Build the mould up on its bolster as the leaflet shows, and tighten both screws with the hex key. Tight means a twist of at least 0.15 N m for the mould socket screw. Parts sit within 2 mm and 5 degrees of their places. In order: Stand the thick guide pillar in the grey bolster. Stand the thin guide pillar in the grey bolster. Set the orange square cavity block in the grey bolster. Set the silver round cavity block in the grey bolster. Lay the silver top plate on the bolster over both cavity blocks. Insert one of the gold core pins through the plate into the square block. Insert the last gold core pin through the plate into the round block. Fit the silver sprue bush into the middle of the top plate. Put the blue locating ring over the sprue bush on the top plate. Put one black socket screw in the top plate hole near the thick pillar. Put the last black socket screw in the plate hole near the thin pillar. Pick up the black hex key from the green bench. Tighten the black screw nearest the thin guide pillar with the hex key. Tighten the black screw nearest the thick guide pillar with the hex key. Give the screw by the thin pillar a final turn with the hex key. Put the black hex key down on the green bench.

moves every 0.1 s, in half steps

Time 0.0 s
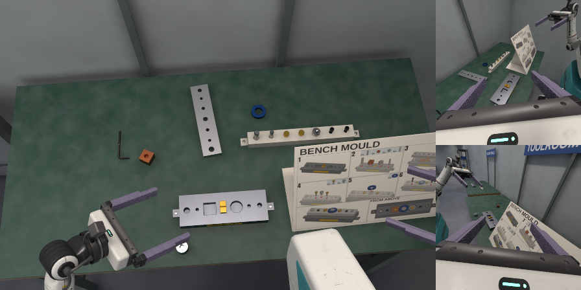C567 R591760330417532547550503587128e656803261 L463766323576547546557487419128e404790243

hold
R500494500 L500494500
R500480500e500480500 L500480500e500482500
R500464500e498464500 L500464500e500464500
R500454500e500454500 L500454500e500454500
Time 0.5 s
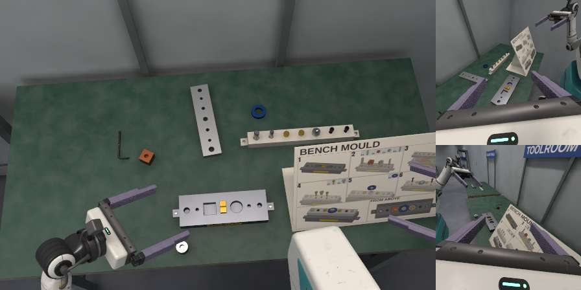C567 R591755330417531547550503587128e657799262 L463761323576547546557487419128e404786243

R500452500e504452501 L500452500e498452502
R500456500e502456500 L500454500e498456502
R500466500e496466497 L500466500e502464498
R500482500e492480497 L500482500e505480495
hold
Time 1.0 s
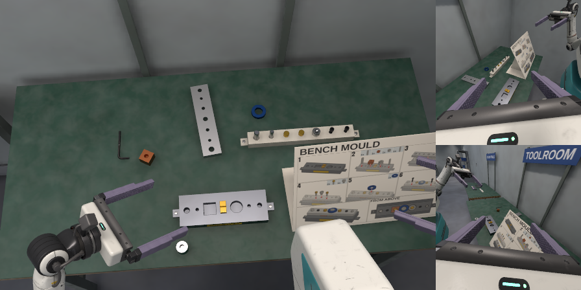C567 R591745330417532546550503587128e656788261 L463751323576547546557487419128e404776243

hold
hold
hold
hold
B506500501
B519500504
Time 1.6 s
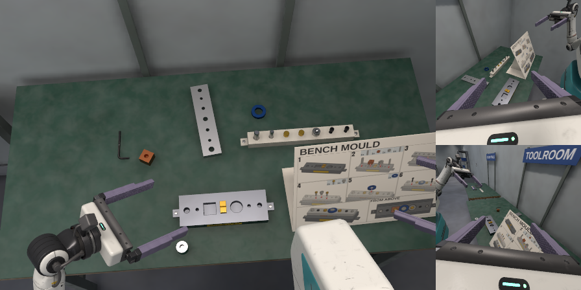C567 R591745330417532547550503587128e656788262 L463751323576547546557487419128e404776243

B535500508
B546500511
B551501512
B550501511
B541500509
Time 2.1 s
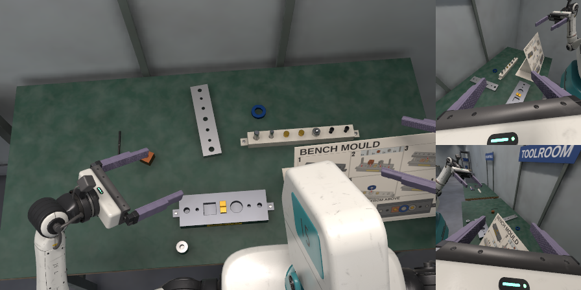C567 R587745357416532543546503589128e655788291 L459751345574547549560487421128e404776262

B527500506
B511500503
hold
hold
hold
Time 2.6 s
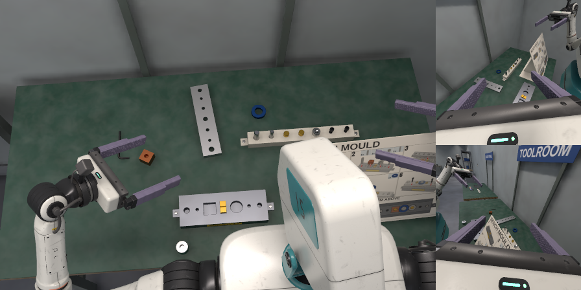C567 R586745364415532542545503589128e654788299 L458751351573547549561487422128e403776268

hold
hold
hold
L510510508502504498460
L524524522505506497460
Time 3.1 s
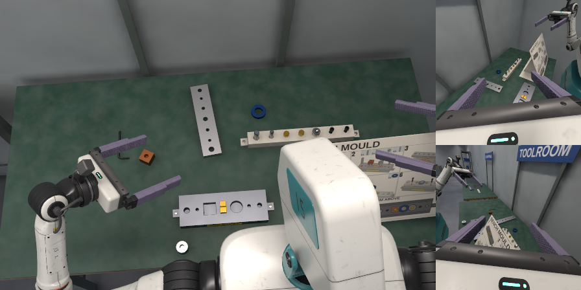C567 R586745364415532542545503589128e654788299 L459752352574546549560487421128e403776268

L537538535505510495460
L550550544508514493460
L556558551510514494460
L562560554507514495461
L566562553506514499500
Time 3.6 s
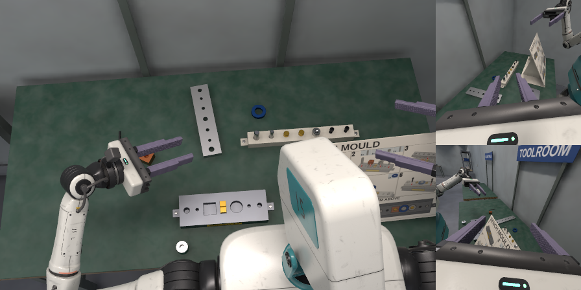C567 R586745364415532542545503589128e654788299 L473766364582539542549489414036e403776272

L566564553505510503500
L565564551503506507500e498498563
L565564549500506510500e514526577
L569564550499506514500e526534588
L569564550498504520500e535534592
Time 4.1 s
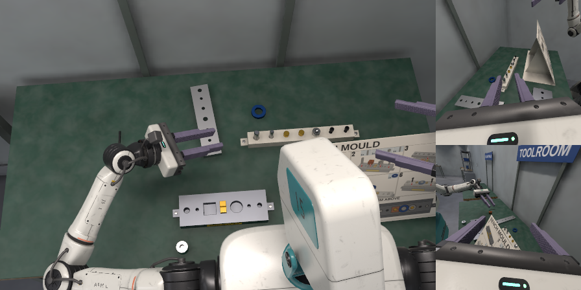C567 R585745365415532542545503589128e654788299 L491784378582545535542494409036e404777290

L569564550495502523500
L569566550494502527500
L567566551491502531500
L565564549491502533500
L560562546491500531500
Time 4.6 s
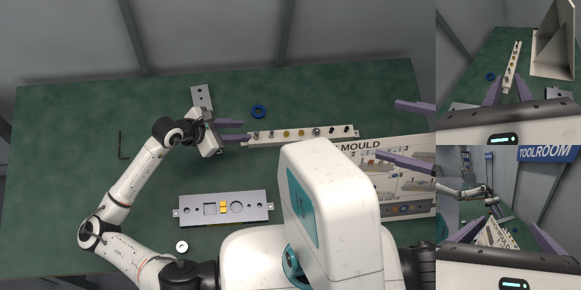C567 R585745365415532542545503589128e654788299 L509800390571564529539498408036e419784317

L553558540492500529500
L537546529493500521500
L521532517497500512500
L508518508499500506500
L502510502
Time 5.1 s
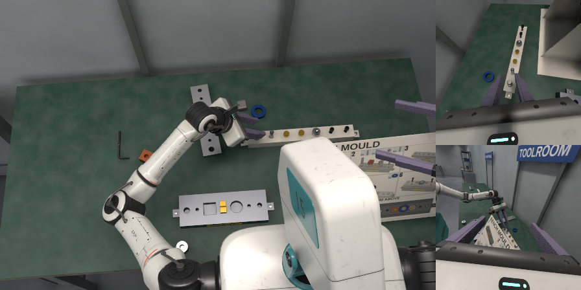C567 R586745364415532542545503589128e654788299 L519813397557579524538500408036e431784330

hold
hold
hold
hold
L502514498
L504528499
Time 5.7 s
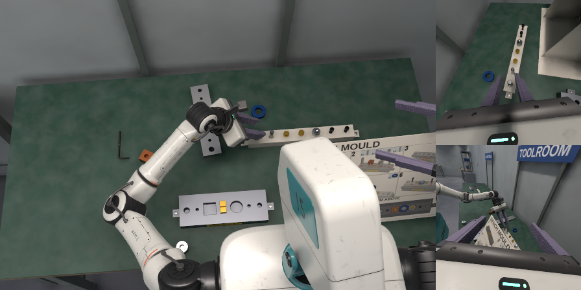C567 R586745364415532542545503589128e654788299 L519815397557579524539500408036e431784329

L504536499
L502538500
L500534500
L500524500
L500512500
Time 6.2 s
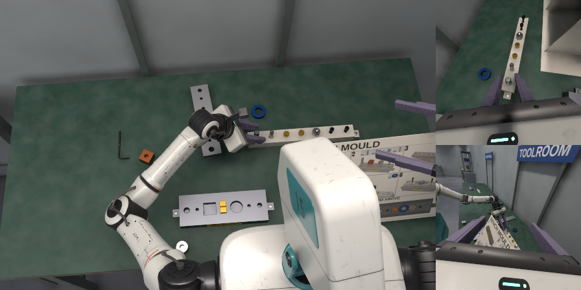C567 R586745364415532542545503589128e654788299 L520824397557579524539500408036e432787327

L500506500
hold
hold
hold
L500500500500500498464
hold
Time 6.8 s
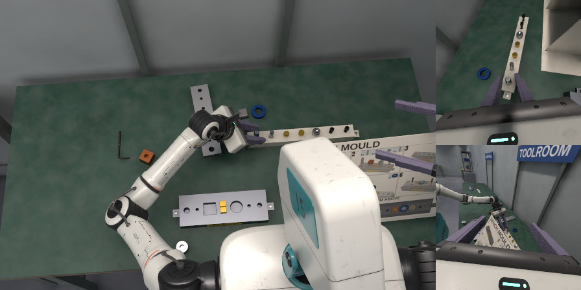C567 R586745364415532542545503589128e654788299 L520824397557578524539500408036e432788327

hold
hold
hold
hold
hold
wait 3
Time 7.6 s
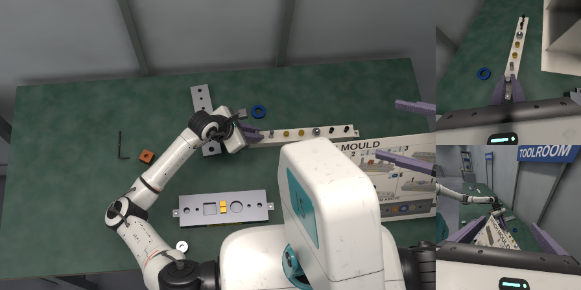C567 R586745364415532542545503589128e654788299 L520824397558578524539500408015e432788327

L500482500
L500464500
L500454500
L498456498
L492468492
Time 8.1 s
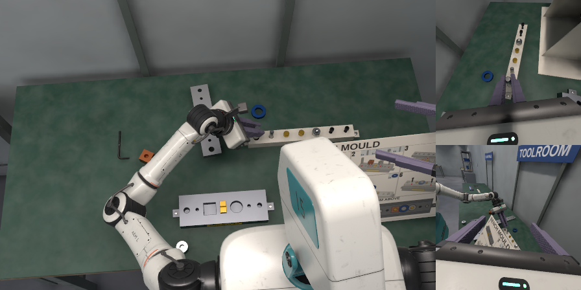C567 R586745365415532542545503589128e654788299 L520816397557578524539500408015e431785329

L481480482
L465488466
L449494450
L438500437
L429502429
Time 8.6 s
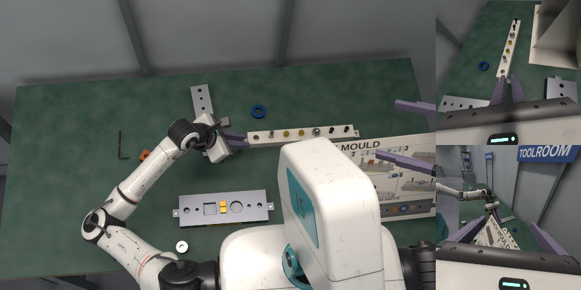C567 R586745365415531542545503589128e654788299 L507813385558578525539500408002e420783319

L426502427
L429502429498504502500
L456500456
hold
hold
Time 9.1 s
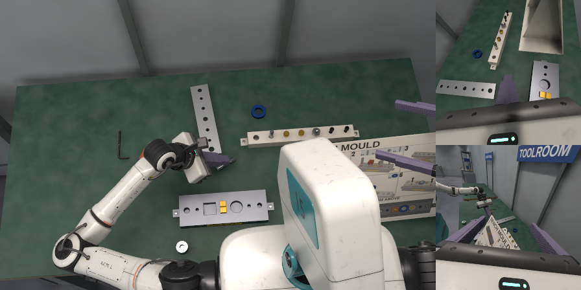C567 R586745364415531542545503589128e654788299 L495813373558578523538500407000e407776302

L500500500497494497536
L498500500491488494500
L500502500486482491500
L502502500482478490500
L500502500480474489500
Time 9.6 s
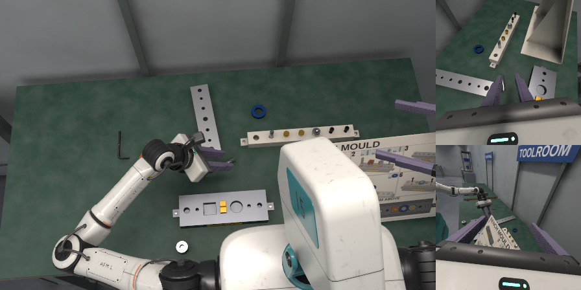C567 R586745365415532542545503589128e654788299 L495813373559577523549488414036e407776302

L500502500478474487500
L498502500476474487500
L498502500476474487500
L500502500476474487500
L500502500476474487500
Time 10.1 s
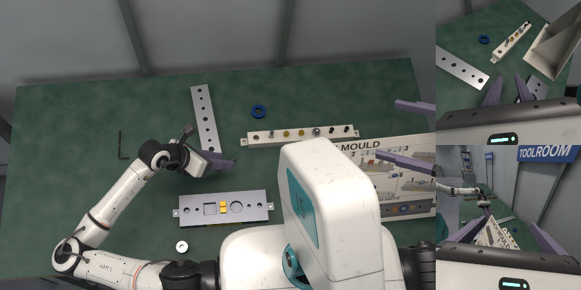C567 R586745364415532542545503589128e654788299 L495814373564574521566461436036e406777300

L500502500478474489500
L500502500478474489500
L502502500476474487500
L500504502476474489500
L500504502476474489500
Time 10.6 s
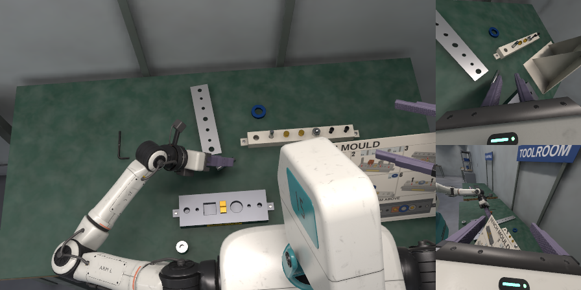C567 R586745364415532542545503589128e654788299 L495814373566572521573444462036e406777299

L500502500476474489500
L500504500476474489500
L500504502478474489500
L498504502478474489500
L498504502476474489500
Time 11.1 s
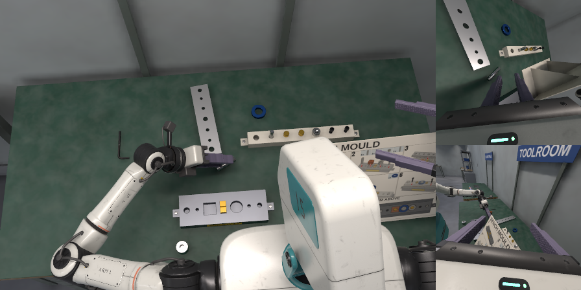C567 R586745365415532542545503589128e654788299 L495815373569569522572431495036e406777297

L500504502476472487500
L500504502478472487500
L500506502478474489500
L499506504476474489500
L499506504476474489500
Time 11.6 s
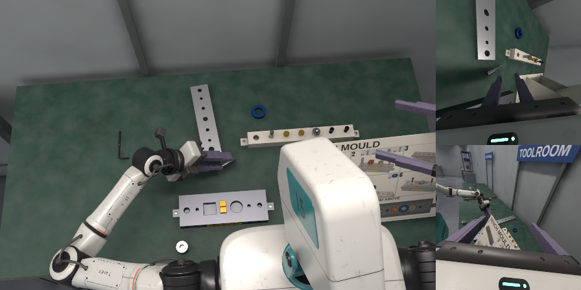C567 R586745365415532542545503589128e654788299 L494817374571566525558426532036e405778295

L498504502478474489500
L498504502478474487500
L500504502476474487500
L499506504476474489500
L500506502476474489500
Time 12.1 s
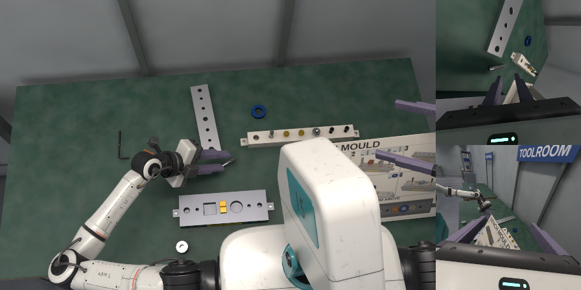C567 R586745365415532542545503589128e654788299 L494818375572564528540430558036e405778293

L500504502476474487500
L500504502476474487500
L498504502478474487500
L500504502478474487500
L500504502476474489500
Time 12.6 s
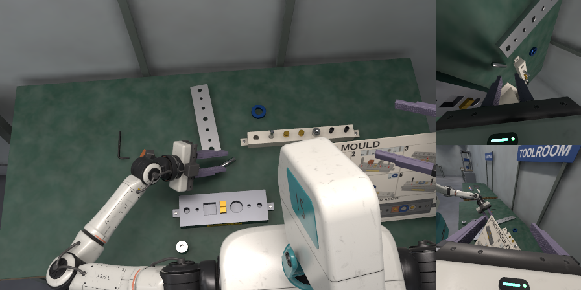C567 R586745364415532542545503589128e654788299 L494819375572561532514442580036e404777290

L500506502476476489500
L500504502476476487500
L500504502476474487500
L498504502478474487500
L500506502479474485500
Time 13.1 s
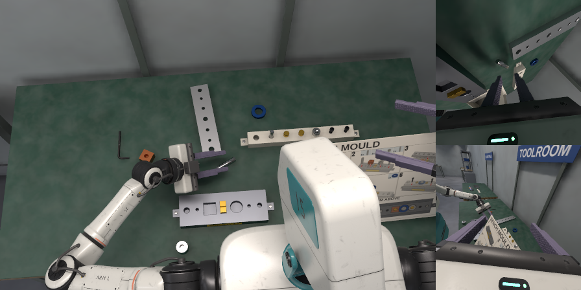C567 R586745364415532542545503589128e654788299 L493821376571560536484463592036e404777289

L500506502477474485500
L500506502476474487500
L498506502476474487500
L498506502479474485500
L500508502479476485500
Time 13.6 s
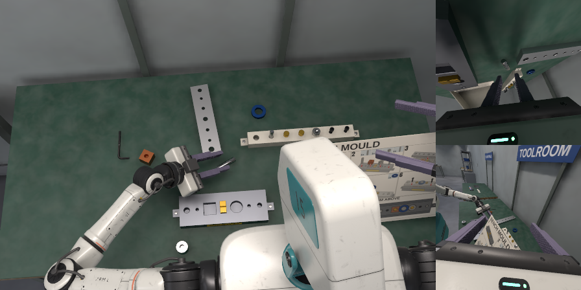C567 R586745364415532542545503589128e654788299 L493822376570558541458488590036e404777287

L500512502480480487500
L500514502486484491500
L500514500491488494500
L500512500495494497500
L500508500
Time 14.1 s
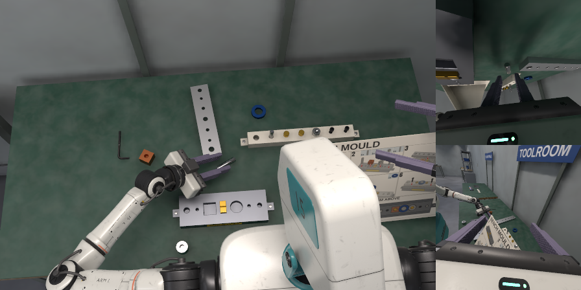C567 R586745364415532542545503589128e654788299 L493826376569558542448500585036e404778286

hold
L500502500
hold
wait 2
L500514502
L497528503502502498500
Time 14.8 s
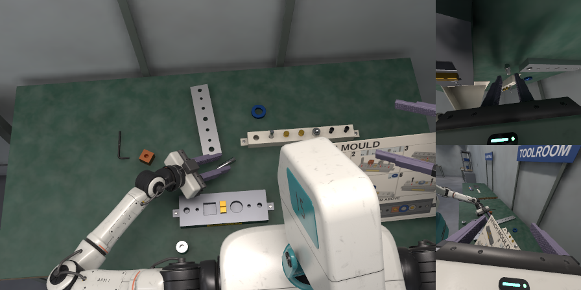C567 R586745364415532542545503589128e654788299 L493827377569558542448500585036e405779286

L498530502
L500524500500500500500
L500514498
hold
hold
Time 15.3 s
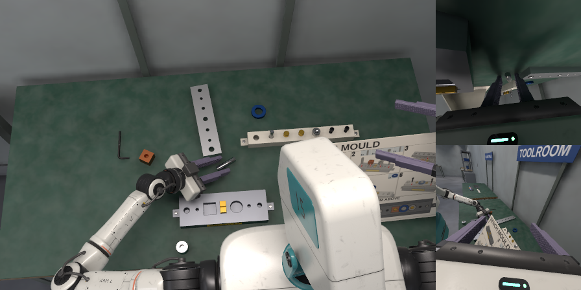C567 R586745364415532542545503589128e654788299 L493832377570557542448500586036e406782285

L500500502
hold
hold
L500500500500500500464
hold
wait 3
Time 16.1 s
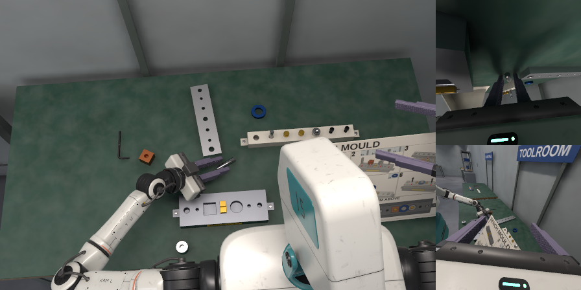C567 R586745364415532542545503589128e654788299 L493832377570558542448500586017e406782286

hold
hold
hold
L500486498
L498472498503502503500
L495470495510512508500
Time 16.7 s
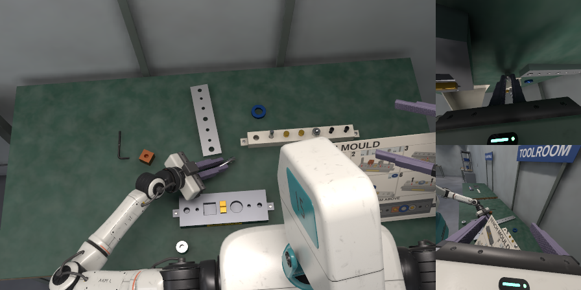C567 R586745365415532542545503589128e654788299 L493830377570558543449498586015e405780286

L492476490517520514500
L489478485527528518500
L486482481532534523500
L486486481533536526500
L486486481533538526500
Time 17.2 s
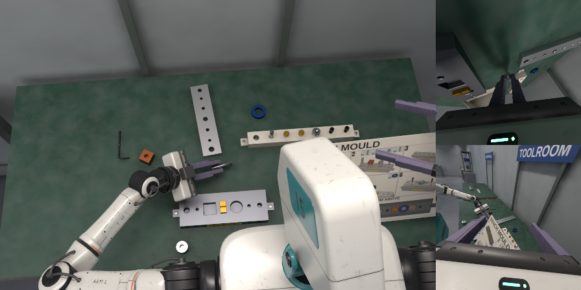C567 R586745364415532542545503589128e654788299 L490825373569561539473472592015e402773284

L484486480534538524500
L484486478534538524500
L484488478536538524500
L482488478536538524500
L483488476534538524500
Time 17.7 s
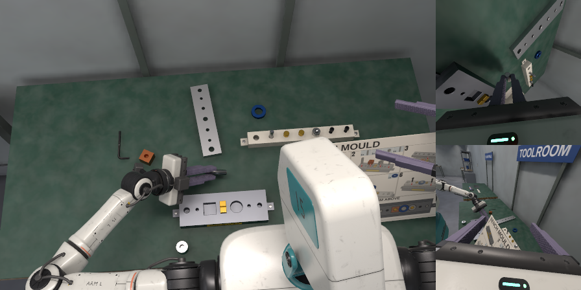C567 R586745365415532542545503589128e654788299 L485821367567565535519439577015e398764282

L483488476536538524500
L481488473535538526500
L481488475535538526500
L481490473534538524500
L480490471534538524500
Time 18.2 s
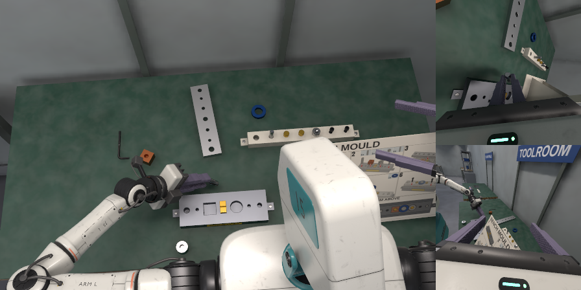C567 R586745365415532542545503589128e654788299 L480818359563570534557429541015e395746279

L479488473535538526500
L479490473533538528500
L481492473531540525500
L481492475531542525500
L481492475531542525500
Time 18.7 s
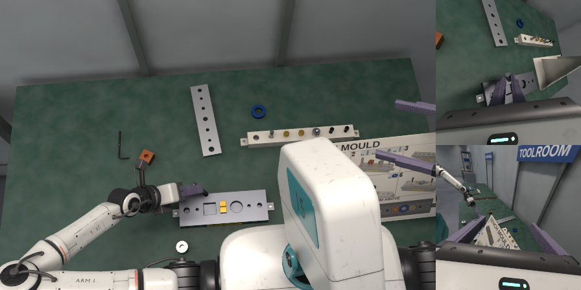C567 R586745365415532542545503589128e654788299 L474815352558574534580441493015e397726277

L483492476529542525500
L482494478527542524500
L484496480528544522500
L485496482528546522500
L483496482526546522500
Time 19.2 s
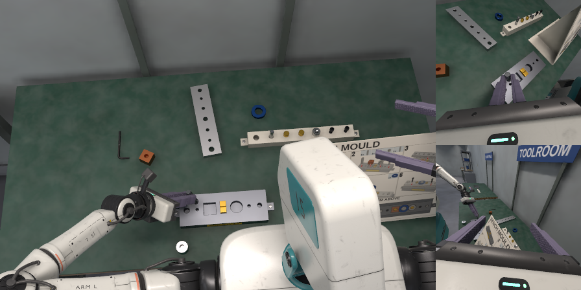C567 R586745364415532542545503589128e654788299 L469813346554578532578468447015e399720272

L483496482526546522500
L485498482526544522500
L487502483522540519500
L489504485519534516500
L492510492512524511500
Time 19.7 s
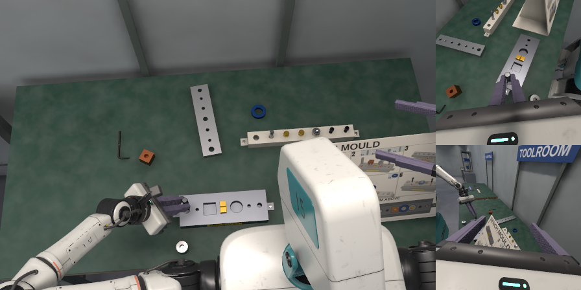C567 R586745364415532542545503589128e654788299 L465813342551581529554496416015e400718267

L497516495505514505500
L498514498
L500508500
L500504500
L500500500502500500500
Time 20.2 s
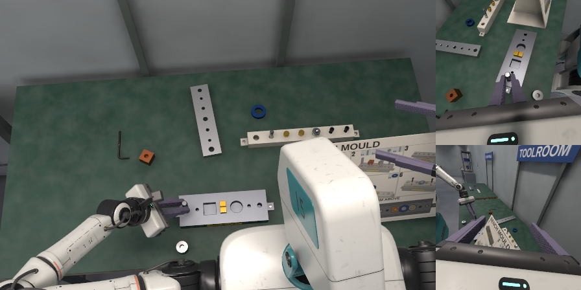C567 R586745364415532542545503589128e654788299 L465816341551582528549499413015e399720268

hold
hold
L500500500
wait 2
L500506500
L500514498
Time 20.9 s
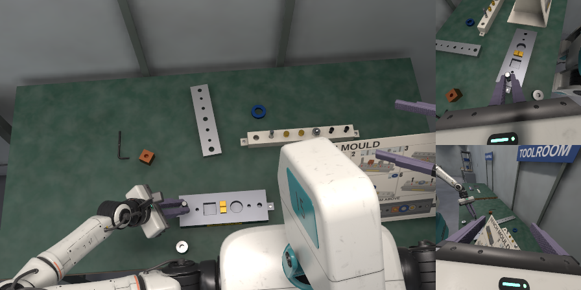C567 R586745364415532542545503589128e654788299 L465817341551581529549500413015e399720268

L500522498
L500528500
L500526500
L500520500
hold
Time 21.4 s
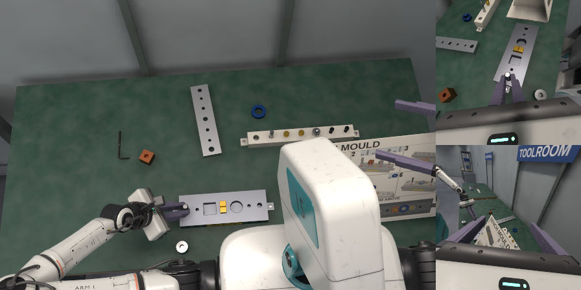C567 R586745364415532542545503589128e654788299 L465824341551581529549500413015e398723271

L500502500
hold
hold
L500502500500500500517
hold
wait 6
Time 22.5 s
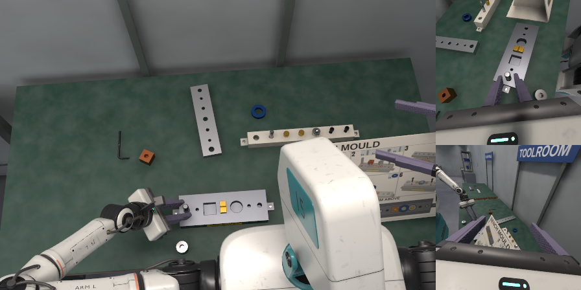C567 R586745364415532542545503589128e654788299 L465824341551581529549500413032e398724271

L500480500
L500462500
L500450500
L502450500
L507462506
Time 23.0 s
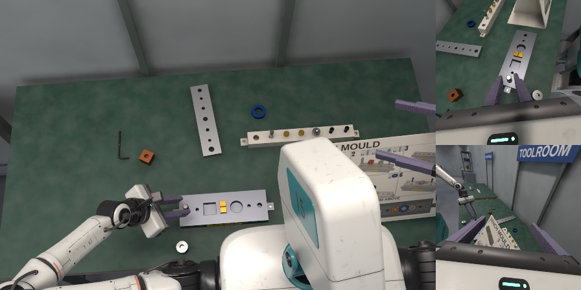C567 R586745364415532542545503589128e654788299 L465814341550581529549500413032e400718267

L515476516501504496500
L532486532504508491500
L549492548507510487500
L562496561507514485500
L573498569508516483500
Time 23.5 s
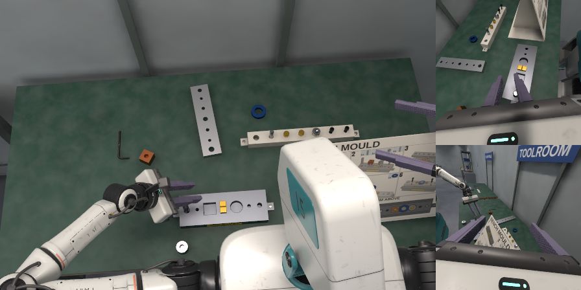C567 R586745364415532542545503589128e654788299 L476810351560576527542500409032e396732274

L576498572507512485500
L576496572505510489500
L579496570504508493500e536626590
L579498568503506497500
L580498567
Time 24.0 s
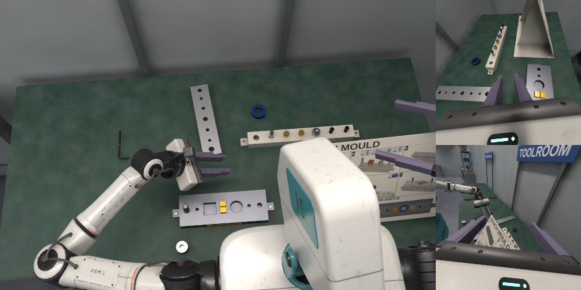C567 R585745365415532542545503589128e654788299 L497809370569569523532500405032e402769297

L580500565500502502500
L580500565499504504500
L578500564499506506500
L577502562498506508500
L575506559498504510500
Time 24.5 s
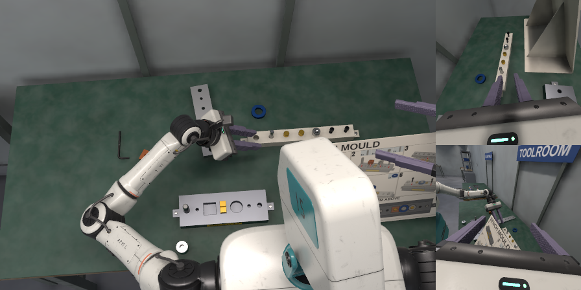C567 R586745365415532542545503589128e654788299 L516810386567571519528499404032e422780324

L566508553498504510500
L554510543501504506500
L533514528501502504500
L515522514
L505536505
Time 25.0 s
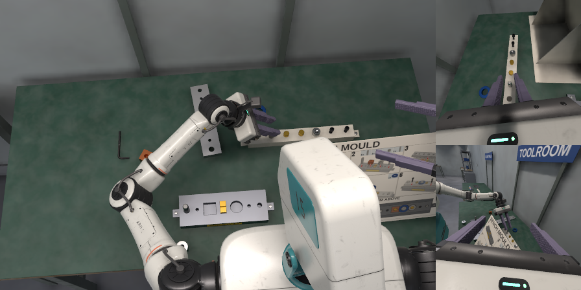C567 R586745364415532542545503589128e654788299 L531813398563576516525500403032e436780336

L502548500
L500544500
L500536500
L498522500
L498510500
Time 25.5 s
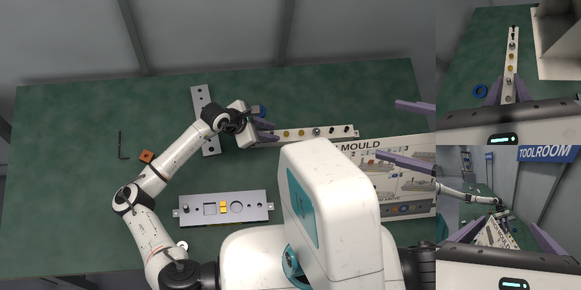C567 R586745365415532542545503589128e654788299 L531824398563576516525500403032e437784334

hold
L500502500
hold
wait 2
L500500500500500500468
hold
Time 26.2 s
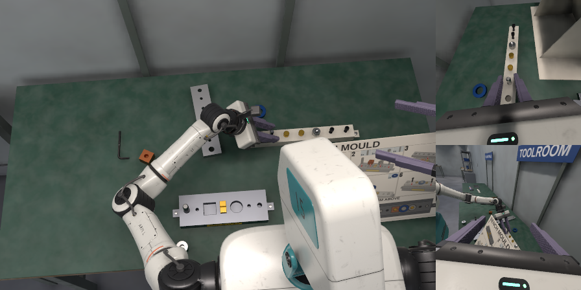C567 R586745364415532542545503589128e654788299 L531824398563576516525500403032e437784334

hold
hold
hold
hold
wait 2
L500482500
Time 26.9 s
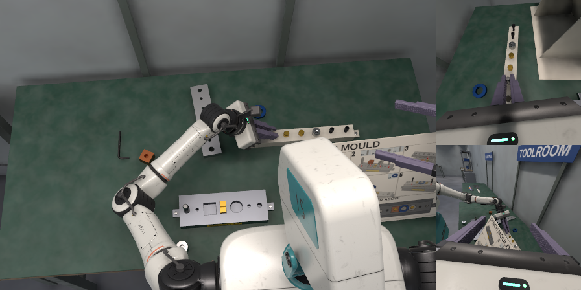C567 R586745364415532542545503589128e654788299 L531824398563576516525500403011e437784334

L500464500
L500454500
L500456498500502500500
L498466489500504500500
L495478474500506500500
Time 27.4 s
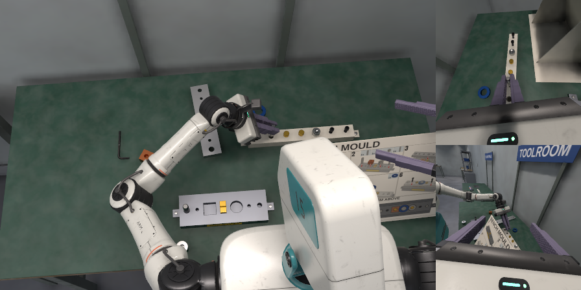C567 R586745365415532542545503589128e654788299 L531815398563576516524500403011e436780336

L491486449500510500500
L486492425500516500500
L483494408498518500500
L481496400498520500500
L480498395498520500500
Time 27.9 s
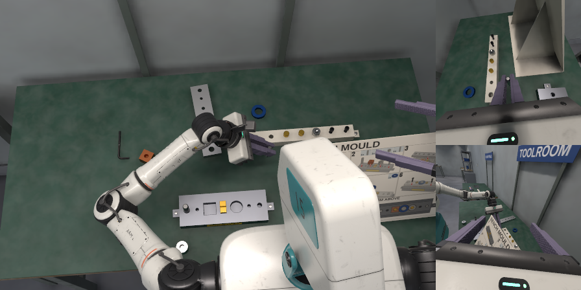C567 R586745365415531542545503589128e654788299 L527811376564576507510500401011e426780328

L480500395498520500500
L479502397498520500500
L479504401500520500500
L482508414500518500500
L488510434498514500500
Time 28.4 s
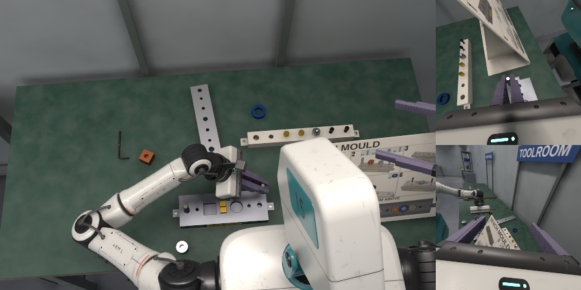C567 R586745364415531542545503589128e654788299 L521812350565576496493501400011e415779315

L492516459498508500500
L496520481
L499514494500502500500
L500508500
hold
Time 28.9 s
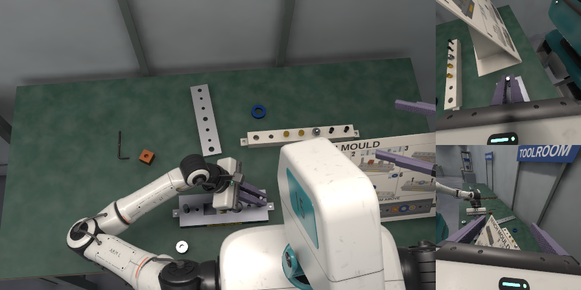C567 R586745364415532542545503589128e654788299 L520816344565576493489500401011e413780311

hold
hold
L500508500
L500518500
L500524500
L498528500
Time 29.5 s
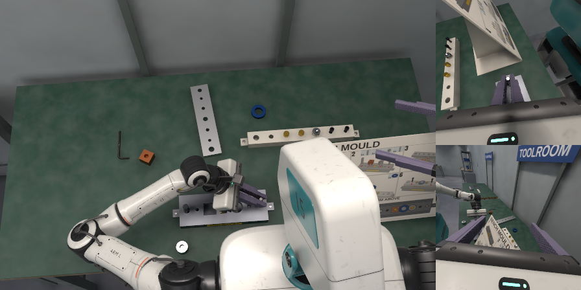C567 R586745364415532542545503589128e654788299 L520819344565576493489500401011e413781311

L500526500
L500518500
L500510500
hold
hold
L500504500500500502540
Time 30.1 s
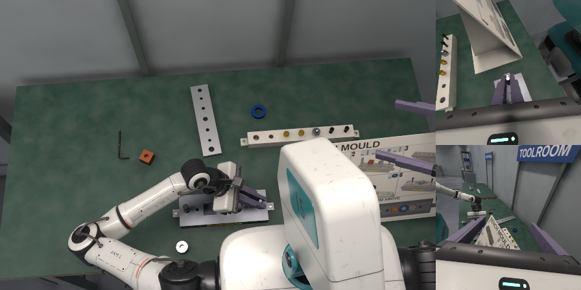C567 R586745364415532542545503589128e654788299 L520823344565576493489500401011e413782309

L500504500500500502540
L498504500500500500540
L500502500500500500537
hold
hold
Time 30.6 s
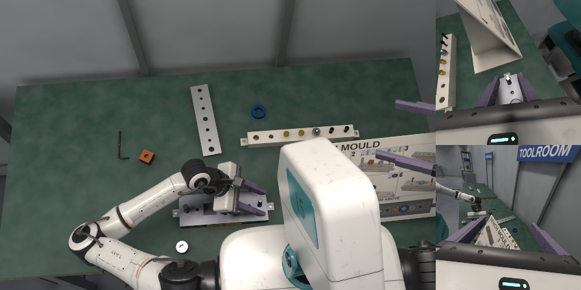C567 R586745364415532542545503589128e654788299 L520824344564576493489500401051e413782309

hold
hold
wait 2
L500480500
L500460500
L500450500
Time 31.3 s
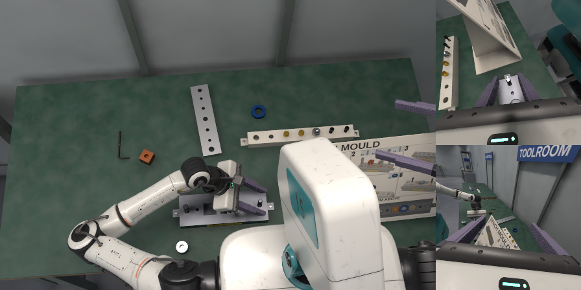C567 R586745364415532542545503589128e654788299 L520819344564576493489500401054e413781311

L498450500
L493464505500496500500
L483480511500492500500
L467490521500484500500
L449496528500476502500
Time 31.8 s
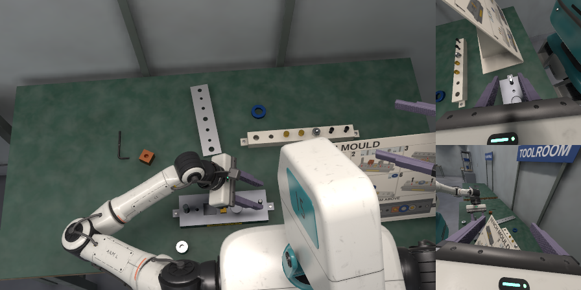C567 R586745365415532542545503589128e654788299 L516811346564577497496500400054e410776310

L435500535500470502500
L428504540500466502500
L423506545499464504500
L418506546499464504500
L414508545500464502500
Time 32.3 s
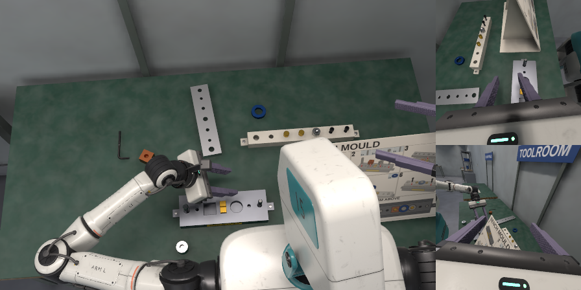C567 R586745365415531542545503589128e654788299 L496812357560578517527500404054e400765295

L413508544500464502500
L410508546499464504500
L410510548499464504500
L408512545500464502500
L409512543500464502500
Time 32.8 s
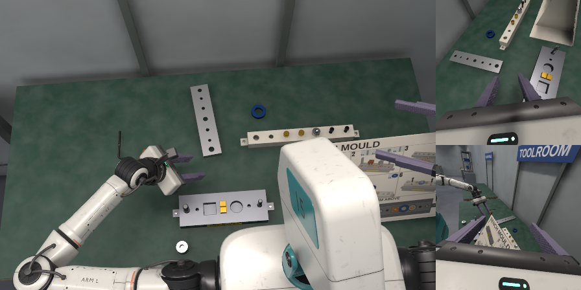C567 R586745365415531542545503589128e654788299 L471814370549580535558500419054e396752284

L411514542500464502500
L413516540500464502500
L414516538500464500500
L416516537500464500500
L423518534500466502500
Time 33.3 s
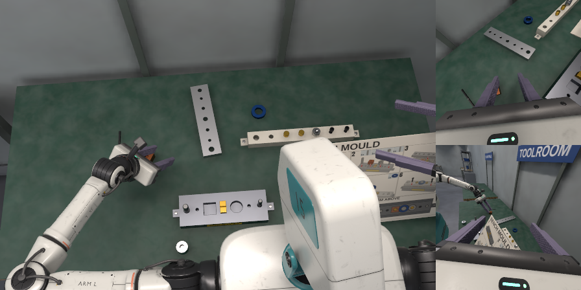C567 R586745364415532542545503589128e654788299 L447818381535580549582499443054e395747281

L434520529500470502500
L453520520500480500500
L471518510500488500500
L489512506
L498506502
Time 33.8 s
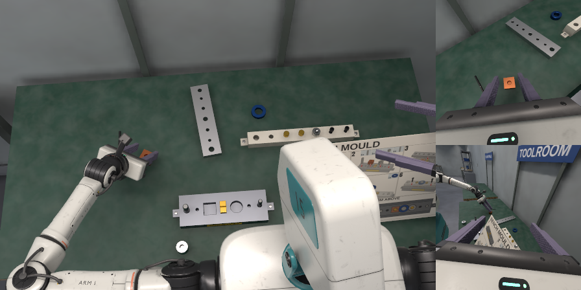C567 R586745364415532542545503589128e654788299 L436823386526580554591499458054e395748281

L500504500
hold
hold
hold
L502510498500502500500
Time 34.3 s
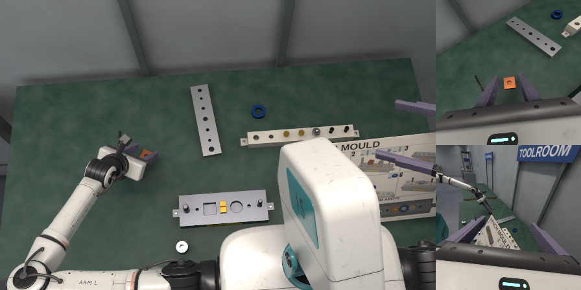C567 R586745364415532542545503589128e654788299 L436824386526580554591500458054e395749281

L500522498500504500500
L500524498
L500518500
L500512500
hold
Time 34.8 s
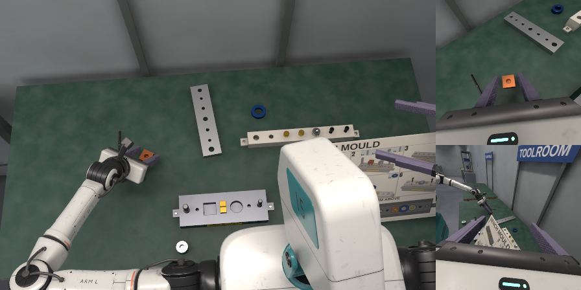C567 R586745364415532542545503589128e654788299 L436829386526580553590500456054e396751282

L500502500
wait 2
L500500500500500500460
L500500500500500500460
L500500500500500500460
L500500500500500500460
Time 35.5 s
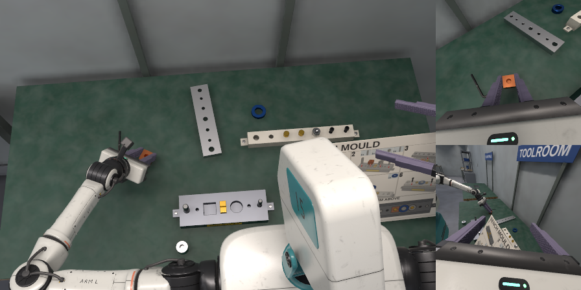C567 R586745364415532542545503589128e654788299 L436829386526580553590500456034e396751282

L500500500500500500490
L500500500500500500490
L500500500500500500490
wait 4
L502484498
L505470497500502500500
L514466493502508500500
L527472481502516500500
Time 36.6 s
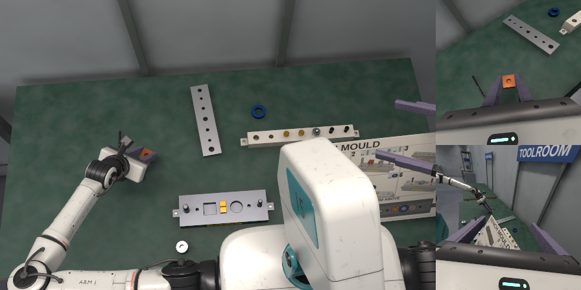C567 R585745365415532542545503589128e654788299 L437825385527580553589500455034e395748281

L544478469500526500500
L556480459500534500500
L564482452500536500500
L567482447500538500500
L570484444500538500500
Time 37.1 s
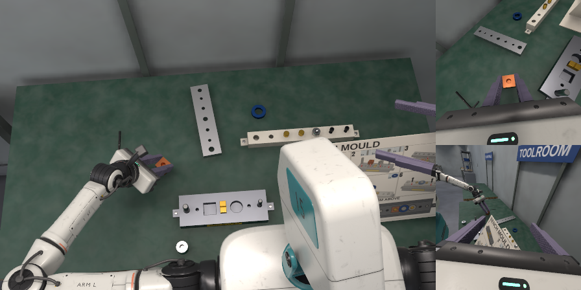C567 R586745365415532542545503589128e654788299 L453819373542580542571500429034e395743279

L571486440500538500500
L569488437500538498500
L567490437498538498500
L562492440498538500500
L558494443500538500500
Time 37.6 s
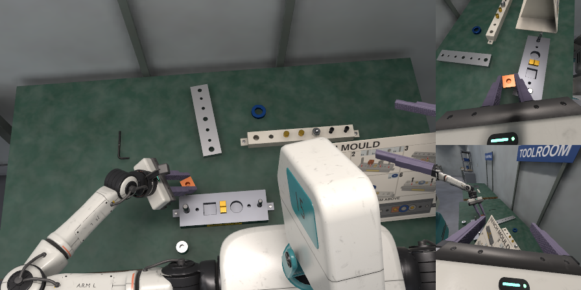C567 R586745364415532542545503589128e654788299 L469817358553580526544500410034e395743279

L553496446500538500500
L548498451500538500500
L540502460500534500500
L532506466498526498500
L521512478498516498500
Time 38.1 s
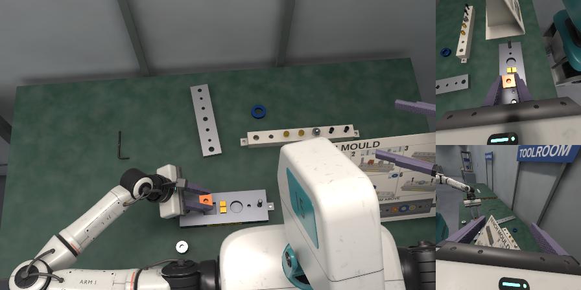C567 R586745365415532542545503589128e654788299 L483817344559580506510500400034e396751283

L511518488500508500500
L503514495500504500500
L500506498
L500502500
hold
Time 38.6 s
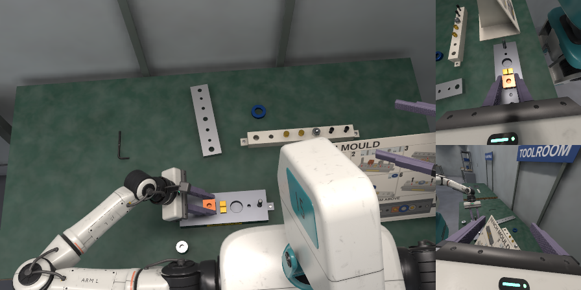C567 R586745365415532542545503589128e654788299 L485820342560580503505500400034e396754284

L500500500
hold
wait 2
L500506500
L498514500
L498518500
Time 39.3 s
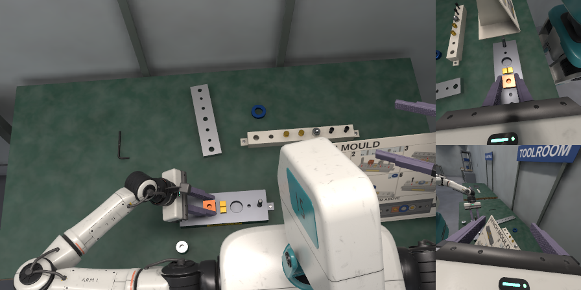C567 R586745365415532542545503589128e654788299 L484822342560580503505500400034e396754284

L500520500
L500518500
L500512500
hold
L500502500
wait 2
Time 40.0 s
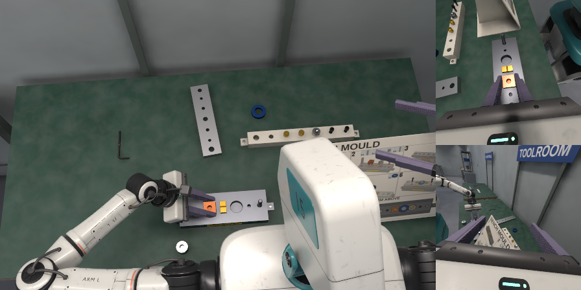C567 R586745364415532542545503589128e654788299 L484825342560580503505500400034e396756284

L500504500502500500520
hold
hold
hold
L500500500
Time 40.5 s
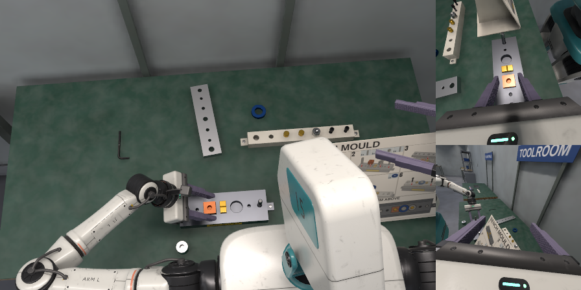C567 R586745365415532542545503589128e654788299 L484826342560580503505500400054e396756284

hold
hold
hold
L500482500
L500464500
L497462495
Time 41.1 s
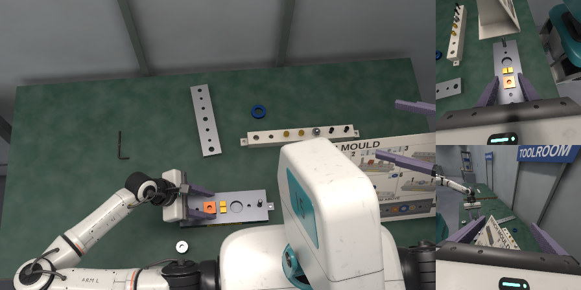C567 R586745364415532542545503589128e654788299 L484821342560580504506501400054e396754284

L489472485
L476484468500502502500
L464494449
L450502430500500502500e508384442
L441508422499500504500e519380441
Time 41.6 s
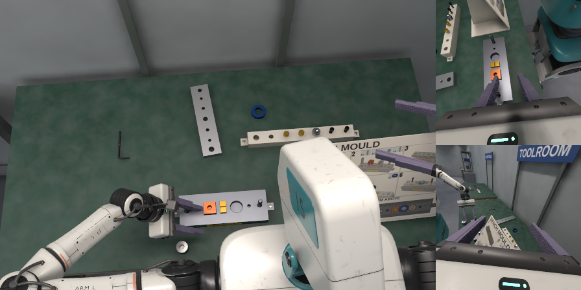C567 R586745365415531542545503589128e654788299 L475818329558581504505501400054e396733274

L443512424499498504500
L451516432498496502500
L467516454500496500500
L479518475500498500500
L490516490
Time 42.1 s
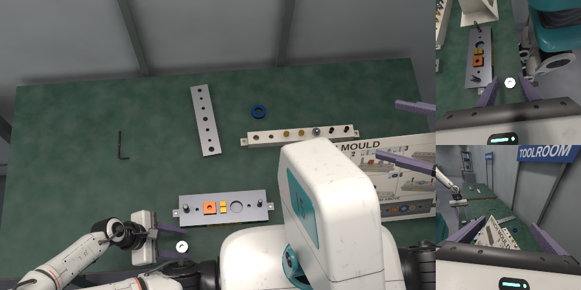C567 R586745364415531542545503589128e654788299 L465822316557582505508501400054e401716264

L497510497
hold
hold
hold
L504512499
L508522500
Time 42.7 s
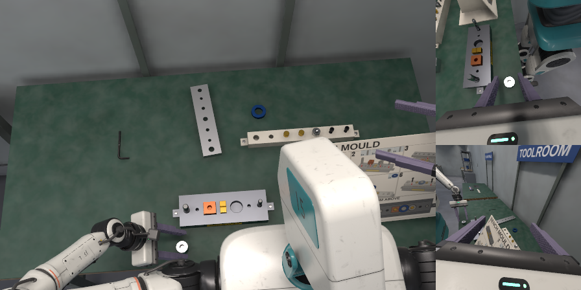C567 R586745364415532542545503589128e654788299 L465825316557582505508500400054e401717265

L506524501
L502520500
L500514500
hold
hold
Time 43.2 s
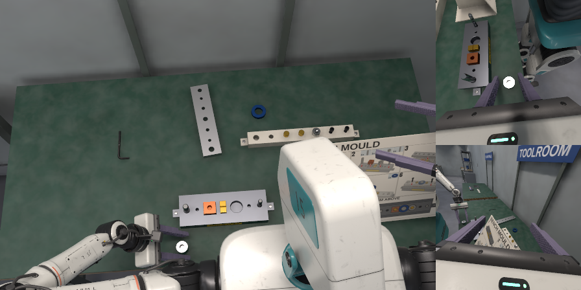C567 R586745364415532542545503589128e654788299 L466829316557582505508500400054e399721267

hold
L500500500500500500460
L500500500500500500460
L500500500500500500460
L500500500500500500461
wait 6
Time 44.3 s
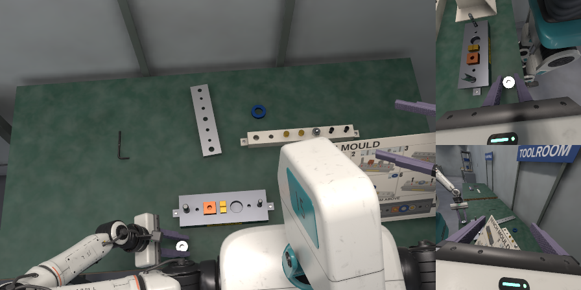C567 R586745364415532542545503589128e654788299 L466829316557582505508500400033e399721267

L500486500
L503470503
L516466512500504500500
L529470525500510500500
L551472540500516500500
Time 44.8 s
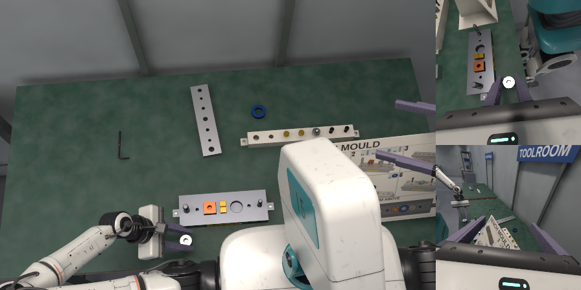C567 R586745364415531542545503589128e654788299 L469823319557582503504500400033e399720267

L569472552498518498500
L577472558500512498500
L581474561
L585480562
L587490560e534644596
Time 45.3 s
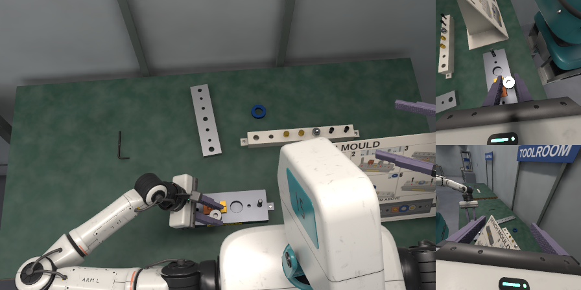C567 R585745364415532542545503589128e654788299 L492816336557582497495500400033e396755285

L577500552e544606589
L561506538
L538514523
L518520510
L506516501
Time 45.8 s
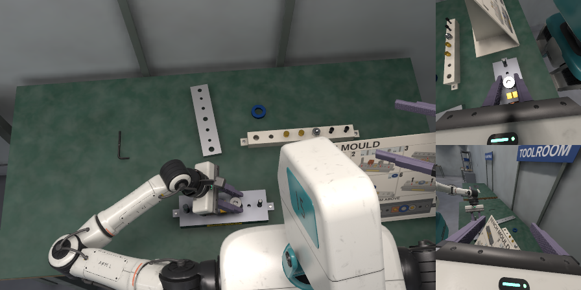C567 R586745365415532542545503589128e654788299 L504819343557582497495500400033e405774301

L502508500
L500502500
hold
hold
L502502498
L502504498
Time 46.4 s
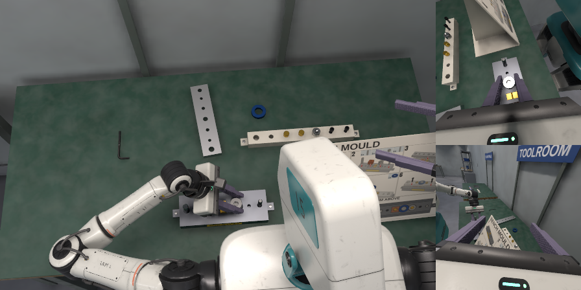C567 R586745365415532542545503589128e654788299 L504820343557582497495500400033e405775300

L502508500
L500512500
L500516500
L500518500
L500516500
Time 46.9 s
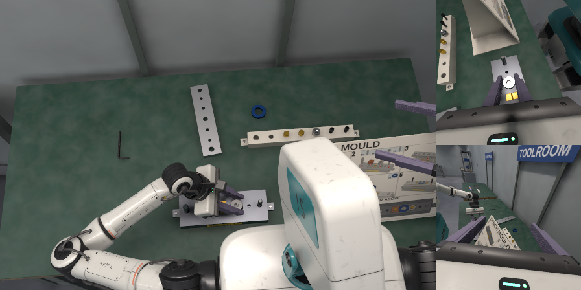C567 R586745365415532542545503589128e654788299 L504824343557582497495500400033e406776300

L500512500
L500506500
hold
hold
L500504500500500500540
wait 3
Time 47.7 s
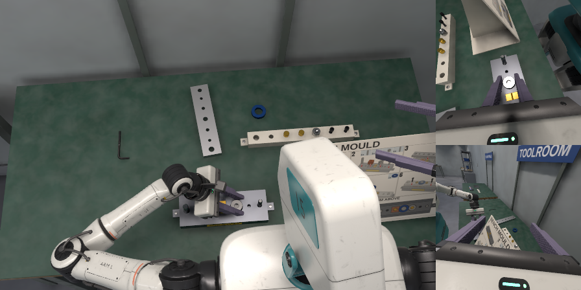C567 R586745364415532542545503589128e654788299 L504826343557582497495500400046e406776299

hold
L500500498
hold
hold
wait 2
L500480500
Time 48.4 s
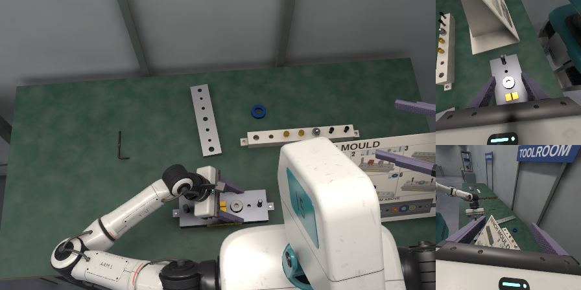C567 R586745365415532542545503589128e654788299 L504826343557582497495500400073e406776299

L500462502
L498462508500496502500
L497472514500490502500
L492480527500482502500
L487484540500474502500
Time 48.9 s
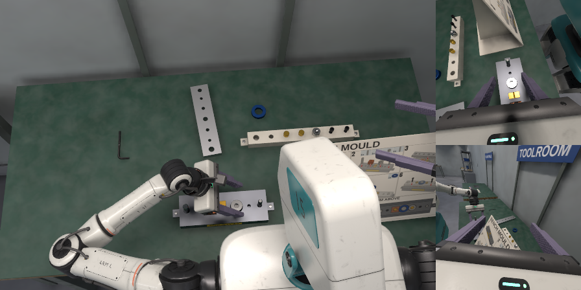C567 R586745364415532542545503589128e654788299 L503818346556583501503500400073e405774301

L485486550500466502500
L482486553501462504500
L482488555501462504500
L481492557499462504500
L481494559497462503500
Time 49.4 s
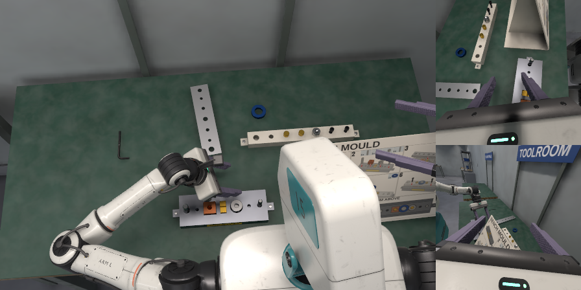C567 R586745364415532542545503589128e654788299 L499815361550585520537500407073e406774304

L481494559499462504500
L480496561499462504500
L478498563500462502500
L478500565500462502500
L479502567497462503500
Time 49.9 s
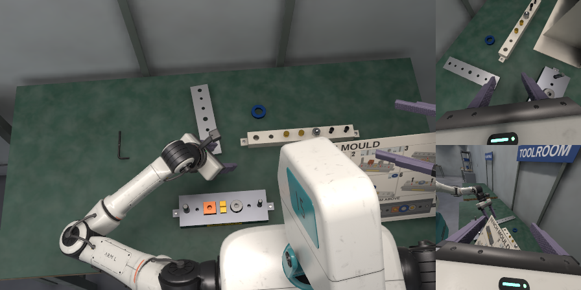C567 R586745364415532542545503589128e654788299 L493814378538586534568500426073e411776310

L479504567497462503500
L478506565500462502500
L479508561500462500500
L481508557500462500500
L482510553502462500500
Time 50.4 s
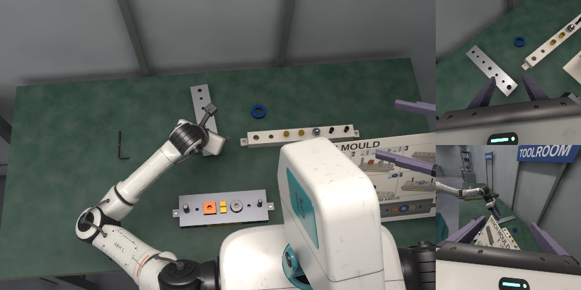C567 R585745364415532542545503589128e654788299 L488815394524587542588499452073e418780319

L481512551502462500500
L482514547504462501500
L482516545504462501500
L484516544504462501500
L485518542504462501500
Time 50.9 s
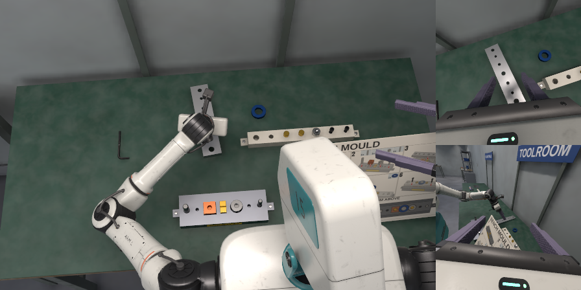C567 R586745364415532542545503589128e654788299 L482820409505586550600500490073e426783326

L484518537504464501500
L485520533504468499500
L489522524504476501500
L495522515502486500500
L496514507500494500500
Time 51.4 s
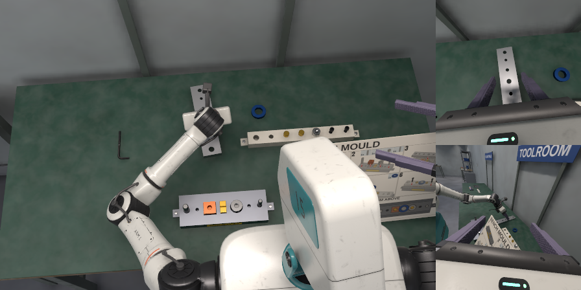C567 R586745365415532542545503589128e654788299 L479825417491585552599500516073e434786330

L499508504500498500500
hold
hold
hold
L500514500
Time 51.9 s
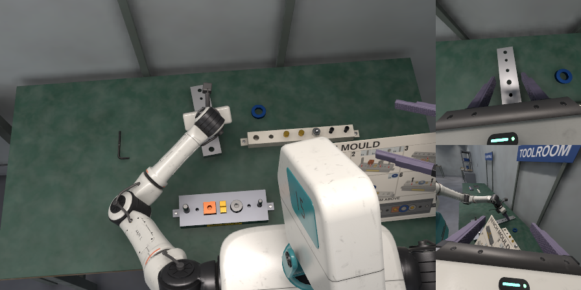C567 R586745364415532542545503589128e654788299 L479827417491585552599500517073e434786330

L500528500
L500530498
L500524498
L500514500
L500506500500498500500
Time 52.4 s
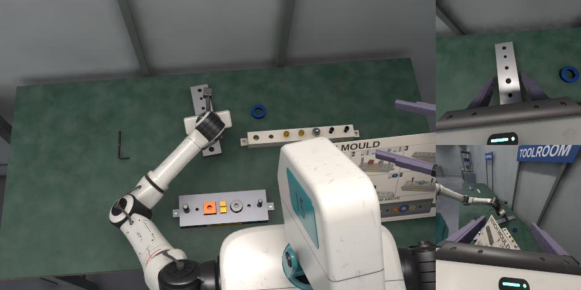C567 R586745364415532542545503589128e654788299 L479833417491585552598500517073e434788328

L500502500
L500502500500500500500
L500500500
hold
L500500500500500500460
L500500500500500500460
L500500500500500500460
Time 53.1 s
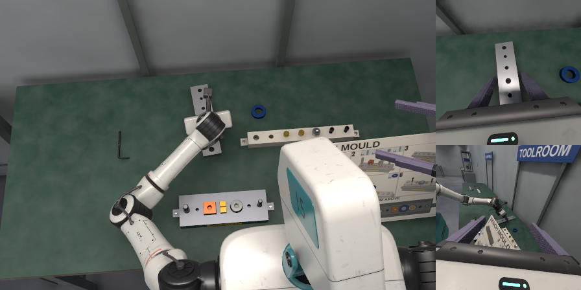C567 R586745364415532542545503589128e654788299 L479833417491585552598500518065e435789328

L500500500500500500460
L500500500500500500490
L500500500500500500490
L500500500500500500490
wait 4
L500484500
L500470498500502500500
L504462493502510500500
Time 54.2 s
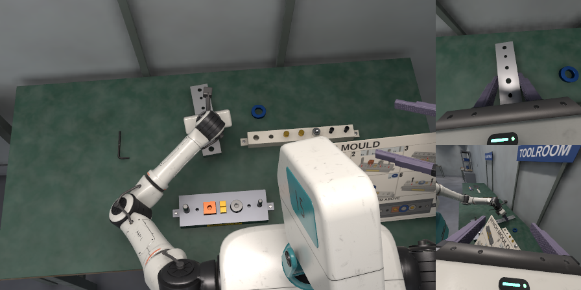C567 R585745365415532542545503589128e654788299 L479831417491586551598500517056e434788329

L506464483502518500500
L508470471502524498500
L510472465500530500500
L512476462500534500500
L512476462500536500500
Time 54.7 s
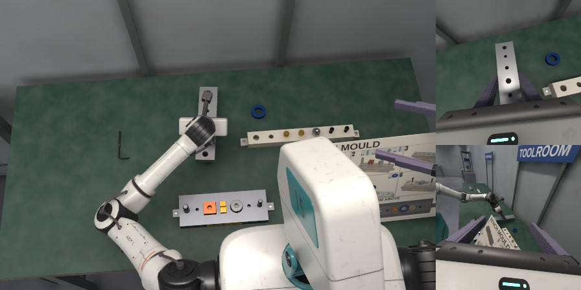C567 R585745365415532542545503589128e654788299 L481823409504585552600500492056e425785324

L511480457500536500500
L510480455500534500500
L512480454500534500500
L513478450502536500500
L512480443500536500500
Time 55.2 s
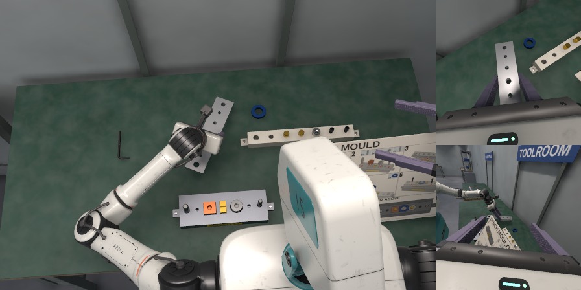C567 R586745365415532542545503589128e654788299 L485819396522585548591500459056e415780315

L513480439500534500500
L514480436500534500500
L515482430500536500500
L514484427500536500500
L513484429500534500500
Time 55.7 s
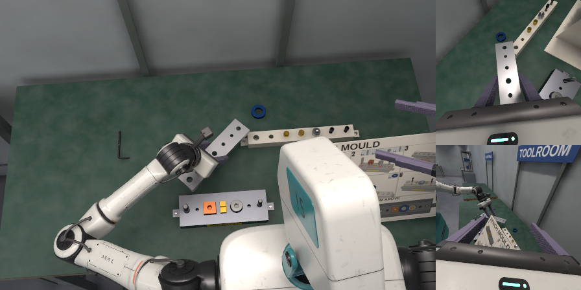C567 R585745365415532542545503589128e654788299 L488814378537585538572500430056e407773306

L513484433500534500500
L512486435500536500500
L511488439500536500500
L511490441500534500500
L510490443500534500500
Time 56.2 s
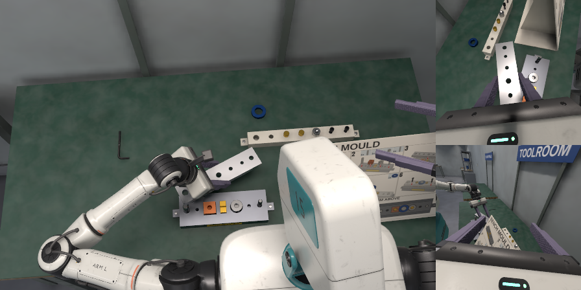C567 R585745365415532542545503589128e654788299 L491812362546585525547500412056e402767298

L508490444500536500500
L508492446498536500500
L507494448500534500500
L505496456500528500500
L504500464500522500500
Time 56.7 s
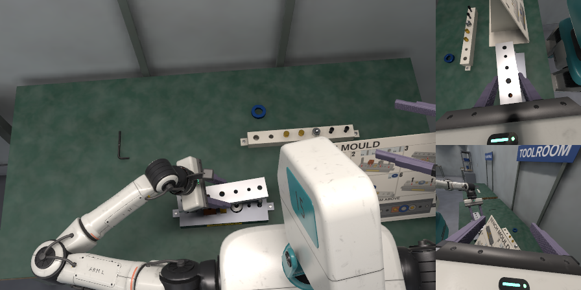C567 R585745365415532542545503589128e654788299 L494810347552585508515500401056e400764296

L503508476500516500500
L501514488500508500500
L501510496
L500504500
L500500500
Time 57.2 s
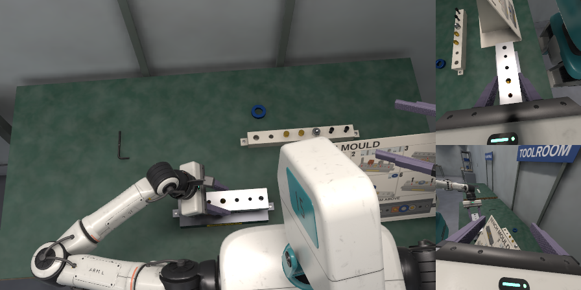C567 R585745365415532542545503589128e654788299 L494813343552585503506500400056e400764295

hold
hold
L498502500
L498510500
L498516498
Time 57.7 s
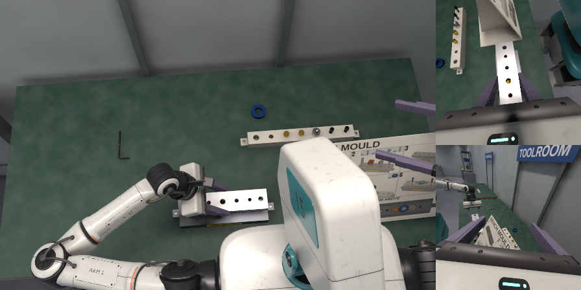C567 R586745365415532542545503589128e654788299 L494815343552585503506500400056e400765294

L498518498
L500522500
L500526500
L500522500
L500514500
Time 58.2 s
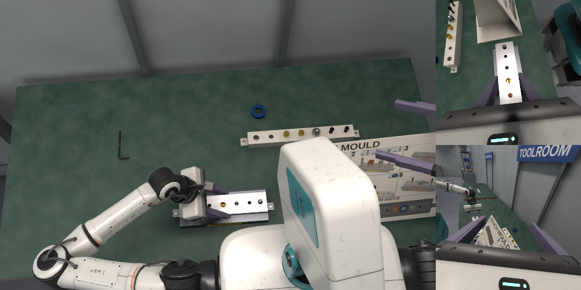C567 R585745365415532542545503589128e654788299 L494822343552585503506500400056e400766293

hold
L498500500
hold
hold
L500504500500500500514
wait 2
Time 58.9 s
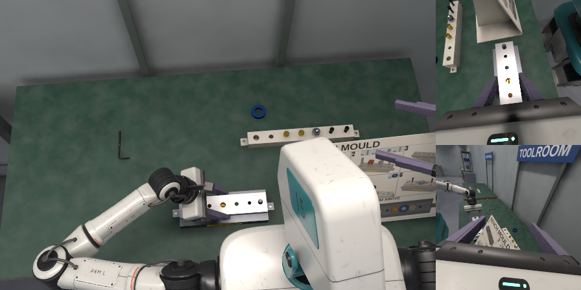C567 R586745364415532542545503589128e654788299 L494823343553585503506500400070e400767293

hold
hold
hold
L500480500
L500462500
L502462502
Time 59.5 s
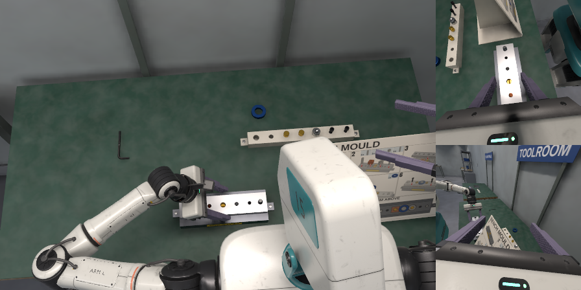C567 R586745365415532542545503589128e654788299 L494819343553585503506500400070e400766293

L507470508
L518478520498498498500
L532486540499496496500e521528545
L549494558501496494500
L560498572502496492500
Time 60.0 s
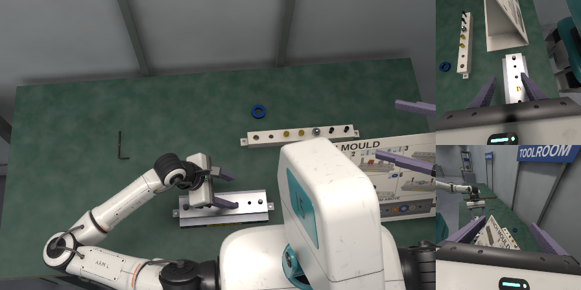C567 R586745364415532542545503589128e654788299 L499813349554584504508500400070e405771304

L567498578502496492500
L568500580501496494500
L570502581501496496500
L568502580501496496500
L568504580503494497500
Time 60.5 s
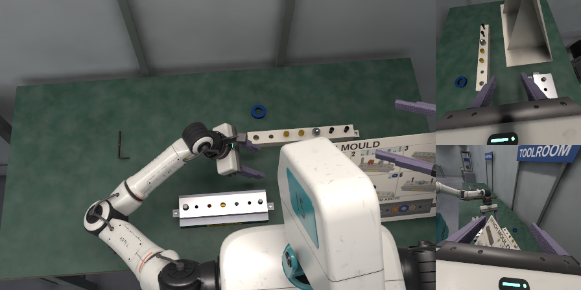C567 R586745365415532542545503589128e654788299 L520814373559581506511499401070e423781325

L568506580503494497500
L569506579502494498500
L567508576502494498500
L557512568503494497500
L545514555503494497500
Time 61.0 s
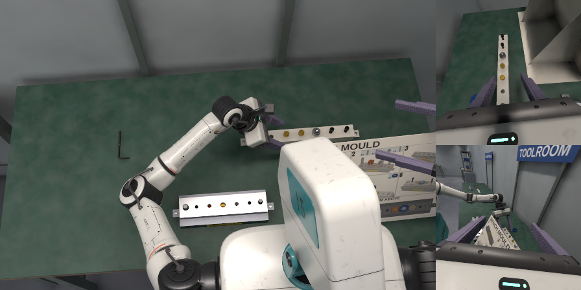C567 R586745365415532542545503589128e654788299 L538816393560579509515499401070e443782339

L527518535
L513524517
L503532507500498500500
L500534502
L500522500
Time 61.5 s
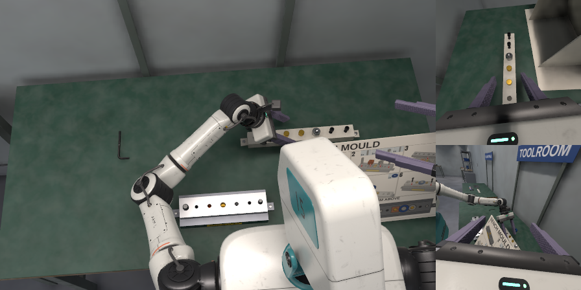C567 R586745364415532542545503589128e654788299 L542823398561579510517500402070e448783340

L498510500
L498504500
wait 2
L500500500500500500460
L500500500500500500460
L500500500500500500460
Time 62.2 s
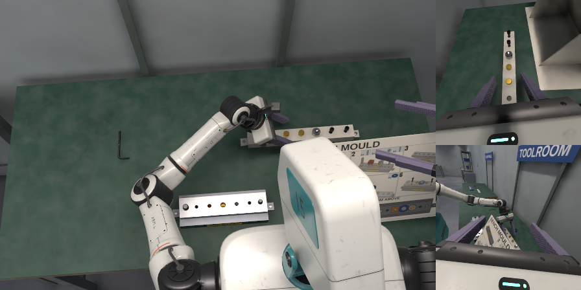C567 R586745364415532542545503589128e654788299 L542824398561579511517500402069e448784339

hold
L500500500500500500460
L500500500500500500462
hold
hold
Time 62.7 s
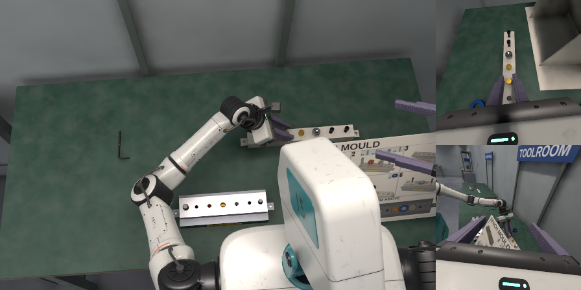C567 R586745364415532542545503589128e654788299 L542824398561579511517500402016e448784339

hold
hold
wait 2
L500480500
L500462500
L500454500
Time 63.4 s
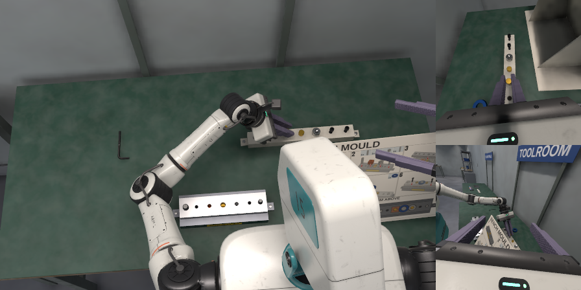C567 R586745364415532542545503589128e654788299 L542819398561579511517500402015e448782340

L498456500
L488468491
L476478478
L460482460500502498500
L443484444500504500500
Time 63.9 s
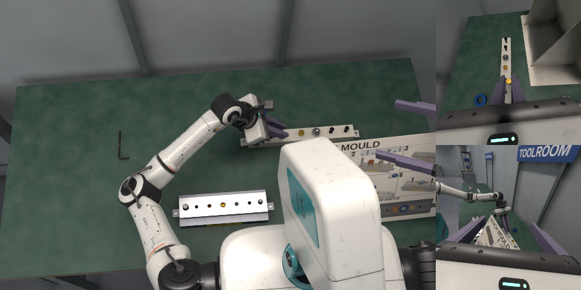C567 R586745365415531542545503589128e654788299 L535811392561579511517501401015e441780339

L430488436498504500500
L425490430498504500500
L422492428
L422490426
L424490426
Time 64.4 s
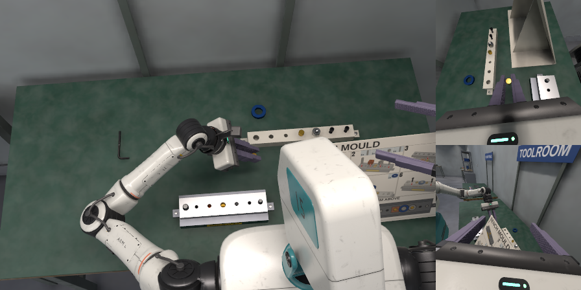C567 R586745365415531542545503589128e654788299 L516809375561579510516500401015e420779322

L424492426
L424492424
L424492424498502500500
L426492425
L430492427
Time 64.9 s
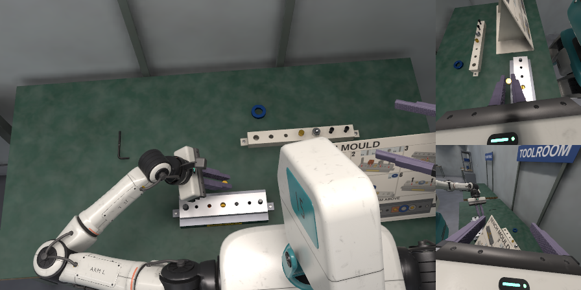C567 R585745365415531542545503589128e654788299 L494806352561578509515500401015e401765296

L440494436500502500500
L453500451
L471510471
L487518487
L495514495
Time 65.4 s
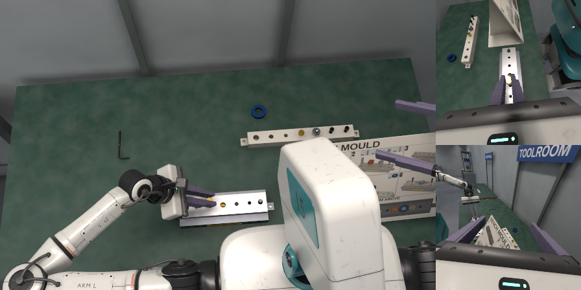C567 R586745365415531542545503589128e654788299 L485808342562578509514500401015e395745280

L498508500
hold
L500502500
hold
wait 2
L498500500
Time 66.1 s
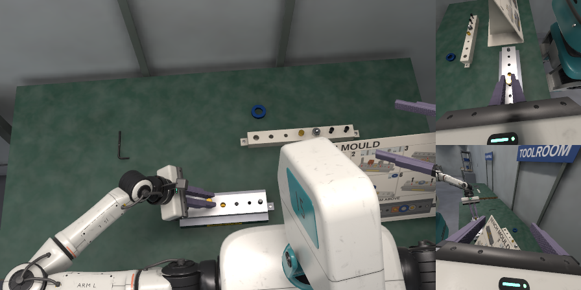C567 R586745364415532542545503589128e654788299 L485809342561578509514500401015e395745280

L496504499
L498510500
L500518500
L500528500
L500534500
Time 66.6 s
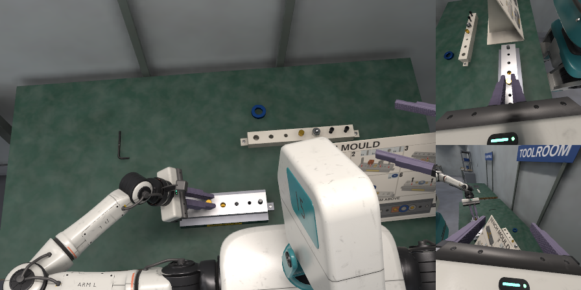C567 R586745364415532542545503589128e654788299 L484813342561578509514500401015e395746280

L500530500
L498524500
hold
L500504500500500502500
hold
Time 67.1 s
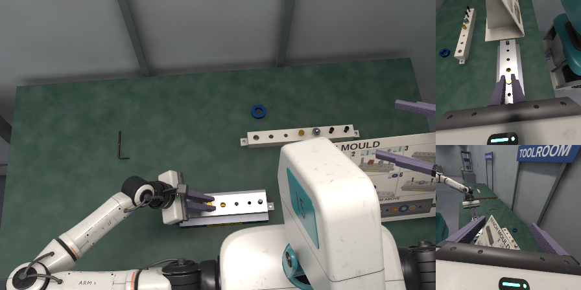C567 R586745364415532542545503589128e654788299 L485818342561579509514500401015e395748281

hold
L500502500500500500522
hold
hold
hold
hold
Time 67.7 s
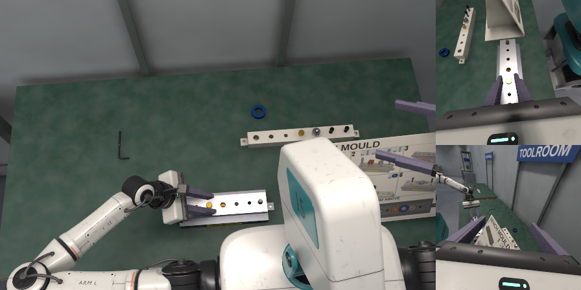C567 R586745364415532542545503589128e654788299 L484818342561579509514500401037e395748281

L500500500
hold
hold
L500480500
L500464500
L505466505
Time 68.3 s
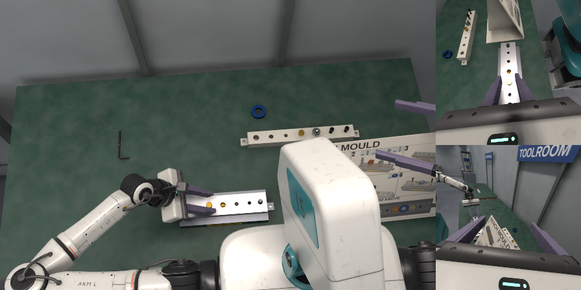C567 R586745365415532542545503589128e654788299 L484814342561579509514500401037e395746280

L512476511
L529484527500500498500
L546492541501500496500
L563498557501500494500
L575502568499498494500
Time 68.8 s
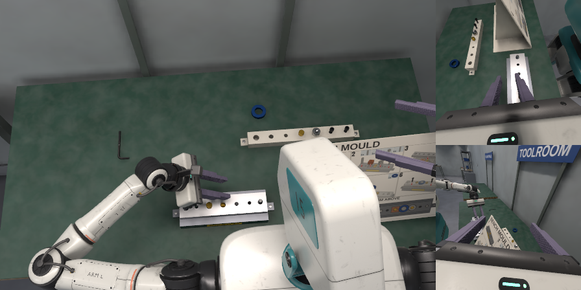C567 R585745364415532542545503589128e654788299 L496810353564577509514500401037e399764292

L581504571501498496500
L581504569503498497500
L581504569
L583504569
L584506567500500500500
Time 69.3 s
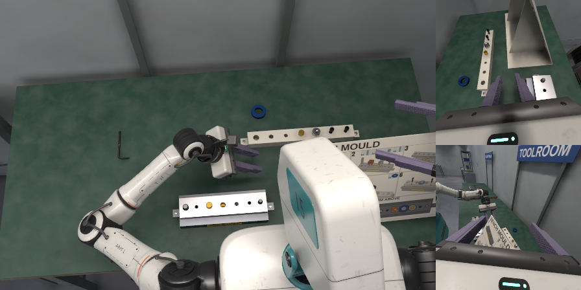C567 R585745365415532542545503589128e654788299 L519812372565575509515500401037e418782317

L582508567
L582508567
L582508565
L584510565
L582512563
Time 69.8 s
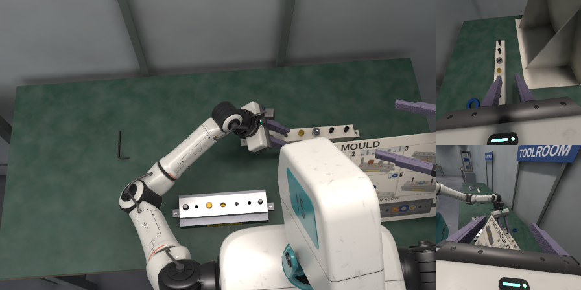C567 R586745365415532542545503589128e654788299 L542814390565576509514499401037e441784336

L572514557
L556516545
L534520530
L515524516
L503532505
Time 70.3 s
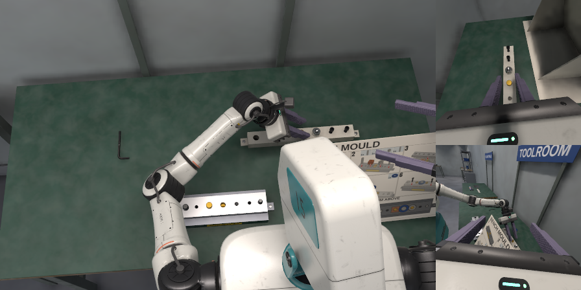C567 R586745364415532542545503589128e654788299 L553820399565576509515500401037e455783342

L500534502
L500522502
L500510500
hold
L498502500
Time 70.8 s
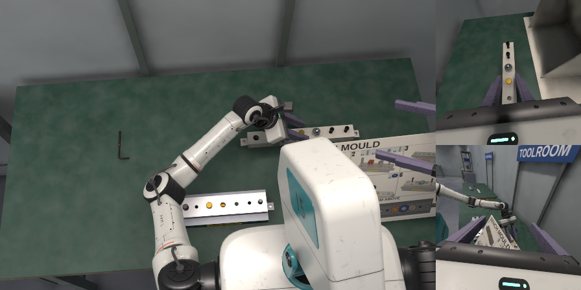C567 R586745364415532542545503589128e654788299 L553824399565575510515500401037e456785341

hold
hold
hold
L500500500500498500463
hold
L500500500
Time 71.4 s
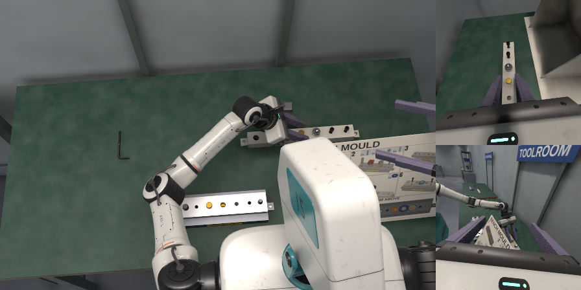C567 R586745364415532542545503589128e654788299 L553824399565575510516500401037e455785341

hold
hold
hold
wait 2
L500482500
L500464500
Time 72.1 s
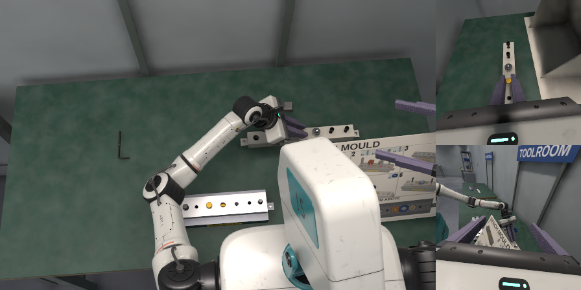C567 R586745365415532542545503589128e654788299 L553823399565575510516500401015e455785341

L500456500
L498458498
L492466492500502500500
L483476482500504500500
L469480465500506500500
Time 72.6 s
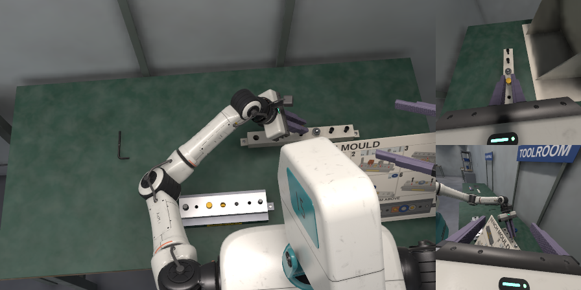C567 R586745365415532542545503589128e654788299 L551813397565576510514500401015e452781343

L454482447500508500500
L441484434498510500500
L434486426498512500500
L433488424498512500500
L433490424498510500500
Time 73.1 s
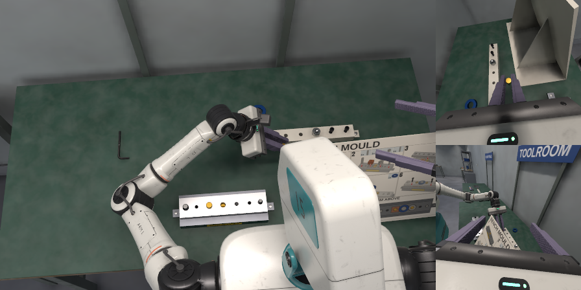C567 R586745365415531542545503589128e654788299 L535808379566575504506500400015e434782333

L431490423498508500500
L431490421500508500500e434496438
L433492422500508500500
L433494424498506502500
L435494424498504502500
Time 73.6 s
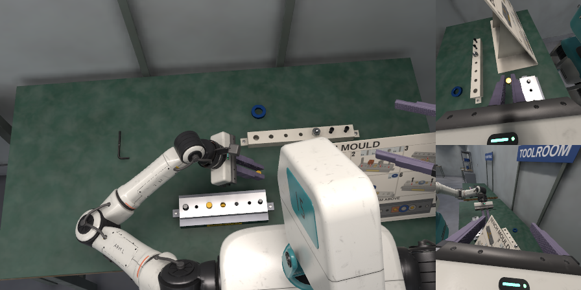C567 R586745364415531542545503589128e654788299 L517806358566575501500501400015e415780315

L438496427498504500500
L446500437
L457504452
L475510472
L490516488
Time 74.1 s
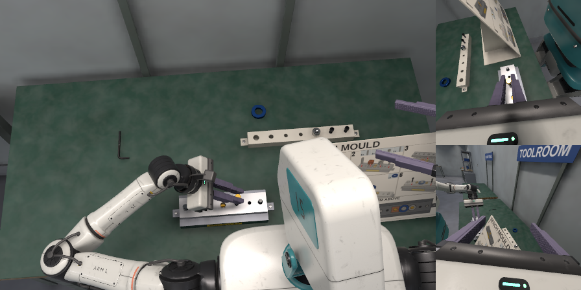C567 R585745364415531542545503589128e654788299 L504806344566575499499500400015e402770297

L497514497
L498508500
L500504500
hold
hold
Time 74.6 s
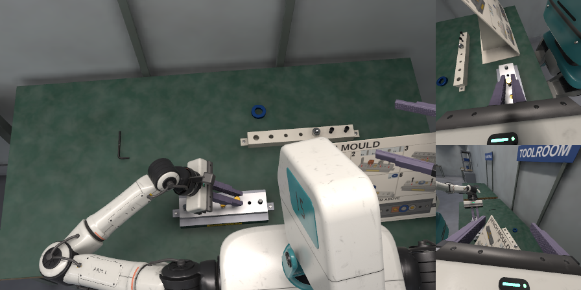C567 R586745365415532542545503589128e654788299 L503809343566575499499500400015e402770296

hold
L500508500
L500516500
L500520502
L500522502
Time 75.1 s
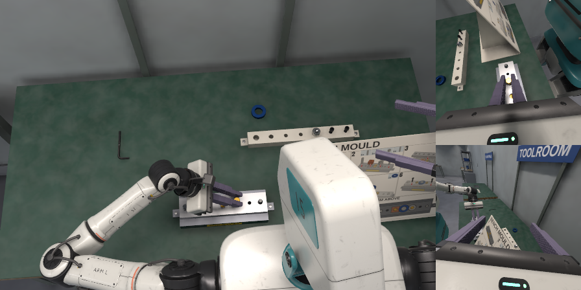C567 R586745364415532542545503589128e654788299 L503812343566575499499500400015e402771295

L500526500
L500528500
L500524500
L500516500
hold
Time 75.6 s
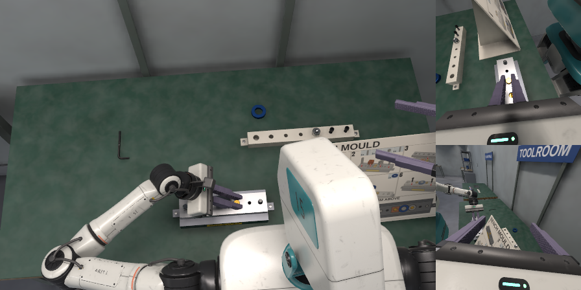C567 R585745364415532542545503589128e654788299 L503818343566575499499500400015e403773294

hold
hold
L500504500500500502529
hold
hold
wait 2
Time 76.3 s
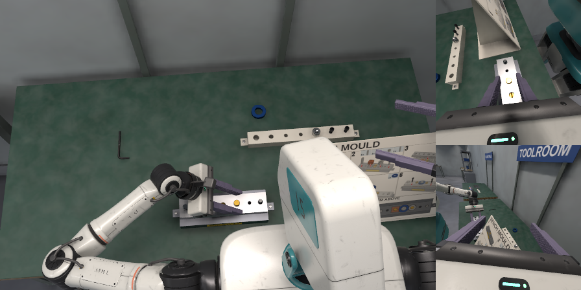C567 R586745364415532542545503589128e654788299 L503818343565576499499500400044e403773294

hold
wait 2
L500482500
L500464500
L503466503
L510476508
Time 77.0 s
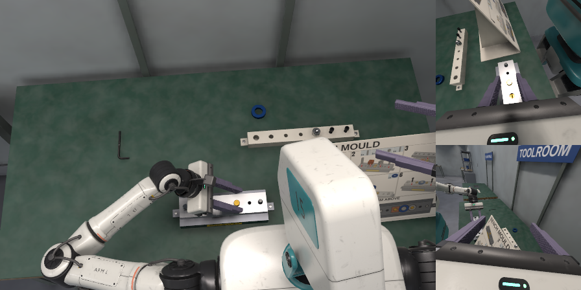C567 R586745364415532542545503589128e654788299 L504813343565576499499500400044e403772296

L524484524
L539492539500500498500
L556498553
L568502564
L572504571500498500500
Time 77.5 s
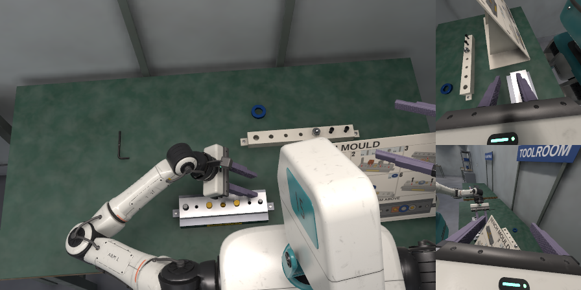C567 R585745364415532542545503589128e654788299 L516811355566575498498500400044e414781312

L574504572
L575504570502496500500
L575506570502494500500
L574506572502494498500
L574506572502492498500
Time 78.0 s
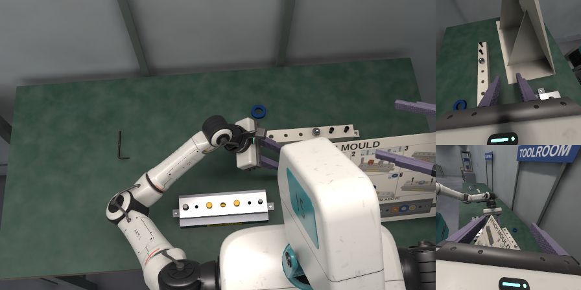C567 R586745364415532542545503589128e654788299 L535812372566575500501499400044e435786331

L577508570502492500500
L577510570502490500500
L575512570502488498500
L569512568500488498500
L559514558500490500500
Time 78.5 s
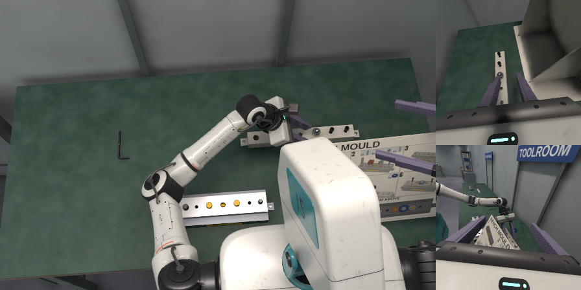C567 R586745364415532542545503589128e654788299 L558815393566575505509499400044e457783343

L545516545502492500500
L527522528
L509526514502496498500
L503532505
L500534502
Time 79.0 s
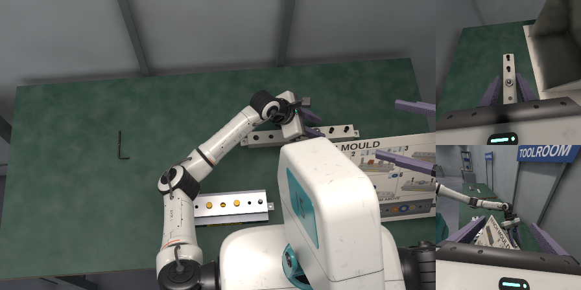C567 R585745364415532542545503589128e654788299 L565821399565575509513500401044e465783344

L500522500
L498510500
L498504500
hold
hold
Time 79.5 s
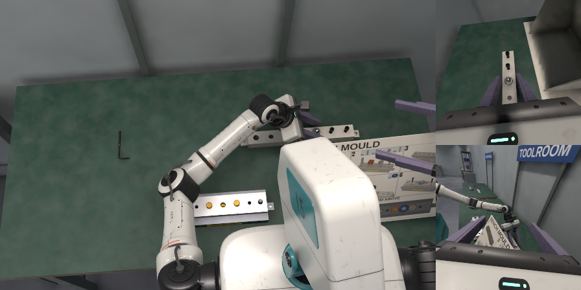C567 R586745364415532542545503589128e654788299 L564825399565575509513500401044e465785343

hold
L500500502500500500460
L500500502500500500460
L502498500500500500460
hold
L500500500500500500462
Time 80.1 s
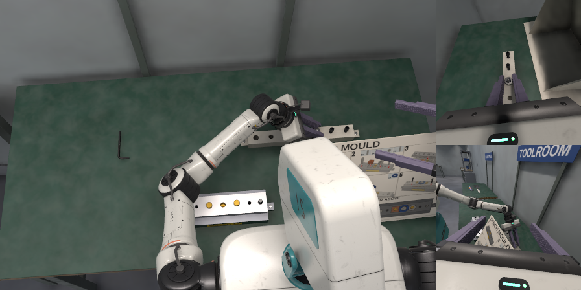C567 R586745364415532542545503589128e654788299 L565824399565575509513500401023e465784344

hold
hold
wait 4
L500484500
L498466500
L498458500
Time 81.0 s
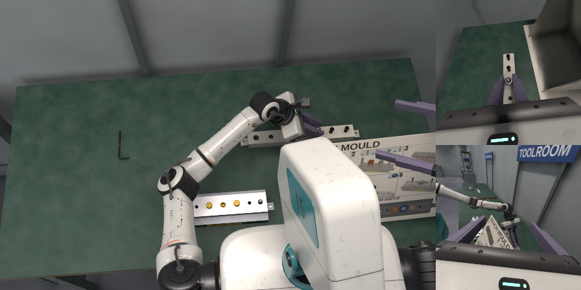C567 R586745365415532542545503589128e654788299 L564821399565575509513500401022e465783344

L495466497
L485474486500502500500
L469480473
L448484458500504500500
L431486448498506500500e433516471
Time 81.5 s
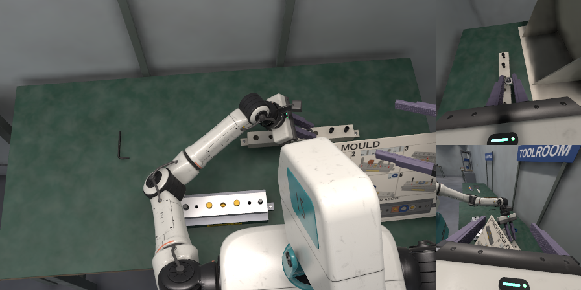C567 R586745365415531542545503589128e654788299 L557814394565575509512501401022e456782343

L423488440498508500500
L421490438
L420490435500506500500
L420490435
L420492435498504500500
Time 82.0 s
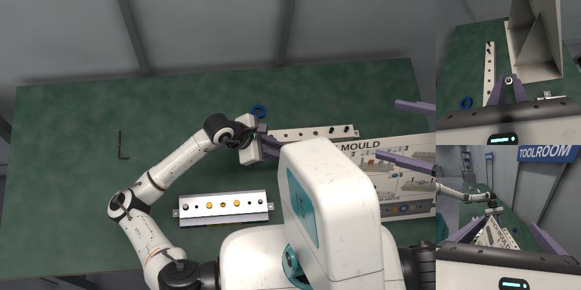C567 R586745365415531542545503589128e654788299 L535811377566575506508501400022e434785331

L420492435
L422492436
L422492436
L422492434
L422494434
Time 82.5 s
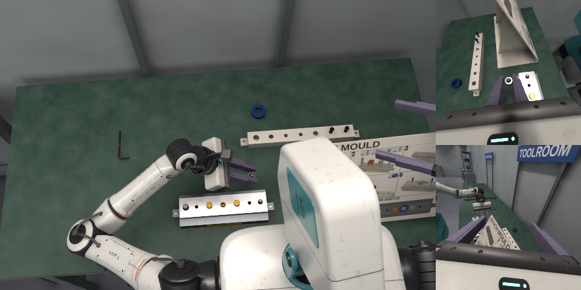C567 R586745365415531542545503589128e654788299 L512808358566575505507501400022e413780311

L424494434
L426496437
L438500448
L454504459
L473510476
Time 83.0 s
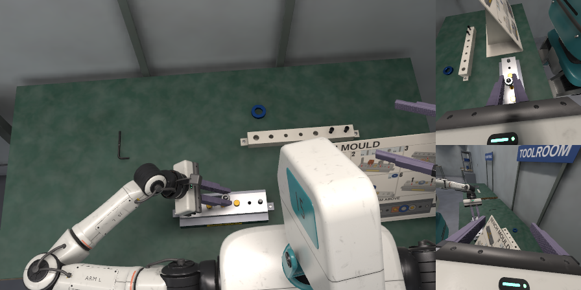C567 R585745364415531542545503589128e654788299 L496808344566575505507500400022e398761288

L486516489
L495514497
L498508500
L500504500500500502500
hold
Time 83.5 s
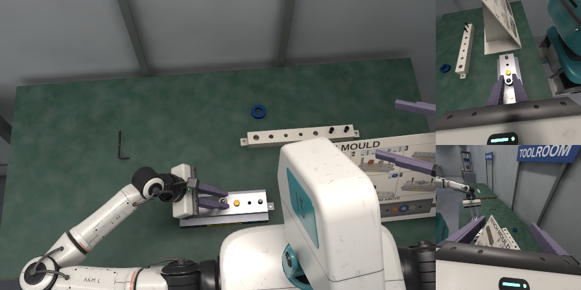C567 R586745364415532542545503589128e654788299 L494811343565575504507500400022e397759286

hold
hold
L500508500
L500516500
L500522500
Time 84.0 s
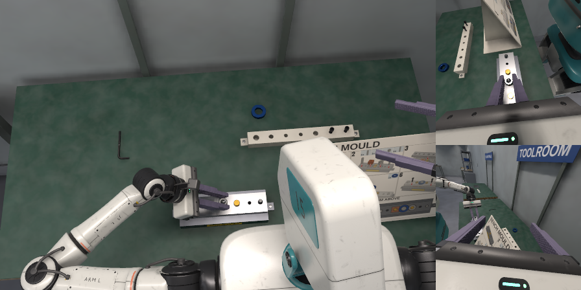C567 R586745364415532542545503589128e654788299 L494813343565576504507500400022e397760286

L500524500
L498526500
L496530499
L494532499
L494534499
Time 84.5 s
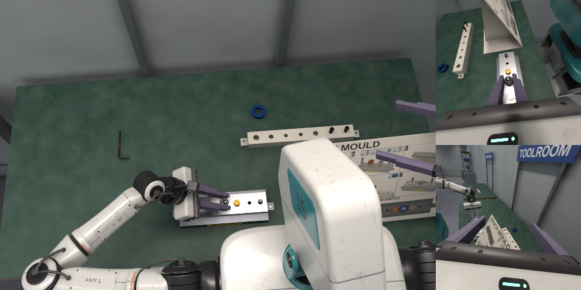C567 R586745364415531542545503589128e654788299 L495816343567574505507501400023e397761285

L492530498
L492524498
L492516498
L492510498
L492508498
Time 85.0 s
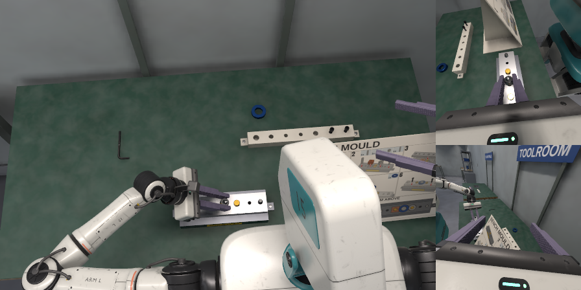C567 R586745364415531542545503589128e654789299 L495816343567574505507500400023e398761285

hold
hold
hold
L494504499499500504516
L494502499
hold
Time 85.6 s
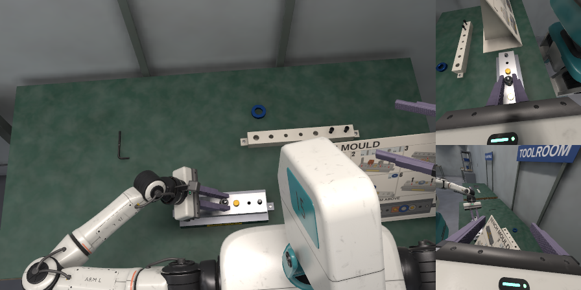C567 R586745365415532542545503589128e654788299 L495816343566575505507500400023e398761286

hold
hold
hold
hold
L500490500
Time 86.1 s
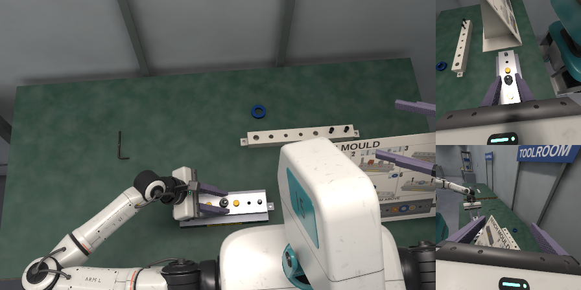C567 R586745364415532542545503589128e654788299 L494816343566575505507500400039e398761286

L500482500
L500480500
L500484500
L500490500
L500496500
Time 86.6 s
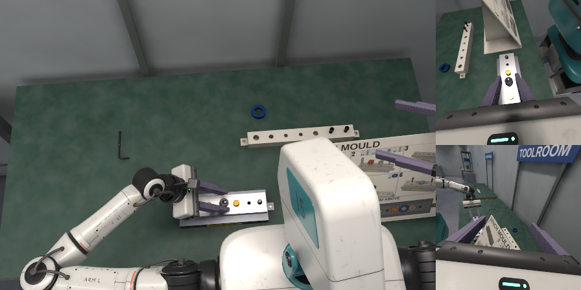C567 R586745364415532542545503589128e654788299 L494812343565576505507500400039e397759286

hold
hold
L500500500500500500471
hold
hold
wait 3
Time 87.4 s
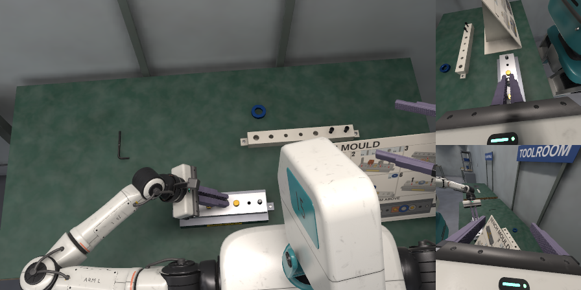C567 R586745364415532542545503589128e654788299 L494811343565575505507500400009e397759286

L500506500
L500510500
L498516500
L496522499
L494530499
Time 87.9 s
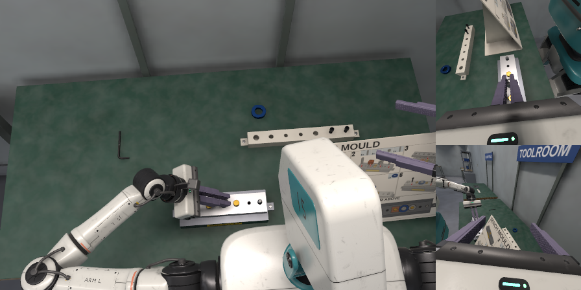C567 R586745364415531542545503589128e654788299 L495812343567574505507501400009e397760286

L490536498
L486544497
L484550497
L483554494
hold
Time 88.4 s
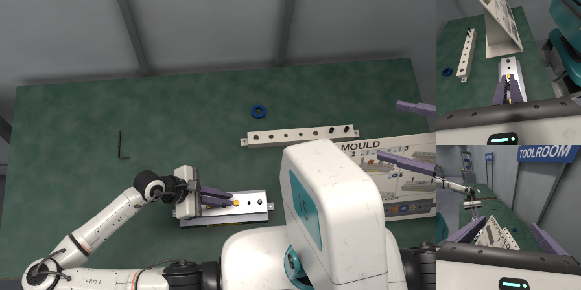C567 R586745364415531542545503589128e654789299 L497812343570571506507502400009e397760285

R495500505 L497502503500500500500
R495500505 L495502505
hold
hold
hold
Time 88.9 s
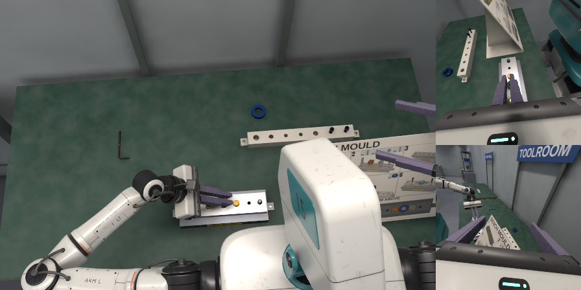C567 R586745364415531542545503589128e654788299 L497812344570571507507502400009e397760285

L498504502500500502533
hold
L498504500
hold
hold
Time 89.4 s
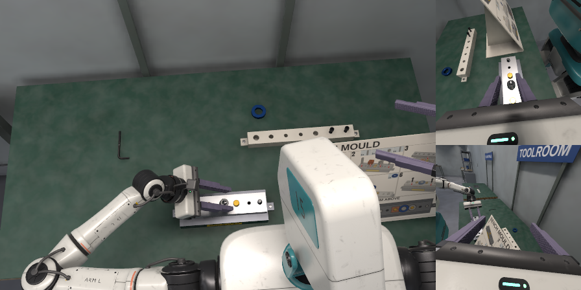C567 R586745365415532542545503589128e654788299 L496813344570571506507502400042e397760285

hold
L500500500500500502500
L498502498498500508500
L498504498499500514500
L498504500498502518500
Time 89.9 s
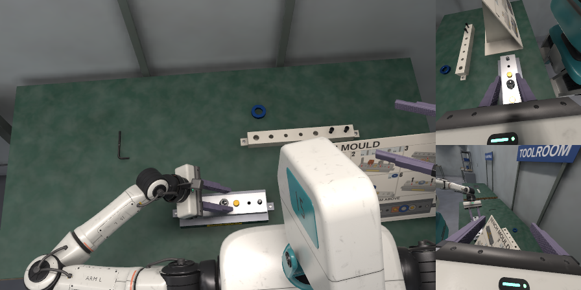C567 R586745364415532542545503589128e654788299 L496813344565576506507502400042e398762287

L498506500497502522500
L498506498497500522500
L498506498498500520500
L496508499498500520500
L496508499498500520500
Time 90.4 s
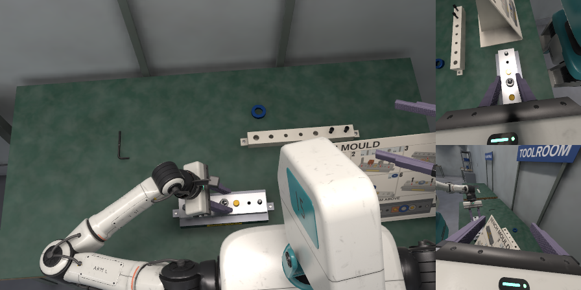C567 R586745364415532542545503589128e654788299 L496815343548587503506500400042e402770297

L498508498498500518500
L498508500499500516500
L498508500499500514500
L498506500499500512500
L498504500498502508500
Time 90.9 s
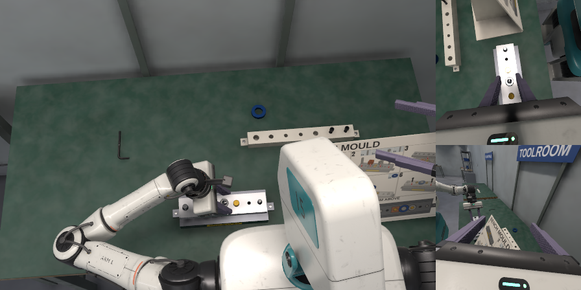C567 R586745365415532542545503589128e654788299 L495817343536593502506500400042e407774306

L498504500499502506500
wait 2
L500500500500500500460
L500500500500500500460
L502500500500498500460
hold
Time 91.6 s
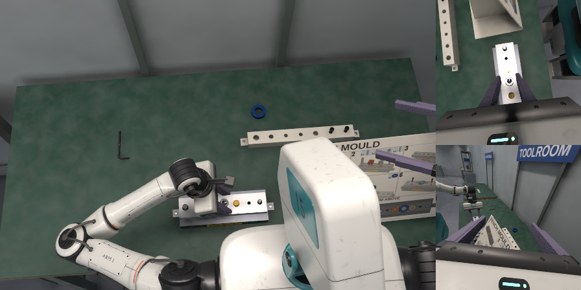C567 R586745365415532542545503589128e654788299 L495817343534594502505500400042e408775308

L500500500500500500462
hold
hold
L498500500501500496500
L498498500500500492500
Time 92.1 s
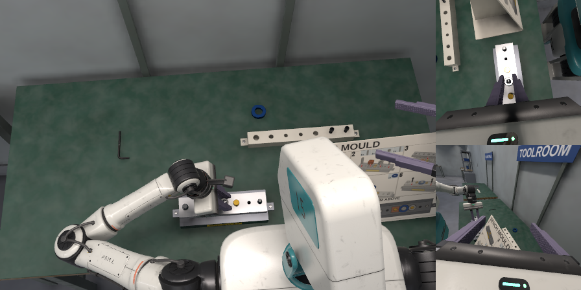C567 R586745365415532542545503589128e654788299 L495817343536593502506500400023e408775307

L498498498500500490500
L498498498500500490500
L498498498500502490500
L498498498501500488500
L498498498501500488500
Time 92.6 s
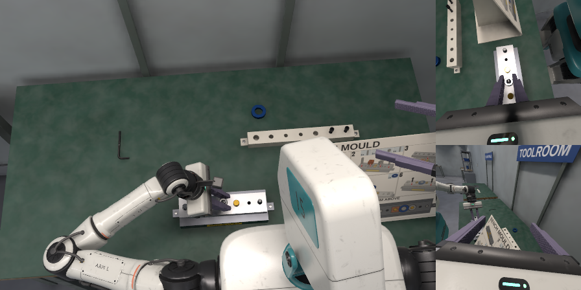C567 R586745365415532542545503589128e654788299 L495817343545589503506500400023e404771299

L498500498500500490500
L498500498500500490500
L498500500500500492500
L498500500499500494500
hold
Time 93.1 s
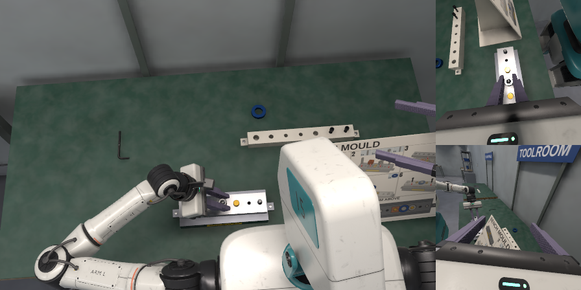C567 R586745364415532542545503589128e654789299 L494816343553585503506500400023e401768293

hold
L498502498
L497506497500500502500
L497508497
L495512497497500503500
L495514497
L493516496
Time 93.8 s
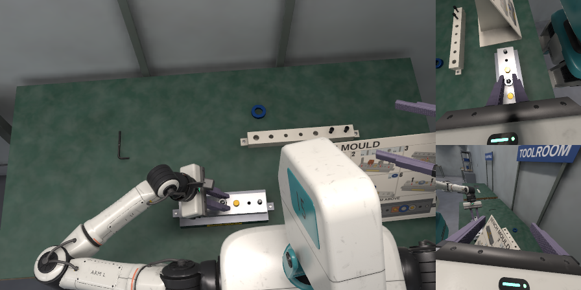C567 R586745364415531542545503589128e654788299 L494816343553585503506501400023e401767293

hold
L493516496497500505500
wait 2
L493520494
L491522494495500505500
L491526494
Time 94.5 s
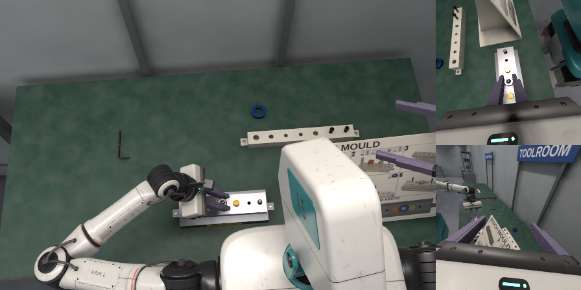C567 R586745364415531542545503589128e654789299 L494816343553585503506501400023e401767293

L489528494
hold
hold
hold
L491528494
L491530494494500507500
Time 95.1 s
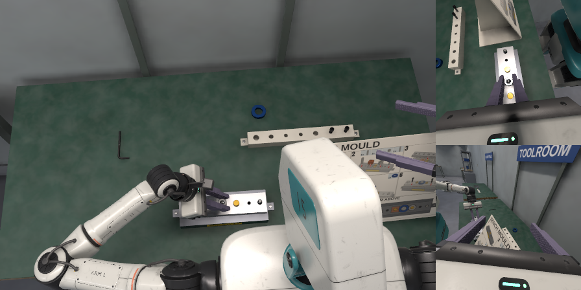C567 R586745364415531542545503589128e654789299 L494817343553585503506500400023e401767293

L491532494
L492534492
L492534492
L492532492
hold
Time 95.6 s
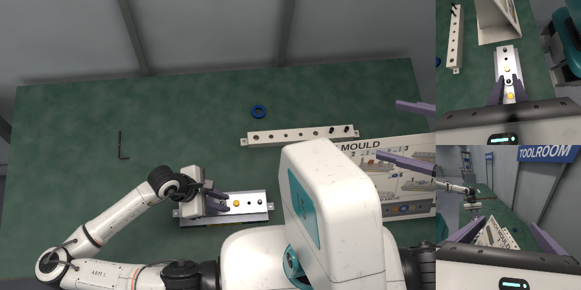C567 R586745364415531542545503589128e654789299 L494819343553585503506500400023e401768293

L492532492
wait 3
L493522494497500505511
L495514497497500503500
L498508498500500502500
L498502498500500500500
L498500500
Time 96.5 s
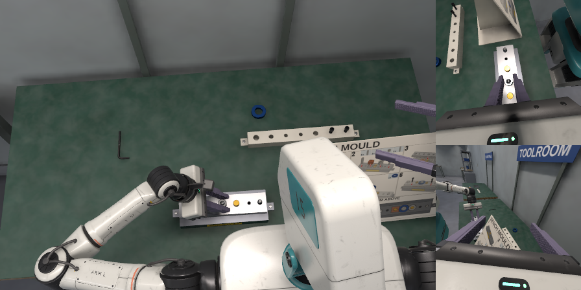C567 R586745365415532542545503589128e654789299 L494819343553585503506500400033e401768292

L500500500
hold
hold
L500498500
L500496500
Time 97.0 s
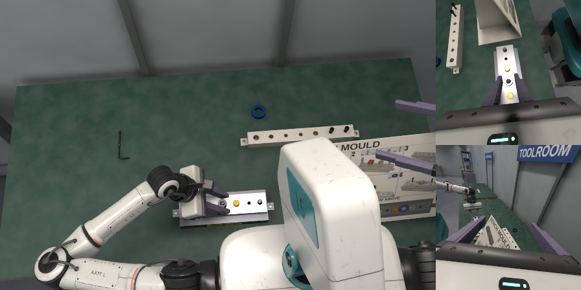C567 R586745365415532542545503589128e654788299 L494818343553585503506500400034e401768293

L500496500
L500496500
hold
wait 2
L500500500500500500467
hold
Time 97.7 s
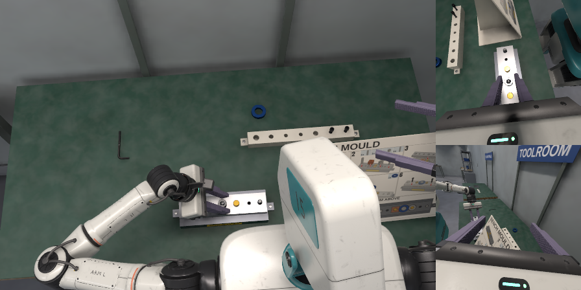C567 R586745364415532542545503589128e654788299 L494818343553585503506500400034e401768293

hold
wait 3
L500504500
L498508498500500502500
L497514497
L497518497497500503500
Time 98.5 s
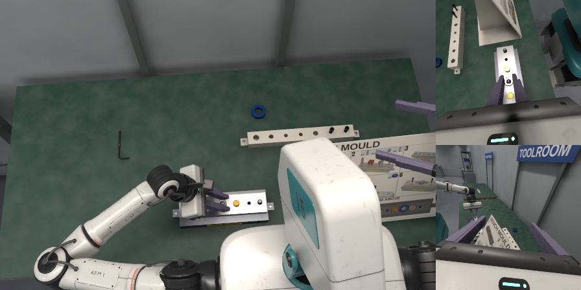C567 R586745364415531542545503589128e654788299 L494817343553585503506500400023e401768293

L495524495
L493528494497500505500
L493530494
L493530494494502507500
L491530494
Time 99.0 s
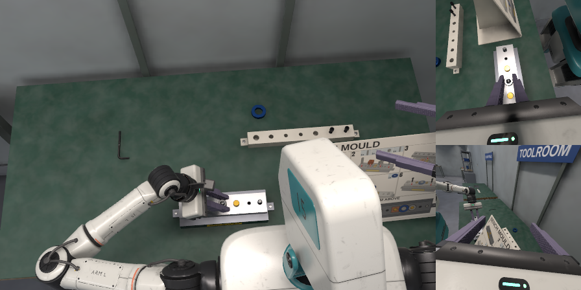C567 R586745364415531542545503589128e654789299 L494819343552586503505500400023e401768293

L492530492
hold
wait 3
L495520495497500503540
L497510497498500500540
L498504500500500500540
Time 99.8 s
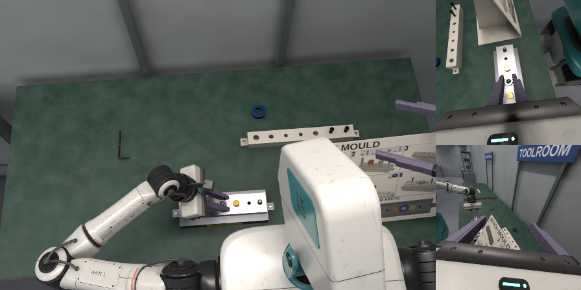C567 R586745364415531542545503589128e654789299 L494819343553585503505500400023e401768293

L500500500500500500540
L503500497500500500527
L500500498500500500500
hold
L500500502
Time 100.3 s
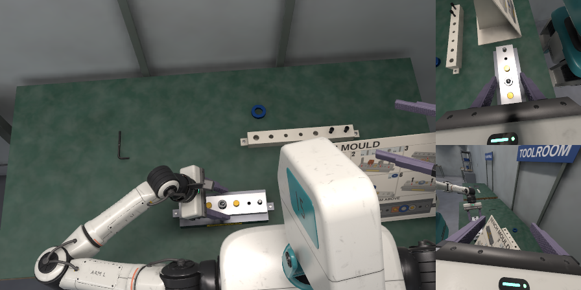C567 R586745364415532542545503589128e654788299 L494819342553585503505500400066e401768293

hold
hold
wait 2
L500482500
L500464500
L500464502
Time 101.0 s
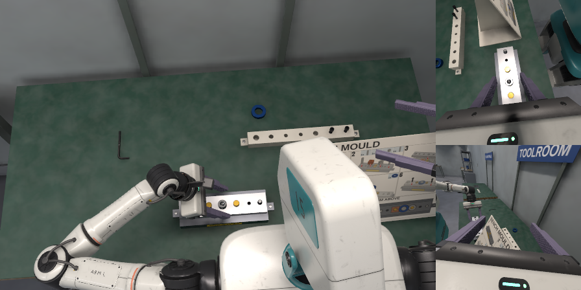C567 R586745365415532542545503589128e654788299 L494816343553585503505500400066e401767294

L503472507
L511484523500498498500
L517494545499494496500
L522504568499492494500
L529510584501490494500
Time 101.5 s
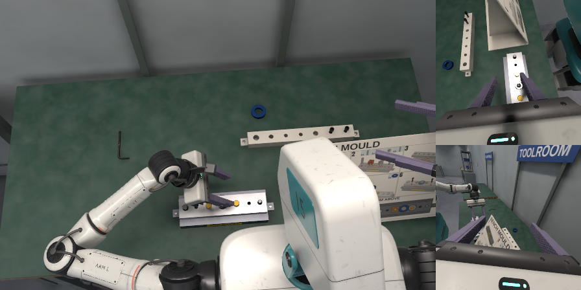C567 R586745364415532542545503589128e654788299 L497811350554584504508500400066e405772301

L533512593501490494500
L534514596501490494500
L534516597503488495500
L534516597503488495500
L534516597503488495500
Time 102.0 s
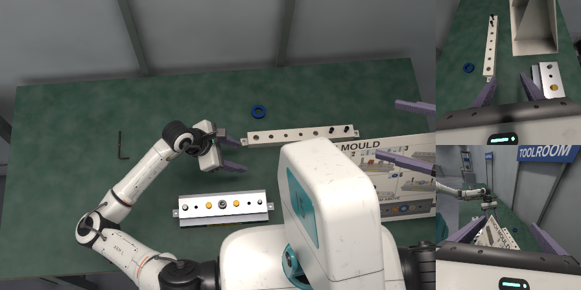C567 R586745364415532542545503589128e654788299 L507815378559580510518499402066e418782318

L534518597503486497500
L534520597503486497500
L534520599503486495500
L534522597503484495500
L532522595503484497500
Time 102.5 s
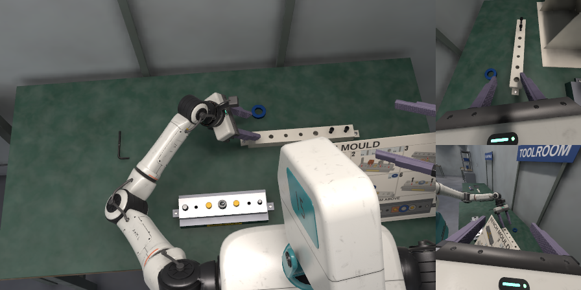C567 R586745365415532542545503589128e654788299 L516820405560578518530499405066e434784332

L530522588505484497500
L525524575505486497500
L515522552503490497500
L508520530502494498500
L503514515
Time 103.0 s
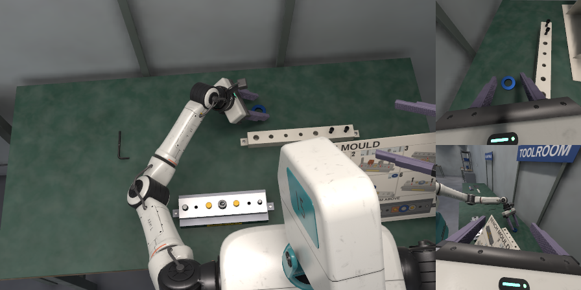C567 R586745365415532542545503589128e654788299 L523826422560576525539499408066e446784339

L501508504
hold
hold
hold
L500512500
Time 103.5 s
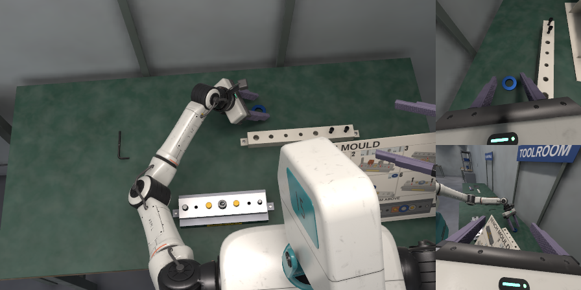C567 R586745364415532542545503589128e654788299 L523827422560576526540500408066e447784339

L502524500
L502524500
L500518500
L500512500
L500506500
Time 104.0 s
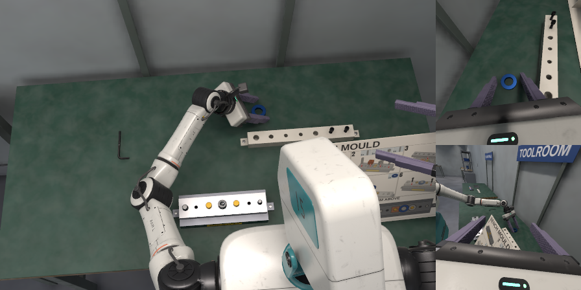C567 R586745364415532542545503589128e654788299 L523832422560576526540500408066e448785338

L500502500
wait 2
L500500500500500500460
L500500500500500500460
L500500500500500500460
hold
L500500500500500500460
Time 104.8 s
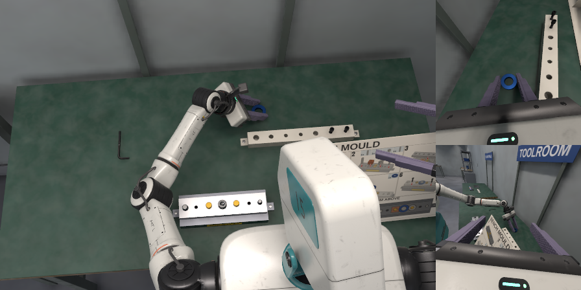C567 R586745364415532542545503589128e654788299 L523833422560576526540500408044e448786338

L500500500500500500490
L500500500500500500490
L500500500500500500490
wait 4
L498486500
L497472495
L492466480500502500500
L486468460500506500500
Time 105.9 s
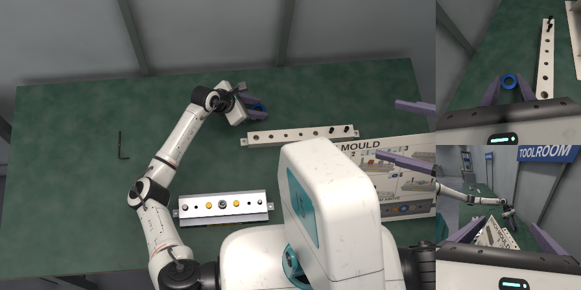C567 R586745365415532542545503589128e654788299 L522829421560576526540500408044e445784338

L475468437500510500500
L467466417498514500500
L463468406498516498500
L463470400498516498500
L461472397498514500500
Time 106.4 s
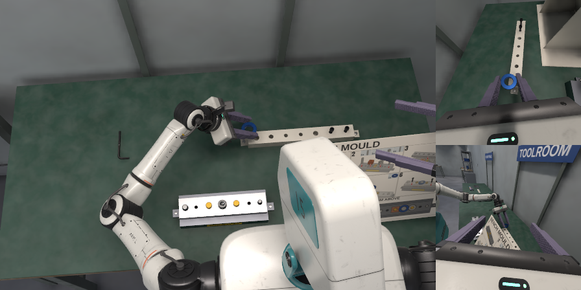C567 R586745365415531542545503589128e654789299 L513819398563575519529500404044e428784326

L461476397498514500500e440494438
L463478398498512500500
L463480396498512500500
L465482396498512500500
L465482396498512500500
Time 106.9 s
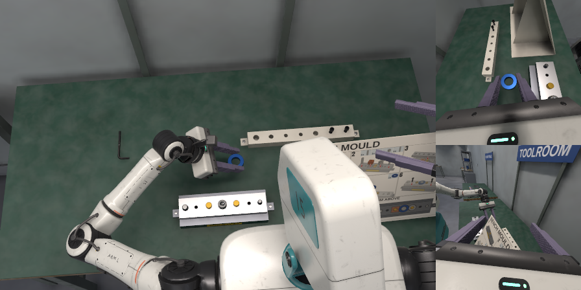C567 R586745364415531542545503589128e654789299 L503813370564576512518500402044e411780307

L465480396500512500500
L466482401500510500500
L474488414498508500500
L480496432498508500500
L487506458
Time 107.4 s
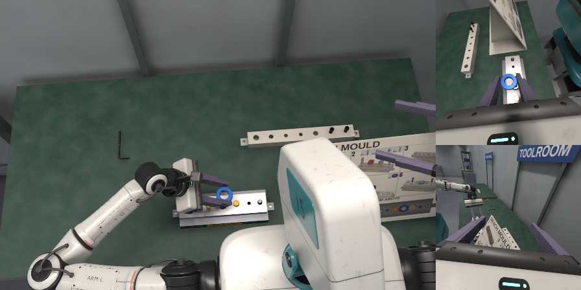C567 R586745364415531542545503589128e654789299 L495809345565576507510500401044e398763287

L492514480
L497514493
L498508500
L500504502
hold
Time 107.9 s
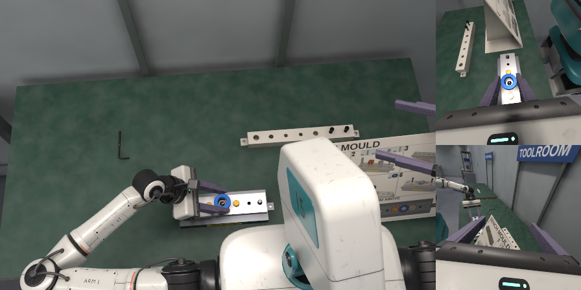C567 R586745365415532542545503589128e654788299 L494812343565576506509500400044e397760285

hold
hold
L500506500
L500514500
L500520500
L500522500
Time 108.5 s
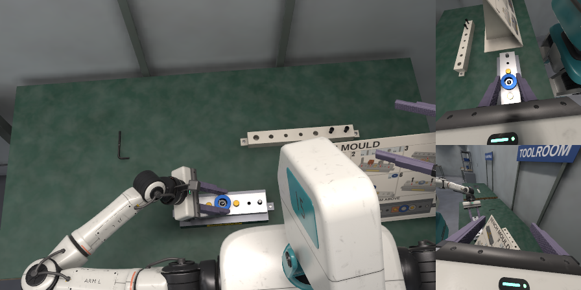C567 R586745364415532542545503589128e654788299 L494814343565576506509500400044e398761285

L500518500
L500514500
hold
hold
L500502500500502500516
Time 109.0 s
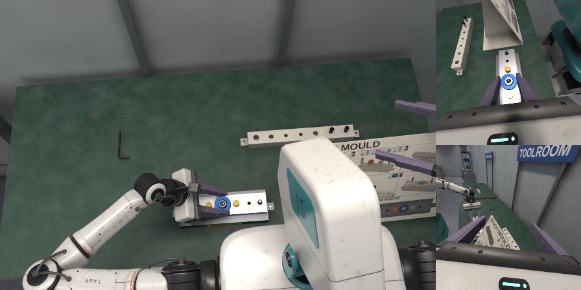C567 R586745364415532542545503589128e654788299 L494818343565576506510500400044e398762284

hold
hold
hold
hold
hold
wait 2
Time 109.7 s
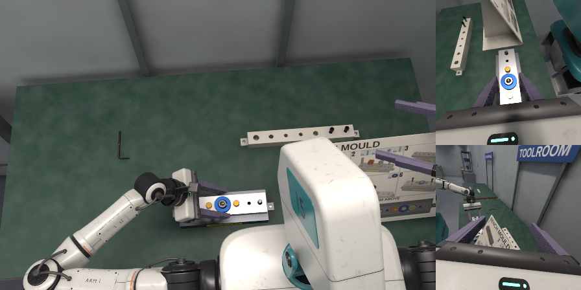C567 R586745364415532542545503589128e654789299 L494818343565576506509500400060e398762285

L500482500
L500466502
L505466505
L512474511
L530480523501500496500
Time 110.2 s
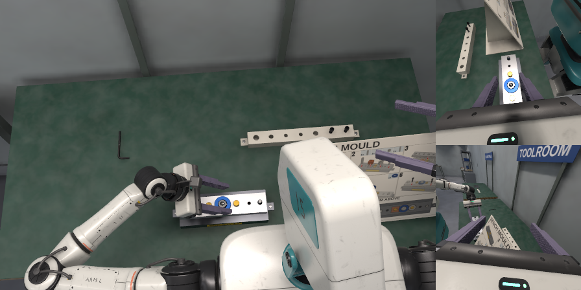C567 R586745364415532542545503589128e654788299 L496811344565575506509500400060e398763287

L549486539500500492500
L568490556500500492500
L578492564502500492500
L584494565502500492500
L584496565
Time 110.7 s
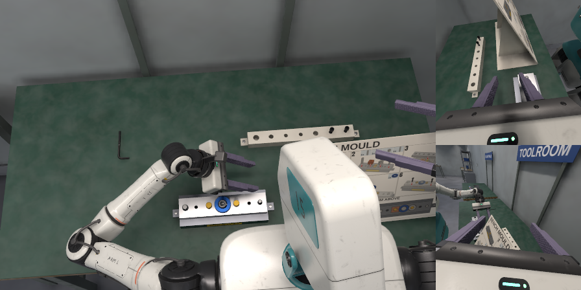C567 R586745364415532542545503589128e654788299 L516808360571570505508500400060e412782307

L582498565
L582498565
L582502563501500504500
L585504562500500508500
L585506560500496510500
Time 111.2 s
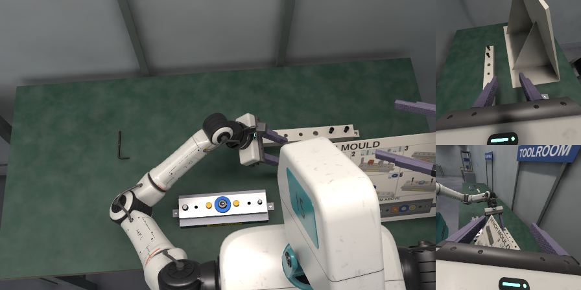C567 R586745365415532542545503589128e654788299 L539808377568573505507499400060e435787330

L585508560500494508500
L586512558500492508500
L586514558500488508500
L586514556500484508500
L585516553500484508500
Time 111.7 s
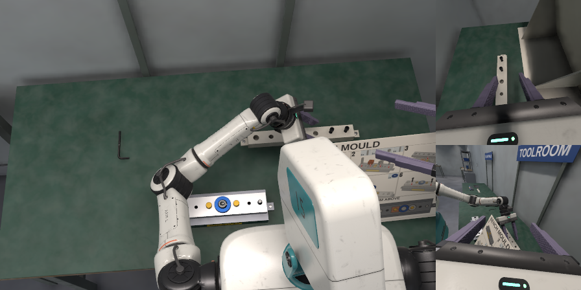C567 R586745365415532542545503589128e654788299 L564812393560579510517499401060e461781345

L576518547500484508500
L563520540501486506500
L539522527501492504500
L519526514500494502500
L504532509
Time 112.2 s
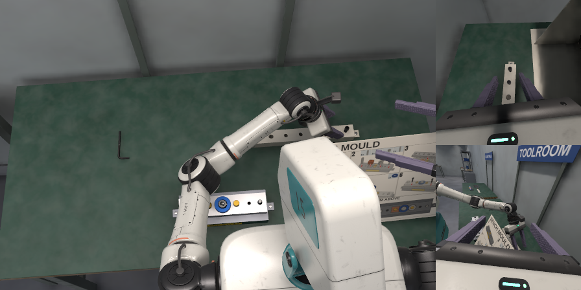C567 R586745364415532542545503589128e654788299 L576818400555582514525500403060e478776348

L502534502
L498524500
L500510500
L500504502
hold
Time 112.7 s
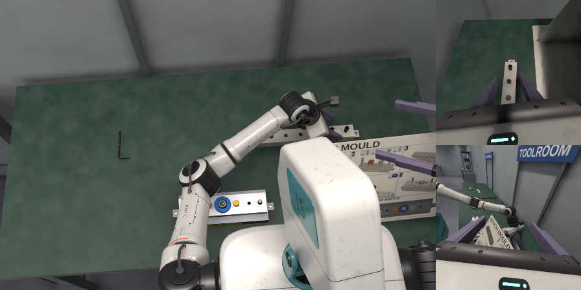C567 R586745364415532542545503589128e654788299 L576822400556582514525500403060e478779347

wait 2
L500500498500500500460
L500500500500500500460
L498500500500500500460
hold
L500500500500500500462
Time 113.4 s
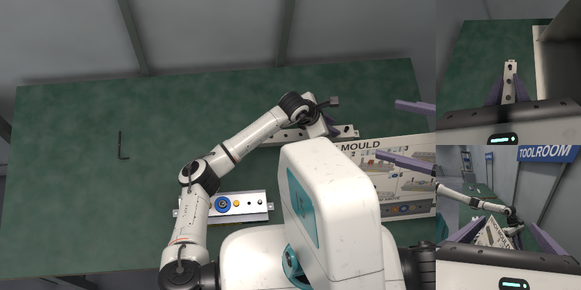C567 R586745365415532542545503589128e654789299 L576822400556582514525500403020e478779347

hold
hold
hold
hold
hold
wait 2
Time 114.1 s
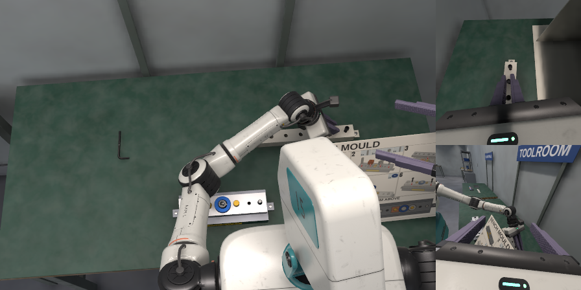C567 R586745365415532542545503589128e654788299 L576822400556582514525500403012e478779347

L500482500
L500464500
L498458500
L497464497e499492504
L481476492500502500500
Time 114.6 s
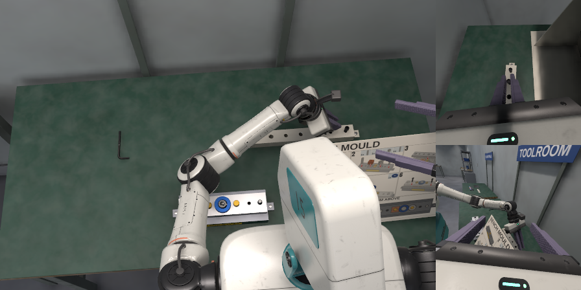C567 R586745365415532542545503589128e654788299 L575814400556582514525500403012e478776349

L463486484
L438492474500504500500
L420496464
L410498460498504500500
L405500457498506500500
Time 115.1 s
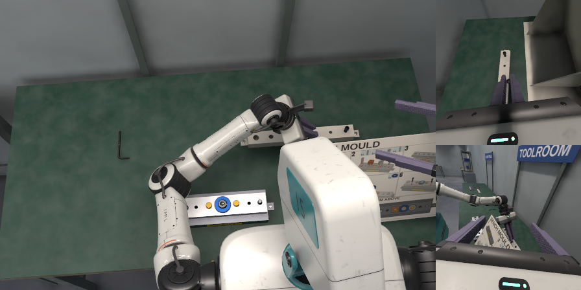C567 R586745364415531542545503589128e654789299 L555812391556582513522500403012e460780345

L404500454
L404498452500504502500
L406496451500504502500e418510453
L406496451498504500500
L407496449
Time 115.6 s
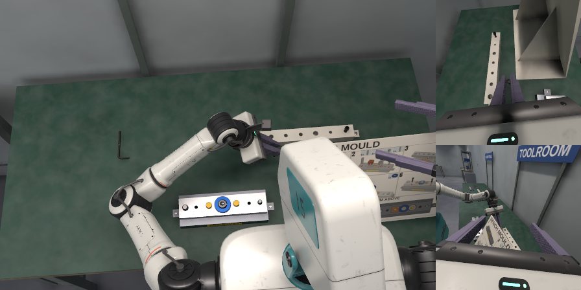C567 R586745364415531542545503589128e654789299 L532811380557582512520501402012e435783333

L409492447
L410490445
L410490443
L410490442
L412490442
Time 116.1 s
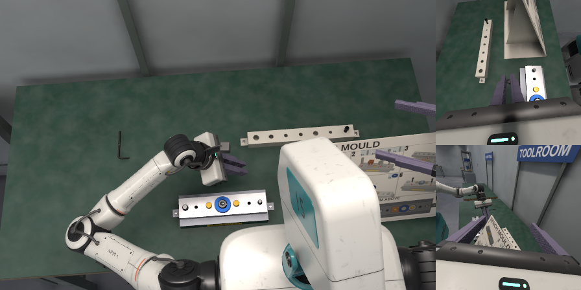C567 R586745365415531542545503589128e654789299 L504808363557582511519500402012e412777313

L414490442
L415488440
L415488438
L419492439
L431496448
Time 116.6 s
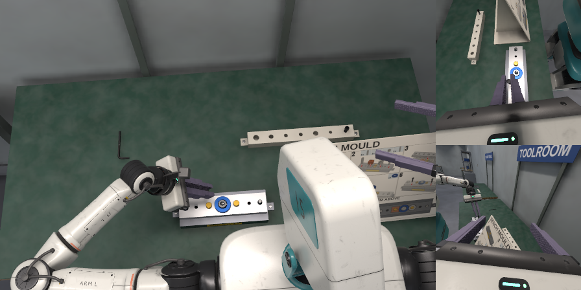C567 R585745364415531542545503589128e654789299 L482805346557582511519500402012e396752284

L445502459
L464510476
L482516490
L493514496
L498508498500500502500
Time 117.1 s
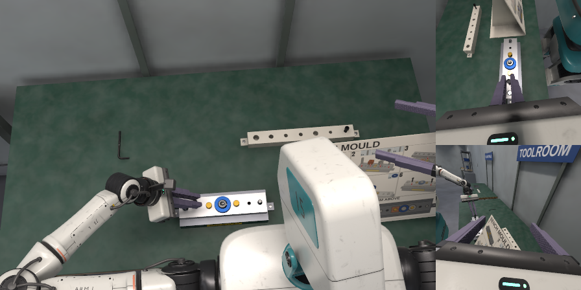C567 R585745365415532542545503589128e654789299 L475808342557582511519500402012e396732275

L500504500
L500502500
hold
hold
hold
L500508500
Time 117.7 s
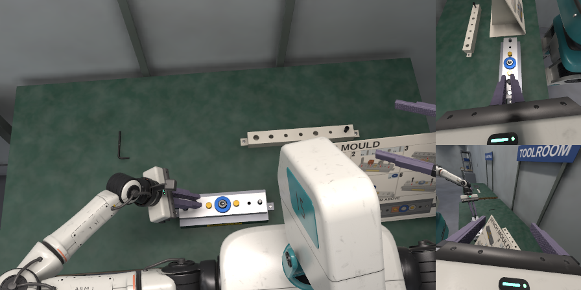C567 R586745364415532542545503589128e654788299 L475808342556582511519500402012e396732275

L500516500
L500522500
L500524500
L500528500
L500528500
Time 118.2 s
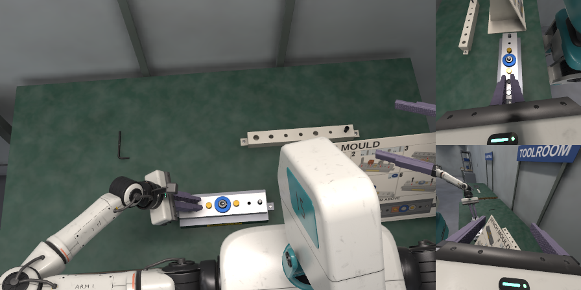C567 R586745364415532542545503589128e654788299 L475815342556582511519500402012e395736277

L498522502
L498514502
L500508498
hold
hold
L498504498500500500522
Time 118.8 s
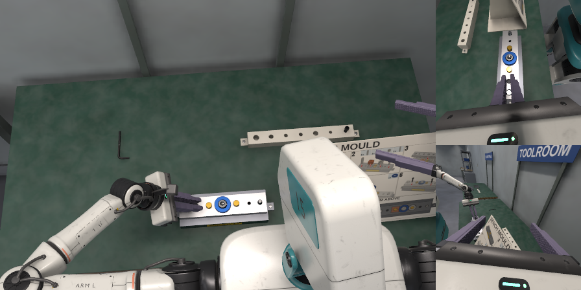C567 R586745364415532542545503589128e654789299 L475817342556582511519500402011e395737277

hold
hold
hold
hold
hold
hold
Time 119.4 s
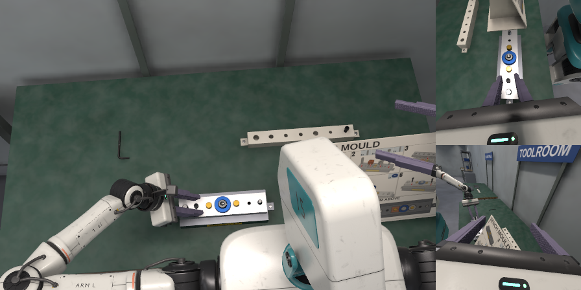C567 R586745364415532542545503589128e654788299 L475818342556582511519500402033e395737277

L500482500
L502466500
L507468504
L514476509501500496500
L535484520500500490500
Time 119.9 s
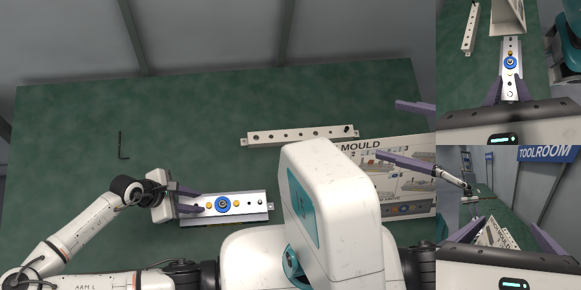C567 R586745364415532542545503589128e654788299 L476812342557582511519500402033e395736277

L556488533501500486500
L578492546504500480500
L591494553505500479500
L594496555505500479500
L596496556504500480500
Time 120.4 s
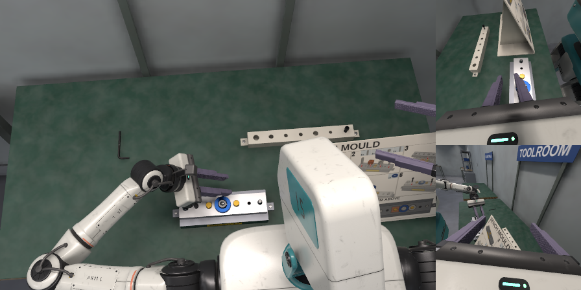C567 R586745364415532542545503589128e654788299 L498809355571570513519499402033e400767290

L597496554503500486500
L595498553504500491500
L593500553504500493500
L593500553
L591502551500500500500
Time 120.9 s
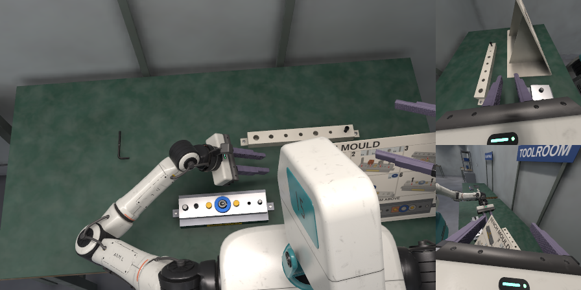C567 R585745364415532542545503589128e654788299 L524809370577563514518500402033e418787312

L591502551500500502500
L591504551
L593504551502498502500
L592506549501496504500
L592508547
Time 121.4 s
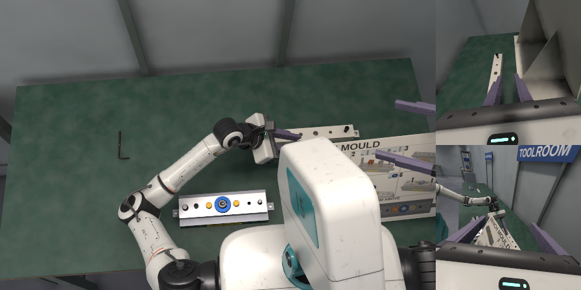C567 R586745365415532542545503589128e654788299 L550810383575565514518500402033e442790332

L594508547500494502500
L594510547500492502500
L592510547502492502500
L590512546502492500500
L581514540500492500500
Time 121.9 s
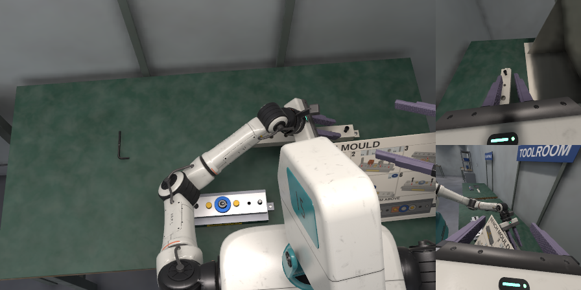C567 R586745365415532542545503589128e654788299 L576813396573567517523500403033e467786343

L566516533500494500500
L542520523
L520524513
L505530507
L500532502500498500500
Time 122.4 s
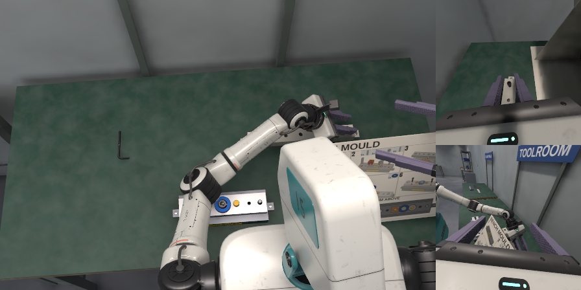C567 R586745365415532542545503589128e654788299 L587818401572567519525500403033e479784344

L498522500
L500512500
hold
hold
hold
L498500500500500500467
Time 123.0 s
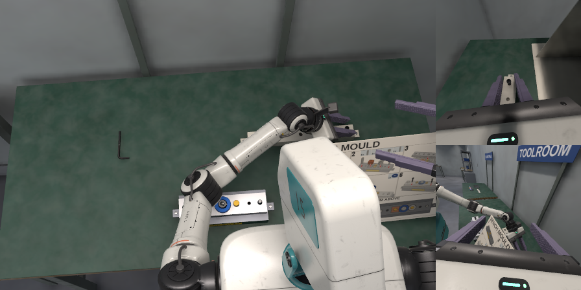C567 R586745365415532542545503589128e654788299 L587822401572567519526500403033e479786343

hold
hold
hold
hold
hold
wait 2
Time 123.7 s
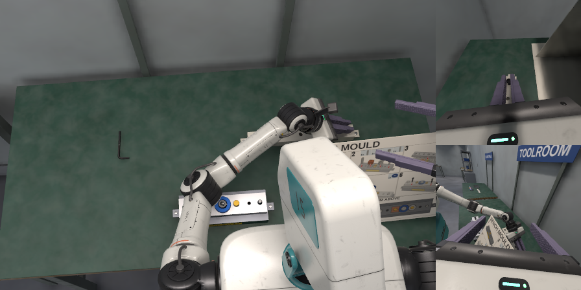C567 R586745364415532542545503589128e654788299 L587822401572567519526500403012e479786343

L500482500
L500464500
L500458500
L497464497
L482474490500504500500e482500500
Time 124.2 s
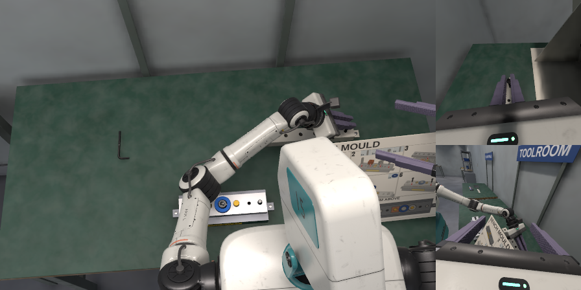C567 R586745364415532542545503589128e654788299 L586814401572567519526500403012e478783345

L462484479500510500500e464512494
L440490466500514500500
L424492455500518500500
L413494448498520500500
L410496445498520500500
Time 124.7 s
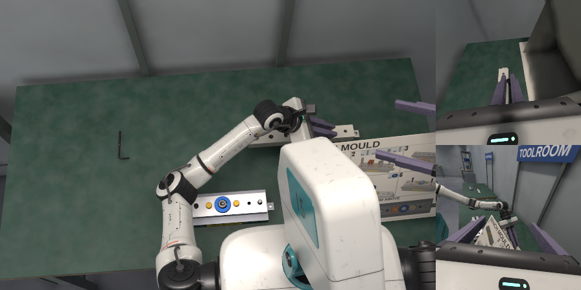C567 R586745364415531542545503589128e654789299 L569811391574567510514500401012e461787341

L410494442500518500500
L412494436498516500500
L414492434498516500500
L416490433498514500500
L419490429498512500500
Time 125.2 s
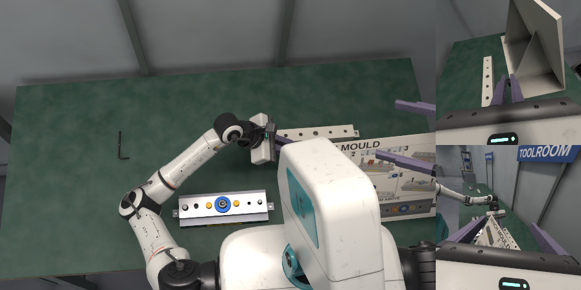C567 R586745365415531542545503589128e654789299 L545808374575566500500500400012e438788331

L420490427500510502500
L419488429500508502500
L422490428498506500500
L424490428498506500500
L428492429498506500500
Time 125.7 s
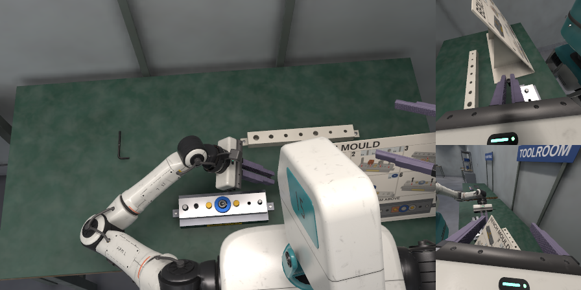C567 R586745364415531542545503589128e654789299 L523806354574567496493501400012e417784313

L438496439
L451500452
L470508471500502500500
L487516487
L495514497
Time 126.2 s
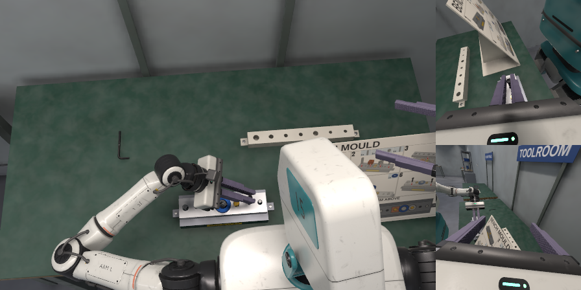C567 R586745364415531542545503589128e654789299 L512807343574567494491500400012e406777299

L498508500
L500504500
hold
hold
L500508502
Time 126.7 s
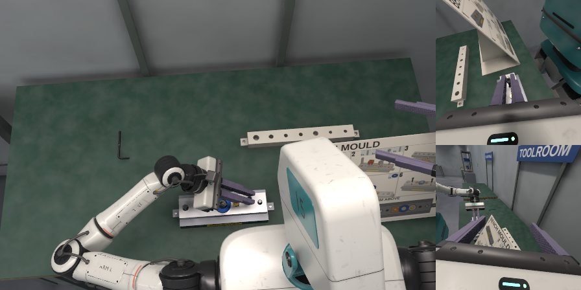C567 R586745365415532542545503589128e654789299 L512808343574567494491500400012e406777299

L500516502
L502522500
L500526498
L500528500
L500528500
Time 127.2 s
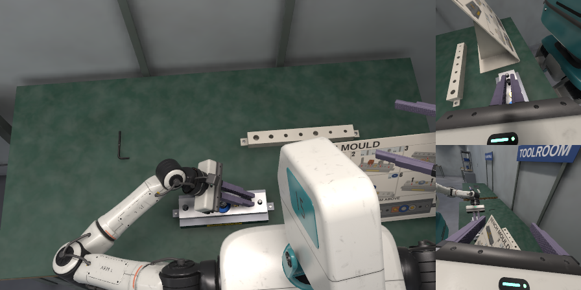C567 R586745364415532542545503589128e654788299 L512814343574567494491500400012e407779297

L500522500
L500514500
L500508502
hold
hold
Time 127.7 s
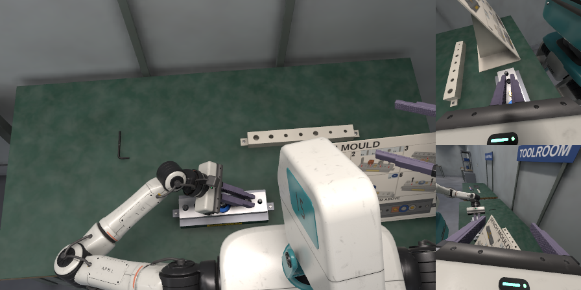C567 R586745364415532542545503589128e654788299 L512817343575566494491501400012e407780297

hold
L498506500500500502515
hold
hold
hold
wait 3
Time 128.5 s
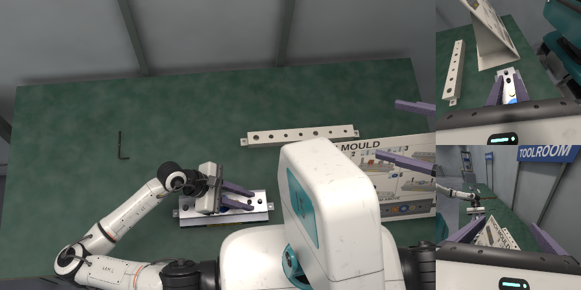C567 R586745364415532542545503589128e654789299 L512818343574567494491500400027e407780297

hold
L500478500
L498460500498500500500
L493460503494498501500
L488468508487494501500
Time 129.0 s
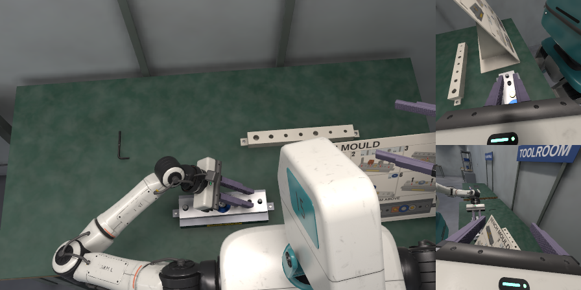C567 R586745364415532542545503589128e654788299 L511810344574567493493497400027e406778298

L479476512481488502500
L470480516475482501500
L466486517471480502500
L464490517469480503500
L465492519467480503500
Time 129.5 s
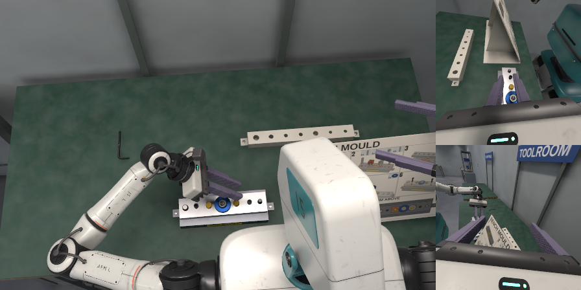C567 R586745364415532542545503589128e654789299 L503806348574566489508474404027e405774299

L465492519468480505500
L463494519468480505500
L463496519468480505500
L463498519470480506500
L464498517470480506500
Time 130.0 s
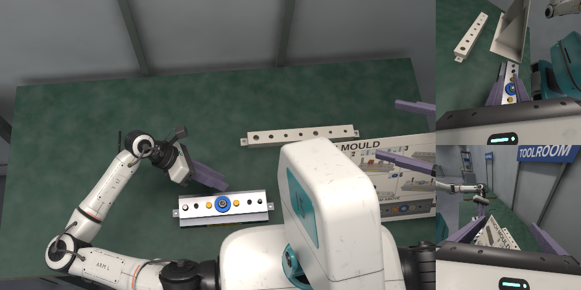C567 R586745365415532542545503589128e654789299 L492804353574565482529446421027e404772301

L462498516470478508500
L461500518470478508500
L461502518472478508500
L461504518472478508500
L461502518472476508500
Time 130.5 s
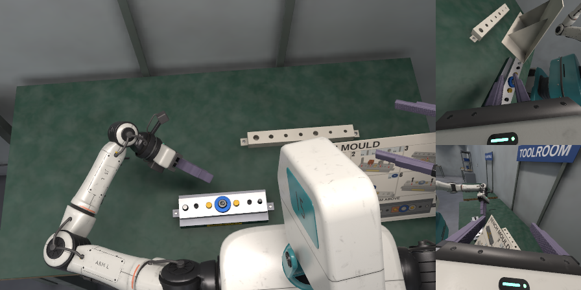C567 R586745364415532542545503589128e654789299 L481805358573565479548429448027e404769303

L463504519472476508500
L461506518472476506500
L461506518472476506500
L459506518474476509500
L461506518474474509500
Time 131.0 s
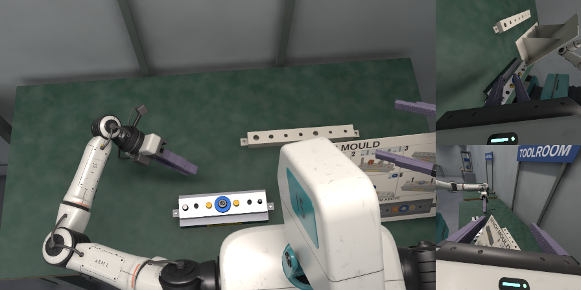C567 R586745365415532542545503589128e654789299 L470806363574564479561423481027e404768304

L461508518474474509500
L461508518474474509500
L461508518474474507500
L459508518474474507500
L460508516474474509500
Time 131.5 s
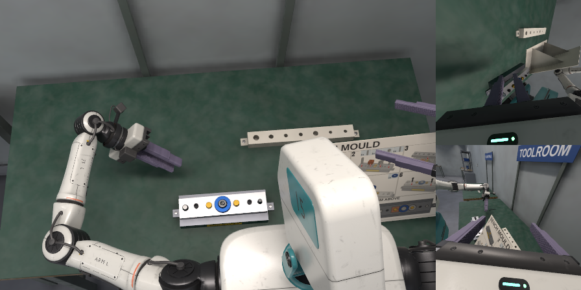C567 R586745364415532542545503589128e654789299 L459808368575564482567427517027e404767305

L462508516476474509500
L462508516476474509500
L462508516476472509500
L461506518476472509500
L460508516476472507500
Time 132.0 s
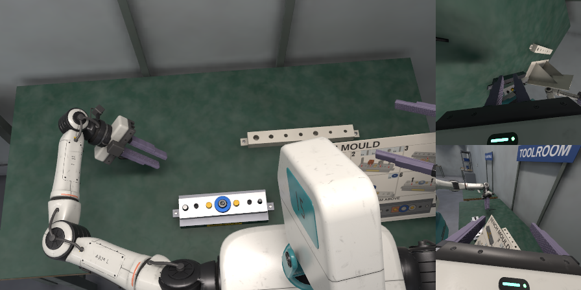C567 R586745364415532542545503589128e654789299 L450810372574566485564439547027e404765307

L462508516476472507500
L462508516477472509500
L464506517477472509500
L464506515478472507500
L462508514478472507500
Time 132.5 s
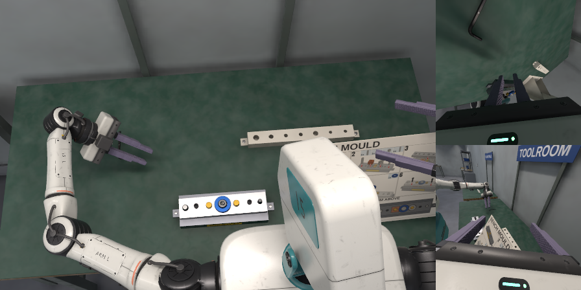C567 R586745364415532542545503589128e654789299 L438812377572568490549459577027e405764310

L462506516478470507500
L464506517478470507500
L462508514478470507500
L462508514478470506500
L462508514478470506500
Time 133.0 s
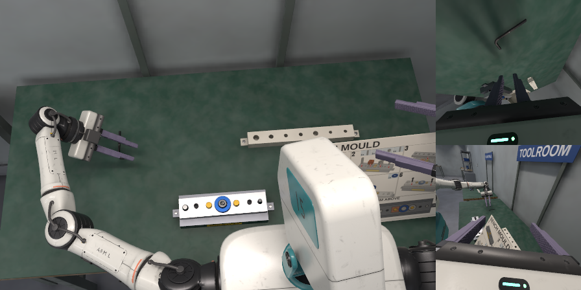C567 R586745364415532542545503589128e654789299 L429814381570571495528478593027e406762313

L464510515478470506500
L464510515480470506500
L466510513480472506500
L471510512483476504500
L480514508489484504500
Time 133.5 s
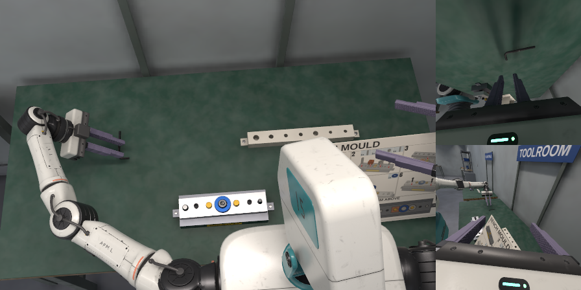C567 R586745365415532542545503589128e654789299 L419817385568574500501499600027e408761318

L489516506495492503500
hold
hold
L500500500500500500500
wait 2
R500502500 L500502500
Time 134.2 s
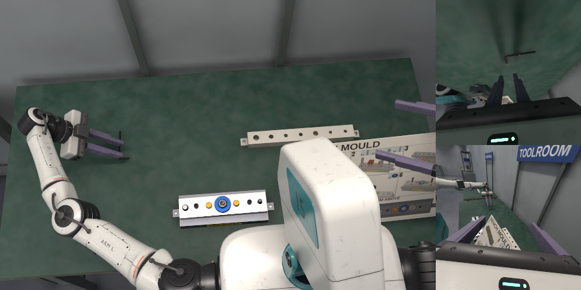C567 R586745365415532542545503589128e654788299 L418819385567574501499500600027e409761319

R500510500e498510500 L500512500e500510500
R500526500e500526500 L500528500e500528498
R500540500e500540500 L500538500e500540498
R500542500e502542500 L500540500e500542500
R500532500e502532500 L500532500e498534500
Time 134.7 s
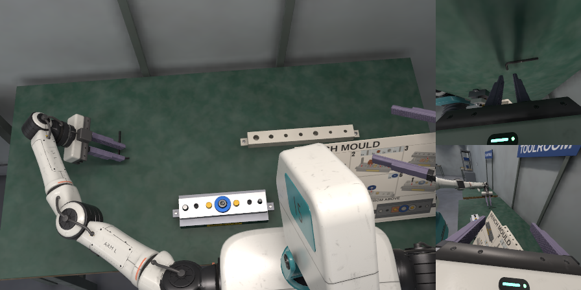C567 R586752364415532542545503589128e654796299 L418825385567574501499500600027e409769320

R500516500e502518500 L500518500e498520498
hold
hold
R500502500
hold
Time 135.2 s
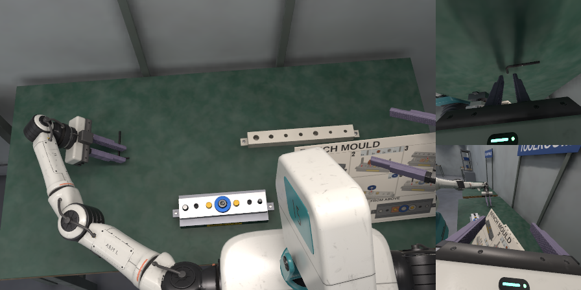C567 R586755364415532542545503589128e654798299 L418829385567574501499500600027e409771319

hold
R500500500 L500506498500498500500
L500514498
L500518498500498500500
L502516500
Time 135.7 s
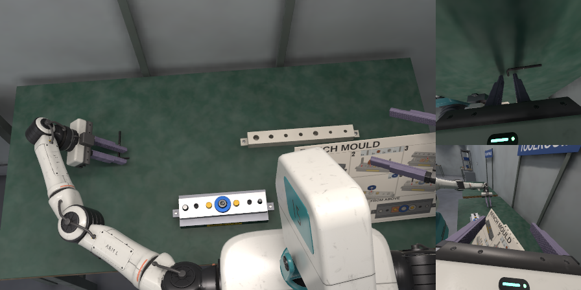C567 R586755364415532542545503589128e654798299 L418832385567574502497500600027e409772319

L500512500
L500512500
hold
L500504500
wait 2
L500502500500500500473
hold
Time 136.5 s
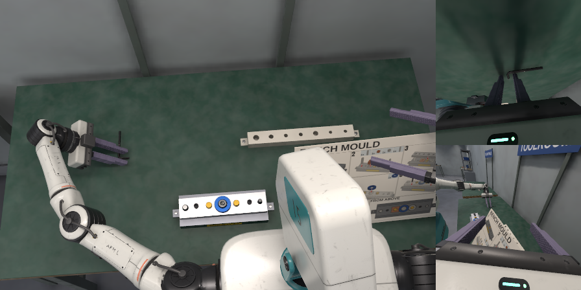C567 R586755364415532542545503589128e654798299 L418833385567574502497500600027e410773319

hold
hold
hold
hold
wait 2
L500492500
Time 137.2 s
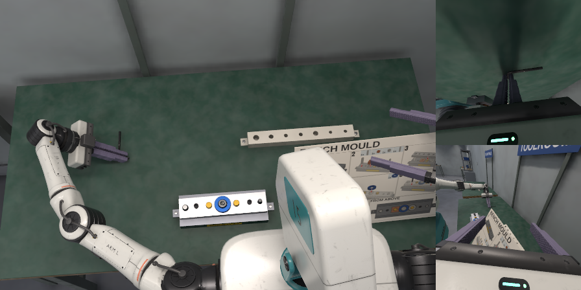C567 R586755364415532542545503589128e654798299 L418833385567574502497500600005e410773319

L502480500
L509474498506508499500
L516476493513516497500
L527478489522526494500
L538478486528536494500
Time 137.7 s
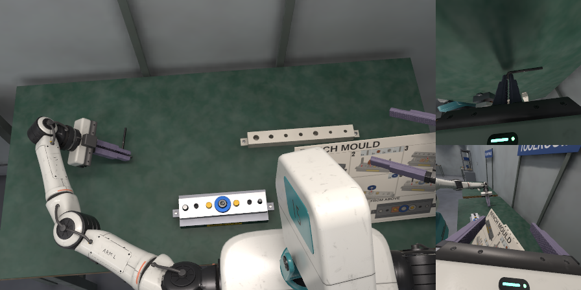C567 R586755365415532542545503589128e654798299 L422828384568573501509490599005e407772315

L545478481535542491500
L547480480537544490500
L549482480537544490500
L549482480539544490500
L552482479539544490500
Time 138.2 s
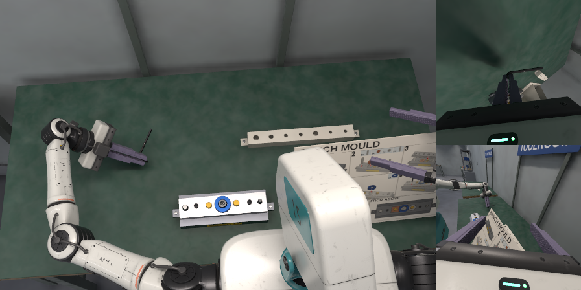C567 R586755365415532542545503589128e654798299 L436822378574567496547453574005e404773308

L552482479539544490500
L554484477539542490500
L557486476539542490500
L559486474541542491500
L561484474541542491500
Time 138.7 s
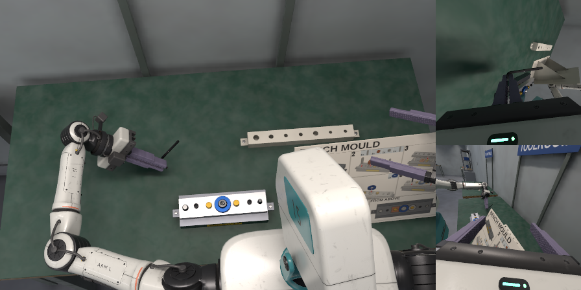C567 R586755365415532542545503589128e654798299 L452818371576564490564428527005e402775303

L561486472539542490500
L563486473539542488500
L564486471541542489500
L564486471541542491500
L564488471541542491500
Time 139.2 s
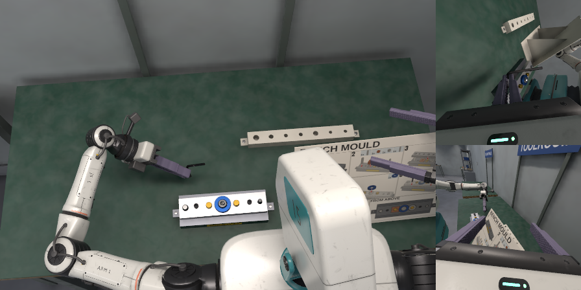C567 R586755364415532542545503589128e654798299 L469814363576562483557423472005e402776301

L564490471541542491500
L562490470541542491500
L559490472541540489500
L557490474541540489500
L555490475541542491500
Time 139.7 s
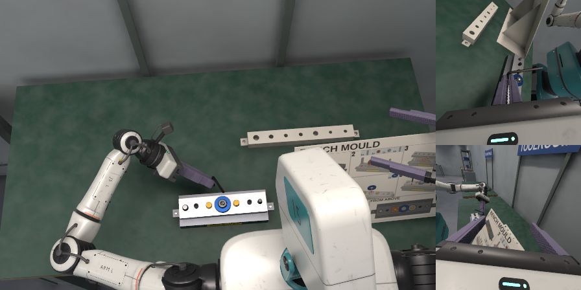C567 R585755364415532542545503589128e654798299 L486811355575563478529440426005e404780302

L555492475541542491500
L553494475539540488500
L548494476539540488500
L548494478541542489500
L548496478541542491500
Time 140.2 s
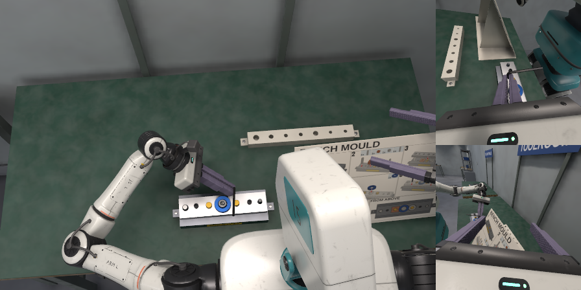C567 R586755364415532542545503589128e654798299 L500810349572565475490474404005e408786307

L546500477539540490500
L541502480533536491500
L532506484526528491500
L521512490516518493500
L510518494507508497500
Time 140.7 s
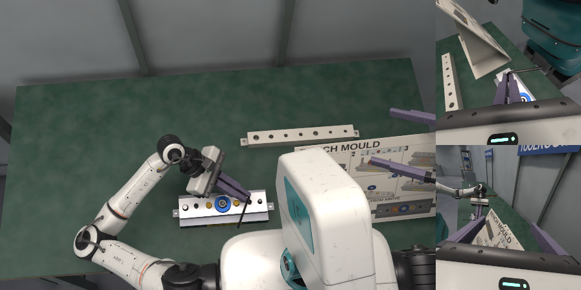C567 R586755364415532542545503589128e654798299 L509812344569567472464499407005e413791311

L502516498
L500508500502500500500
L500504500
L500502500500500500500
hold
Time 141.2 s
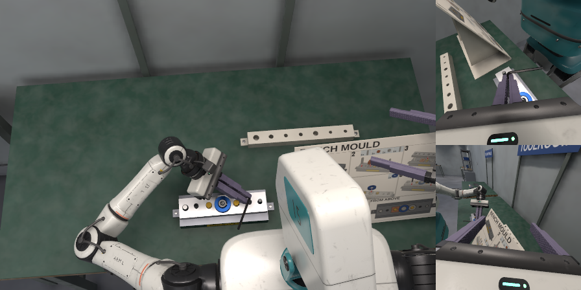C567 R586755364415532542545503589128e654798299 L509813344569567473463500407005e413791310

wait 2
L500500500
L502502500
hold
L500504500
L498504500
L500504500
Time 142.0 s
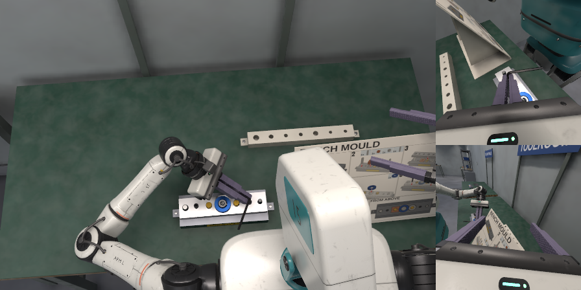C567 R586755364415532542545503589128e654798299 L509814344569567473463500407005e414792310

L500506500
L500506498
L500506500
L500506500
L500504500500502500500
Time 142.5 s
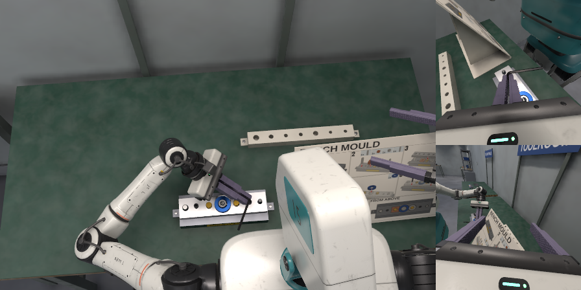C567 R586755364415532542545503589128e654798299 L509816344569567473463500407005e414792309

hold
hold
L500502500500500502513
hold
hold
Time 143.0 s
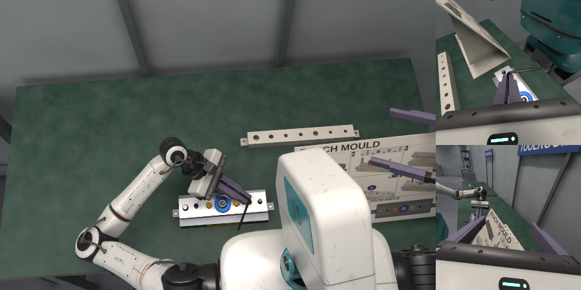C567 R586755364415532542545503589128e654798299 L509816344569567472462500407005e414792310

hold
hold
hold
L500498500
hold
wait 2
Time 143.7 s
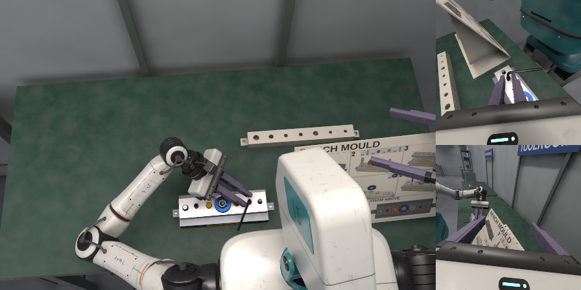C567 R586755364415532542545503589128e654798299 L509816344569567472462500407018e414792310

L489488504
L477478509500498500500
L482476508503490505500
L495478505504480509500
L503476505505466515500
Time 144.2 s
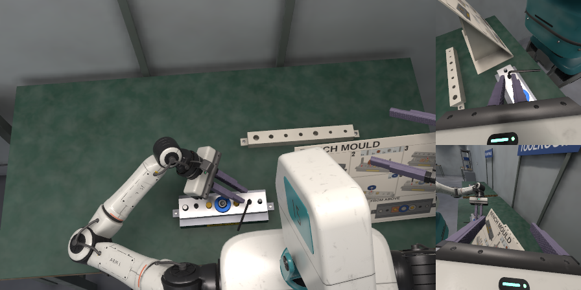C567 R586755364415532542545503589128e654798299 L506810346568571481473500404018e411788309

L507474504504456521500
L507478504503454523500
L505486503501454523500
L506496499496446526500
L507504497491434531500
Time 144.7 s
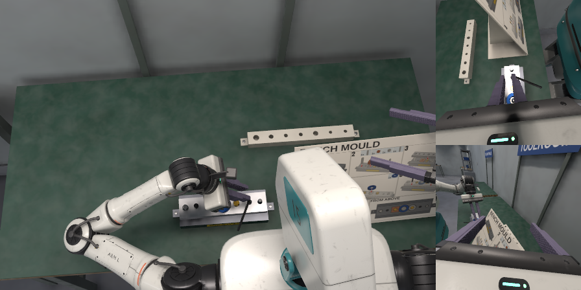C567 R585755364415532542545503589128e654799299 L508806346553585508514500401018e410782314

L507506495486426534500
L508504493482424535500e586460621
L508504490479422532500e582420614
L507504487475424529500e568402591
L503504486475436521500e551414556
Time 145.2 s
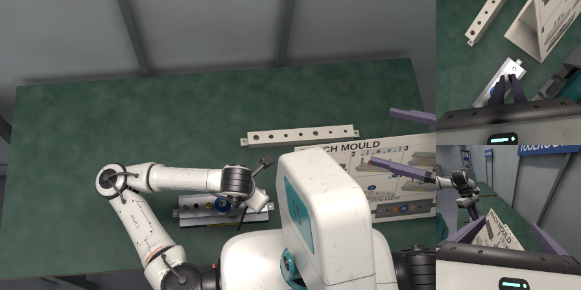C567 R586755365415532542545503589128e654798299 L510808344510598514579500439018e430767342

L502506490479450514500e532436530
L500512492482462508500e515456514
L499518494487470505500e507472506
L498524498493484503500e502492500
L500524500498496500500
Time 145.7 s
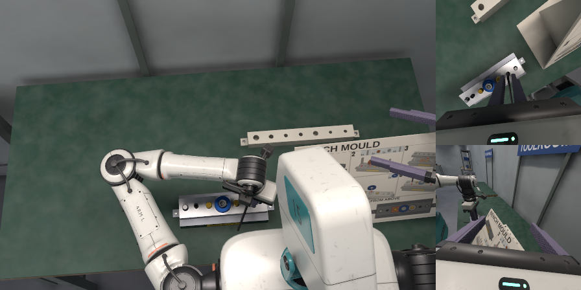C567 R586755364415532542545503589128e653798299 L510813342501600504593500463018e435756346

L500518500
hold
L500500500500500500500
hold
hold
L500500500500500500482
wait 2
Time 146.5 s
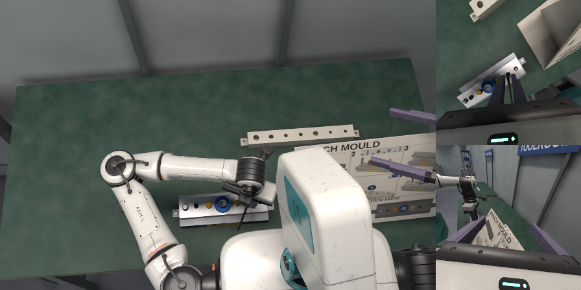C567 R586755364415532542545503589128e654798299 L510814342501600503593500463010e435758346

hold
hold
hold
L500500502497550503500
L497500503493598505500
L497500505495614503500
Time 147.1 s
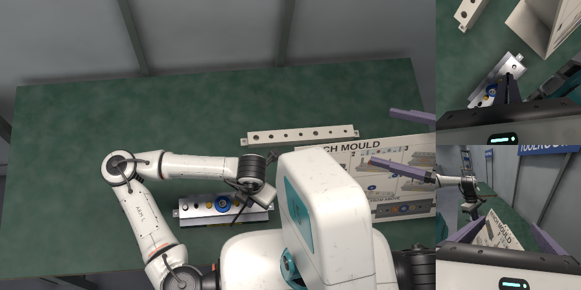C567 R586755364415532542545503589128e654798299 L509814342500600500574500432005e435758346

L497500505500616500500
L499500506500618500500
L501500506500618500500
L501500506500618500500
L503500507500618500500
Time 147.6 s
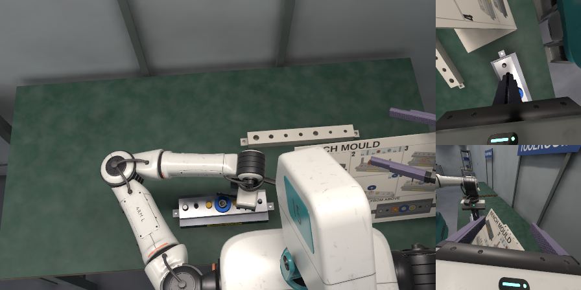C567 R586755365415532542545503589128e654798299 L509814344500600500472500404005e435758346

L505500505500616500500
L505500505500616500500
L505500503500618500500
L507500504500618498500
L508500502500618498500
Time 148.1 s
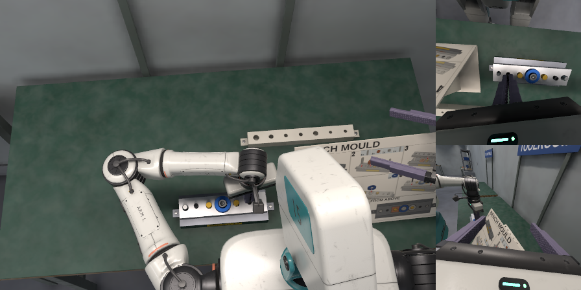C567 R586755364415532542545503589128e654798299 L510814345500600500404500472005e436759347

L508500500500616500500
L506500499502616500500
L507500497500618500500
L505500497500618498500
L505498495500608498500
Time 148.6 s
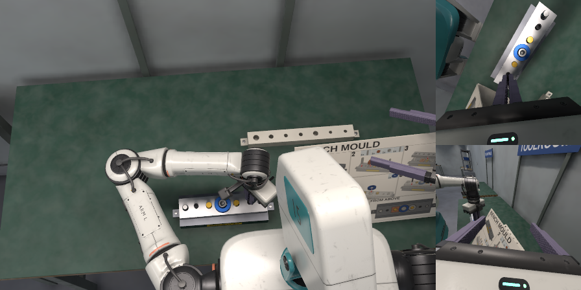C567 R585755364415532542545503589128e654798299 L511814344500600500441500581005e437759347

L503490497500566500500
L502480500500516500500
L500484502500456500500
L497494503500406500500
L495500505500386500500e492490498
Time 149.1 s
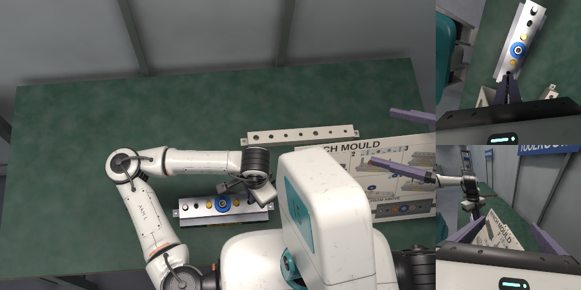C567 R586755364415532542545503589128e654798299 L512812344500600500445500583005e437758348

L495500505500384500500
L495500503500384500500
L494500501500384500500
L492500498500384500500
L494500499500384500500
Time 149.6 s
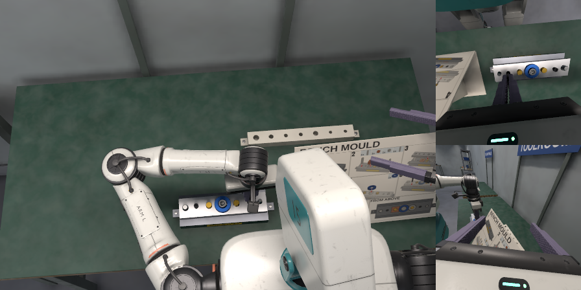C567 R586755364415532542545503589128e654799299 L510812345500600500401500488005e436756347

L495500497500384500500
L495500495500384498500
L497500495500384498500
L497500495500384500500
L499500494500382500500
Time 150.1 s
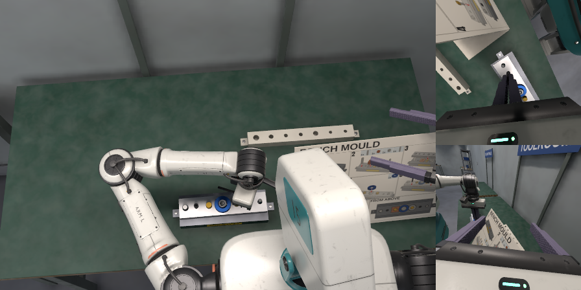C567 R585755364415532542545503589128e654799299 L509812344500600500466500406005e435755346

L500500492500382500500
L501500494500384500500
L503500495500384500500
L505500495500384500500e500488502
L505500497500384498500
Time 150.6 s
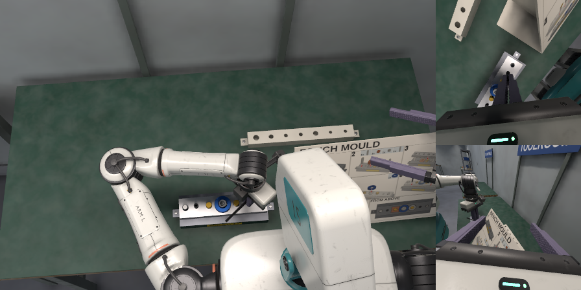C567 R586755365415532542545503589128e654799299 L509812342499600500576500435005e435754347

L507500497500382500500
L506502499500382500500
L506502501500384500500
L506502501500384500500
L505502503500384500500
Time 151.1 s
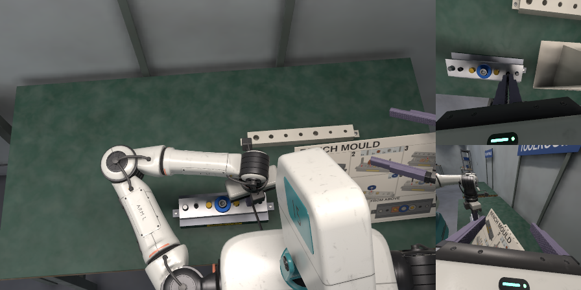C567 R585755364415532542545503589128e654799299 L511812342500600500592500540005e436752347

L505502503500392500500
L502508502500432500500
L500512500500476500500
hold
hold
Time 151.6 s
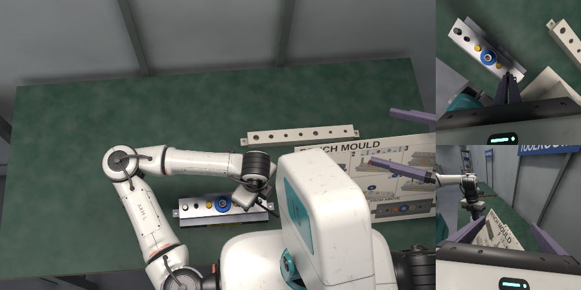C567 R586755364415532542545503589128e654799299 L512813343500600500559500580005e437752347

hold
L500502498
L500500498
hold
L498502498
L500502498
hold
L502502500
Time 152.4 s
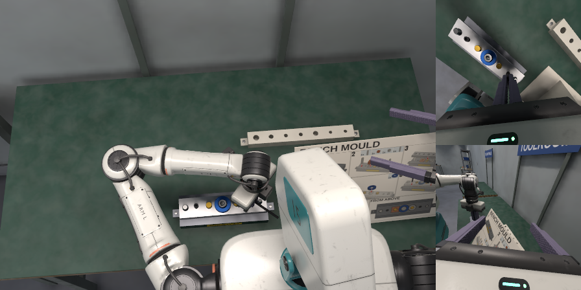C567 R585755365415532542545503589128e654799299 L511813343500600500560500580005e437752348

hold
L500502500
hold
L500504500
L500504500
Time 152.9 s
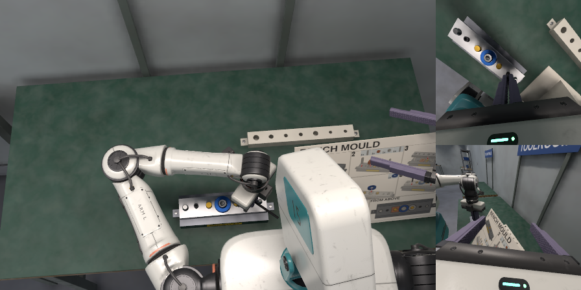C567 R586755365415532542545503589128e654799299 L511814343500600500560500580005e437753347

hold
hold
L498500498500548500500
L497502497500596500500
L495502497500614500500e495500497
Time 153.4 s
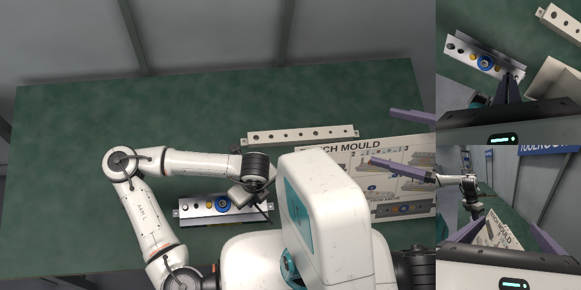C567 R586755364415532542545503589128e654799299 L511814342500600500584500554005e436754347

L494502499500616500500
L494502499500616500500
L494502501500616500500
L495500503500616500500
L495500503500616502500
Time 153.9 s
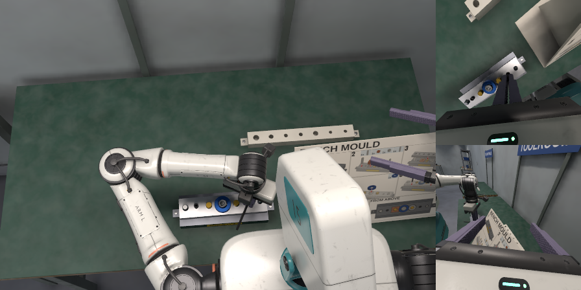C567 R586755364415532542545503589128e654799299 L509814342500600500586500450005e435754346

L497500505500616500500
L497500505500616500500
L499500506500616500500e496498499
L501500506500616500500
L501500506500616500500
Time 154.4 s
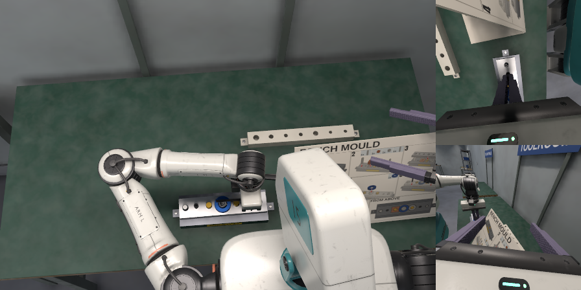C567 R586755364415532542545503589128e654799299 L509814344500600500505500400005e434755346

L503500507500616500500
L505500505500616500500
L505500505500616500500e500498502
L505500503500616498500
L506500501500616498500
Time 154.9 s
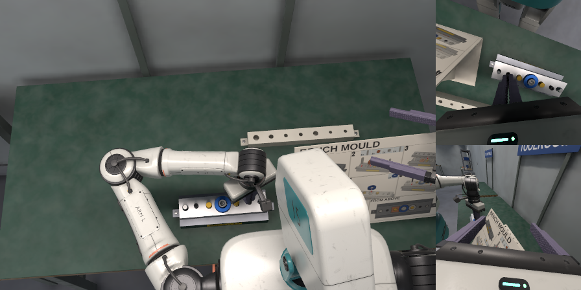C567 R586755364415532542545503589128e655799300 L510814345500600500408500460005e435756346

L508500502502616500500
L508500500502616500500e505498503
L507500497500616500500e504496501
Re497500497 L507500497500616500500
L505500495500616500500
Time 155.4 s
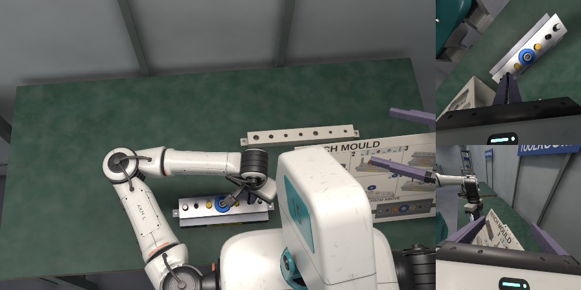C567 R585755364415532542545503589128e653798299 L511814345500600501423500564005e436756347

L505498495498608500500
L503488497500568500500
L502480498500516498500
L500486502500454498500
L495496505500406500500e494486499
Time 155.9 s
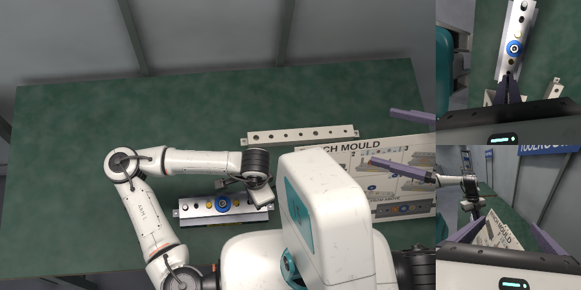C567 R586755364415532542545503589128e654798299 L512812344501600500451500587005e437755347

Re500500500 L495500505498388500500
L495500503498384500500
L496500501500384500500
L494502501500384500500
L494500501500384500500
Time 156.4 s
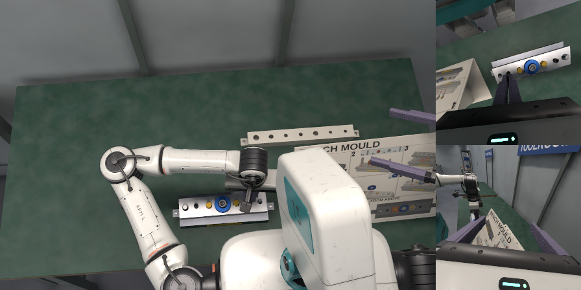C567 R585755364415532542545503589128e654799299 L511812345500600501400500508005e435753347

L494500499500384500500
L495498497500384500500
L495498497500384500500
L497500495500384500500
L497500493500382500500
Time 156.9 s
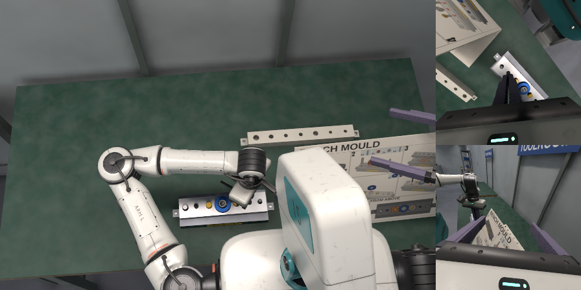C567 R586755364415532542545503589128e654798299 L509812344499600500458500409005e435752346

L499500494500382498500
L499500494500384498500
L501500494500384500500e502486500
L503500495500384500500
L505500497500384500500
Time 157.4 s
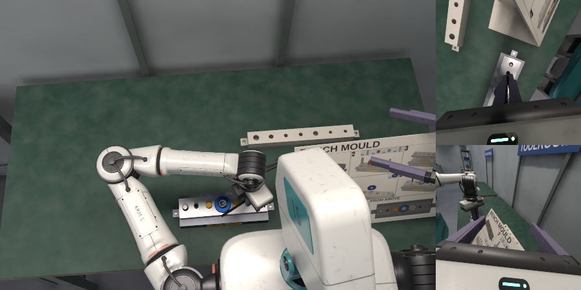C567 R586755364415532542545503589128e654799299 L509812343500600500562500422005e434750346

L505500497498384500500
L505502497498382500500
L507502497500382500500
L506502499500384500500
L506502501500384500500
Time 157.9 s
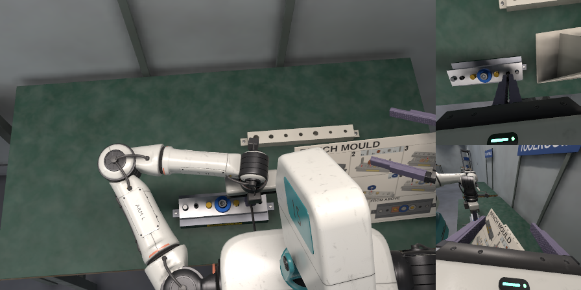C567 R586755364415532542545503589128e654799299 L511812342500600499598500521005e435749347

L505502503500384500500
L505502503500392500500e504486501
L503506503500432500500
L500512500500476500500
hold
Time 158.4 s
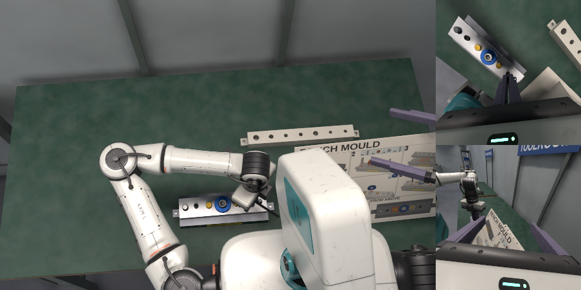C567 R586755364415532542545503589128e654799299 L512813343500600500558500581005e436747347

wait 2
L498502500
L498500500
hold
L498502500
L500502498500500500500
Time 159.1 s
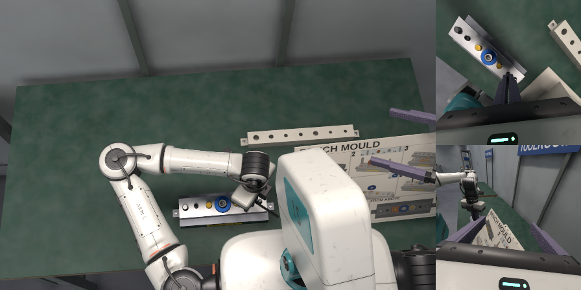C567 R586755364415532542545503589128e654799299 L511814343500600500558500582005e436747347

hold
hold
L500500500
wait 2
L500502500
L500504500
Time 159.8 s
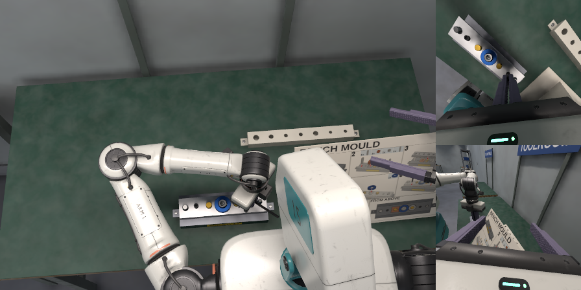C567 R586755365415532542545503589128e654799299 L511814343500600500558500582005e436748347

hold
hold
hold
L498500498500548500500
L497502497500598500500
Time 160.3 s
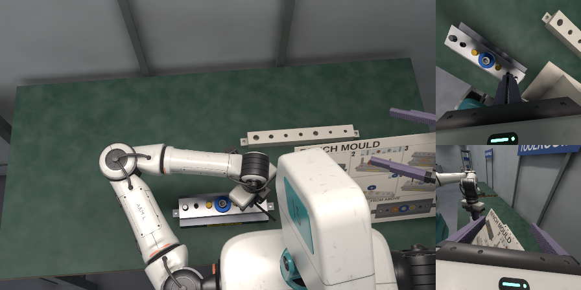C567 R586755365415532542545503589128e654799299 L511814342500600500576500565005e436748347

L495502497500614500500
L494502499500616500500
L494500499500616500500
L494500501500616500500e497500497
L493500503500616500500
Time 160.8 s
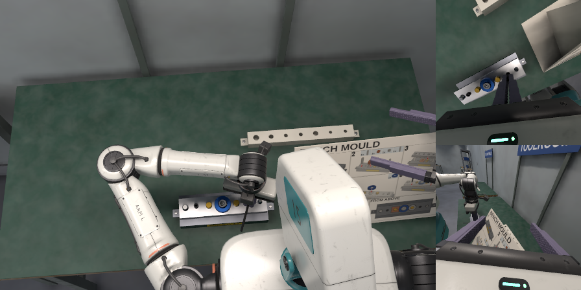C567 R586755365415532542545503589128e654798299 L510814342500600500592500461005e435750346

L495500503500616500500
L495500505502616502500
L497500505502616500500
L499500506500616500500
L499500506500618500500
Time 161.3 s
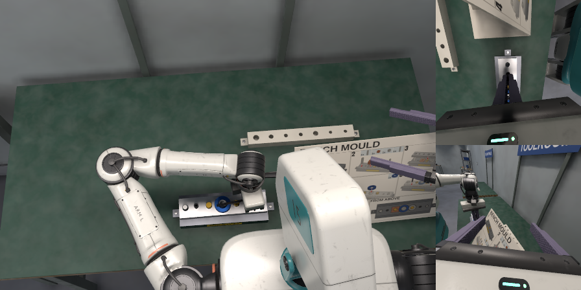C567 R585755364415532542545503589128e654799299 L509815343500600500507500400005e434752346

L501500506500618500500e502500500
L503500505500616500500
L503500505500616500500
L505500503500616500500
L505500503500616500500
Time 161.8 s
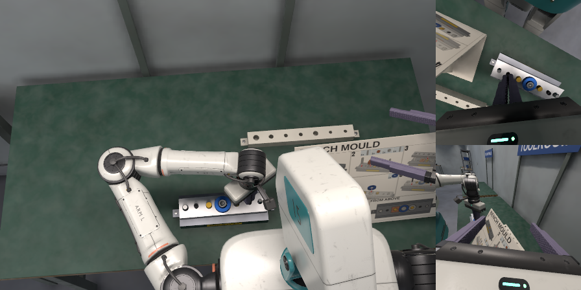C567 R585755365415532542545503589128e654798299 L509815345500600500414500449005e434753346

L506500501500618500500e503498503
L506500499500618500500
L506500499500616500500
L507500497500616500500
L505500497500616500500
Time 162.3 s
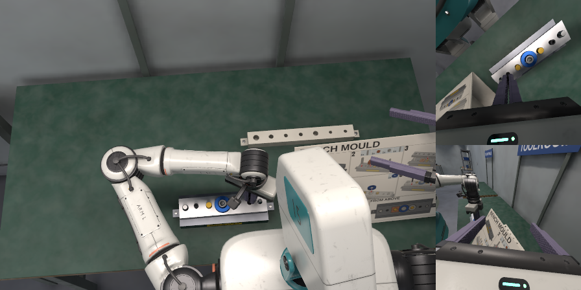C567 R585755365415532542545503589128e654798299 L511815345500600500416500554005e436753347

L505500495500616500500
L503500495500608500500
L501490496500568500500
L500482498500516500500
L498486502500454500500e498484502
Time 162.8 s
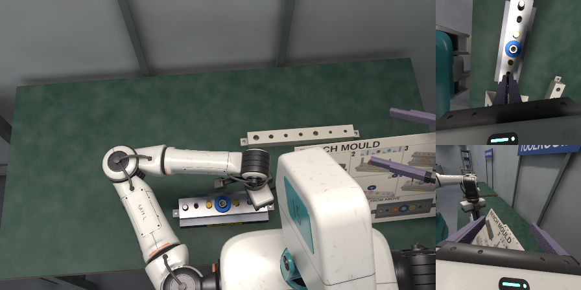C567 R586755365415532542545503589128e654798299 L512813344500600500462500593005e437753347

L497494505500408500500e496488499
L497500505498388500500
L495500503498384500500
L494500501500384500500e491492496
L494500501500384500500
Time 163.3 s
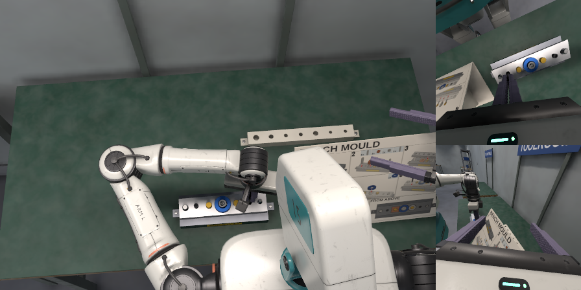C567 R586755365415532542545503589128e654799299 L510812345500600500402500518005e435751347

L496500501500384500500
L496500499500384500500
L495500497500384500500e491490496
L495500497500384498500
L497500495500382500500
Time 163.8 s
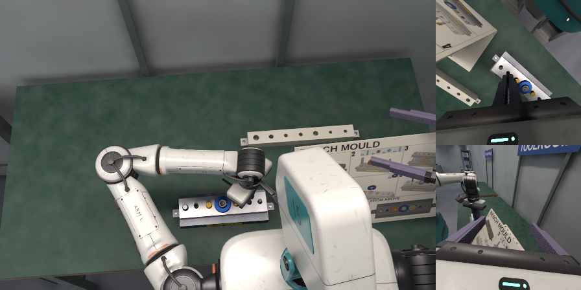C567 R586755364415532542545503589128e654798299 L509812344500600500449500414005e434749346

L497500493500382500500
L499498494500384500500
L501498494500384500500e498488500
L503500495500384500500
L503500495500384500500
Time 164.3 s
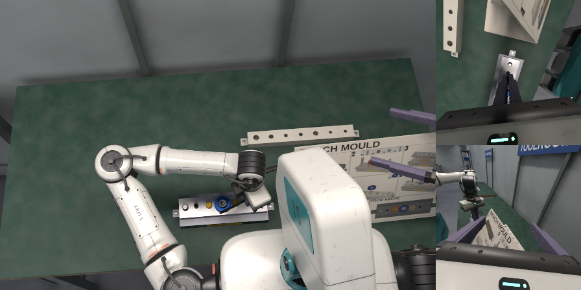C567 R586755364415532542545503589128e654799299 L509812343500600500544500410005e434747346

L503500497500384500500
L503500497500384500500e504488501
L505502497500382500500
L506502499500382500500
L506502501500384500500
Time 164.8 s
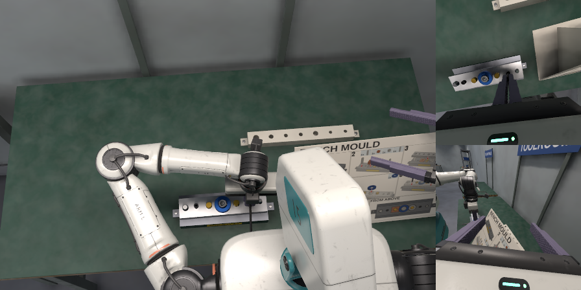C567 R586755364415532542545503589128e654798299 L510812342500600500599500510005e435745346

L506502501500384500500e506486501
L505502503500384500500
L505502503500392500500
L504508501500432500500
L500512500500476500500
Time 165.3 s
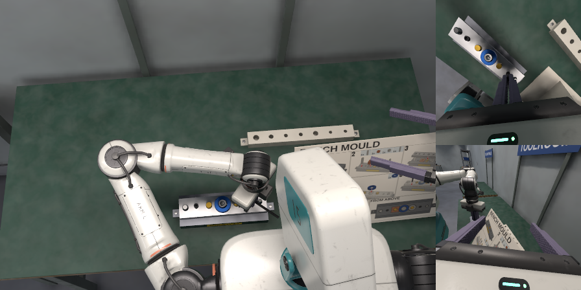C567 R586755364415532542545503589128e654798299 L512813343500600500559500581005e436743347

hold
L500504500
hold
L500500500
L500500500500506500500
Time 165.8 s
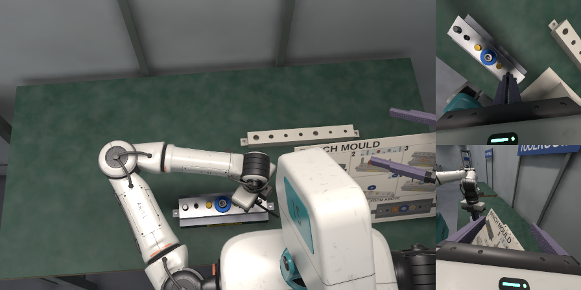C567 R586755365415532542545503589128e654799299 L511815343500600500558500581005e436744347

L498500498500548500500
L497500497500592500500
L495500497500612500500
L494500499500616500500
L494500499500616500500e497500497
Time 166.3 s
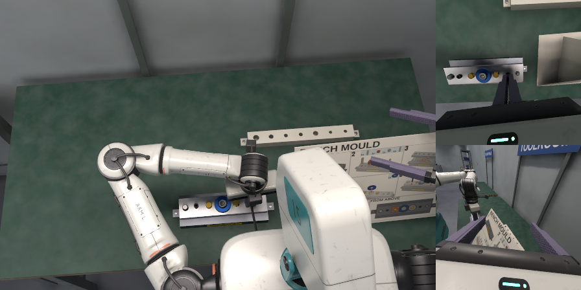C567 R586755364415532542545503589128e654799299 L510815342500600500599500516005e435746346

L494500501500616500500
L493500503500616500500
L495500503500616500500
L495500505500616500500
L497500505500618500500
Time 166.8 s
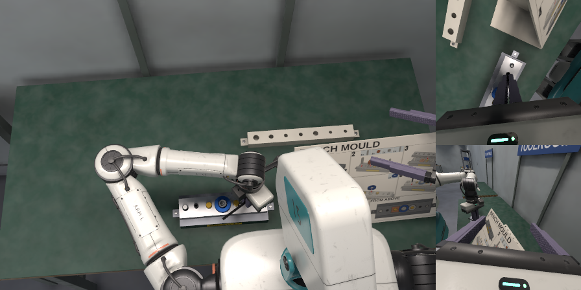C567 R586755364415532542545503589128e654799299 L509815343500600500550500413005e434748346

L499500506500618500500
L499500506502616500500e500502500
L501500506502616500500
L503500507500616500500
L503500505500616502500
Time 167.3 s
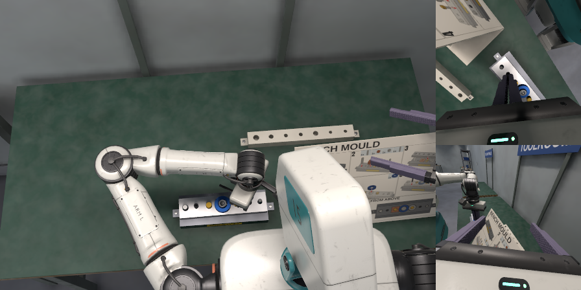C567 R586755364415532542545503589128e653798299 L509815344500600500445500417005e434749346

L505500503500618500500
L505500503500618500500
L506500501500616500500e502500502
Re503502503 L506500499500616500500
L506500499500616500500
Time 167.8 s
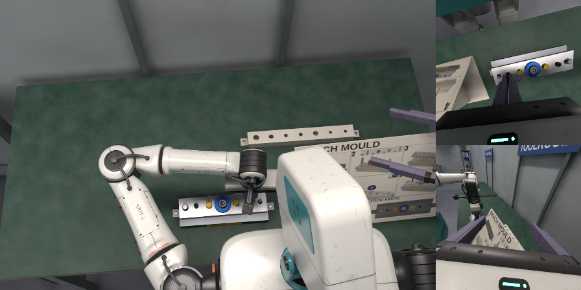C567 R585755364415532542545503589128e653798299 L510815345500600500401500512005e435750347

L507500497500616500500e502504502
L505500497500618500500
L505500495500618500500
L503498495500608500500
L501490496500568500500
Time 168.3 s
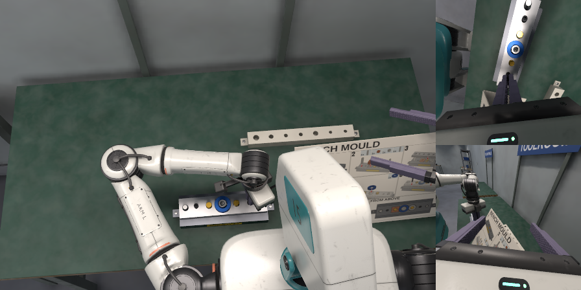C567 R586755365415532542545503589128e654798299 L512815344501600500460500592005e436752347

L500482498500516500500
L500484502500456500500e500484500
L497494505500410500500e500484498
L495500505498392500500
L495500503498388500500
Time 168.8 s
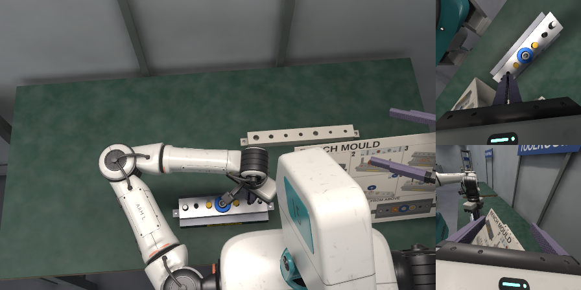C567 R586755364415532542545503589128e654799299 L511812345500600500420500560005e436749347

L495500503500388500500
L496500501500388500500
L494500499500388500500e495490497
L494500499500388500500
L494500499500388500500
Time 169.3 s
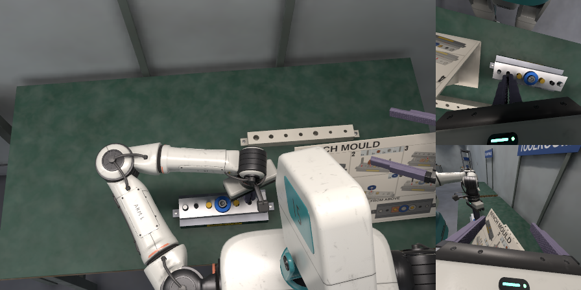C567 R586755364415532542545503589128e654798299 L509812345500600500414500450005e434747346

L495500497500388500500
L497500495500388500500e497488497
L499500496500388500500
L499500494500388500500
L499500494500388500500
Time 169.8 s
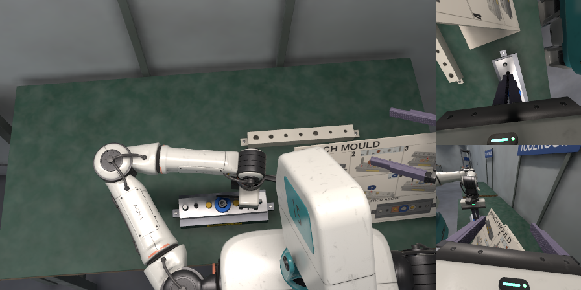C567 R586755364415532542545503589128e654798299 L509812343499600500502500400005e434745346

L499500494500388500500e500486498
L501502494500388500500
L503502497500388500500
L505502497500388500500
L505502497500386500500
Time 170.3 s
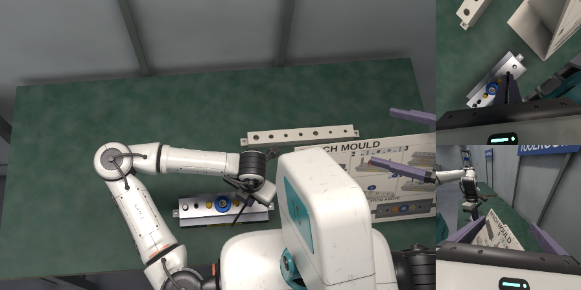C567 R586755365415532542545503589128e654798299 L509813342500600499589500454005e434743345

L505502497500394500500
L504508499500436500500
L502512500500478500500
L500508500
hold
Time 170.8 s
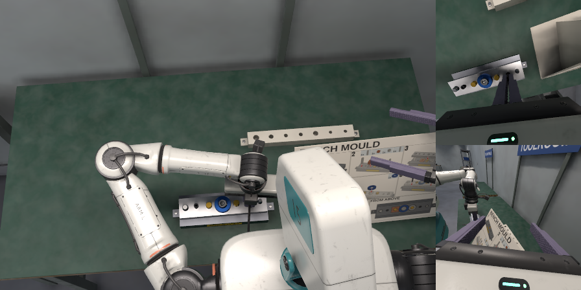C567 R586755365415532542545503589128e654798299 L510815342500600499600500492005e435743346

hold
L498502502500544500500e498494498
L496502501500590500500
L495500503500608500500
L495500503500608500500
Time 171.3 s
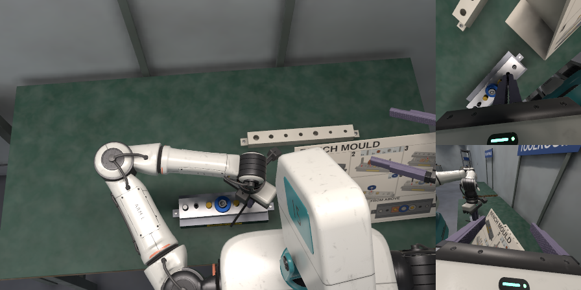C567 R586755365415532542545503589128e654799299 L509815342500600499575500434005e434743346

L495500505500608500500
L497500505500608500500
L499500506500608500500e500500500
L499500506502608500500
L501500506502608500500
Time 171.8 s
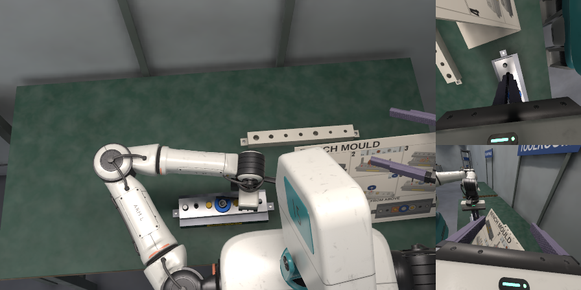C567 R586755364415532542545503589128e654798299 L509815344500600501482500402005e434745345

L501500506500608500500
L503500505500608500500
L503500505500608500500
L505500503500608500500
L505500503502608500500e503500503
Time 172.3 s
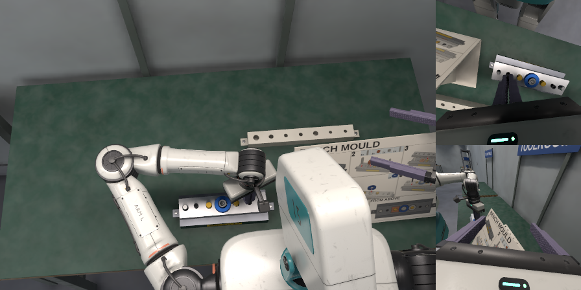C567 R586755365415532542545503589128e654799299 L510815345500600500407500464005e434748346

L506500501502608500500
L506500499500608500500
L506500499500608500500
L507500497500608500500
L505500497500608500500
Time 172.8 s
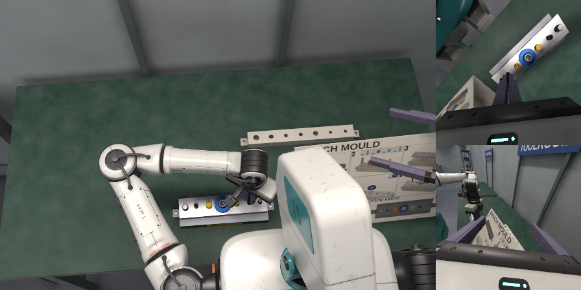C567 R585755364415532542545503589128e654798299 L511815345500600500421500561005e436749347

L505500495500608500500e504496501
Re502500502 L503500495500608500500
L503500495500600500500
L501500496500562500500
L500502498500522500500
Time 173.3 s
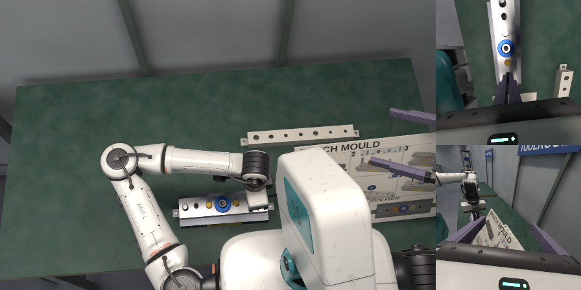C567 R585755364415532542545503589128e654799299 L512815344500600500486500599005e436749347

hold
hold
L500490500
L500480500500492498500
L498482502500452500500
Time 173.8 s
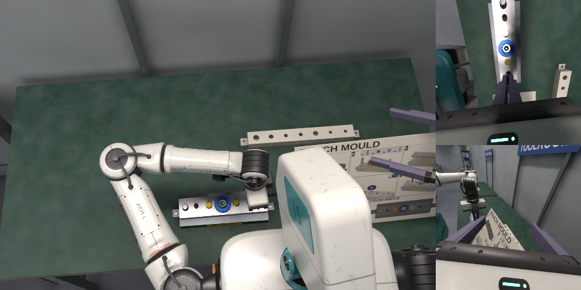C567 R586755364415532542545503589128e654799299 L512813344501600500481500598005e436748347

L493490505500408500500
L485490505500390500500
L479488504498388500500
L473490502498386500500
L469492501500386500500
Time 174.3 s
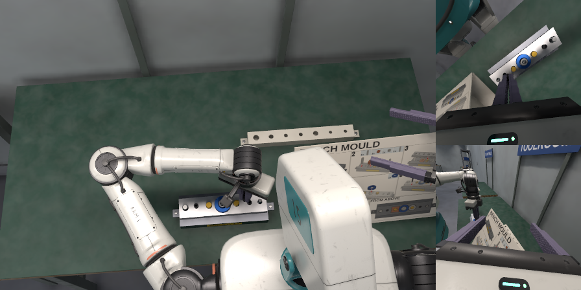C567 R586755365415532542545503589128e654799299 L506810345501600500406501533005e432746344

L463496500500386500500e465484474
L460498497500386500500
L458500497500386500500
L456500496500386502500
L454500494500386502500
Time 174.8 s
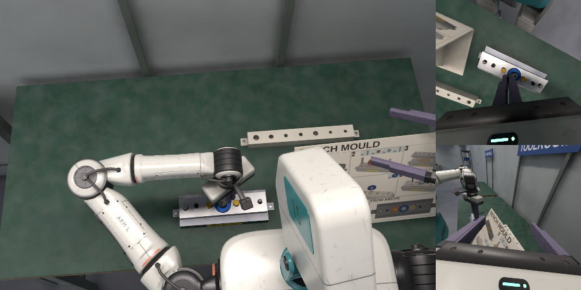C567 R586755364415532542545503589128e654799299 L496810344500600500420500441005e421743336

L455500492500386500500e458490458
L457500493500386500500
L459500493500386500500
L459500491500386500500
L461500491500386500500
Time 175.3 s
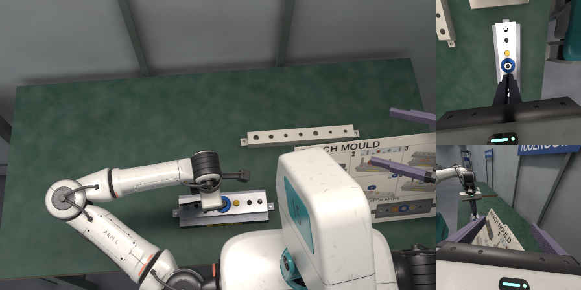C567 R586755365415531542545503589128e654799299 L483810342500600500526500403005e411743325

L465500492500386500500e474496461
L469500493500386502500e477494466
L473502494500386502500e482496471
L477504495500386500500
L482506498500386500500
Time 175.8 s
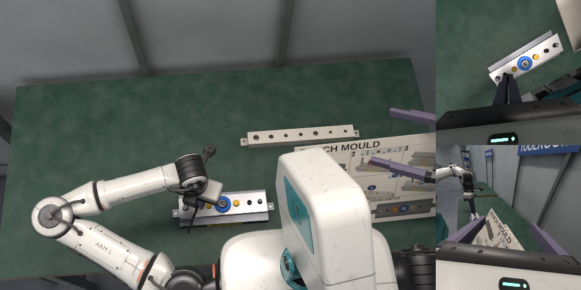C567 R586755365415531542545503589128e654799299 L476810340500600500595500467005e405743315

L488510497500386500500
L494508501500386500500e497500493
L498504502500388500500e497494495
L502500502500404500500
L502500502500428500500
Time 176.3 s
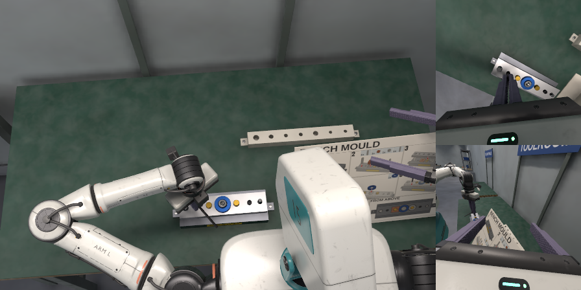C567 R586755364415532542545503589128e654799299 L474812340500600500577500564005e404743313

L502502500500460500500
L502504500500486500500
hold
hold
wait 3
L498502500
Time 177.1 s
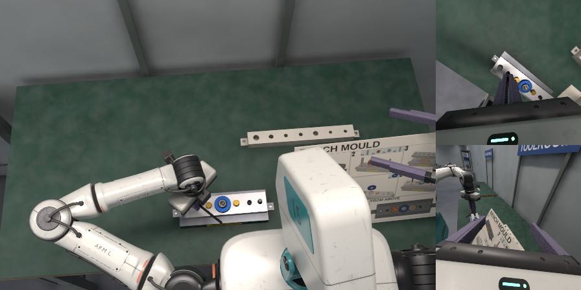C567 R586755364415532542545503589128e654799299 L474812341500600500564500577005e404743314

L498506500
L500508500
L500508500
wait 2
L500504500
L500500500
L502502500
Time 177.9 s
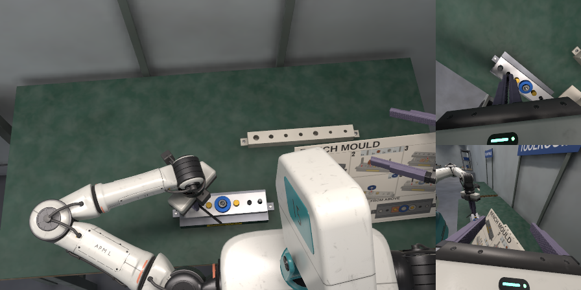C567 R586755364415532542545503589128e654799299 L474813340500600500564500577005e404743314

hold
L502504502
hold
L498500500
hold
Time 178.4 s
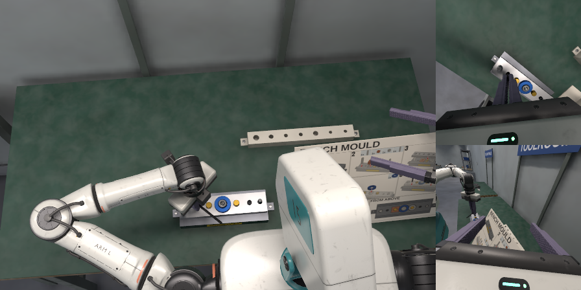C567 R586755364415532542545503589128e654799299 L474814341500600500564500577005e404744314

hold
L500500498
hold
L500502500
hold
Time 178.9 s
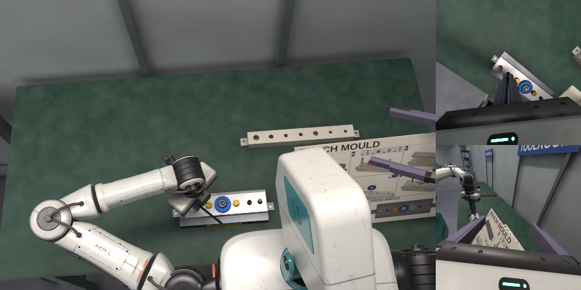C567 R586755365415532542545503589128e654799299 L474814341500600500564500577005e404744314

L500502500
hold
hold
L497500497500548500500
L495502497500596500500e497498493
L495502497500612500500
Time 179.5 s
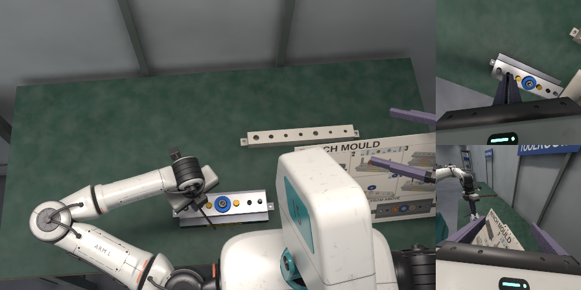C567 R586755364415532542545503589128e654799299 L474814340500600500587500550005e404744313

L494502499500614502500
L494502501500616502500
L494500501500616500500
L493500503500614500500e497498493
L493500503500614500500
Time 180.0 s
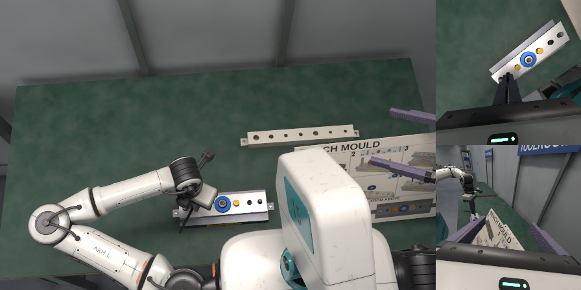C567 R586755365415532542545503589128e654799299 L472814340500600500584500446005e403745312

L495500505500616502500
L497500505500616502500
L497500505500616500500
L499500506500616500500e500498500
L501500506500614500500
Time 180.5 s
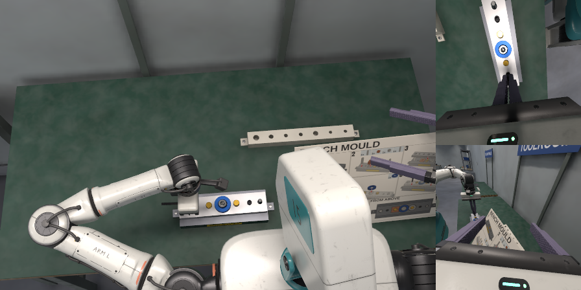C567 R586755365415532542545503589128e654799299 L472814342500600500501500400005e403746312

L501500506500614502500
L503500505500616500500
L503500505500616500500e503496505
L505500503500614500500
L505500503502614500500
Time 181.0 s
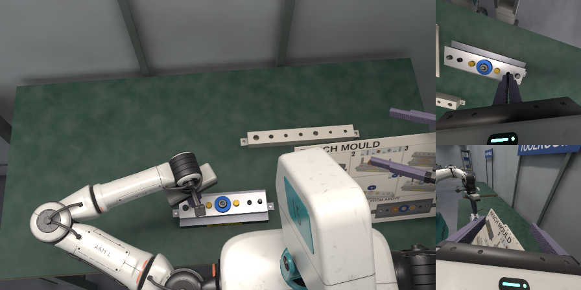C567 R586755364415532542545503589128e654799299 L473814343500600500407500462005e403746313

L506500501502616500500
L506500499500616500500e505500507
L504500499500616500500
L505498497500606500500
L502490498502566500500
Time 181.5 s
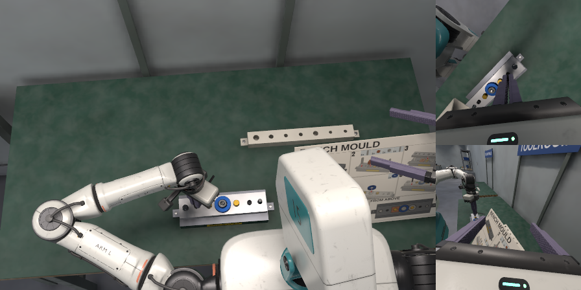C567 R586755364415532542545503589128e654799299 L474814343501600500422501563005e404747314

L500482500500516500500
L498486502500454500500e500488498
L495496503500406500500e499490496
L496500501500388500500
L494500501500386500500
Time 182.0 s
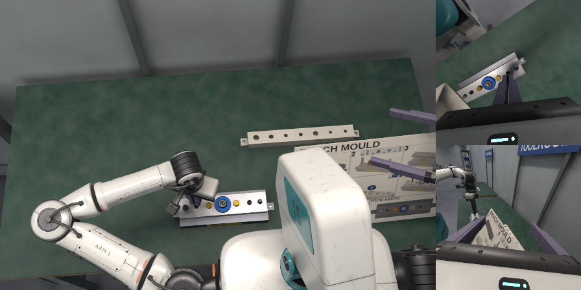C567 R586755364415532542545503589128e654799299 L474812343500600501402500520005e404745314

L494500499500384500500
L494500499500384498500e498494491
L495500497500384498500
L495500495500384500500
L497500495498384500500
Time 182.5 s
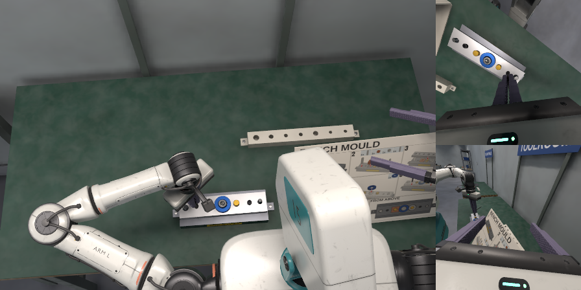C567 R586755364415532542545503589128e654799299 L472812342500600501438500422005e403745312

L499500496500384500500e498496498
L499500496500382500500
L499498494500382500500e499492496
L501500494500384500500
L503500495500384500500
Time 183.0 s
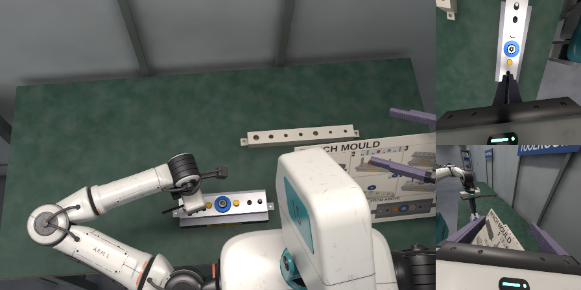C567 R586755364415532542545503589128e654799299 L472812341499600500542500409005e403744312

L503500495500384500500
L505500495500384500500e500490500
L507500497500384500500
L506500499500382500500
L506500501500382500500
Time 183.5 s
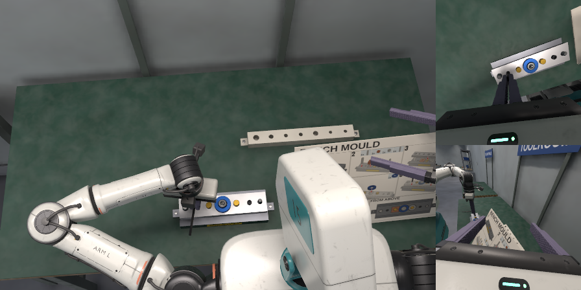C567 R586755364415532542545503589128e654799299 L473812340500600499600500497005e403743312

L506502501500384500500e503492505
L505502503500384500500
L505502503500384500500
L503502505500384500500
L503502505500390500500e505492505
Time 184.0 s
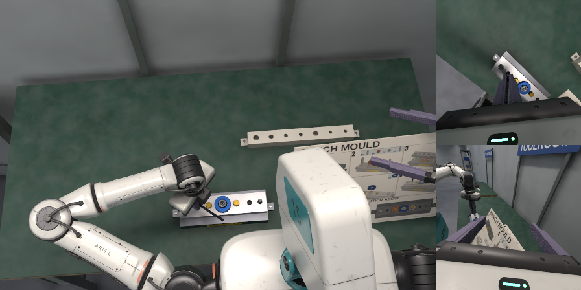C567 R586755365415532542545503589128e654799299 L474812341500600500548500588005e404742314

L502508502500432500500
L500512500500476500500
L500508500
hold
hold
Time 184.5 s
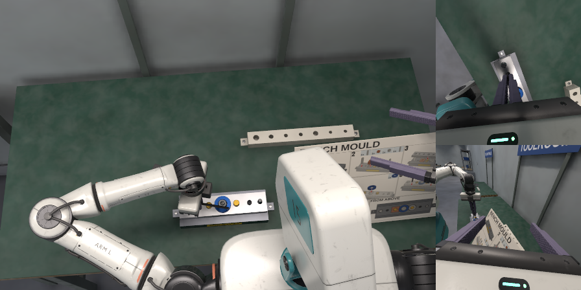C567 R585755364415532542545503589128e654799299 L475814341500600500519500598005e404742314

L498502498500550500500
L497502495500598500500
L495502495500614500500
L495502495500616500500e501498496
L495502497500618502500
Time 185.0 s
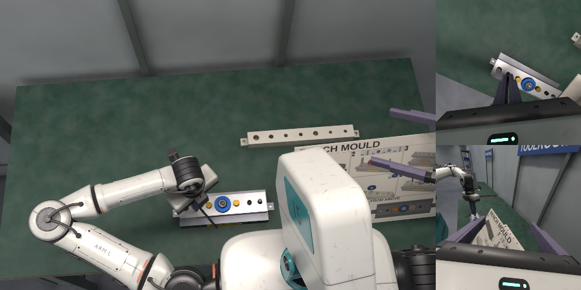C567 R586755364415532542545503589128e654799299 L474814340501600500584500555005e404743313

L494500499500616502500
L494500501500616500500
L494500501500616500500
L493500503500616500500e497504495
L493500503500616500500
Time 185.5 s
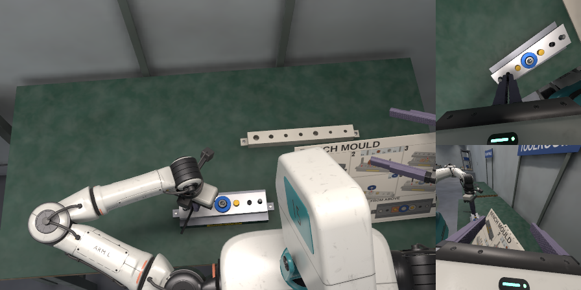C567 R585755364415532542545503589128e654799299 L473814340500600500592500460005e403744312

L495500505500616500500e497500495
L497500505500618500500
L497500505500618500500
L499500506502616500500e503502503
L501500506502616500500
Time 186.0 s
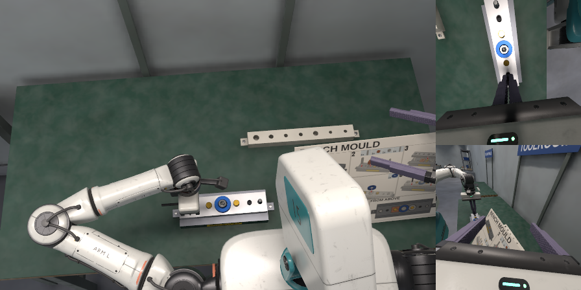C567 R586755365415532542545503589128e654799299 L472814342500600500494500400005e403745311

L501500506500616502500
L503500505500616502500e501498506
L503500505500616500500
L505500503500618500500
L505500503500618500500e505498507
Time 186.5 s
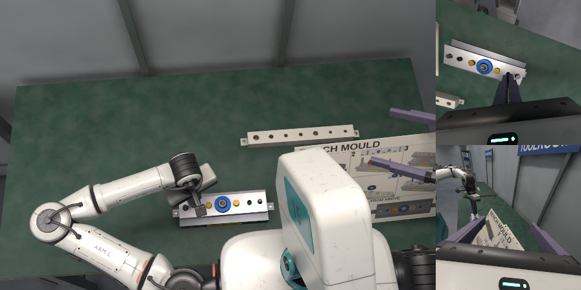C567 R586755364415532542545503589128e654799299 L473814343500600500413500451005e403746313

L506500501500616500500
L506500499500616500500
L505500497502616500500
L505498497500608500500e500498502
L502490498500568500500
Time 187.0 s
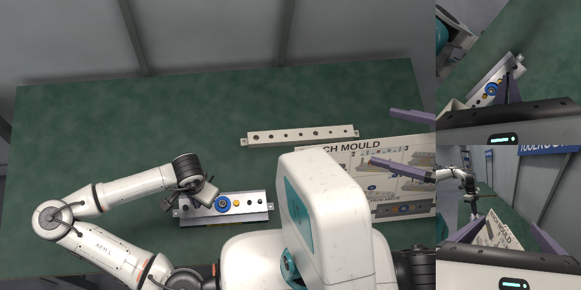C567 R586755365415532542545503589128e654799299 L474814343500600501416500555005e404746314

L500482500500516500500
L498486502500454500500
L495494503500408500500
L495500503500388500500e497494495
L494500501500384500500
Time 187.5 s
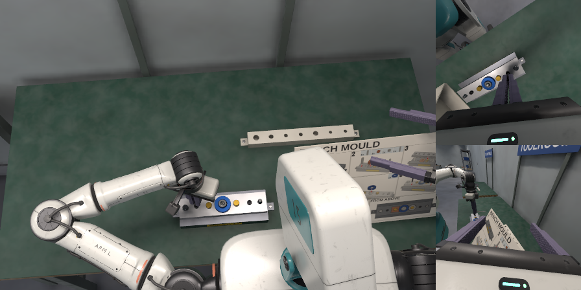C567 R585755365415532542545503589128e654799299 L473812343500600500402500520005e404744314

L494500499500384500500
L494500499500384498500
L495500497500384498500e496492489
L495500495500384500500
L497500495500384500500
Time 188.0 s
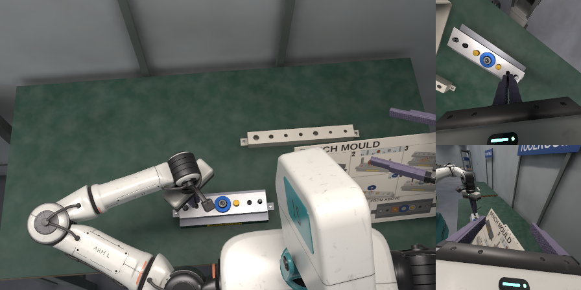C567 R586755364415532542545503589128e654799299 L472812343500600501438500422005e403743312

L499500496500384500500
L499500494500384498500
L499500494500384498500e499492494
L501500494500382500500
L503498495500382500500
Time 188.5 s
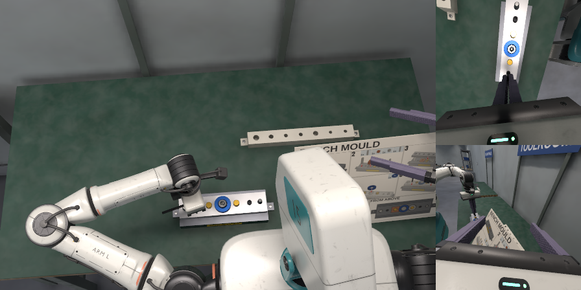C567 R585755364415532542545503589128e654799299 L472812341500600500532500405005e403743311

L505500495500384500500
L505500497500384500500e503494505
L505500497500384500500
L506500499500384500500
L506502499500384500500e501494504
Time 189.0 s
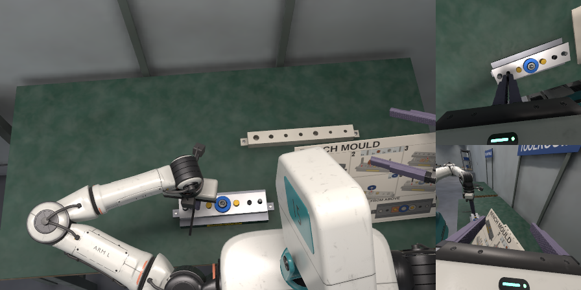C567 R586755364415532542545503589128e654799299 L473812340500600500600500497005e403742312

L506502501500382500500
L505502503500382500500
L505502505500384500500e501492504
L505502505500384498500
L503502505500392500500
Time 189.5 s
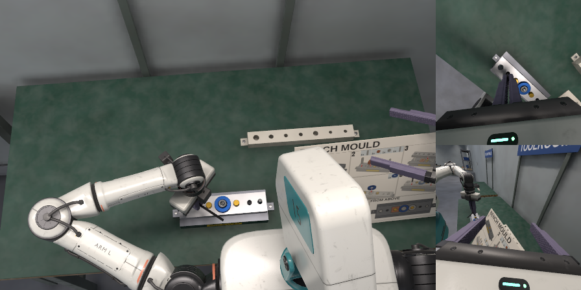C567 R586755365415532542545503589128e654799299 L475813341500600500547500588005e404740314

L502508502500432500500
L500512500500476500500
hold
L500502500
hold
hold
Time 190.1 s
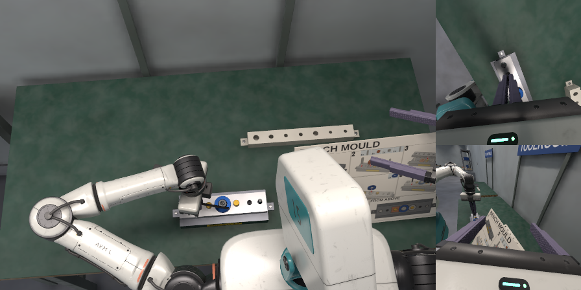C567 R586755364415532542545503589128e654799299 L475814341500600500519500598005e405741314

L498500498500548500500e500498498
L497502495500598500500
L495502495500614500500
L495502497500616500500e499500496
L495502497500616500500
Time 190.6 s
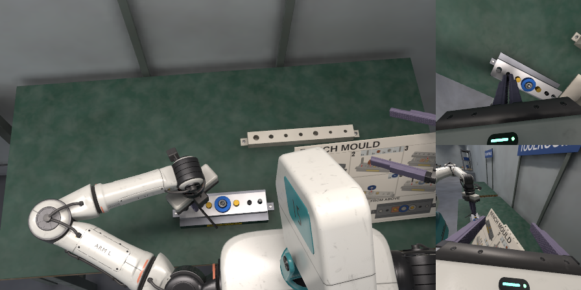C567 R586755364415532542545503589128e654799299 L474815340500600500584500555005e404742313

L494500499500616500500
L494500501500616500500
L494500501500616500500e499500496
L493500503502616500500
L493500503502616500500
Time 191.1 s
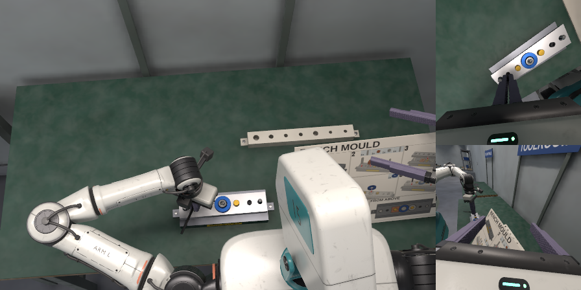C567 R586755364415532542545503589128e654799299 L472815340500600500587500450005e403743312

L495500505500618500500
L497500505500618502500e500498502
L497500505502616502500
L499500506502616500500
L501500506500616500500
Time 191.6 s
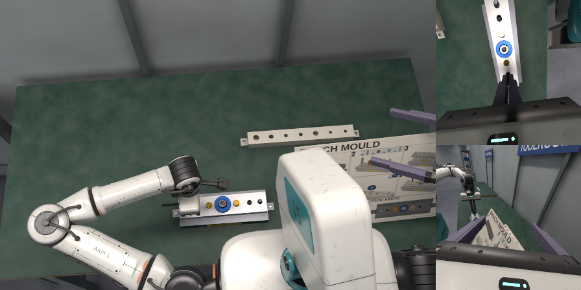C567 R586755364415532542545503589128e654799299 L472815342500600501494501400005e403744311

L501500506500616500500e502498502
L503500507500618502500
L503500505500618502500
L505500503500616500500
L505500503500616500500e501496504
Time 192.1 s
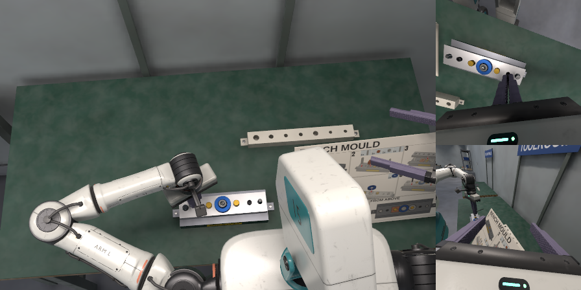C567 R586755365415532542545503589128e654799299 L473815343500600500408500460005e403745313

L506500501500616500500
L506500499500616500500
L504500499502618500500
L505498497502610500500e502498502
L502490498500566500500
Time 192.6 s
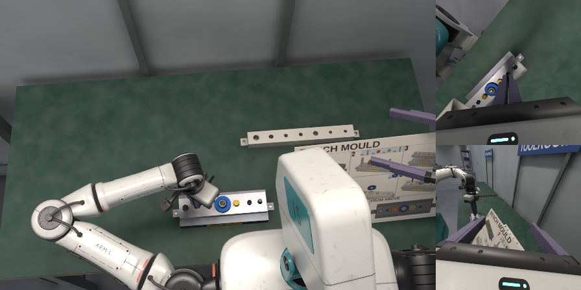C567 R586755364415532542545503589128e654799299 L474815343501600500417500555005e404745314

L500482500500514500500
L498486502500454500500
L496494501500408500500
L494500501498388500500e499496496
L494500501498384500500
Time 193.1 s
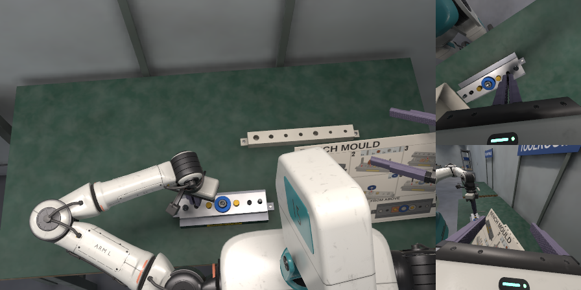C567 R586755365415532542545503589128e654799299 L473812343500600500402500520005e404743314

L494500501500384500500
L494500499500384500500e497496493
L495500497500384500500
L497500495500384500500
L497500495500384500500e495498493
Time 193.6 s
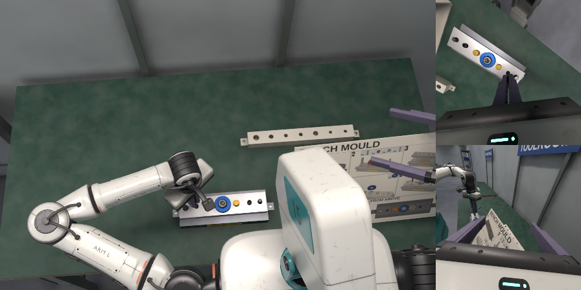C567 R586755364415532542545503589128e654799299 L472812343500600500438500421005e403743312

L497500495500384500500
L499500494500384500500
L499500494500384500500e499492496
L501500494500382500500
L503500495500382500500
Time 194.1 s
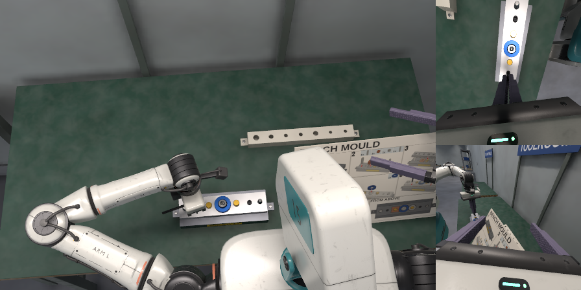C567 R586755364415532542545503589128e654799299 L472812341500600500543500410005e403742311

L505500495500384500500
L505500497500384500500e503492503
L507500497500384500500
L506498499500384500500
L506500499500384500500e503492505
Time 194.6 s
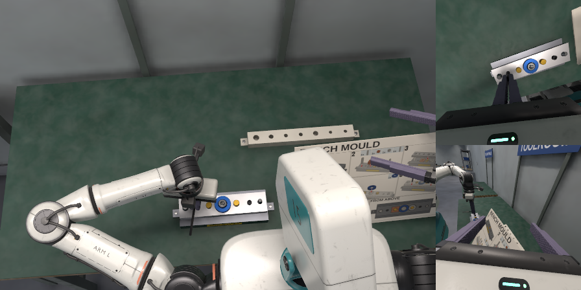C567 R586755364415532542545503589128e654799299 L473812340500600499600500497005e404741312

L506502501500382500500
L505502503500382500500
L505504505500384500500e507494508
L503502505500384500500
L501502504500392500500
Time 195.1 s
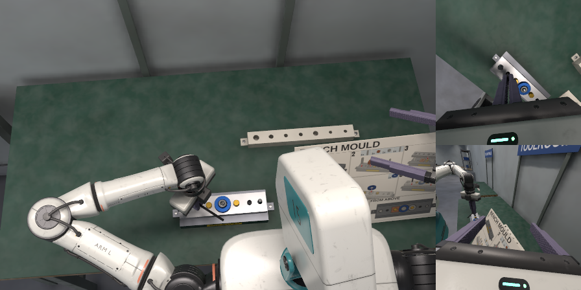C567 R585755364415532542545503589128e654799299 L474813341500600500557500583005e405739313

L502506502500432500500
L502512502500476500500
L500510500
hold
hold
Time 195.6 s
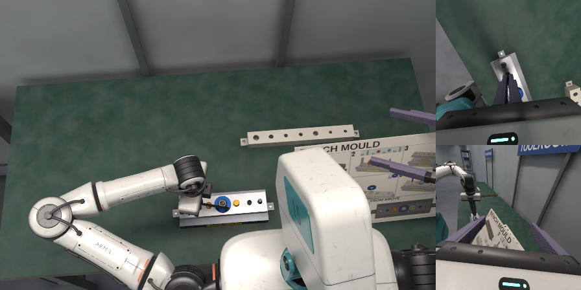C567 R586755365415532542545503589128e654799299 L475815341500600500518500598005e405740314

hold
L498500498500548500500e500496498
L497500495500598500500
L497500495500614500500
L495500497500616502500
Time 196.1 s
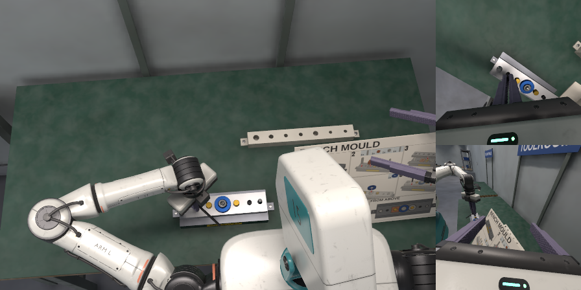C567 R586755364415532542545503589128e654799299 L474815341501600500569500572005e404740313

L495500497500616502500e498498498
L494500499500616500500
L494500501500616500500
L494500501500616500500
L493500503500616500500e497504495
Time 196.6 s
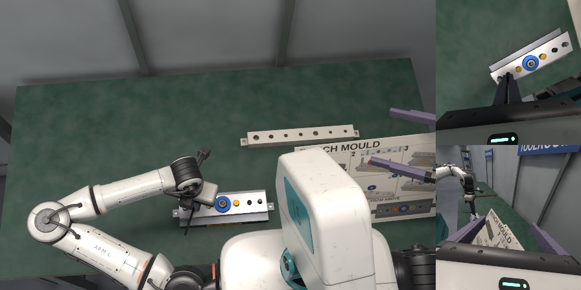C567 R586755364415532542545503589128e654799299 L473815340500600499596500471005e403742312

L493500503502618500500
L495500505502618500500e497502495
L497500505500616500500
L497500505500616502500
L499500506500616502500e501496504
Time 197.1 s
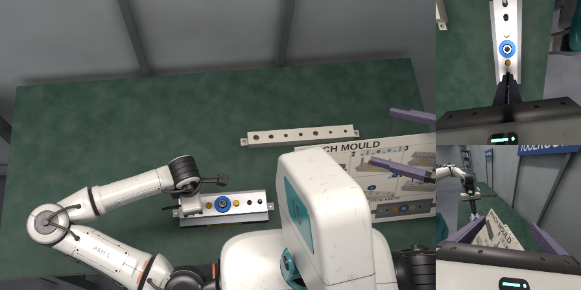C567 R586755365415532542545503589128e654799299 L472815342500600500506500400005e403743311

L501500506500616500500
L501500506500618500500
L503500505502618500500
L503500505502616500500e505498505
L503500503500616500500
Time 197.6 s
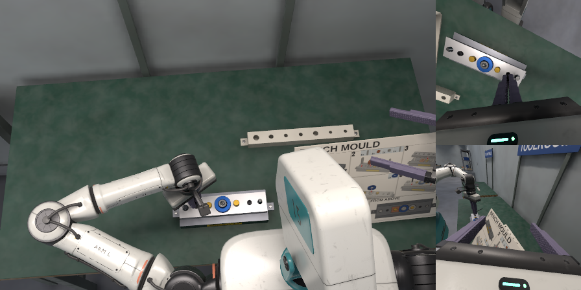C567 R586755364415532542545503589128e654799299 L472815343500600501419501441005e403743312

L505500503500616502500
L506500501500616502500e502498509
L506500499500616500500
L504500499500618500500
L505500497500610500500
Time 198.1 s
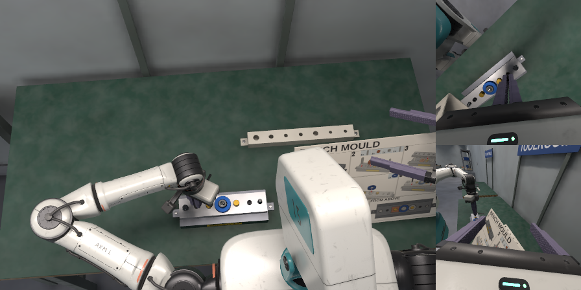C567 R586755364415532542545503589128e654799299 L474815343501600500411500546005e404744314

L502490498500568500500e500494500
L500482500500516500500
L498486502502454500500
L496494501500406500500
L494500501498388500500e499496496
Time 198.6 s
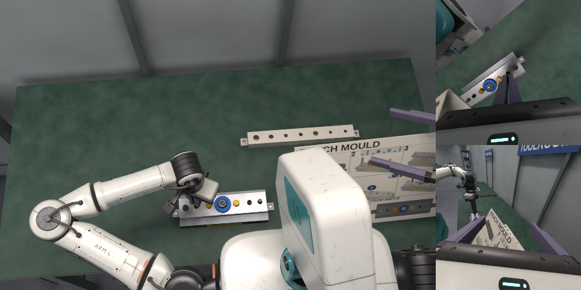C567 R586755364415532542545503589128e654799299 L473812343500600500405500530005e404743314

L494500501498384500500
L496500501500384500500
L496500499500384500500e495496493
L495500497500384500500
L495500495500384500500
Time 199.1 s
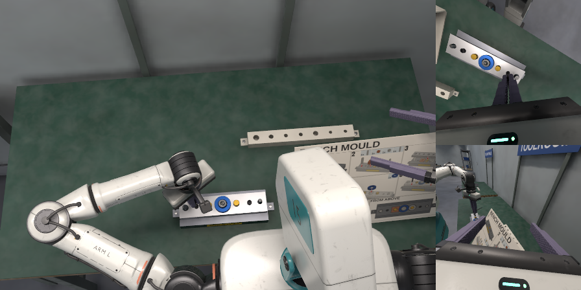C567 R586755364415532542545503589128e654799299 L472812343500600500423500437005e403742312

L497500495500384500500e497494493
L497500495500384500500
L499498496500384500500
L501500494500382500500
L501500494500382500500e500492498
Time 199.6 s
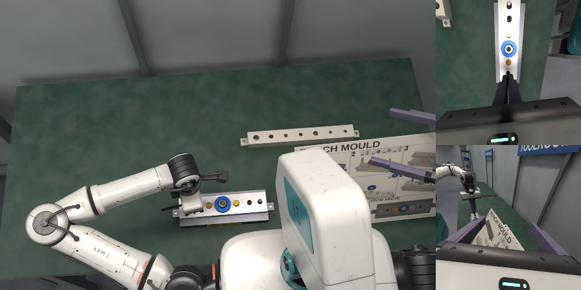C567 R586755364415532542545503589128e654799299 L472812341500600500533500406005e403741311

L503500495500384500500
L505500495500384500500
L505500495500384500500
L505500497500384500500e503490503
L506500499500384500500
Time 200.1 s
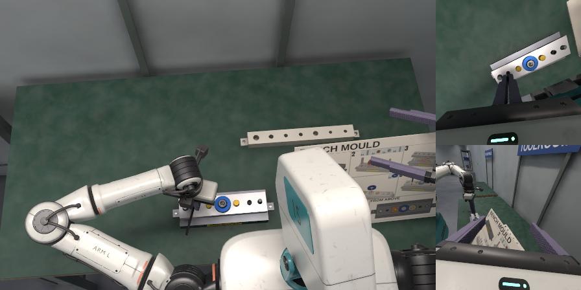C567 R585755365415532542545503589128e654799299 L473812340500600500597500476005e403740311

L506500501500382500500
L506502501500382500500
L505502503500384500500e507490508
L505502505500384500500
L503502505500384500500
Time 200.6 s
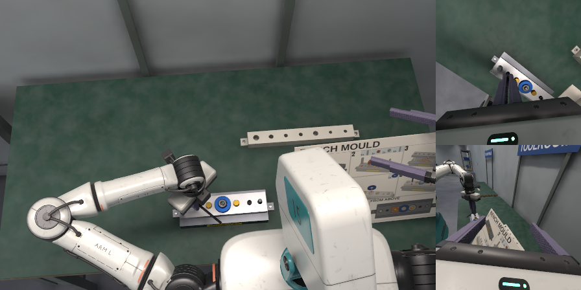C567 R586755364415532542545503589128e654799299 L474813341500600500556500583005e405738313

L503504505500392500500e503494505
L502508502500432500500
L500510500500476500500
L500508500
L500504500500500500500
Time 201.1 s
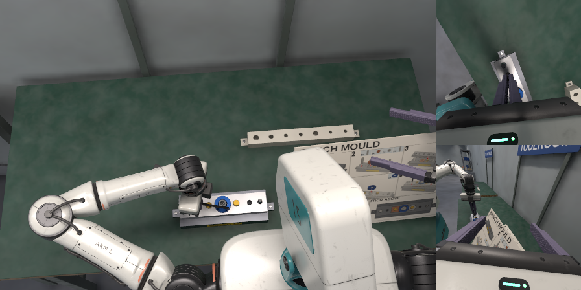C567 R586755364415532542545503589128e654799299 L475815341500600500518500598005e405738314

hold
hold
L498500498500546500500
L497500495500592500500
L497502495500608500500e497504495
L495502497500608500500
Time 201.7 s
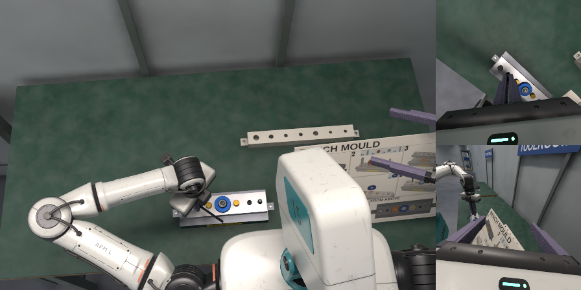C567 R586755364415532542545503589128e654799299 L474815341500600500559500581005e405739313

L495500497500610500500
L494500499500610500500e499500496
L494500499500610502500
L494500501500610502500
L493500503500610500500
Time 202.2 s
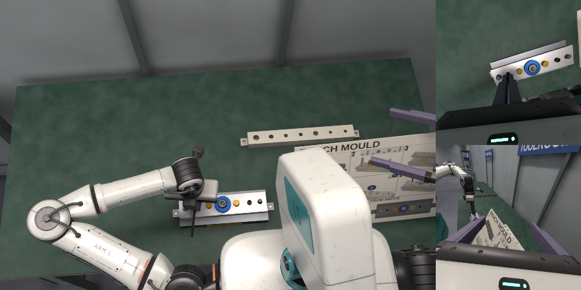C567 R586755365415532542545503589128e654799299 L473815340499600499598501480005e404740312

L493500503500608500500
L495500503500608500500e495500495
L495500505500610500500
L497500505500610500500
L497500505502610500500e500498498
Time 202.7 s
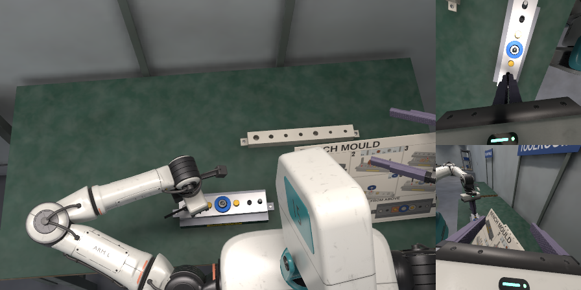C567 R586755364415532542545503589128e654799299 L472815341500600500533500405005e403742311

L499500506502610500500
L501500506500610502500
L501500506500610502500
L503500505500610500500
L503500505500608500500e501500504
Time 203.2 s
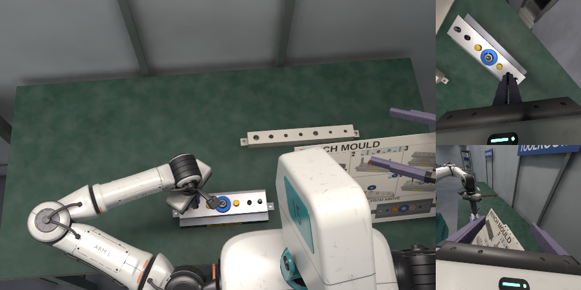C567 R586755365415532542545503589128e654799299 L472815343500600500435500424005e403742312

L503500503500608500500
L503500503500610500500
L504500501500604500500e503498505
L504500501502576500500
L502500500502544502500
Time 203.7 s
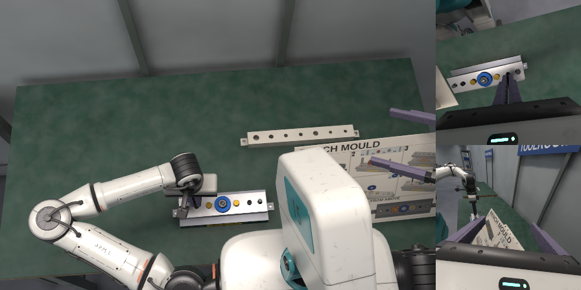C567 R586755364415532542545503589128e654799299 L473815343501600500400501507005e404742313

L500500500500520502500
hold
L498500500500500500500
hold
L500500500500508500500
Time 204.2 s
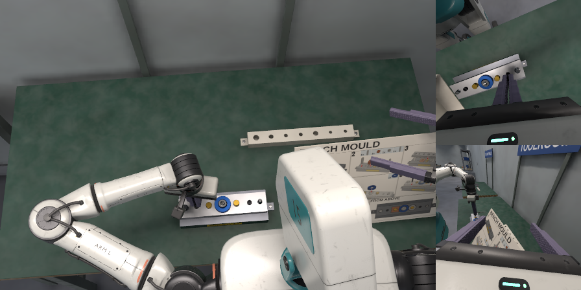C567 R586755364415532542545503589128e654799299 L473815343501600501401501515005e404742313

L502500500500546502500
L502500498500582502500
L502500498500572500500e500496500
L500500498500544500500
L500500500500524502500
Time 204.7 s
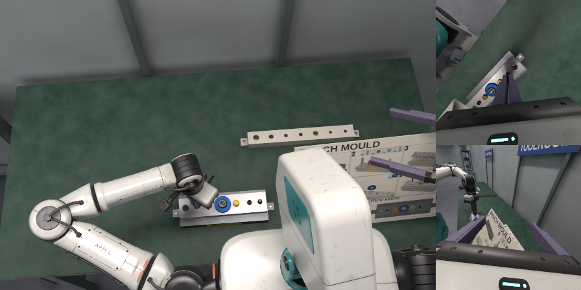C567 R586755364415532542545503589128e654799299 L474815343501600500419501559005e404742313

hold
hold
L498490500500496502500
L500478500500484502500
L512466503500462502500
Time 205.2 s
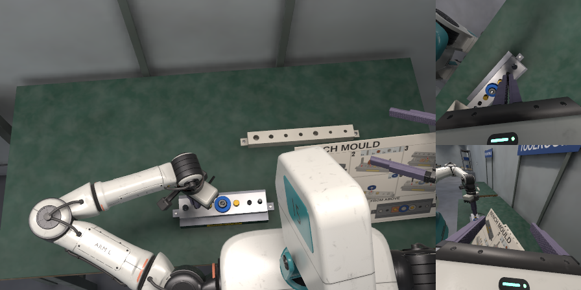C567 R585755365415532542545503589128e654799299 L474814343501600500418501557005e404742314

L530468504500442502500
L552486505500434500500
L572496506500434498500e555474567
L587500505500432498500e570466575
L593500504500432498500
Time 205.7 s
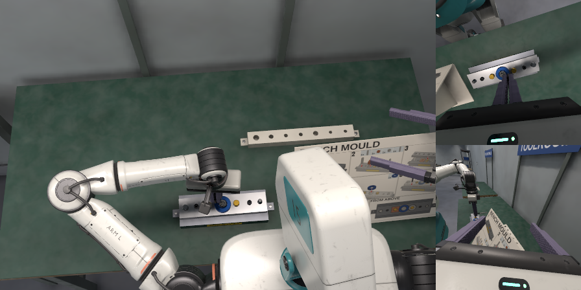C567 R585755365415532542545503589128e654799299 L487809344500600500400500507005e417734329

L589500505500432498500
L579502503500432498500
L559512501500432498500
L539522500500436498500e538494523
L518518500500460498500
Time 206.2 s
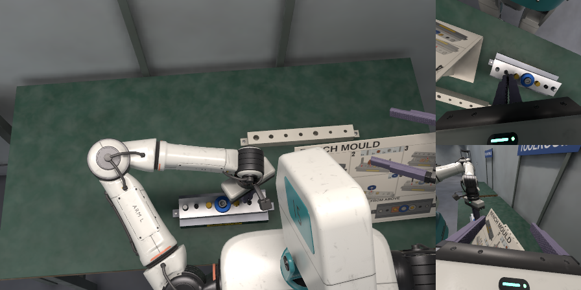C567 R586755365415532542545503589128e654799299 L508812345499600500419500441005e435730343

L506508501
L500504500
hold
hold
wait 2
L500502500
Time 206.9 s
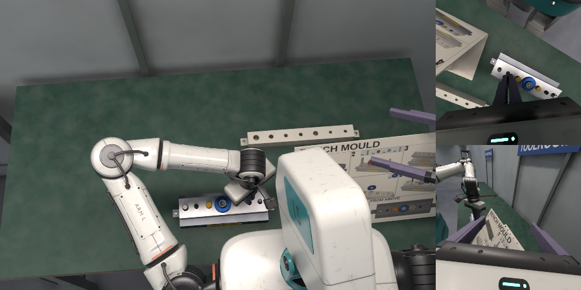C567 R586755364415532542545503589128e654799299 L509813345500600500422500437005e436730343

L500504500
L500506500
L500508500
L500506498
hold
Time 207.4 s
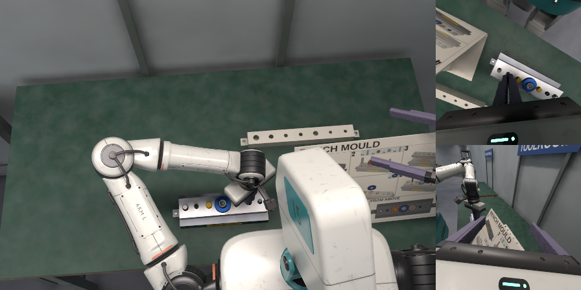C567 R586755365415532542545503589128e654799299 L509815345500600501422500437005e436731344

hold
L500502500500534500500
L502502502500564500500
L502502500498558500500
L500502500500538502500
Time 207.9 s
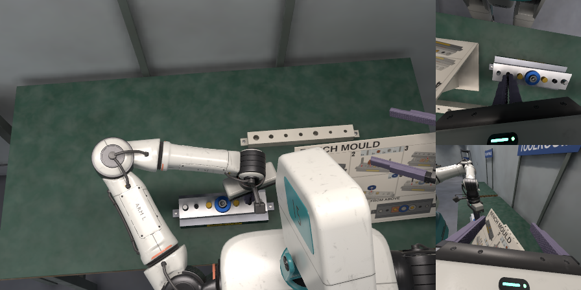C567 R586755364415532542545503589128e654799299 L510815345500600500405501468005e435733344

L500502500500518500500
L500502500500506500500
hold
hold
L502502500500546502500e505498503
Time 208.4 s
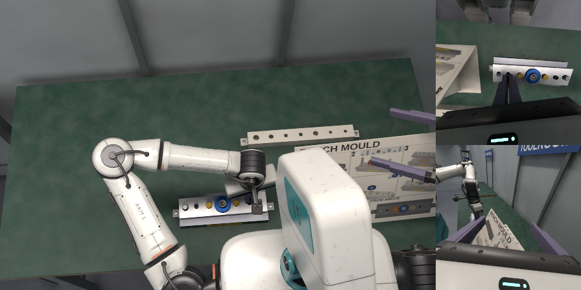C567 R586755364415532542545503589128e654799299 L510815345500600501403500477005e436733344

L504502501500586502500
L502502500500572500500
L502502500500542500500
L500502500500520500500
hold
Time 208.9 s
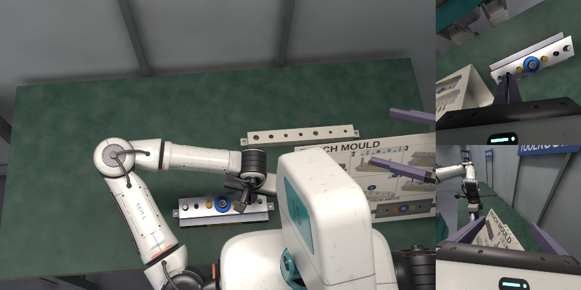C567 R586755364415532542545503589128e654799299 L510815345501600501403501523005e436735345

hold
L500502500500526502500
L502502498500546502500
L500502500500534500500
L500502500
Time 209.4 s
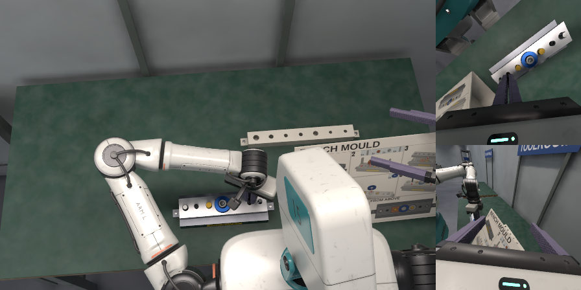C567 R586755365415532542545503589128e654799299 L511815345501600500409500542005e436736345

hold
hold
L500502498500532502500
L502502498500556502500e507498504
L500502498500542502500
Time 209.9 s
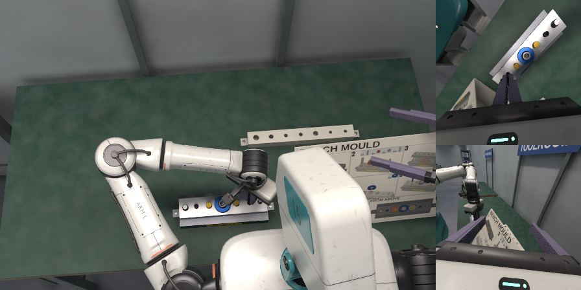C567 R586755365415532542545503589128e654799299 L511815345500600500422500563005e436736345

hold
hold
L500502500500496500513
L498500500500490500500
L498500500500492500500
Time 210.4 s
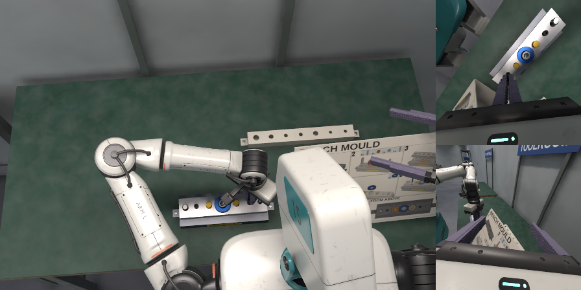C567 R586755365415532542545503589128e654799299 L511815345501600500421500561011e436735345

hold
hold
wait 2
L502484500500506500500
L502470500500508502500
L498470498492488507500
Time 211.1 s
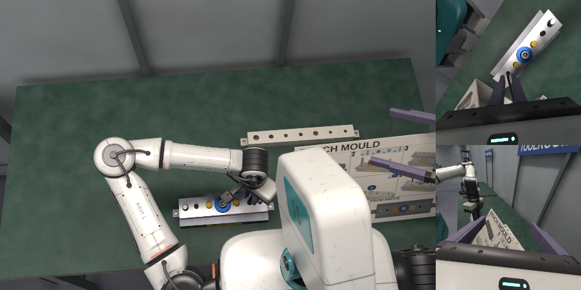C567 R585755365415532542545503589128e654799299 L511813345500600500422500563018e437734345

L495478497486466509500
L490490498481452510500
L488498499477442509500
L486500499472432508500e491504496
L486498499468426505500
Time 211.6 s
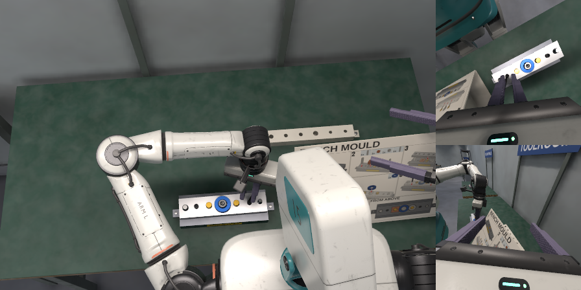C567 R586755364415532542545503589128e654799299 L508809344496598479402501520018e437733345

L488496499467424501500
L492496500468424497500
L493496503471430494500
L495498505473436490500
L497506505478444489500e450522465
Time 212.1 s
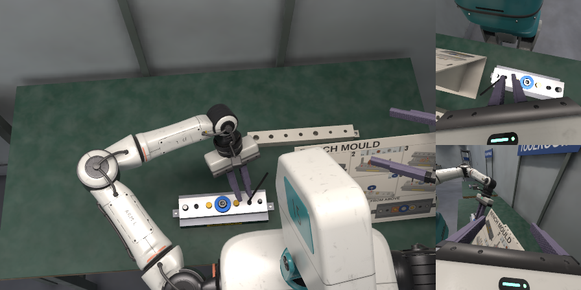C567 R586755364415532542545503589128e654799299 L506808345523587457412500453018e425741339

L499514506484452488500
L501520504487456487500
L501524504487458487500
L503522503490470490500
L507520497495484495500
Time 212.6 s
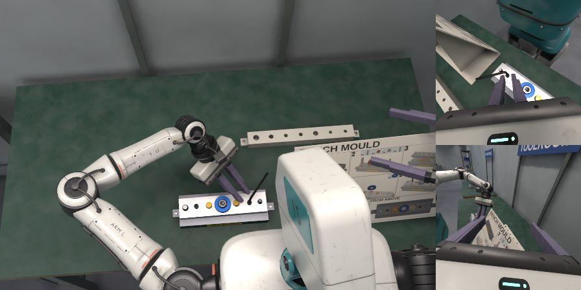C567 R585755364415532542545503589128e654799299 L506813346548578460436500423018e414748329

L511520494498492498500
L514520491
L510514494
L503506497
hold
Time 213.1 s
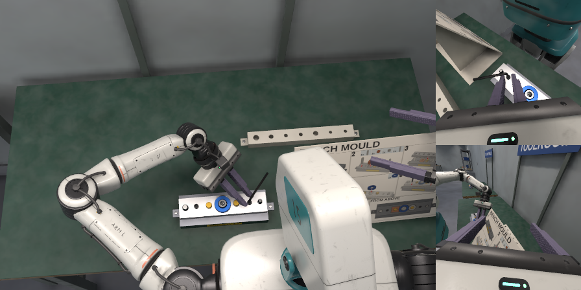C567 R586755365415532542545503589128e654799299 L509817344552576461440500420018e413750329

hold
hold
L500500500500500500482
hold
hold
hold
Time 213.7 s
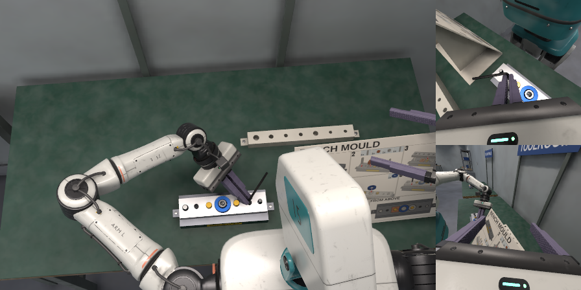C567 R586755365415532542545503589128e654799299 L509817344552576461440500420005e413750329

L500500500
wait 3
L500480500
L500460502504500501500
L495460511512500501500e492472488
L493468521520500500500
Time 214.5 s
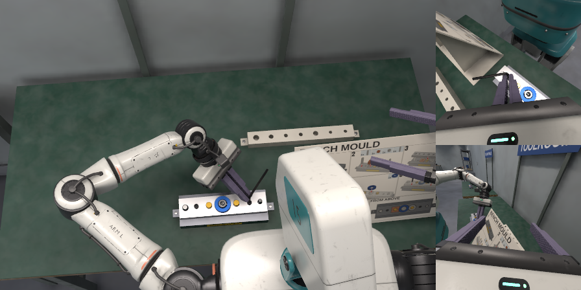C567 R586755364415531542545503589128e654799299 L508811345551578464440503420005e413746327

L489482530528500502500
L488494538534502505500
L485504542535504510500
L483510541533504515500
L480514543533504519500
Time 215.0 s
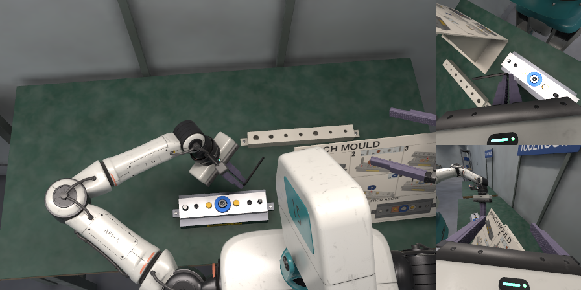C567 R586755364415532542545503589128e654799299 L505809354546588486438521425005e411742324

L478516546530506521500
L475518550528506522500e515476514
L474520556527506526500
L469520565527504526500
L466520572527502524500
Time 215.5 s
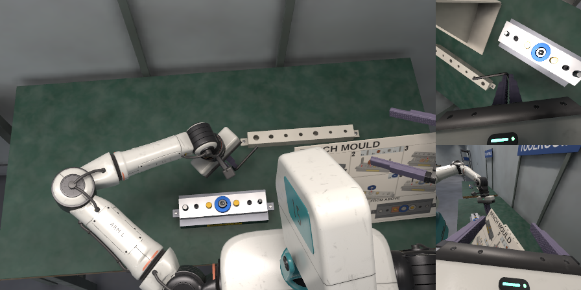C567 R586755364415532542545503589128e654799299 L499814368526596509428525435005e416737329

L466520572530502521500
L469520569533504519500
L471518559533508517500
L474516554531508517500e508500508
L477514548530508521500
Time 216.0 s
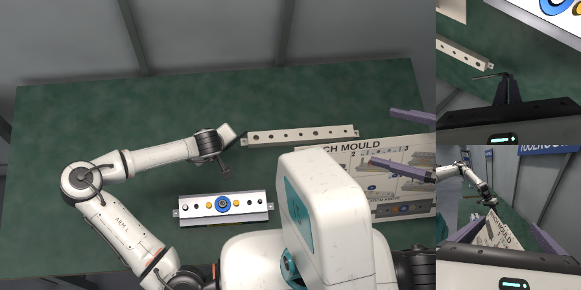C567 R585755364415532542545503589128e654799299 L489820388507592539420528448005e418737332

L480512547530508523500
L478512542527506524500
L477512540525504526500
L477510538522504529500
L480510537520504531500
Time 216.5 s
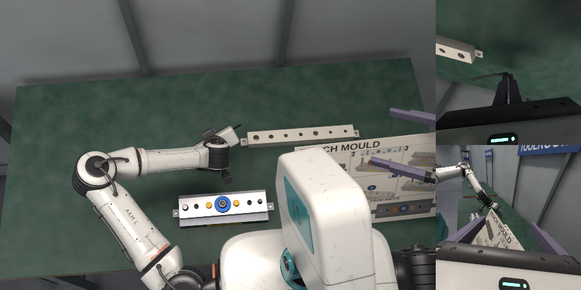C567 R585755364415532542545503589128e654799299 L483824400489579560411519459005e425739339

L478514534517502532500
L479516530516500532500
L484520525510500529500
L488522518506500522500
L494524509504500511500
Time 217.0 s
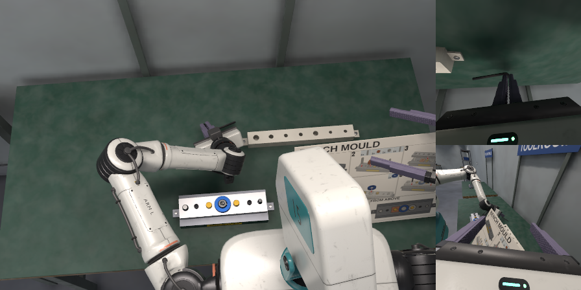C567 R586755365415532542545503589128e654799299 L479828407471567569408500461005e437743347

L498526502
L498522500
L500514500
hold
hold
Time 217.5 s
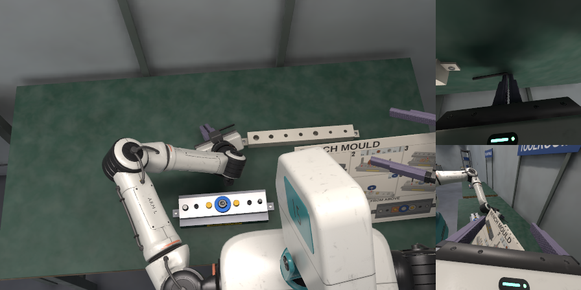C567 R586755364415532542545503589128e654799299 L478833408469565570408498461005e439746348

hold
L500500500500500500519
hold
hold
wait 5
L500480500500500500532
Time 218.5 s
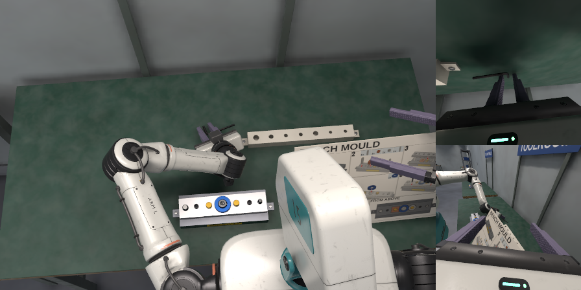C567 R586755364415532542545503589128e654799299 L478833408469565570408498461024e439746348

L500456500498498500500
L502430500494498499500e487444485
L503412503491498496500
L505408505487498493500
L505414507485496493500
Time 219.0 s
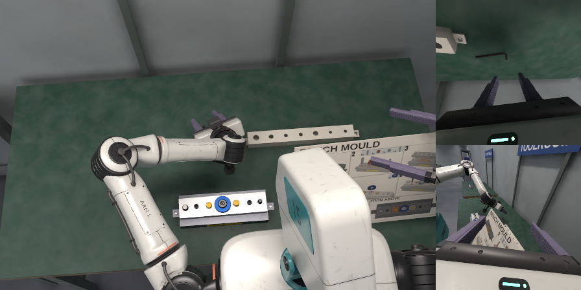C567 R586755364415531542545503589128e654799299 L479814408470570565408498460056e435733343

L505432507487496495500
L503454507491498496500
L501478504
hold
hold
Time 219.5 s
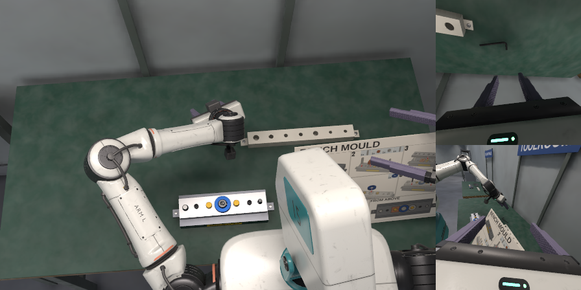C567 R585755364415532542545503589128e654799299 L479803410472576559409499458056e434727341

hold
hold
hold
hold
hold
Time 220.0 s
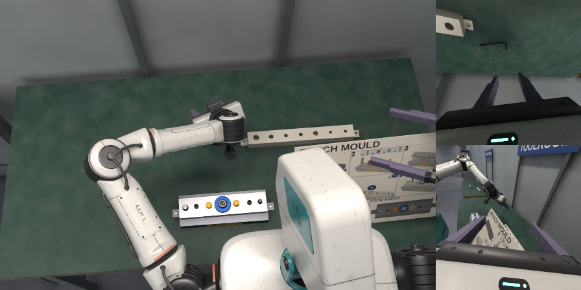C567 R586755364415532542545503589128e654799299 L479803410472575559409498458056e434727341

hold
hold
hold
hold
hold
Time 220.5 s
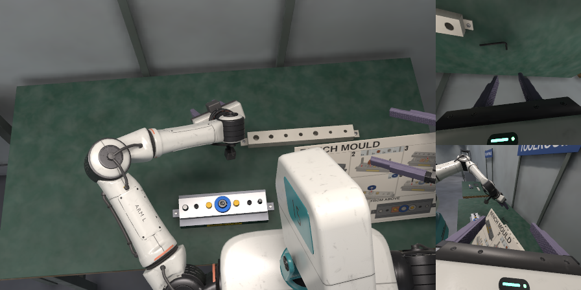C567 R586755364415532542545503589128e654799299 L479803410472575559409498458056e434727341

done
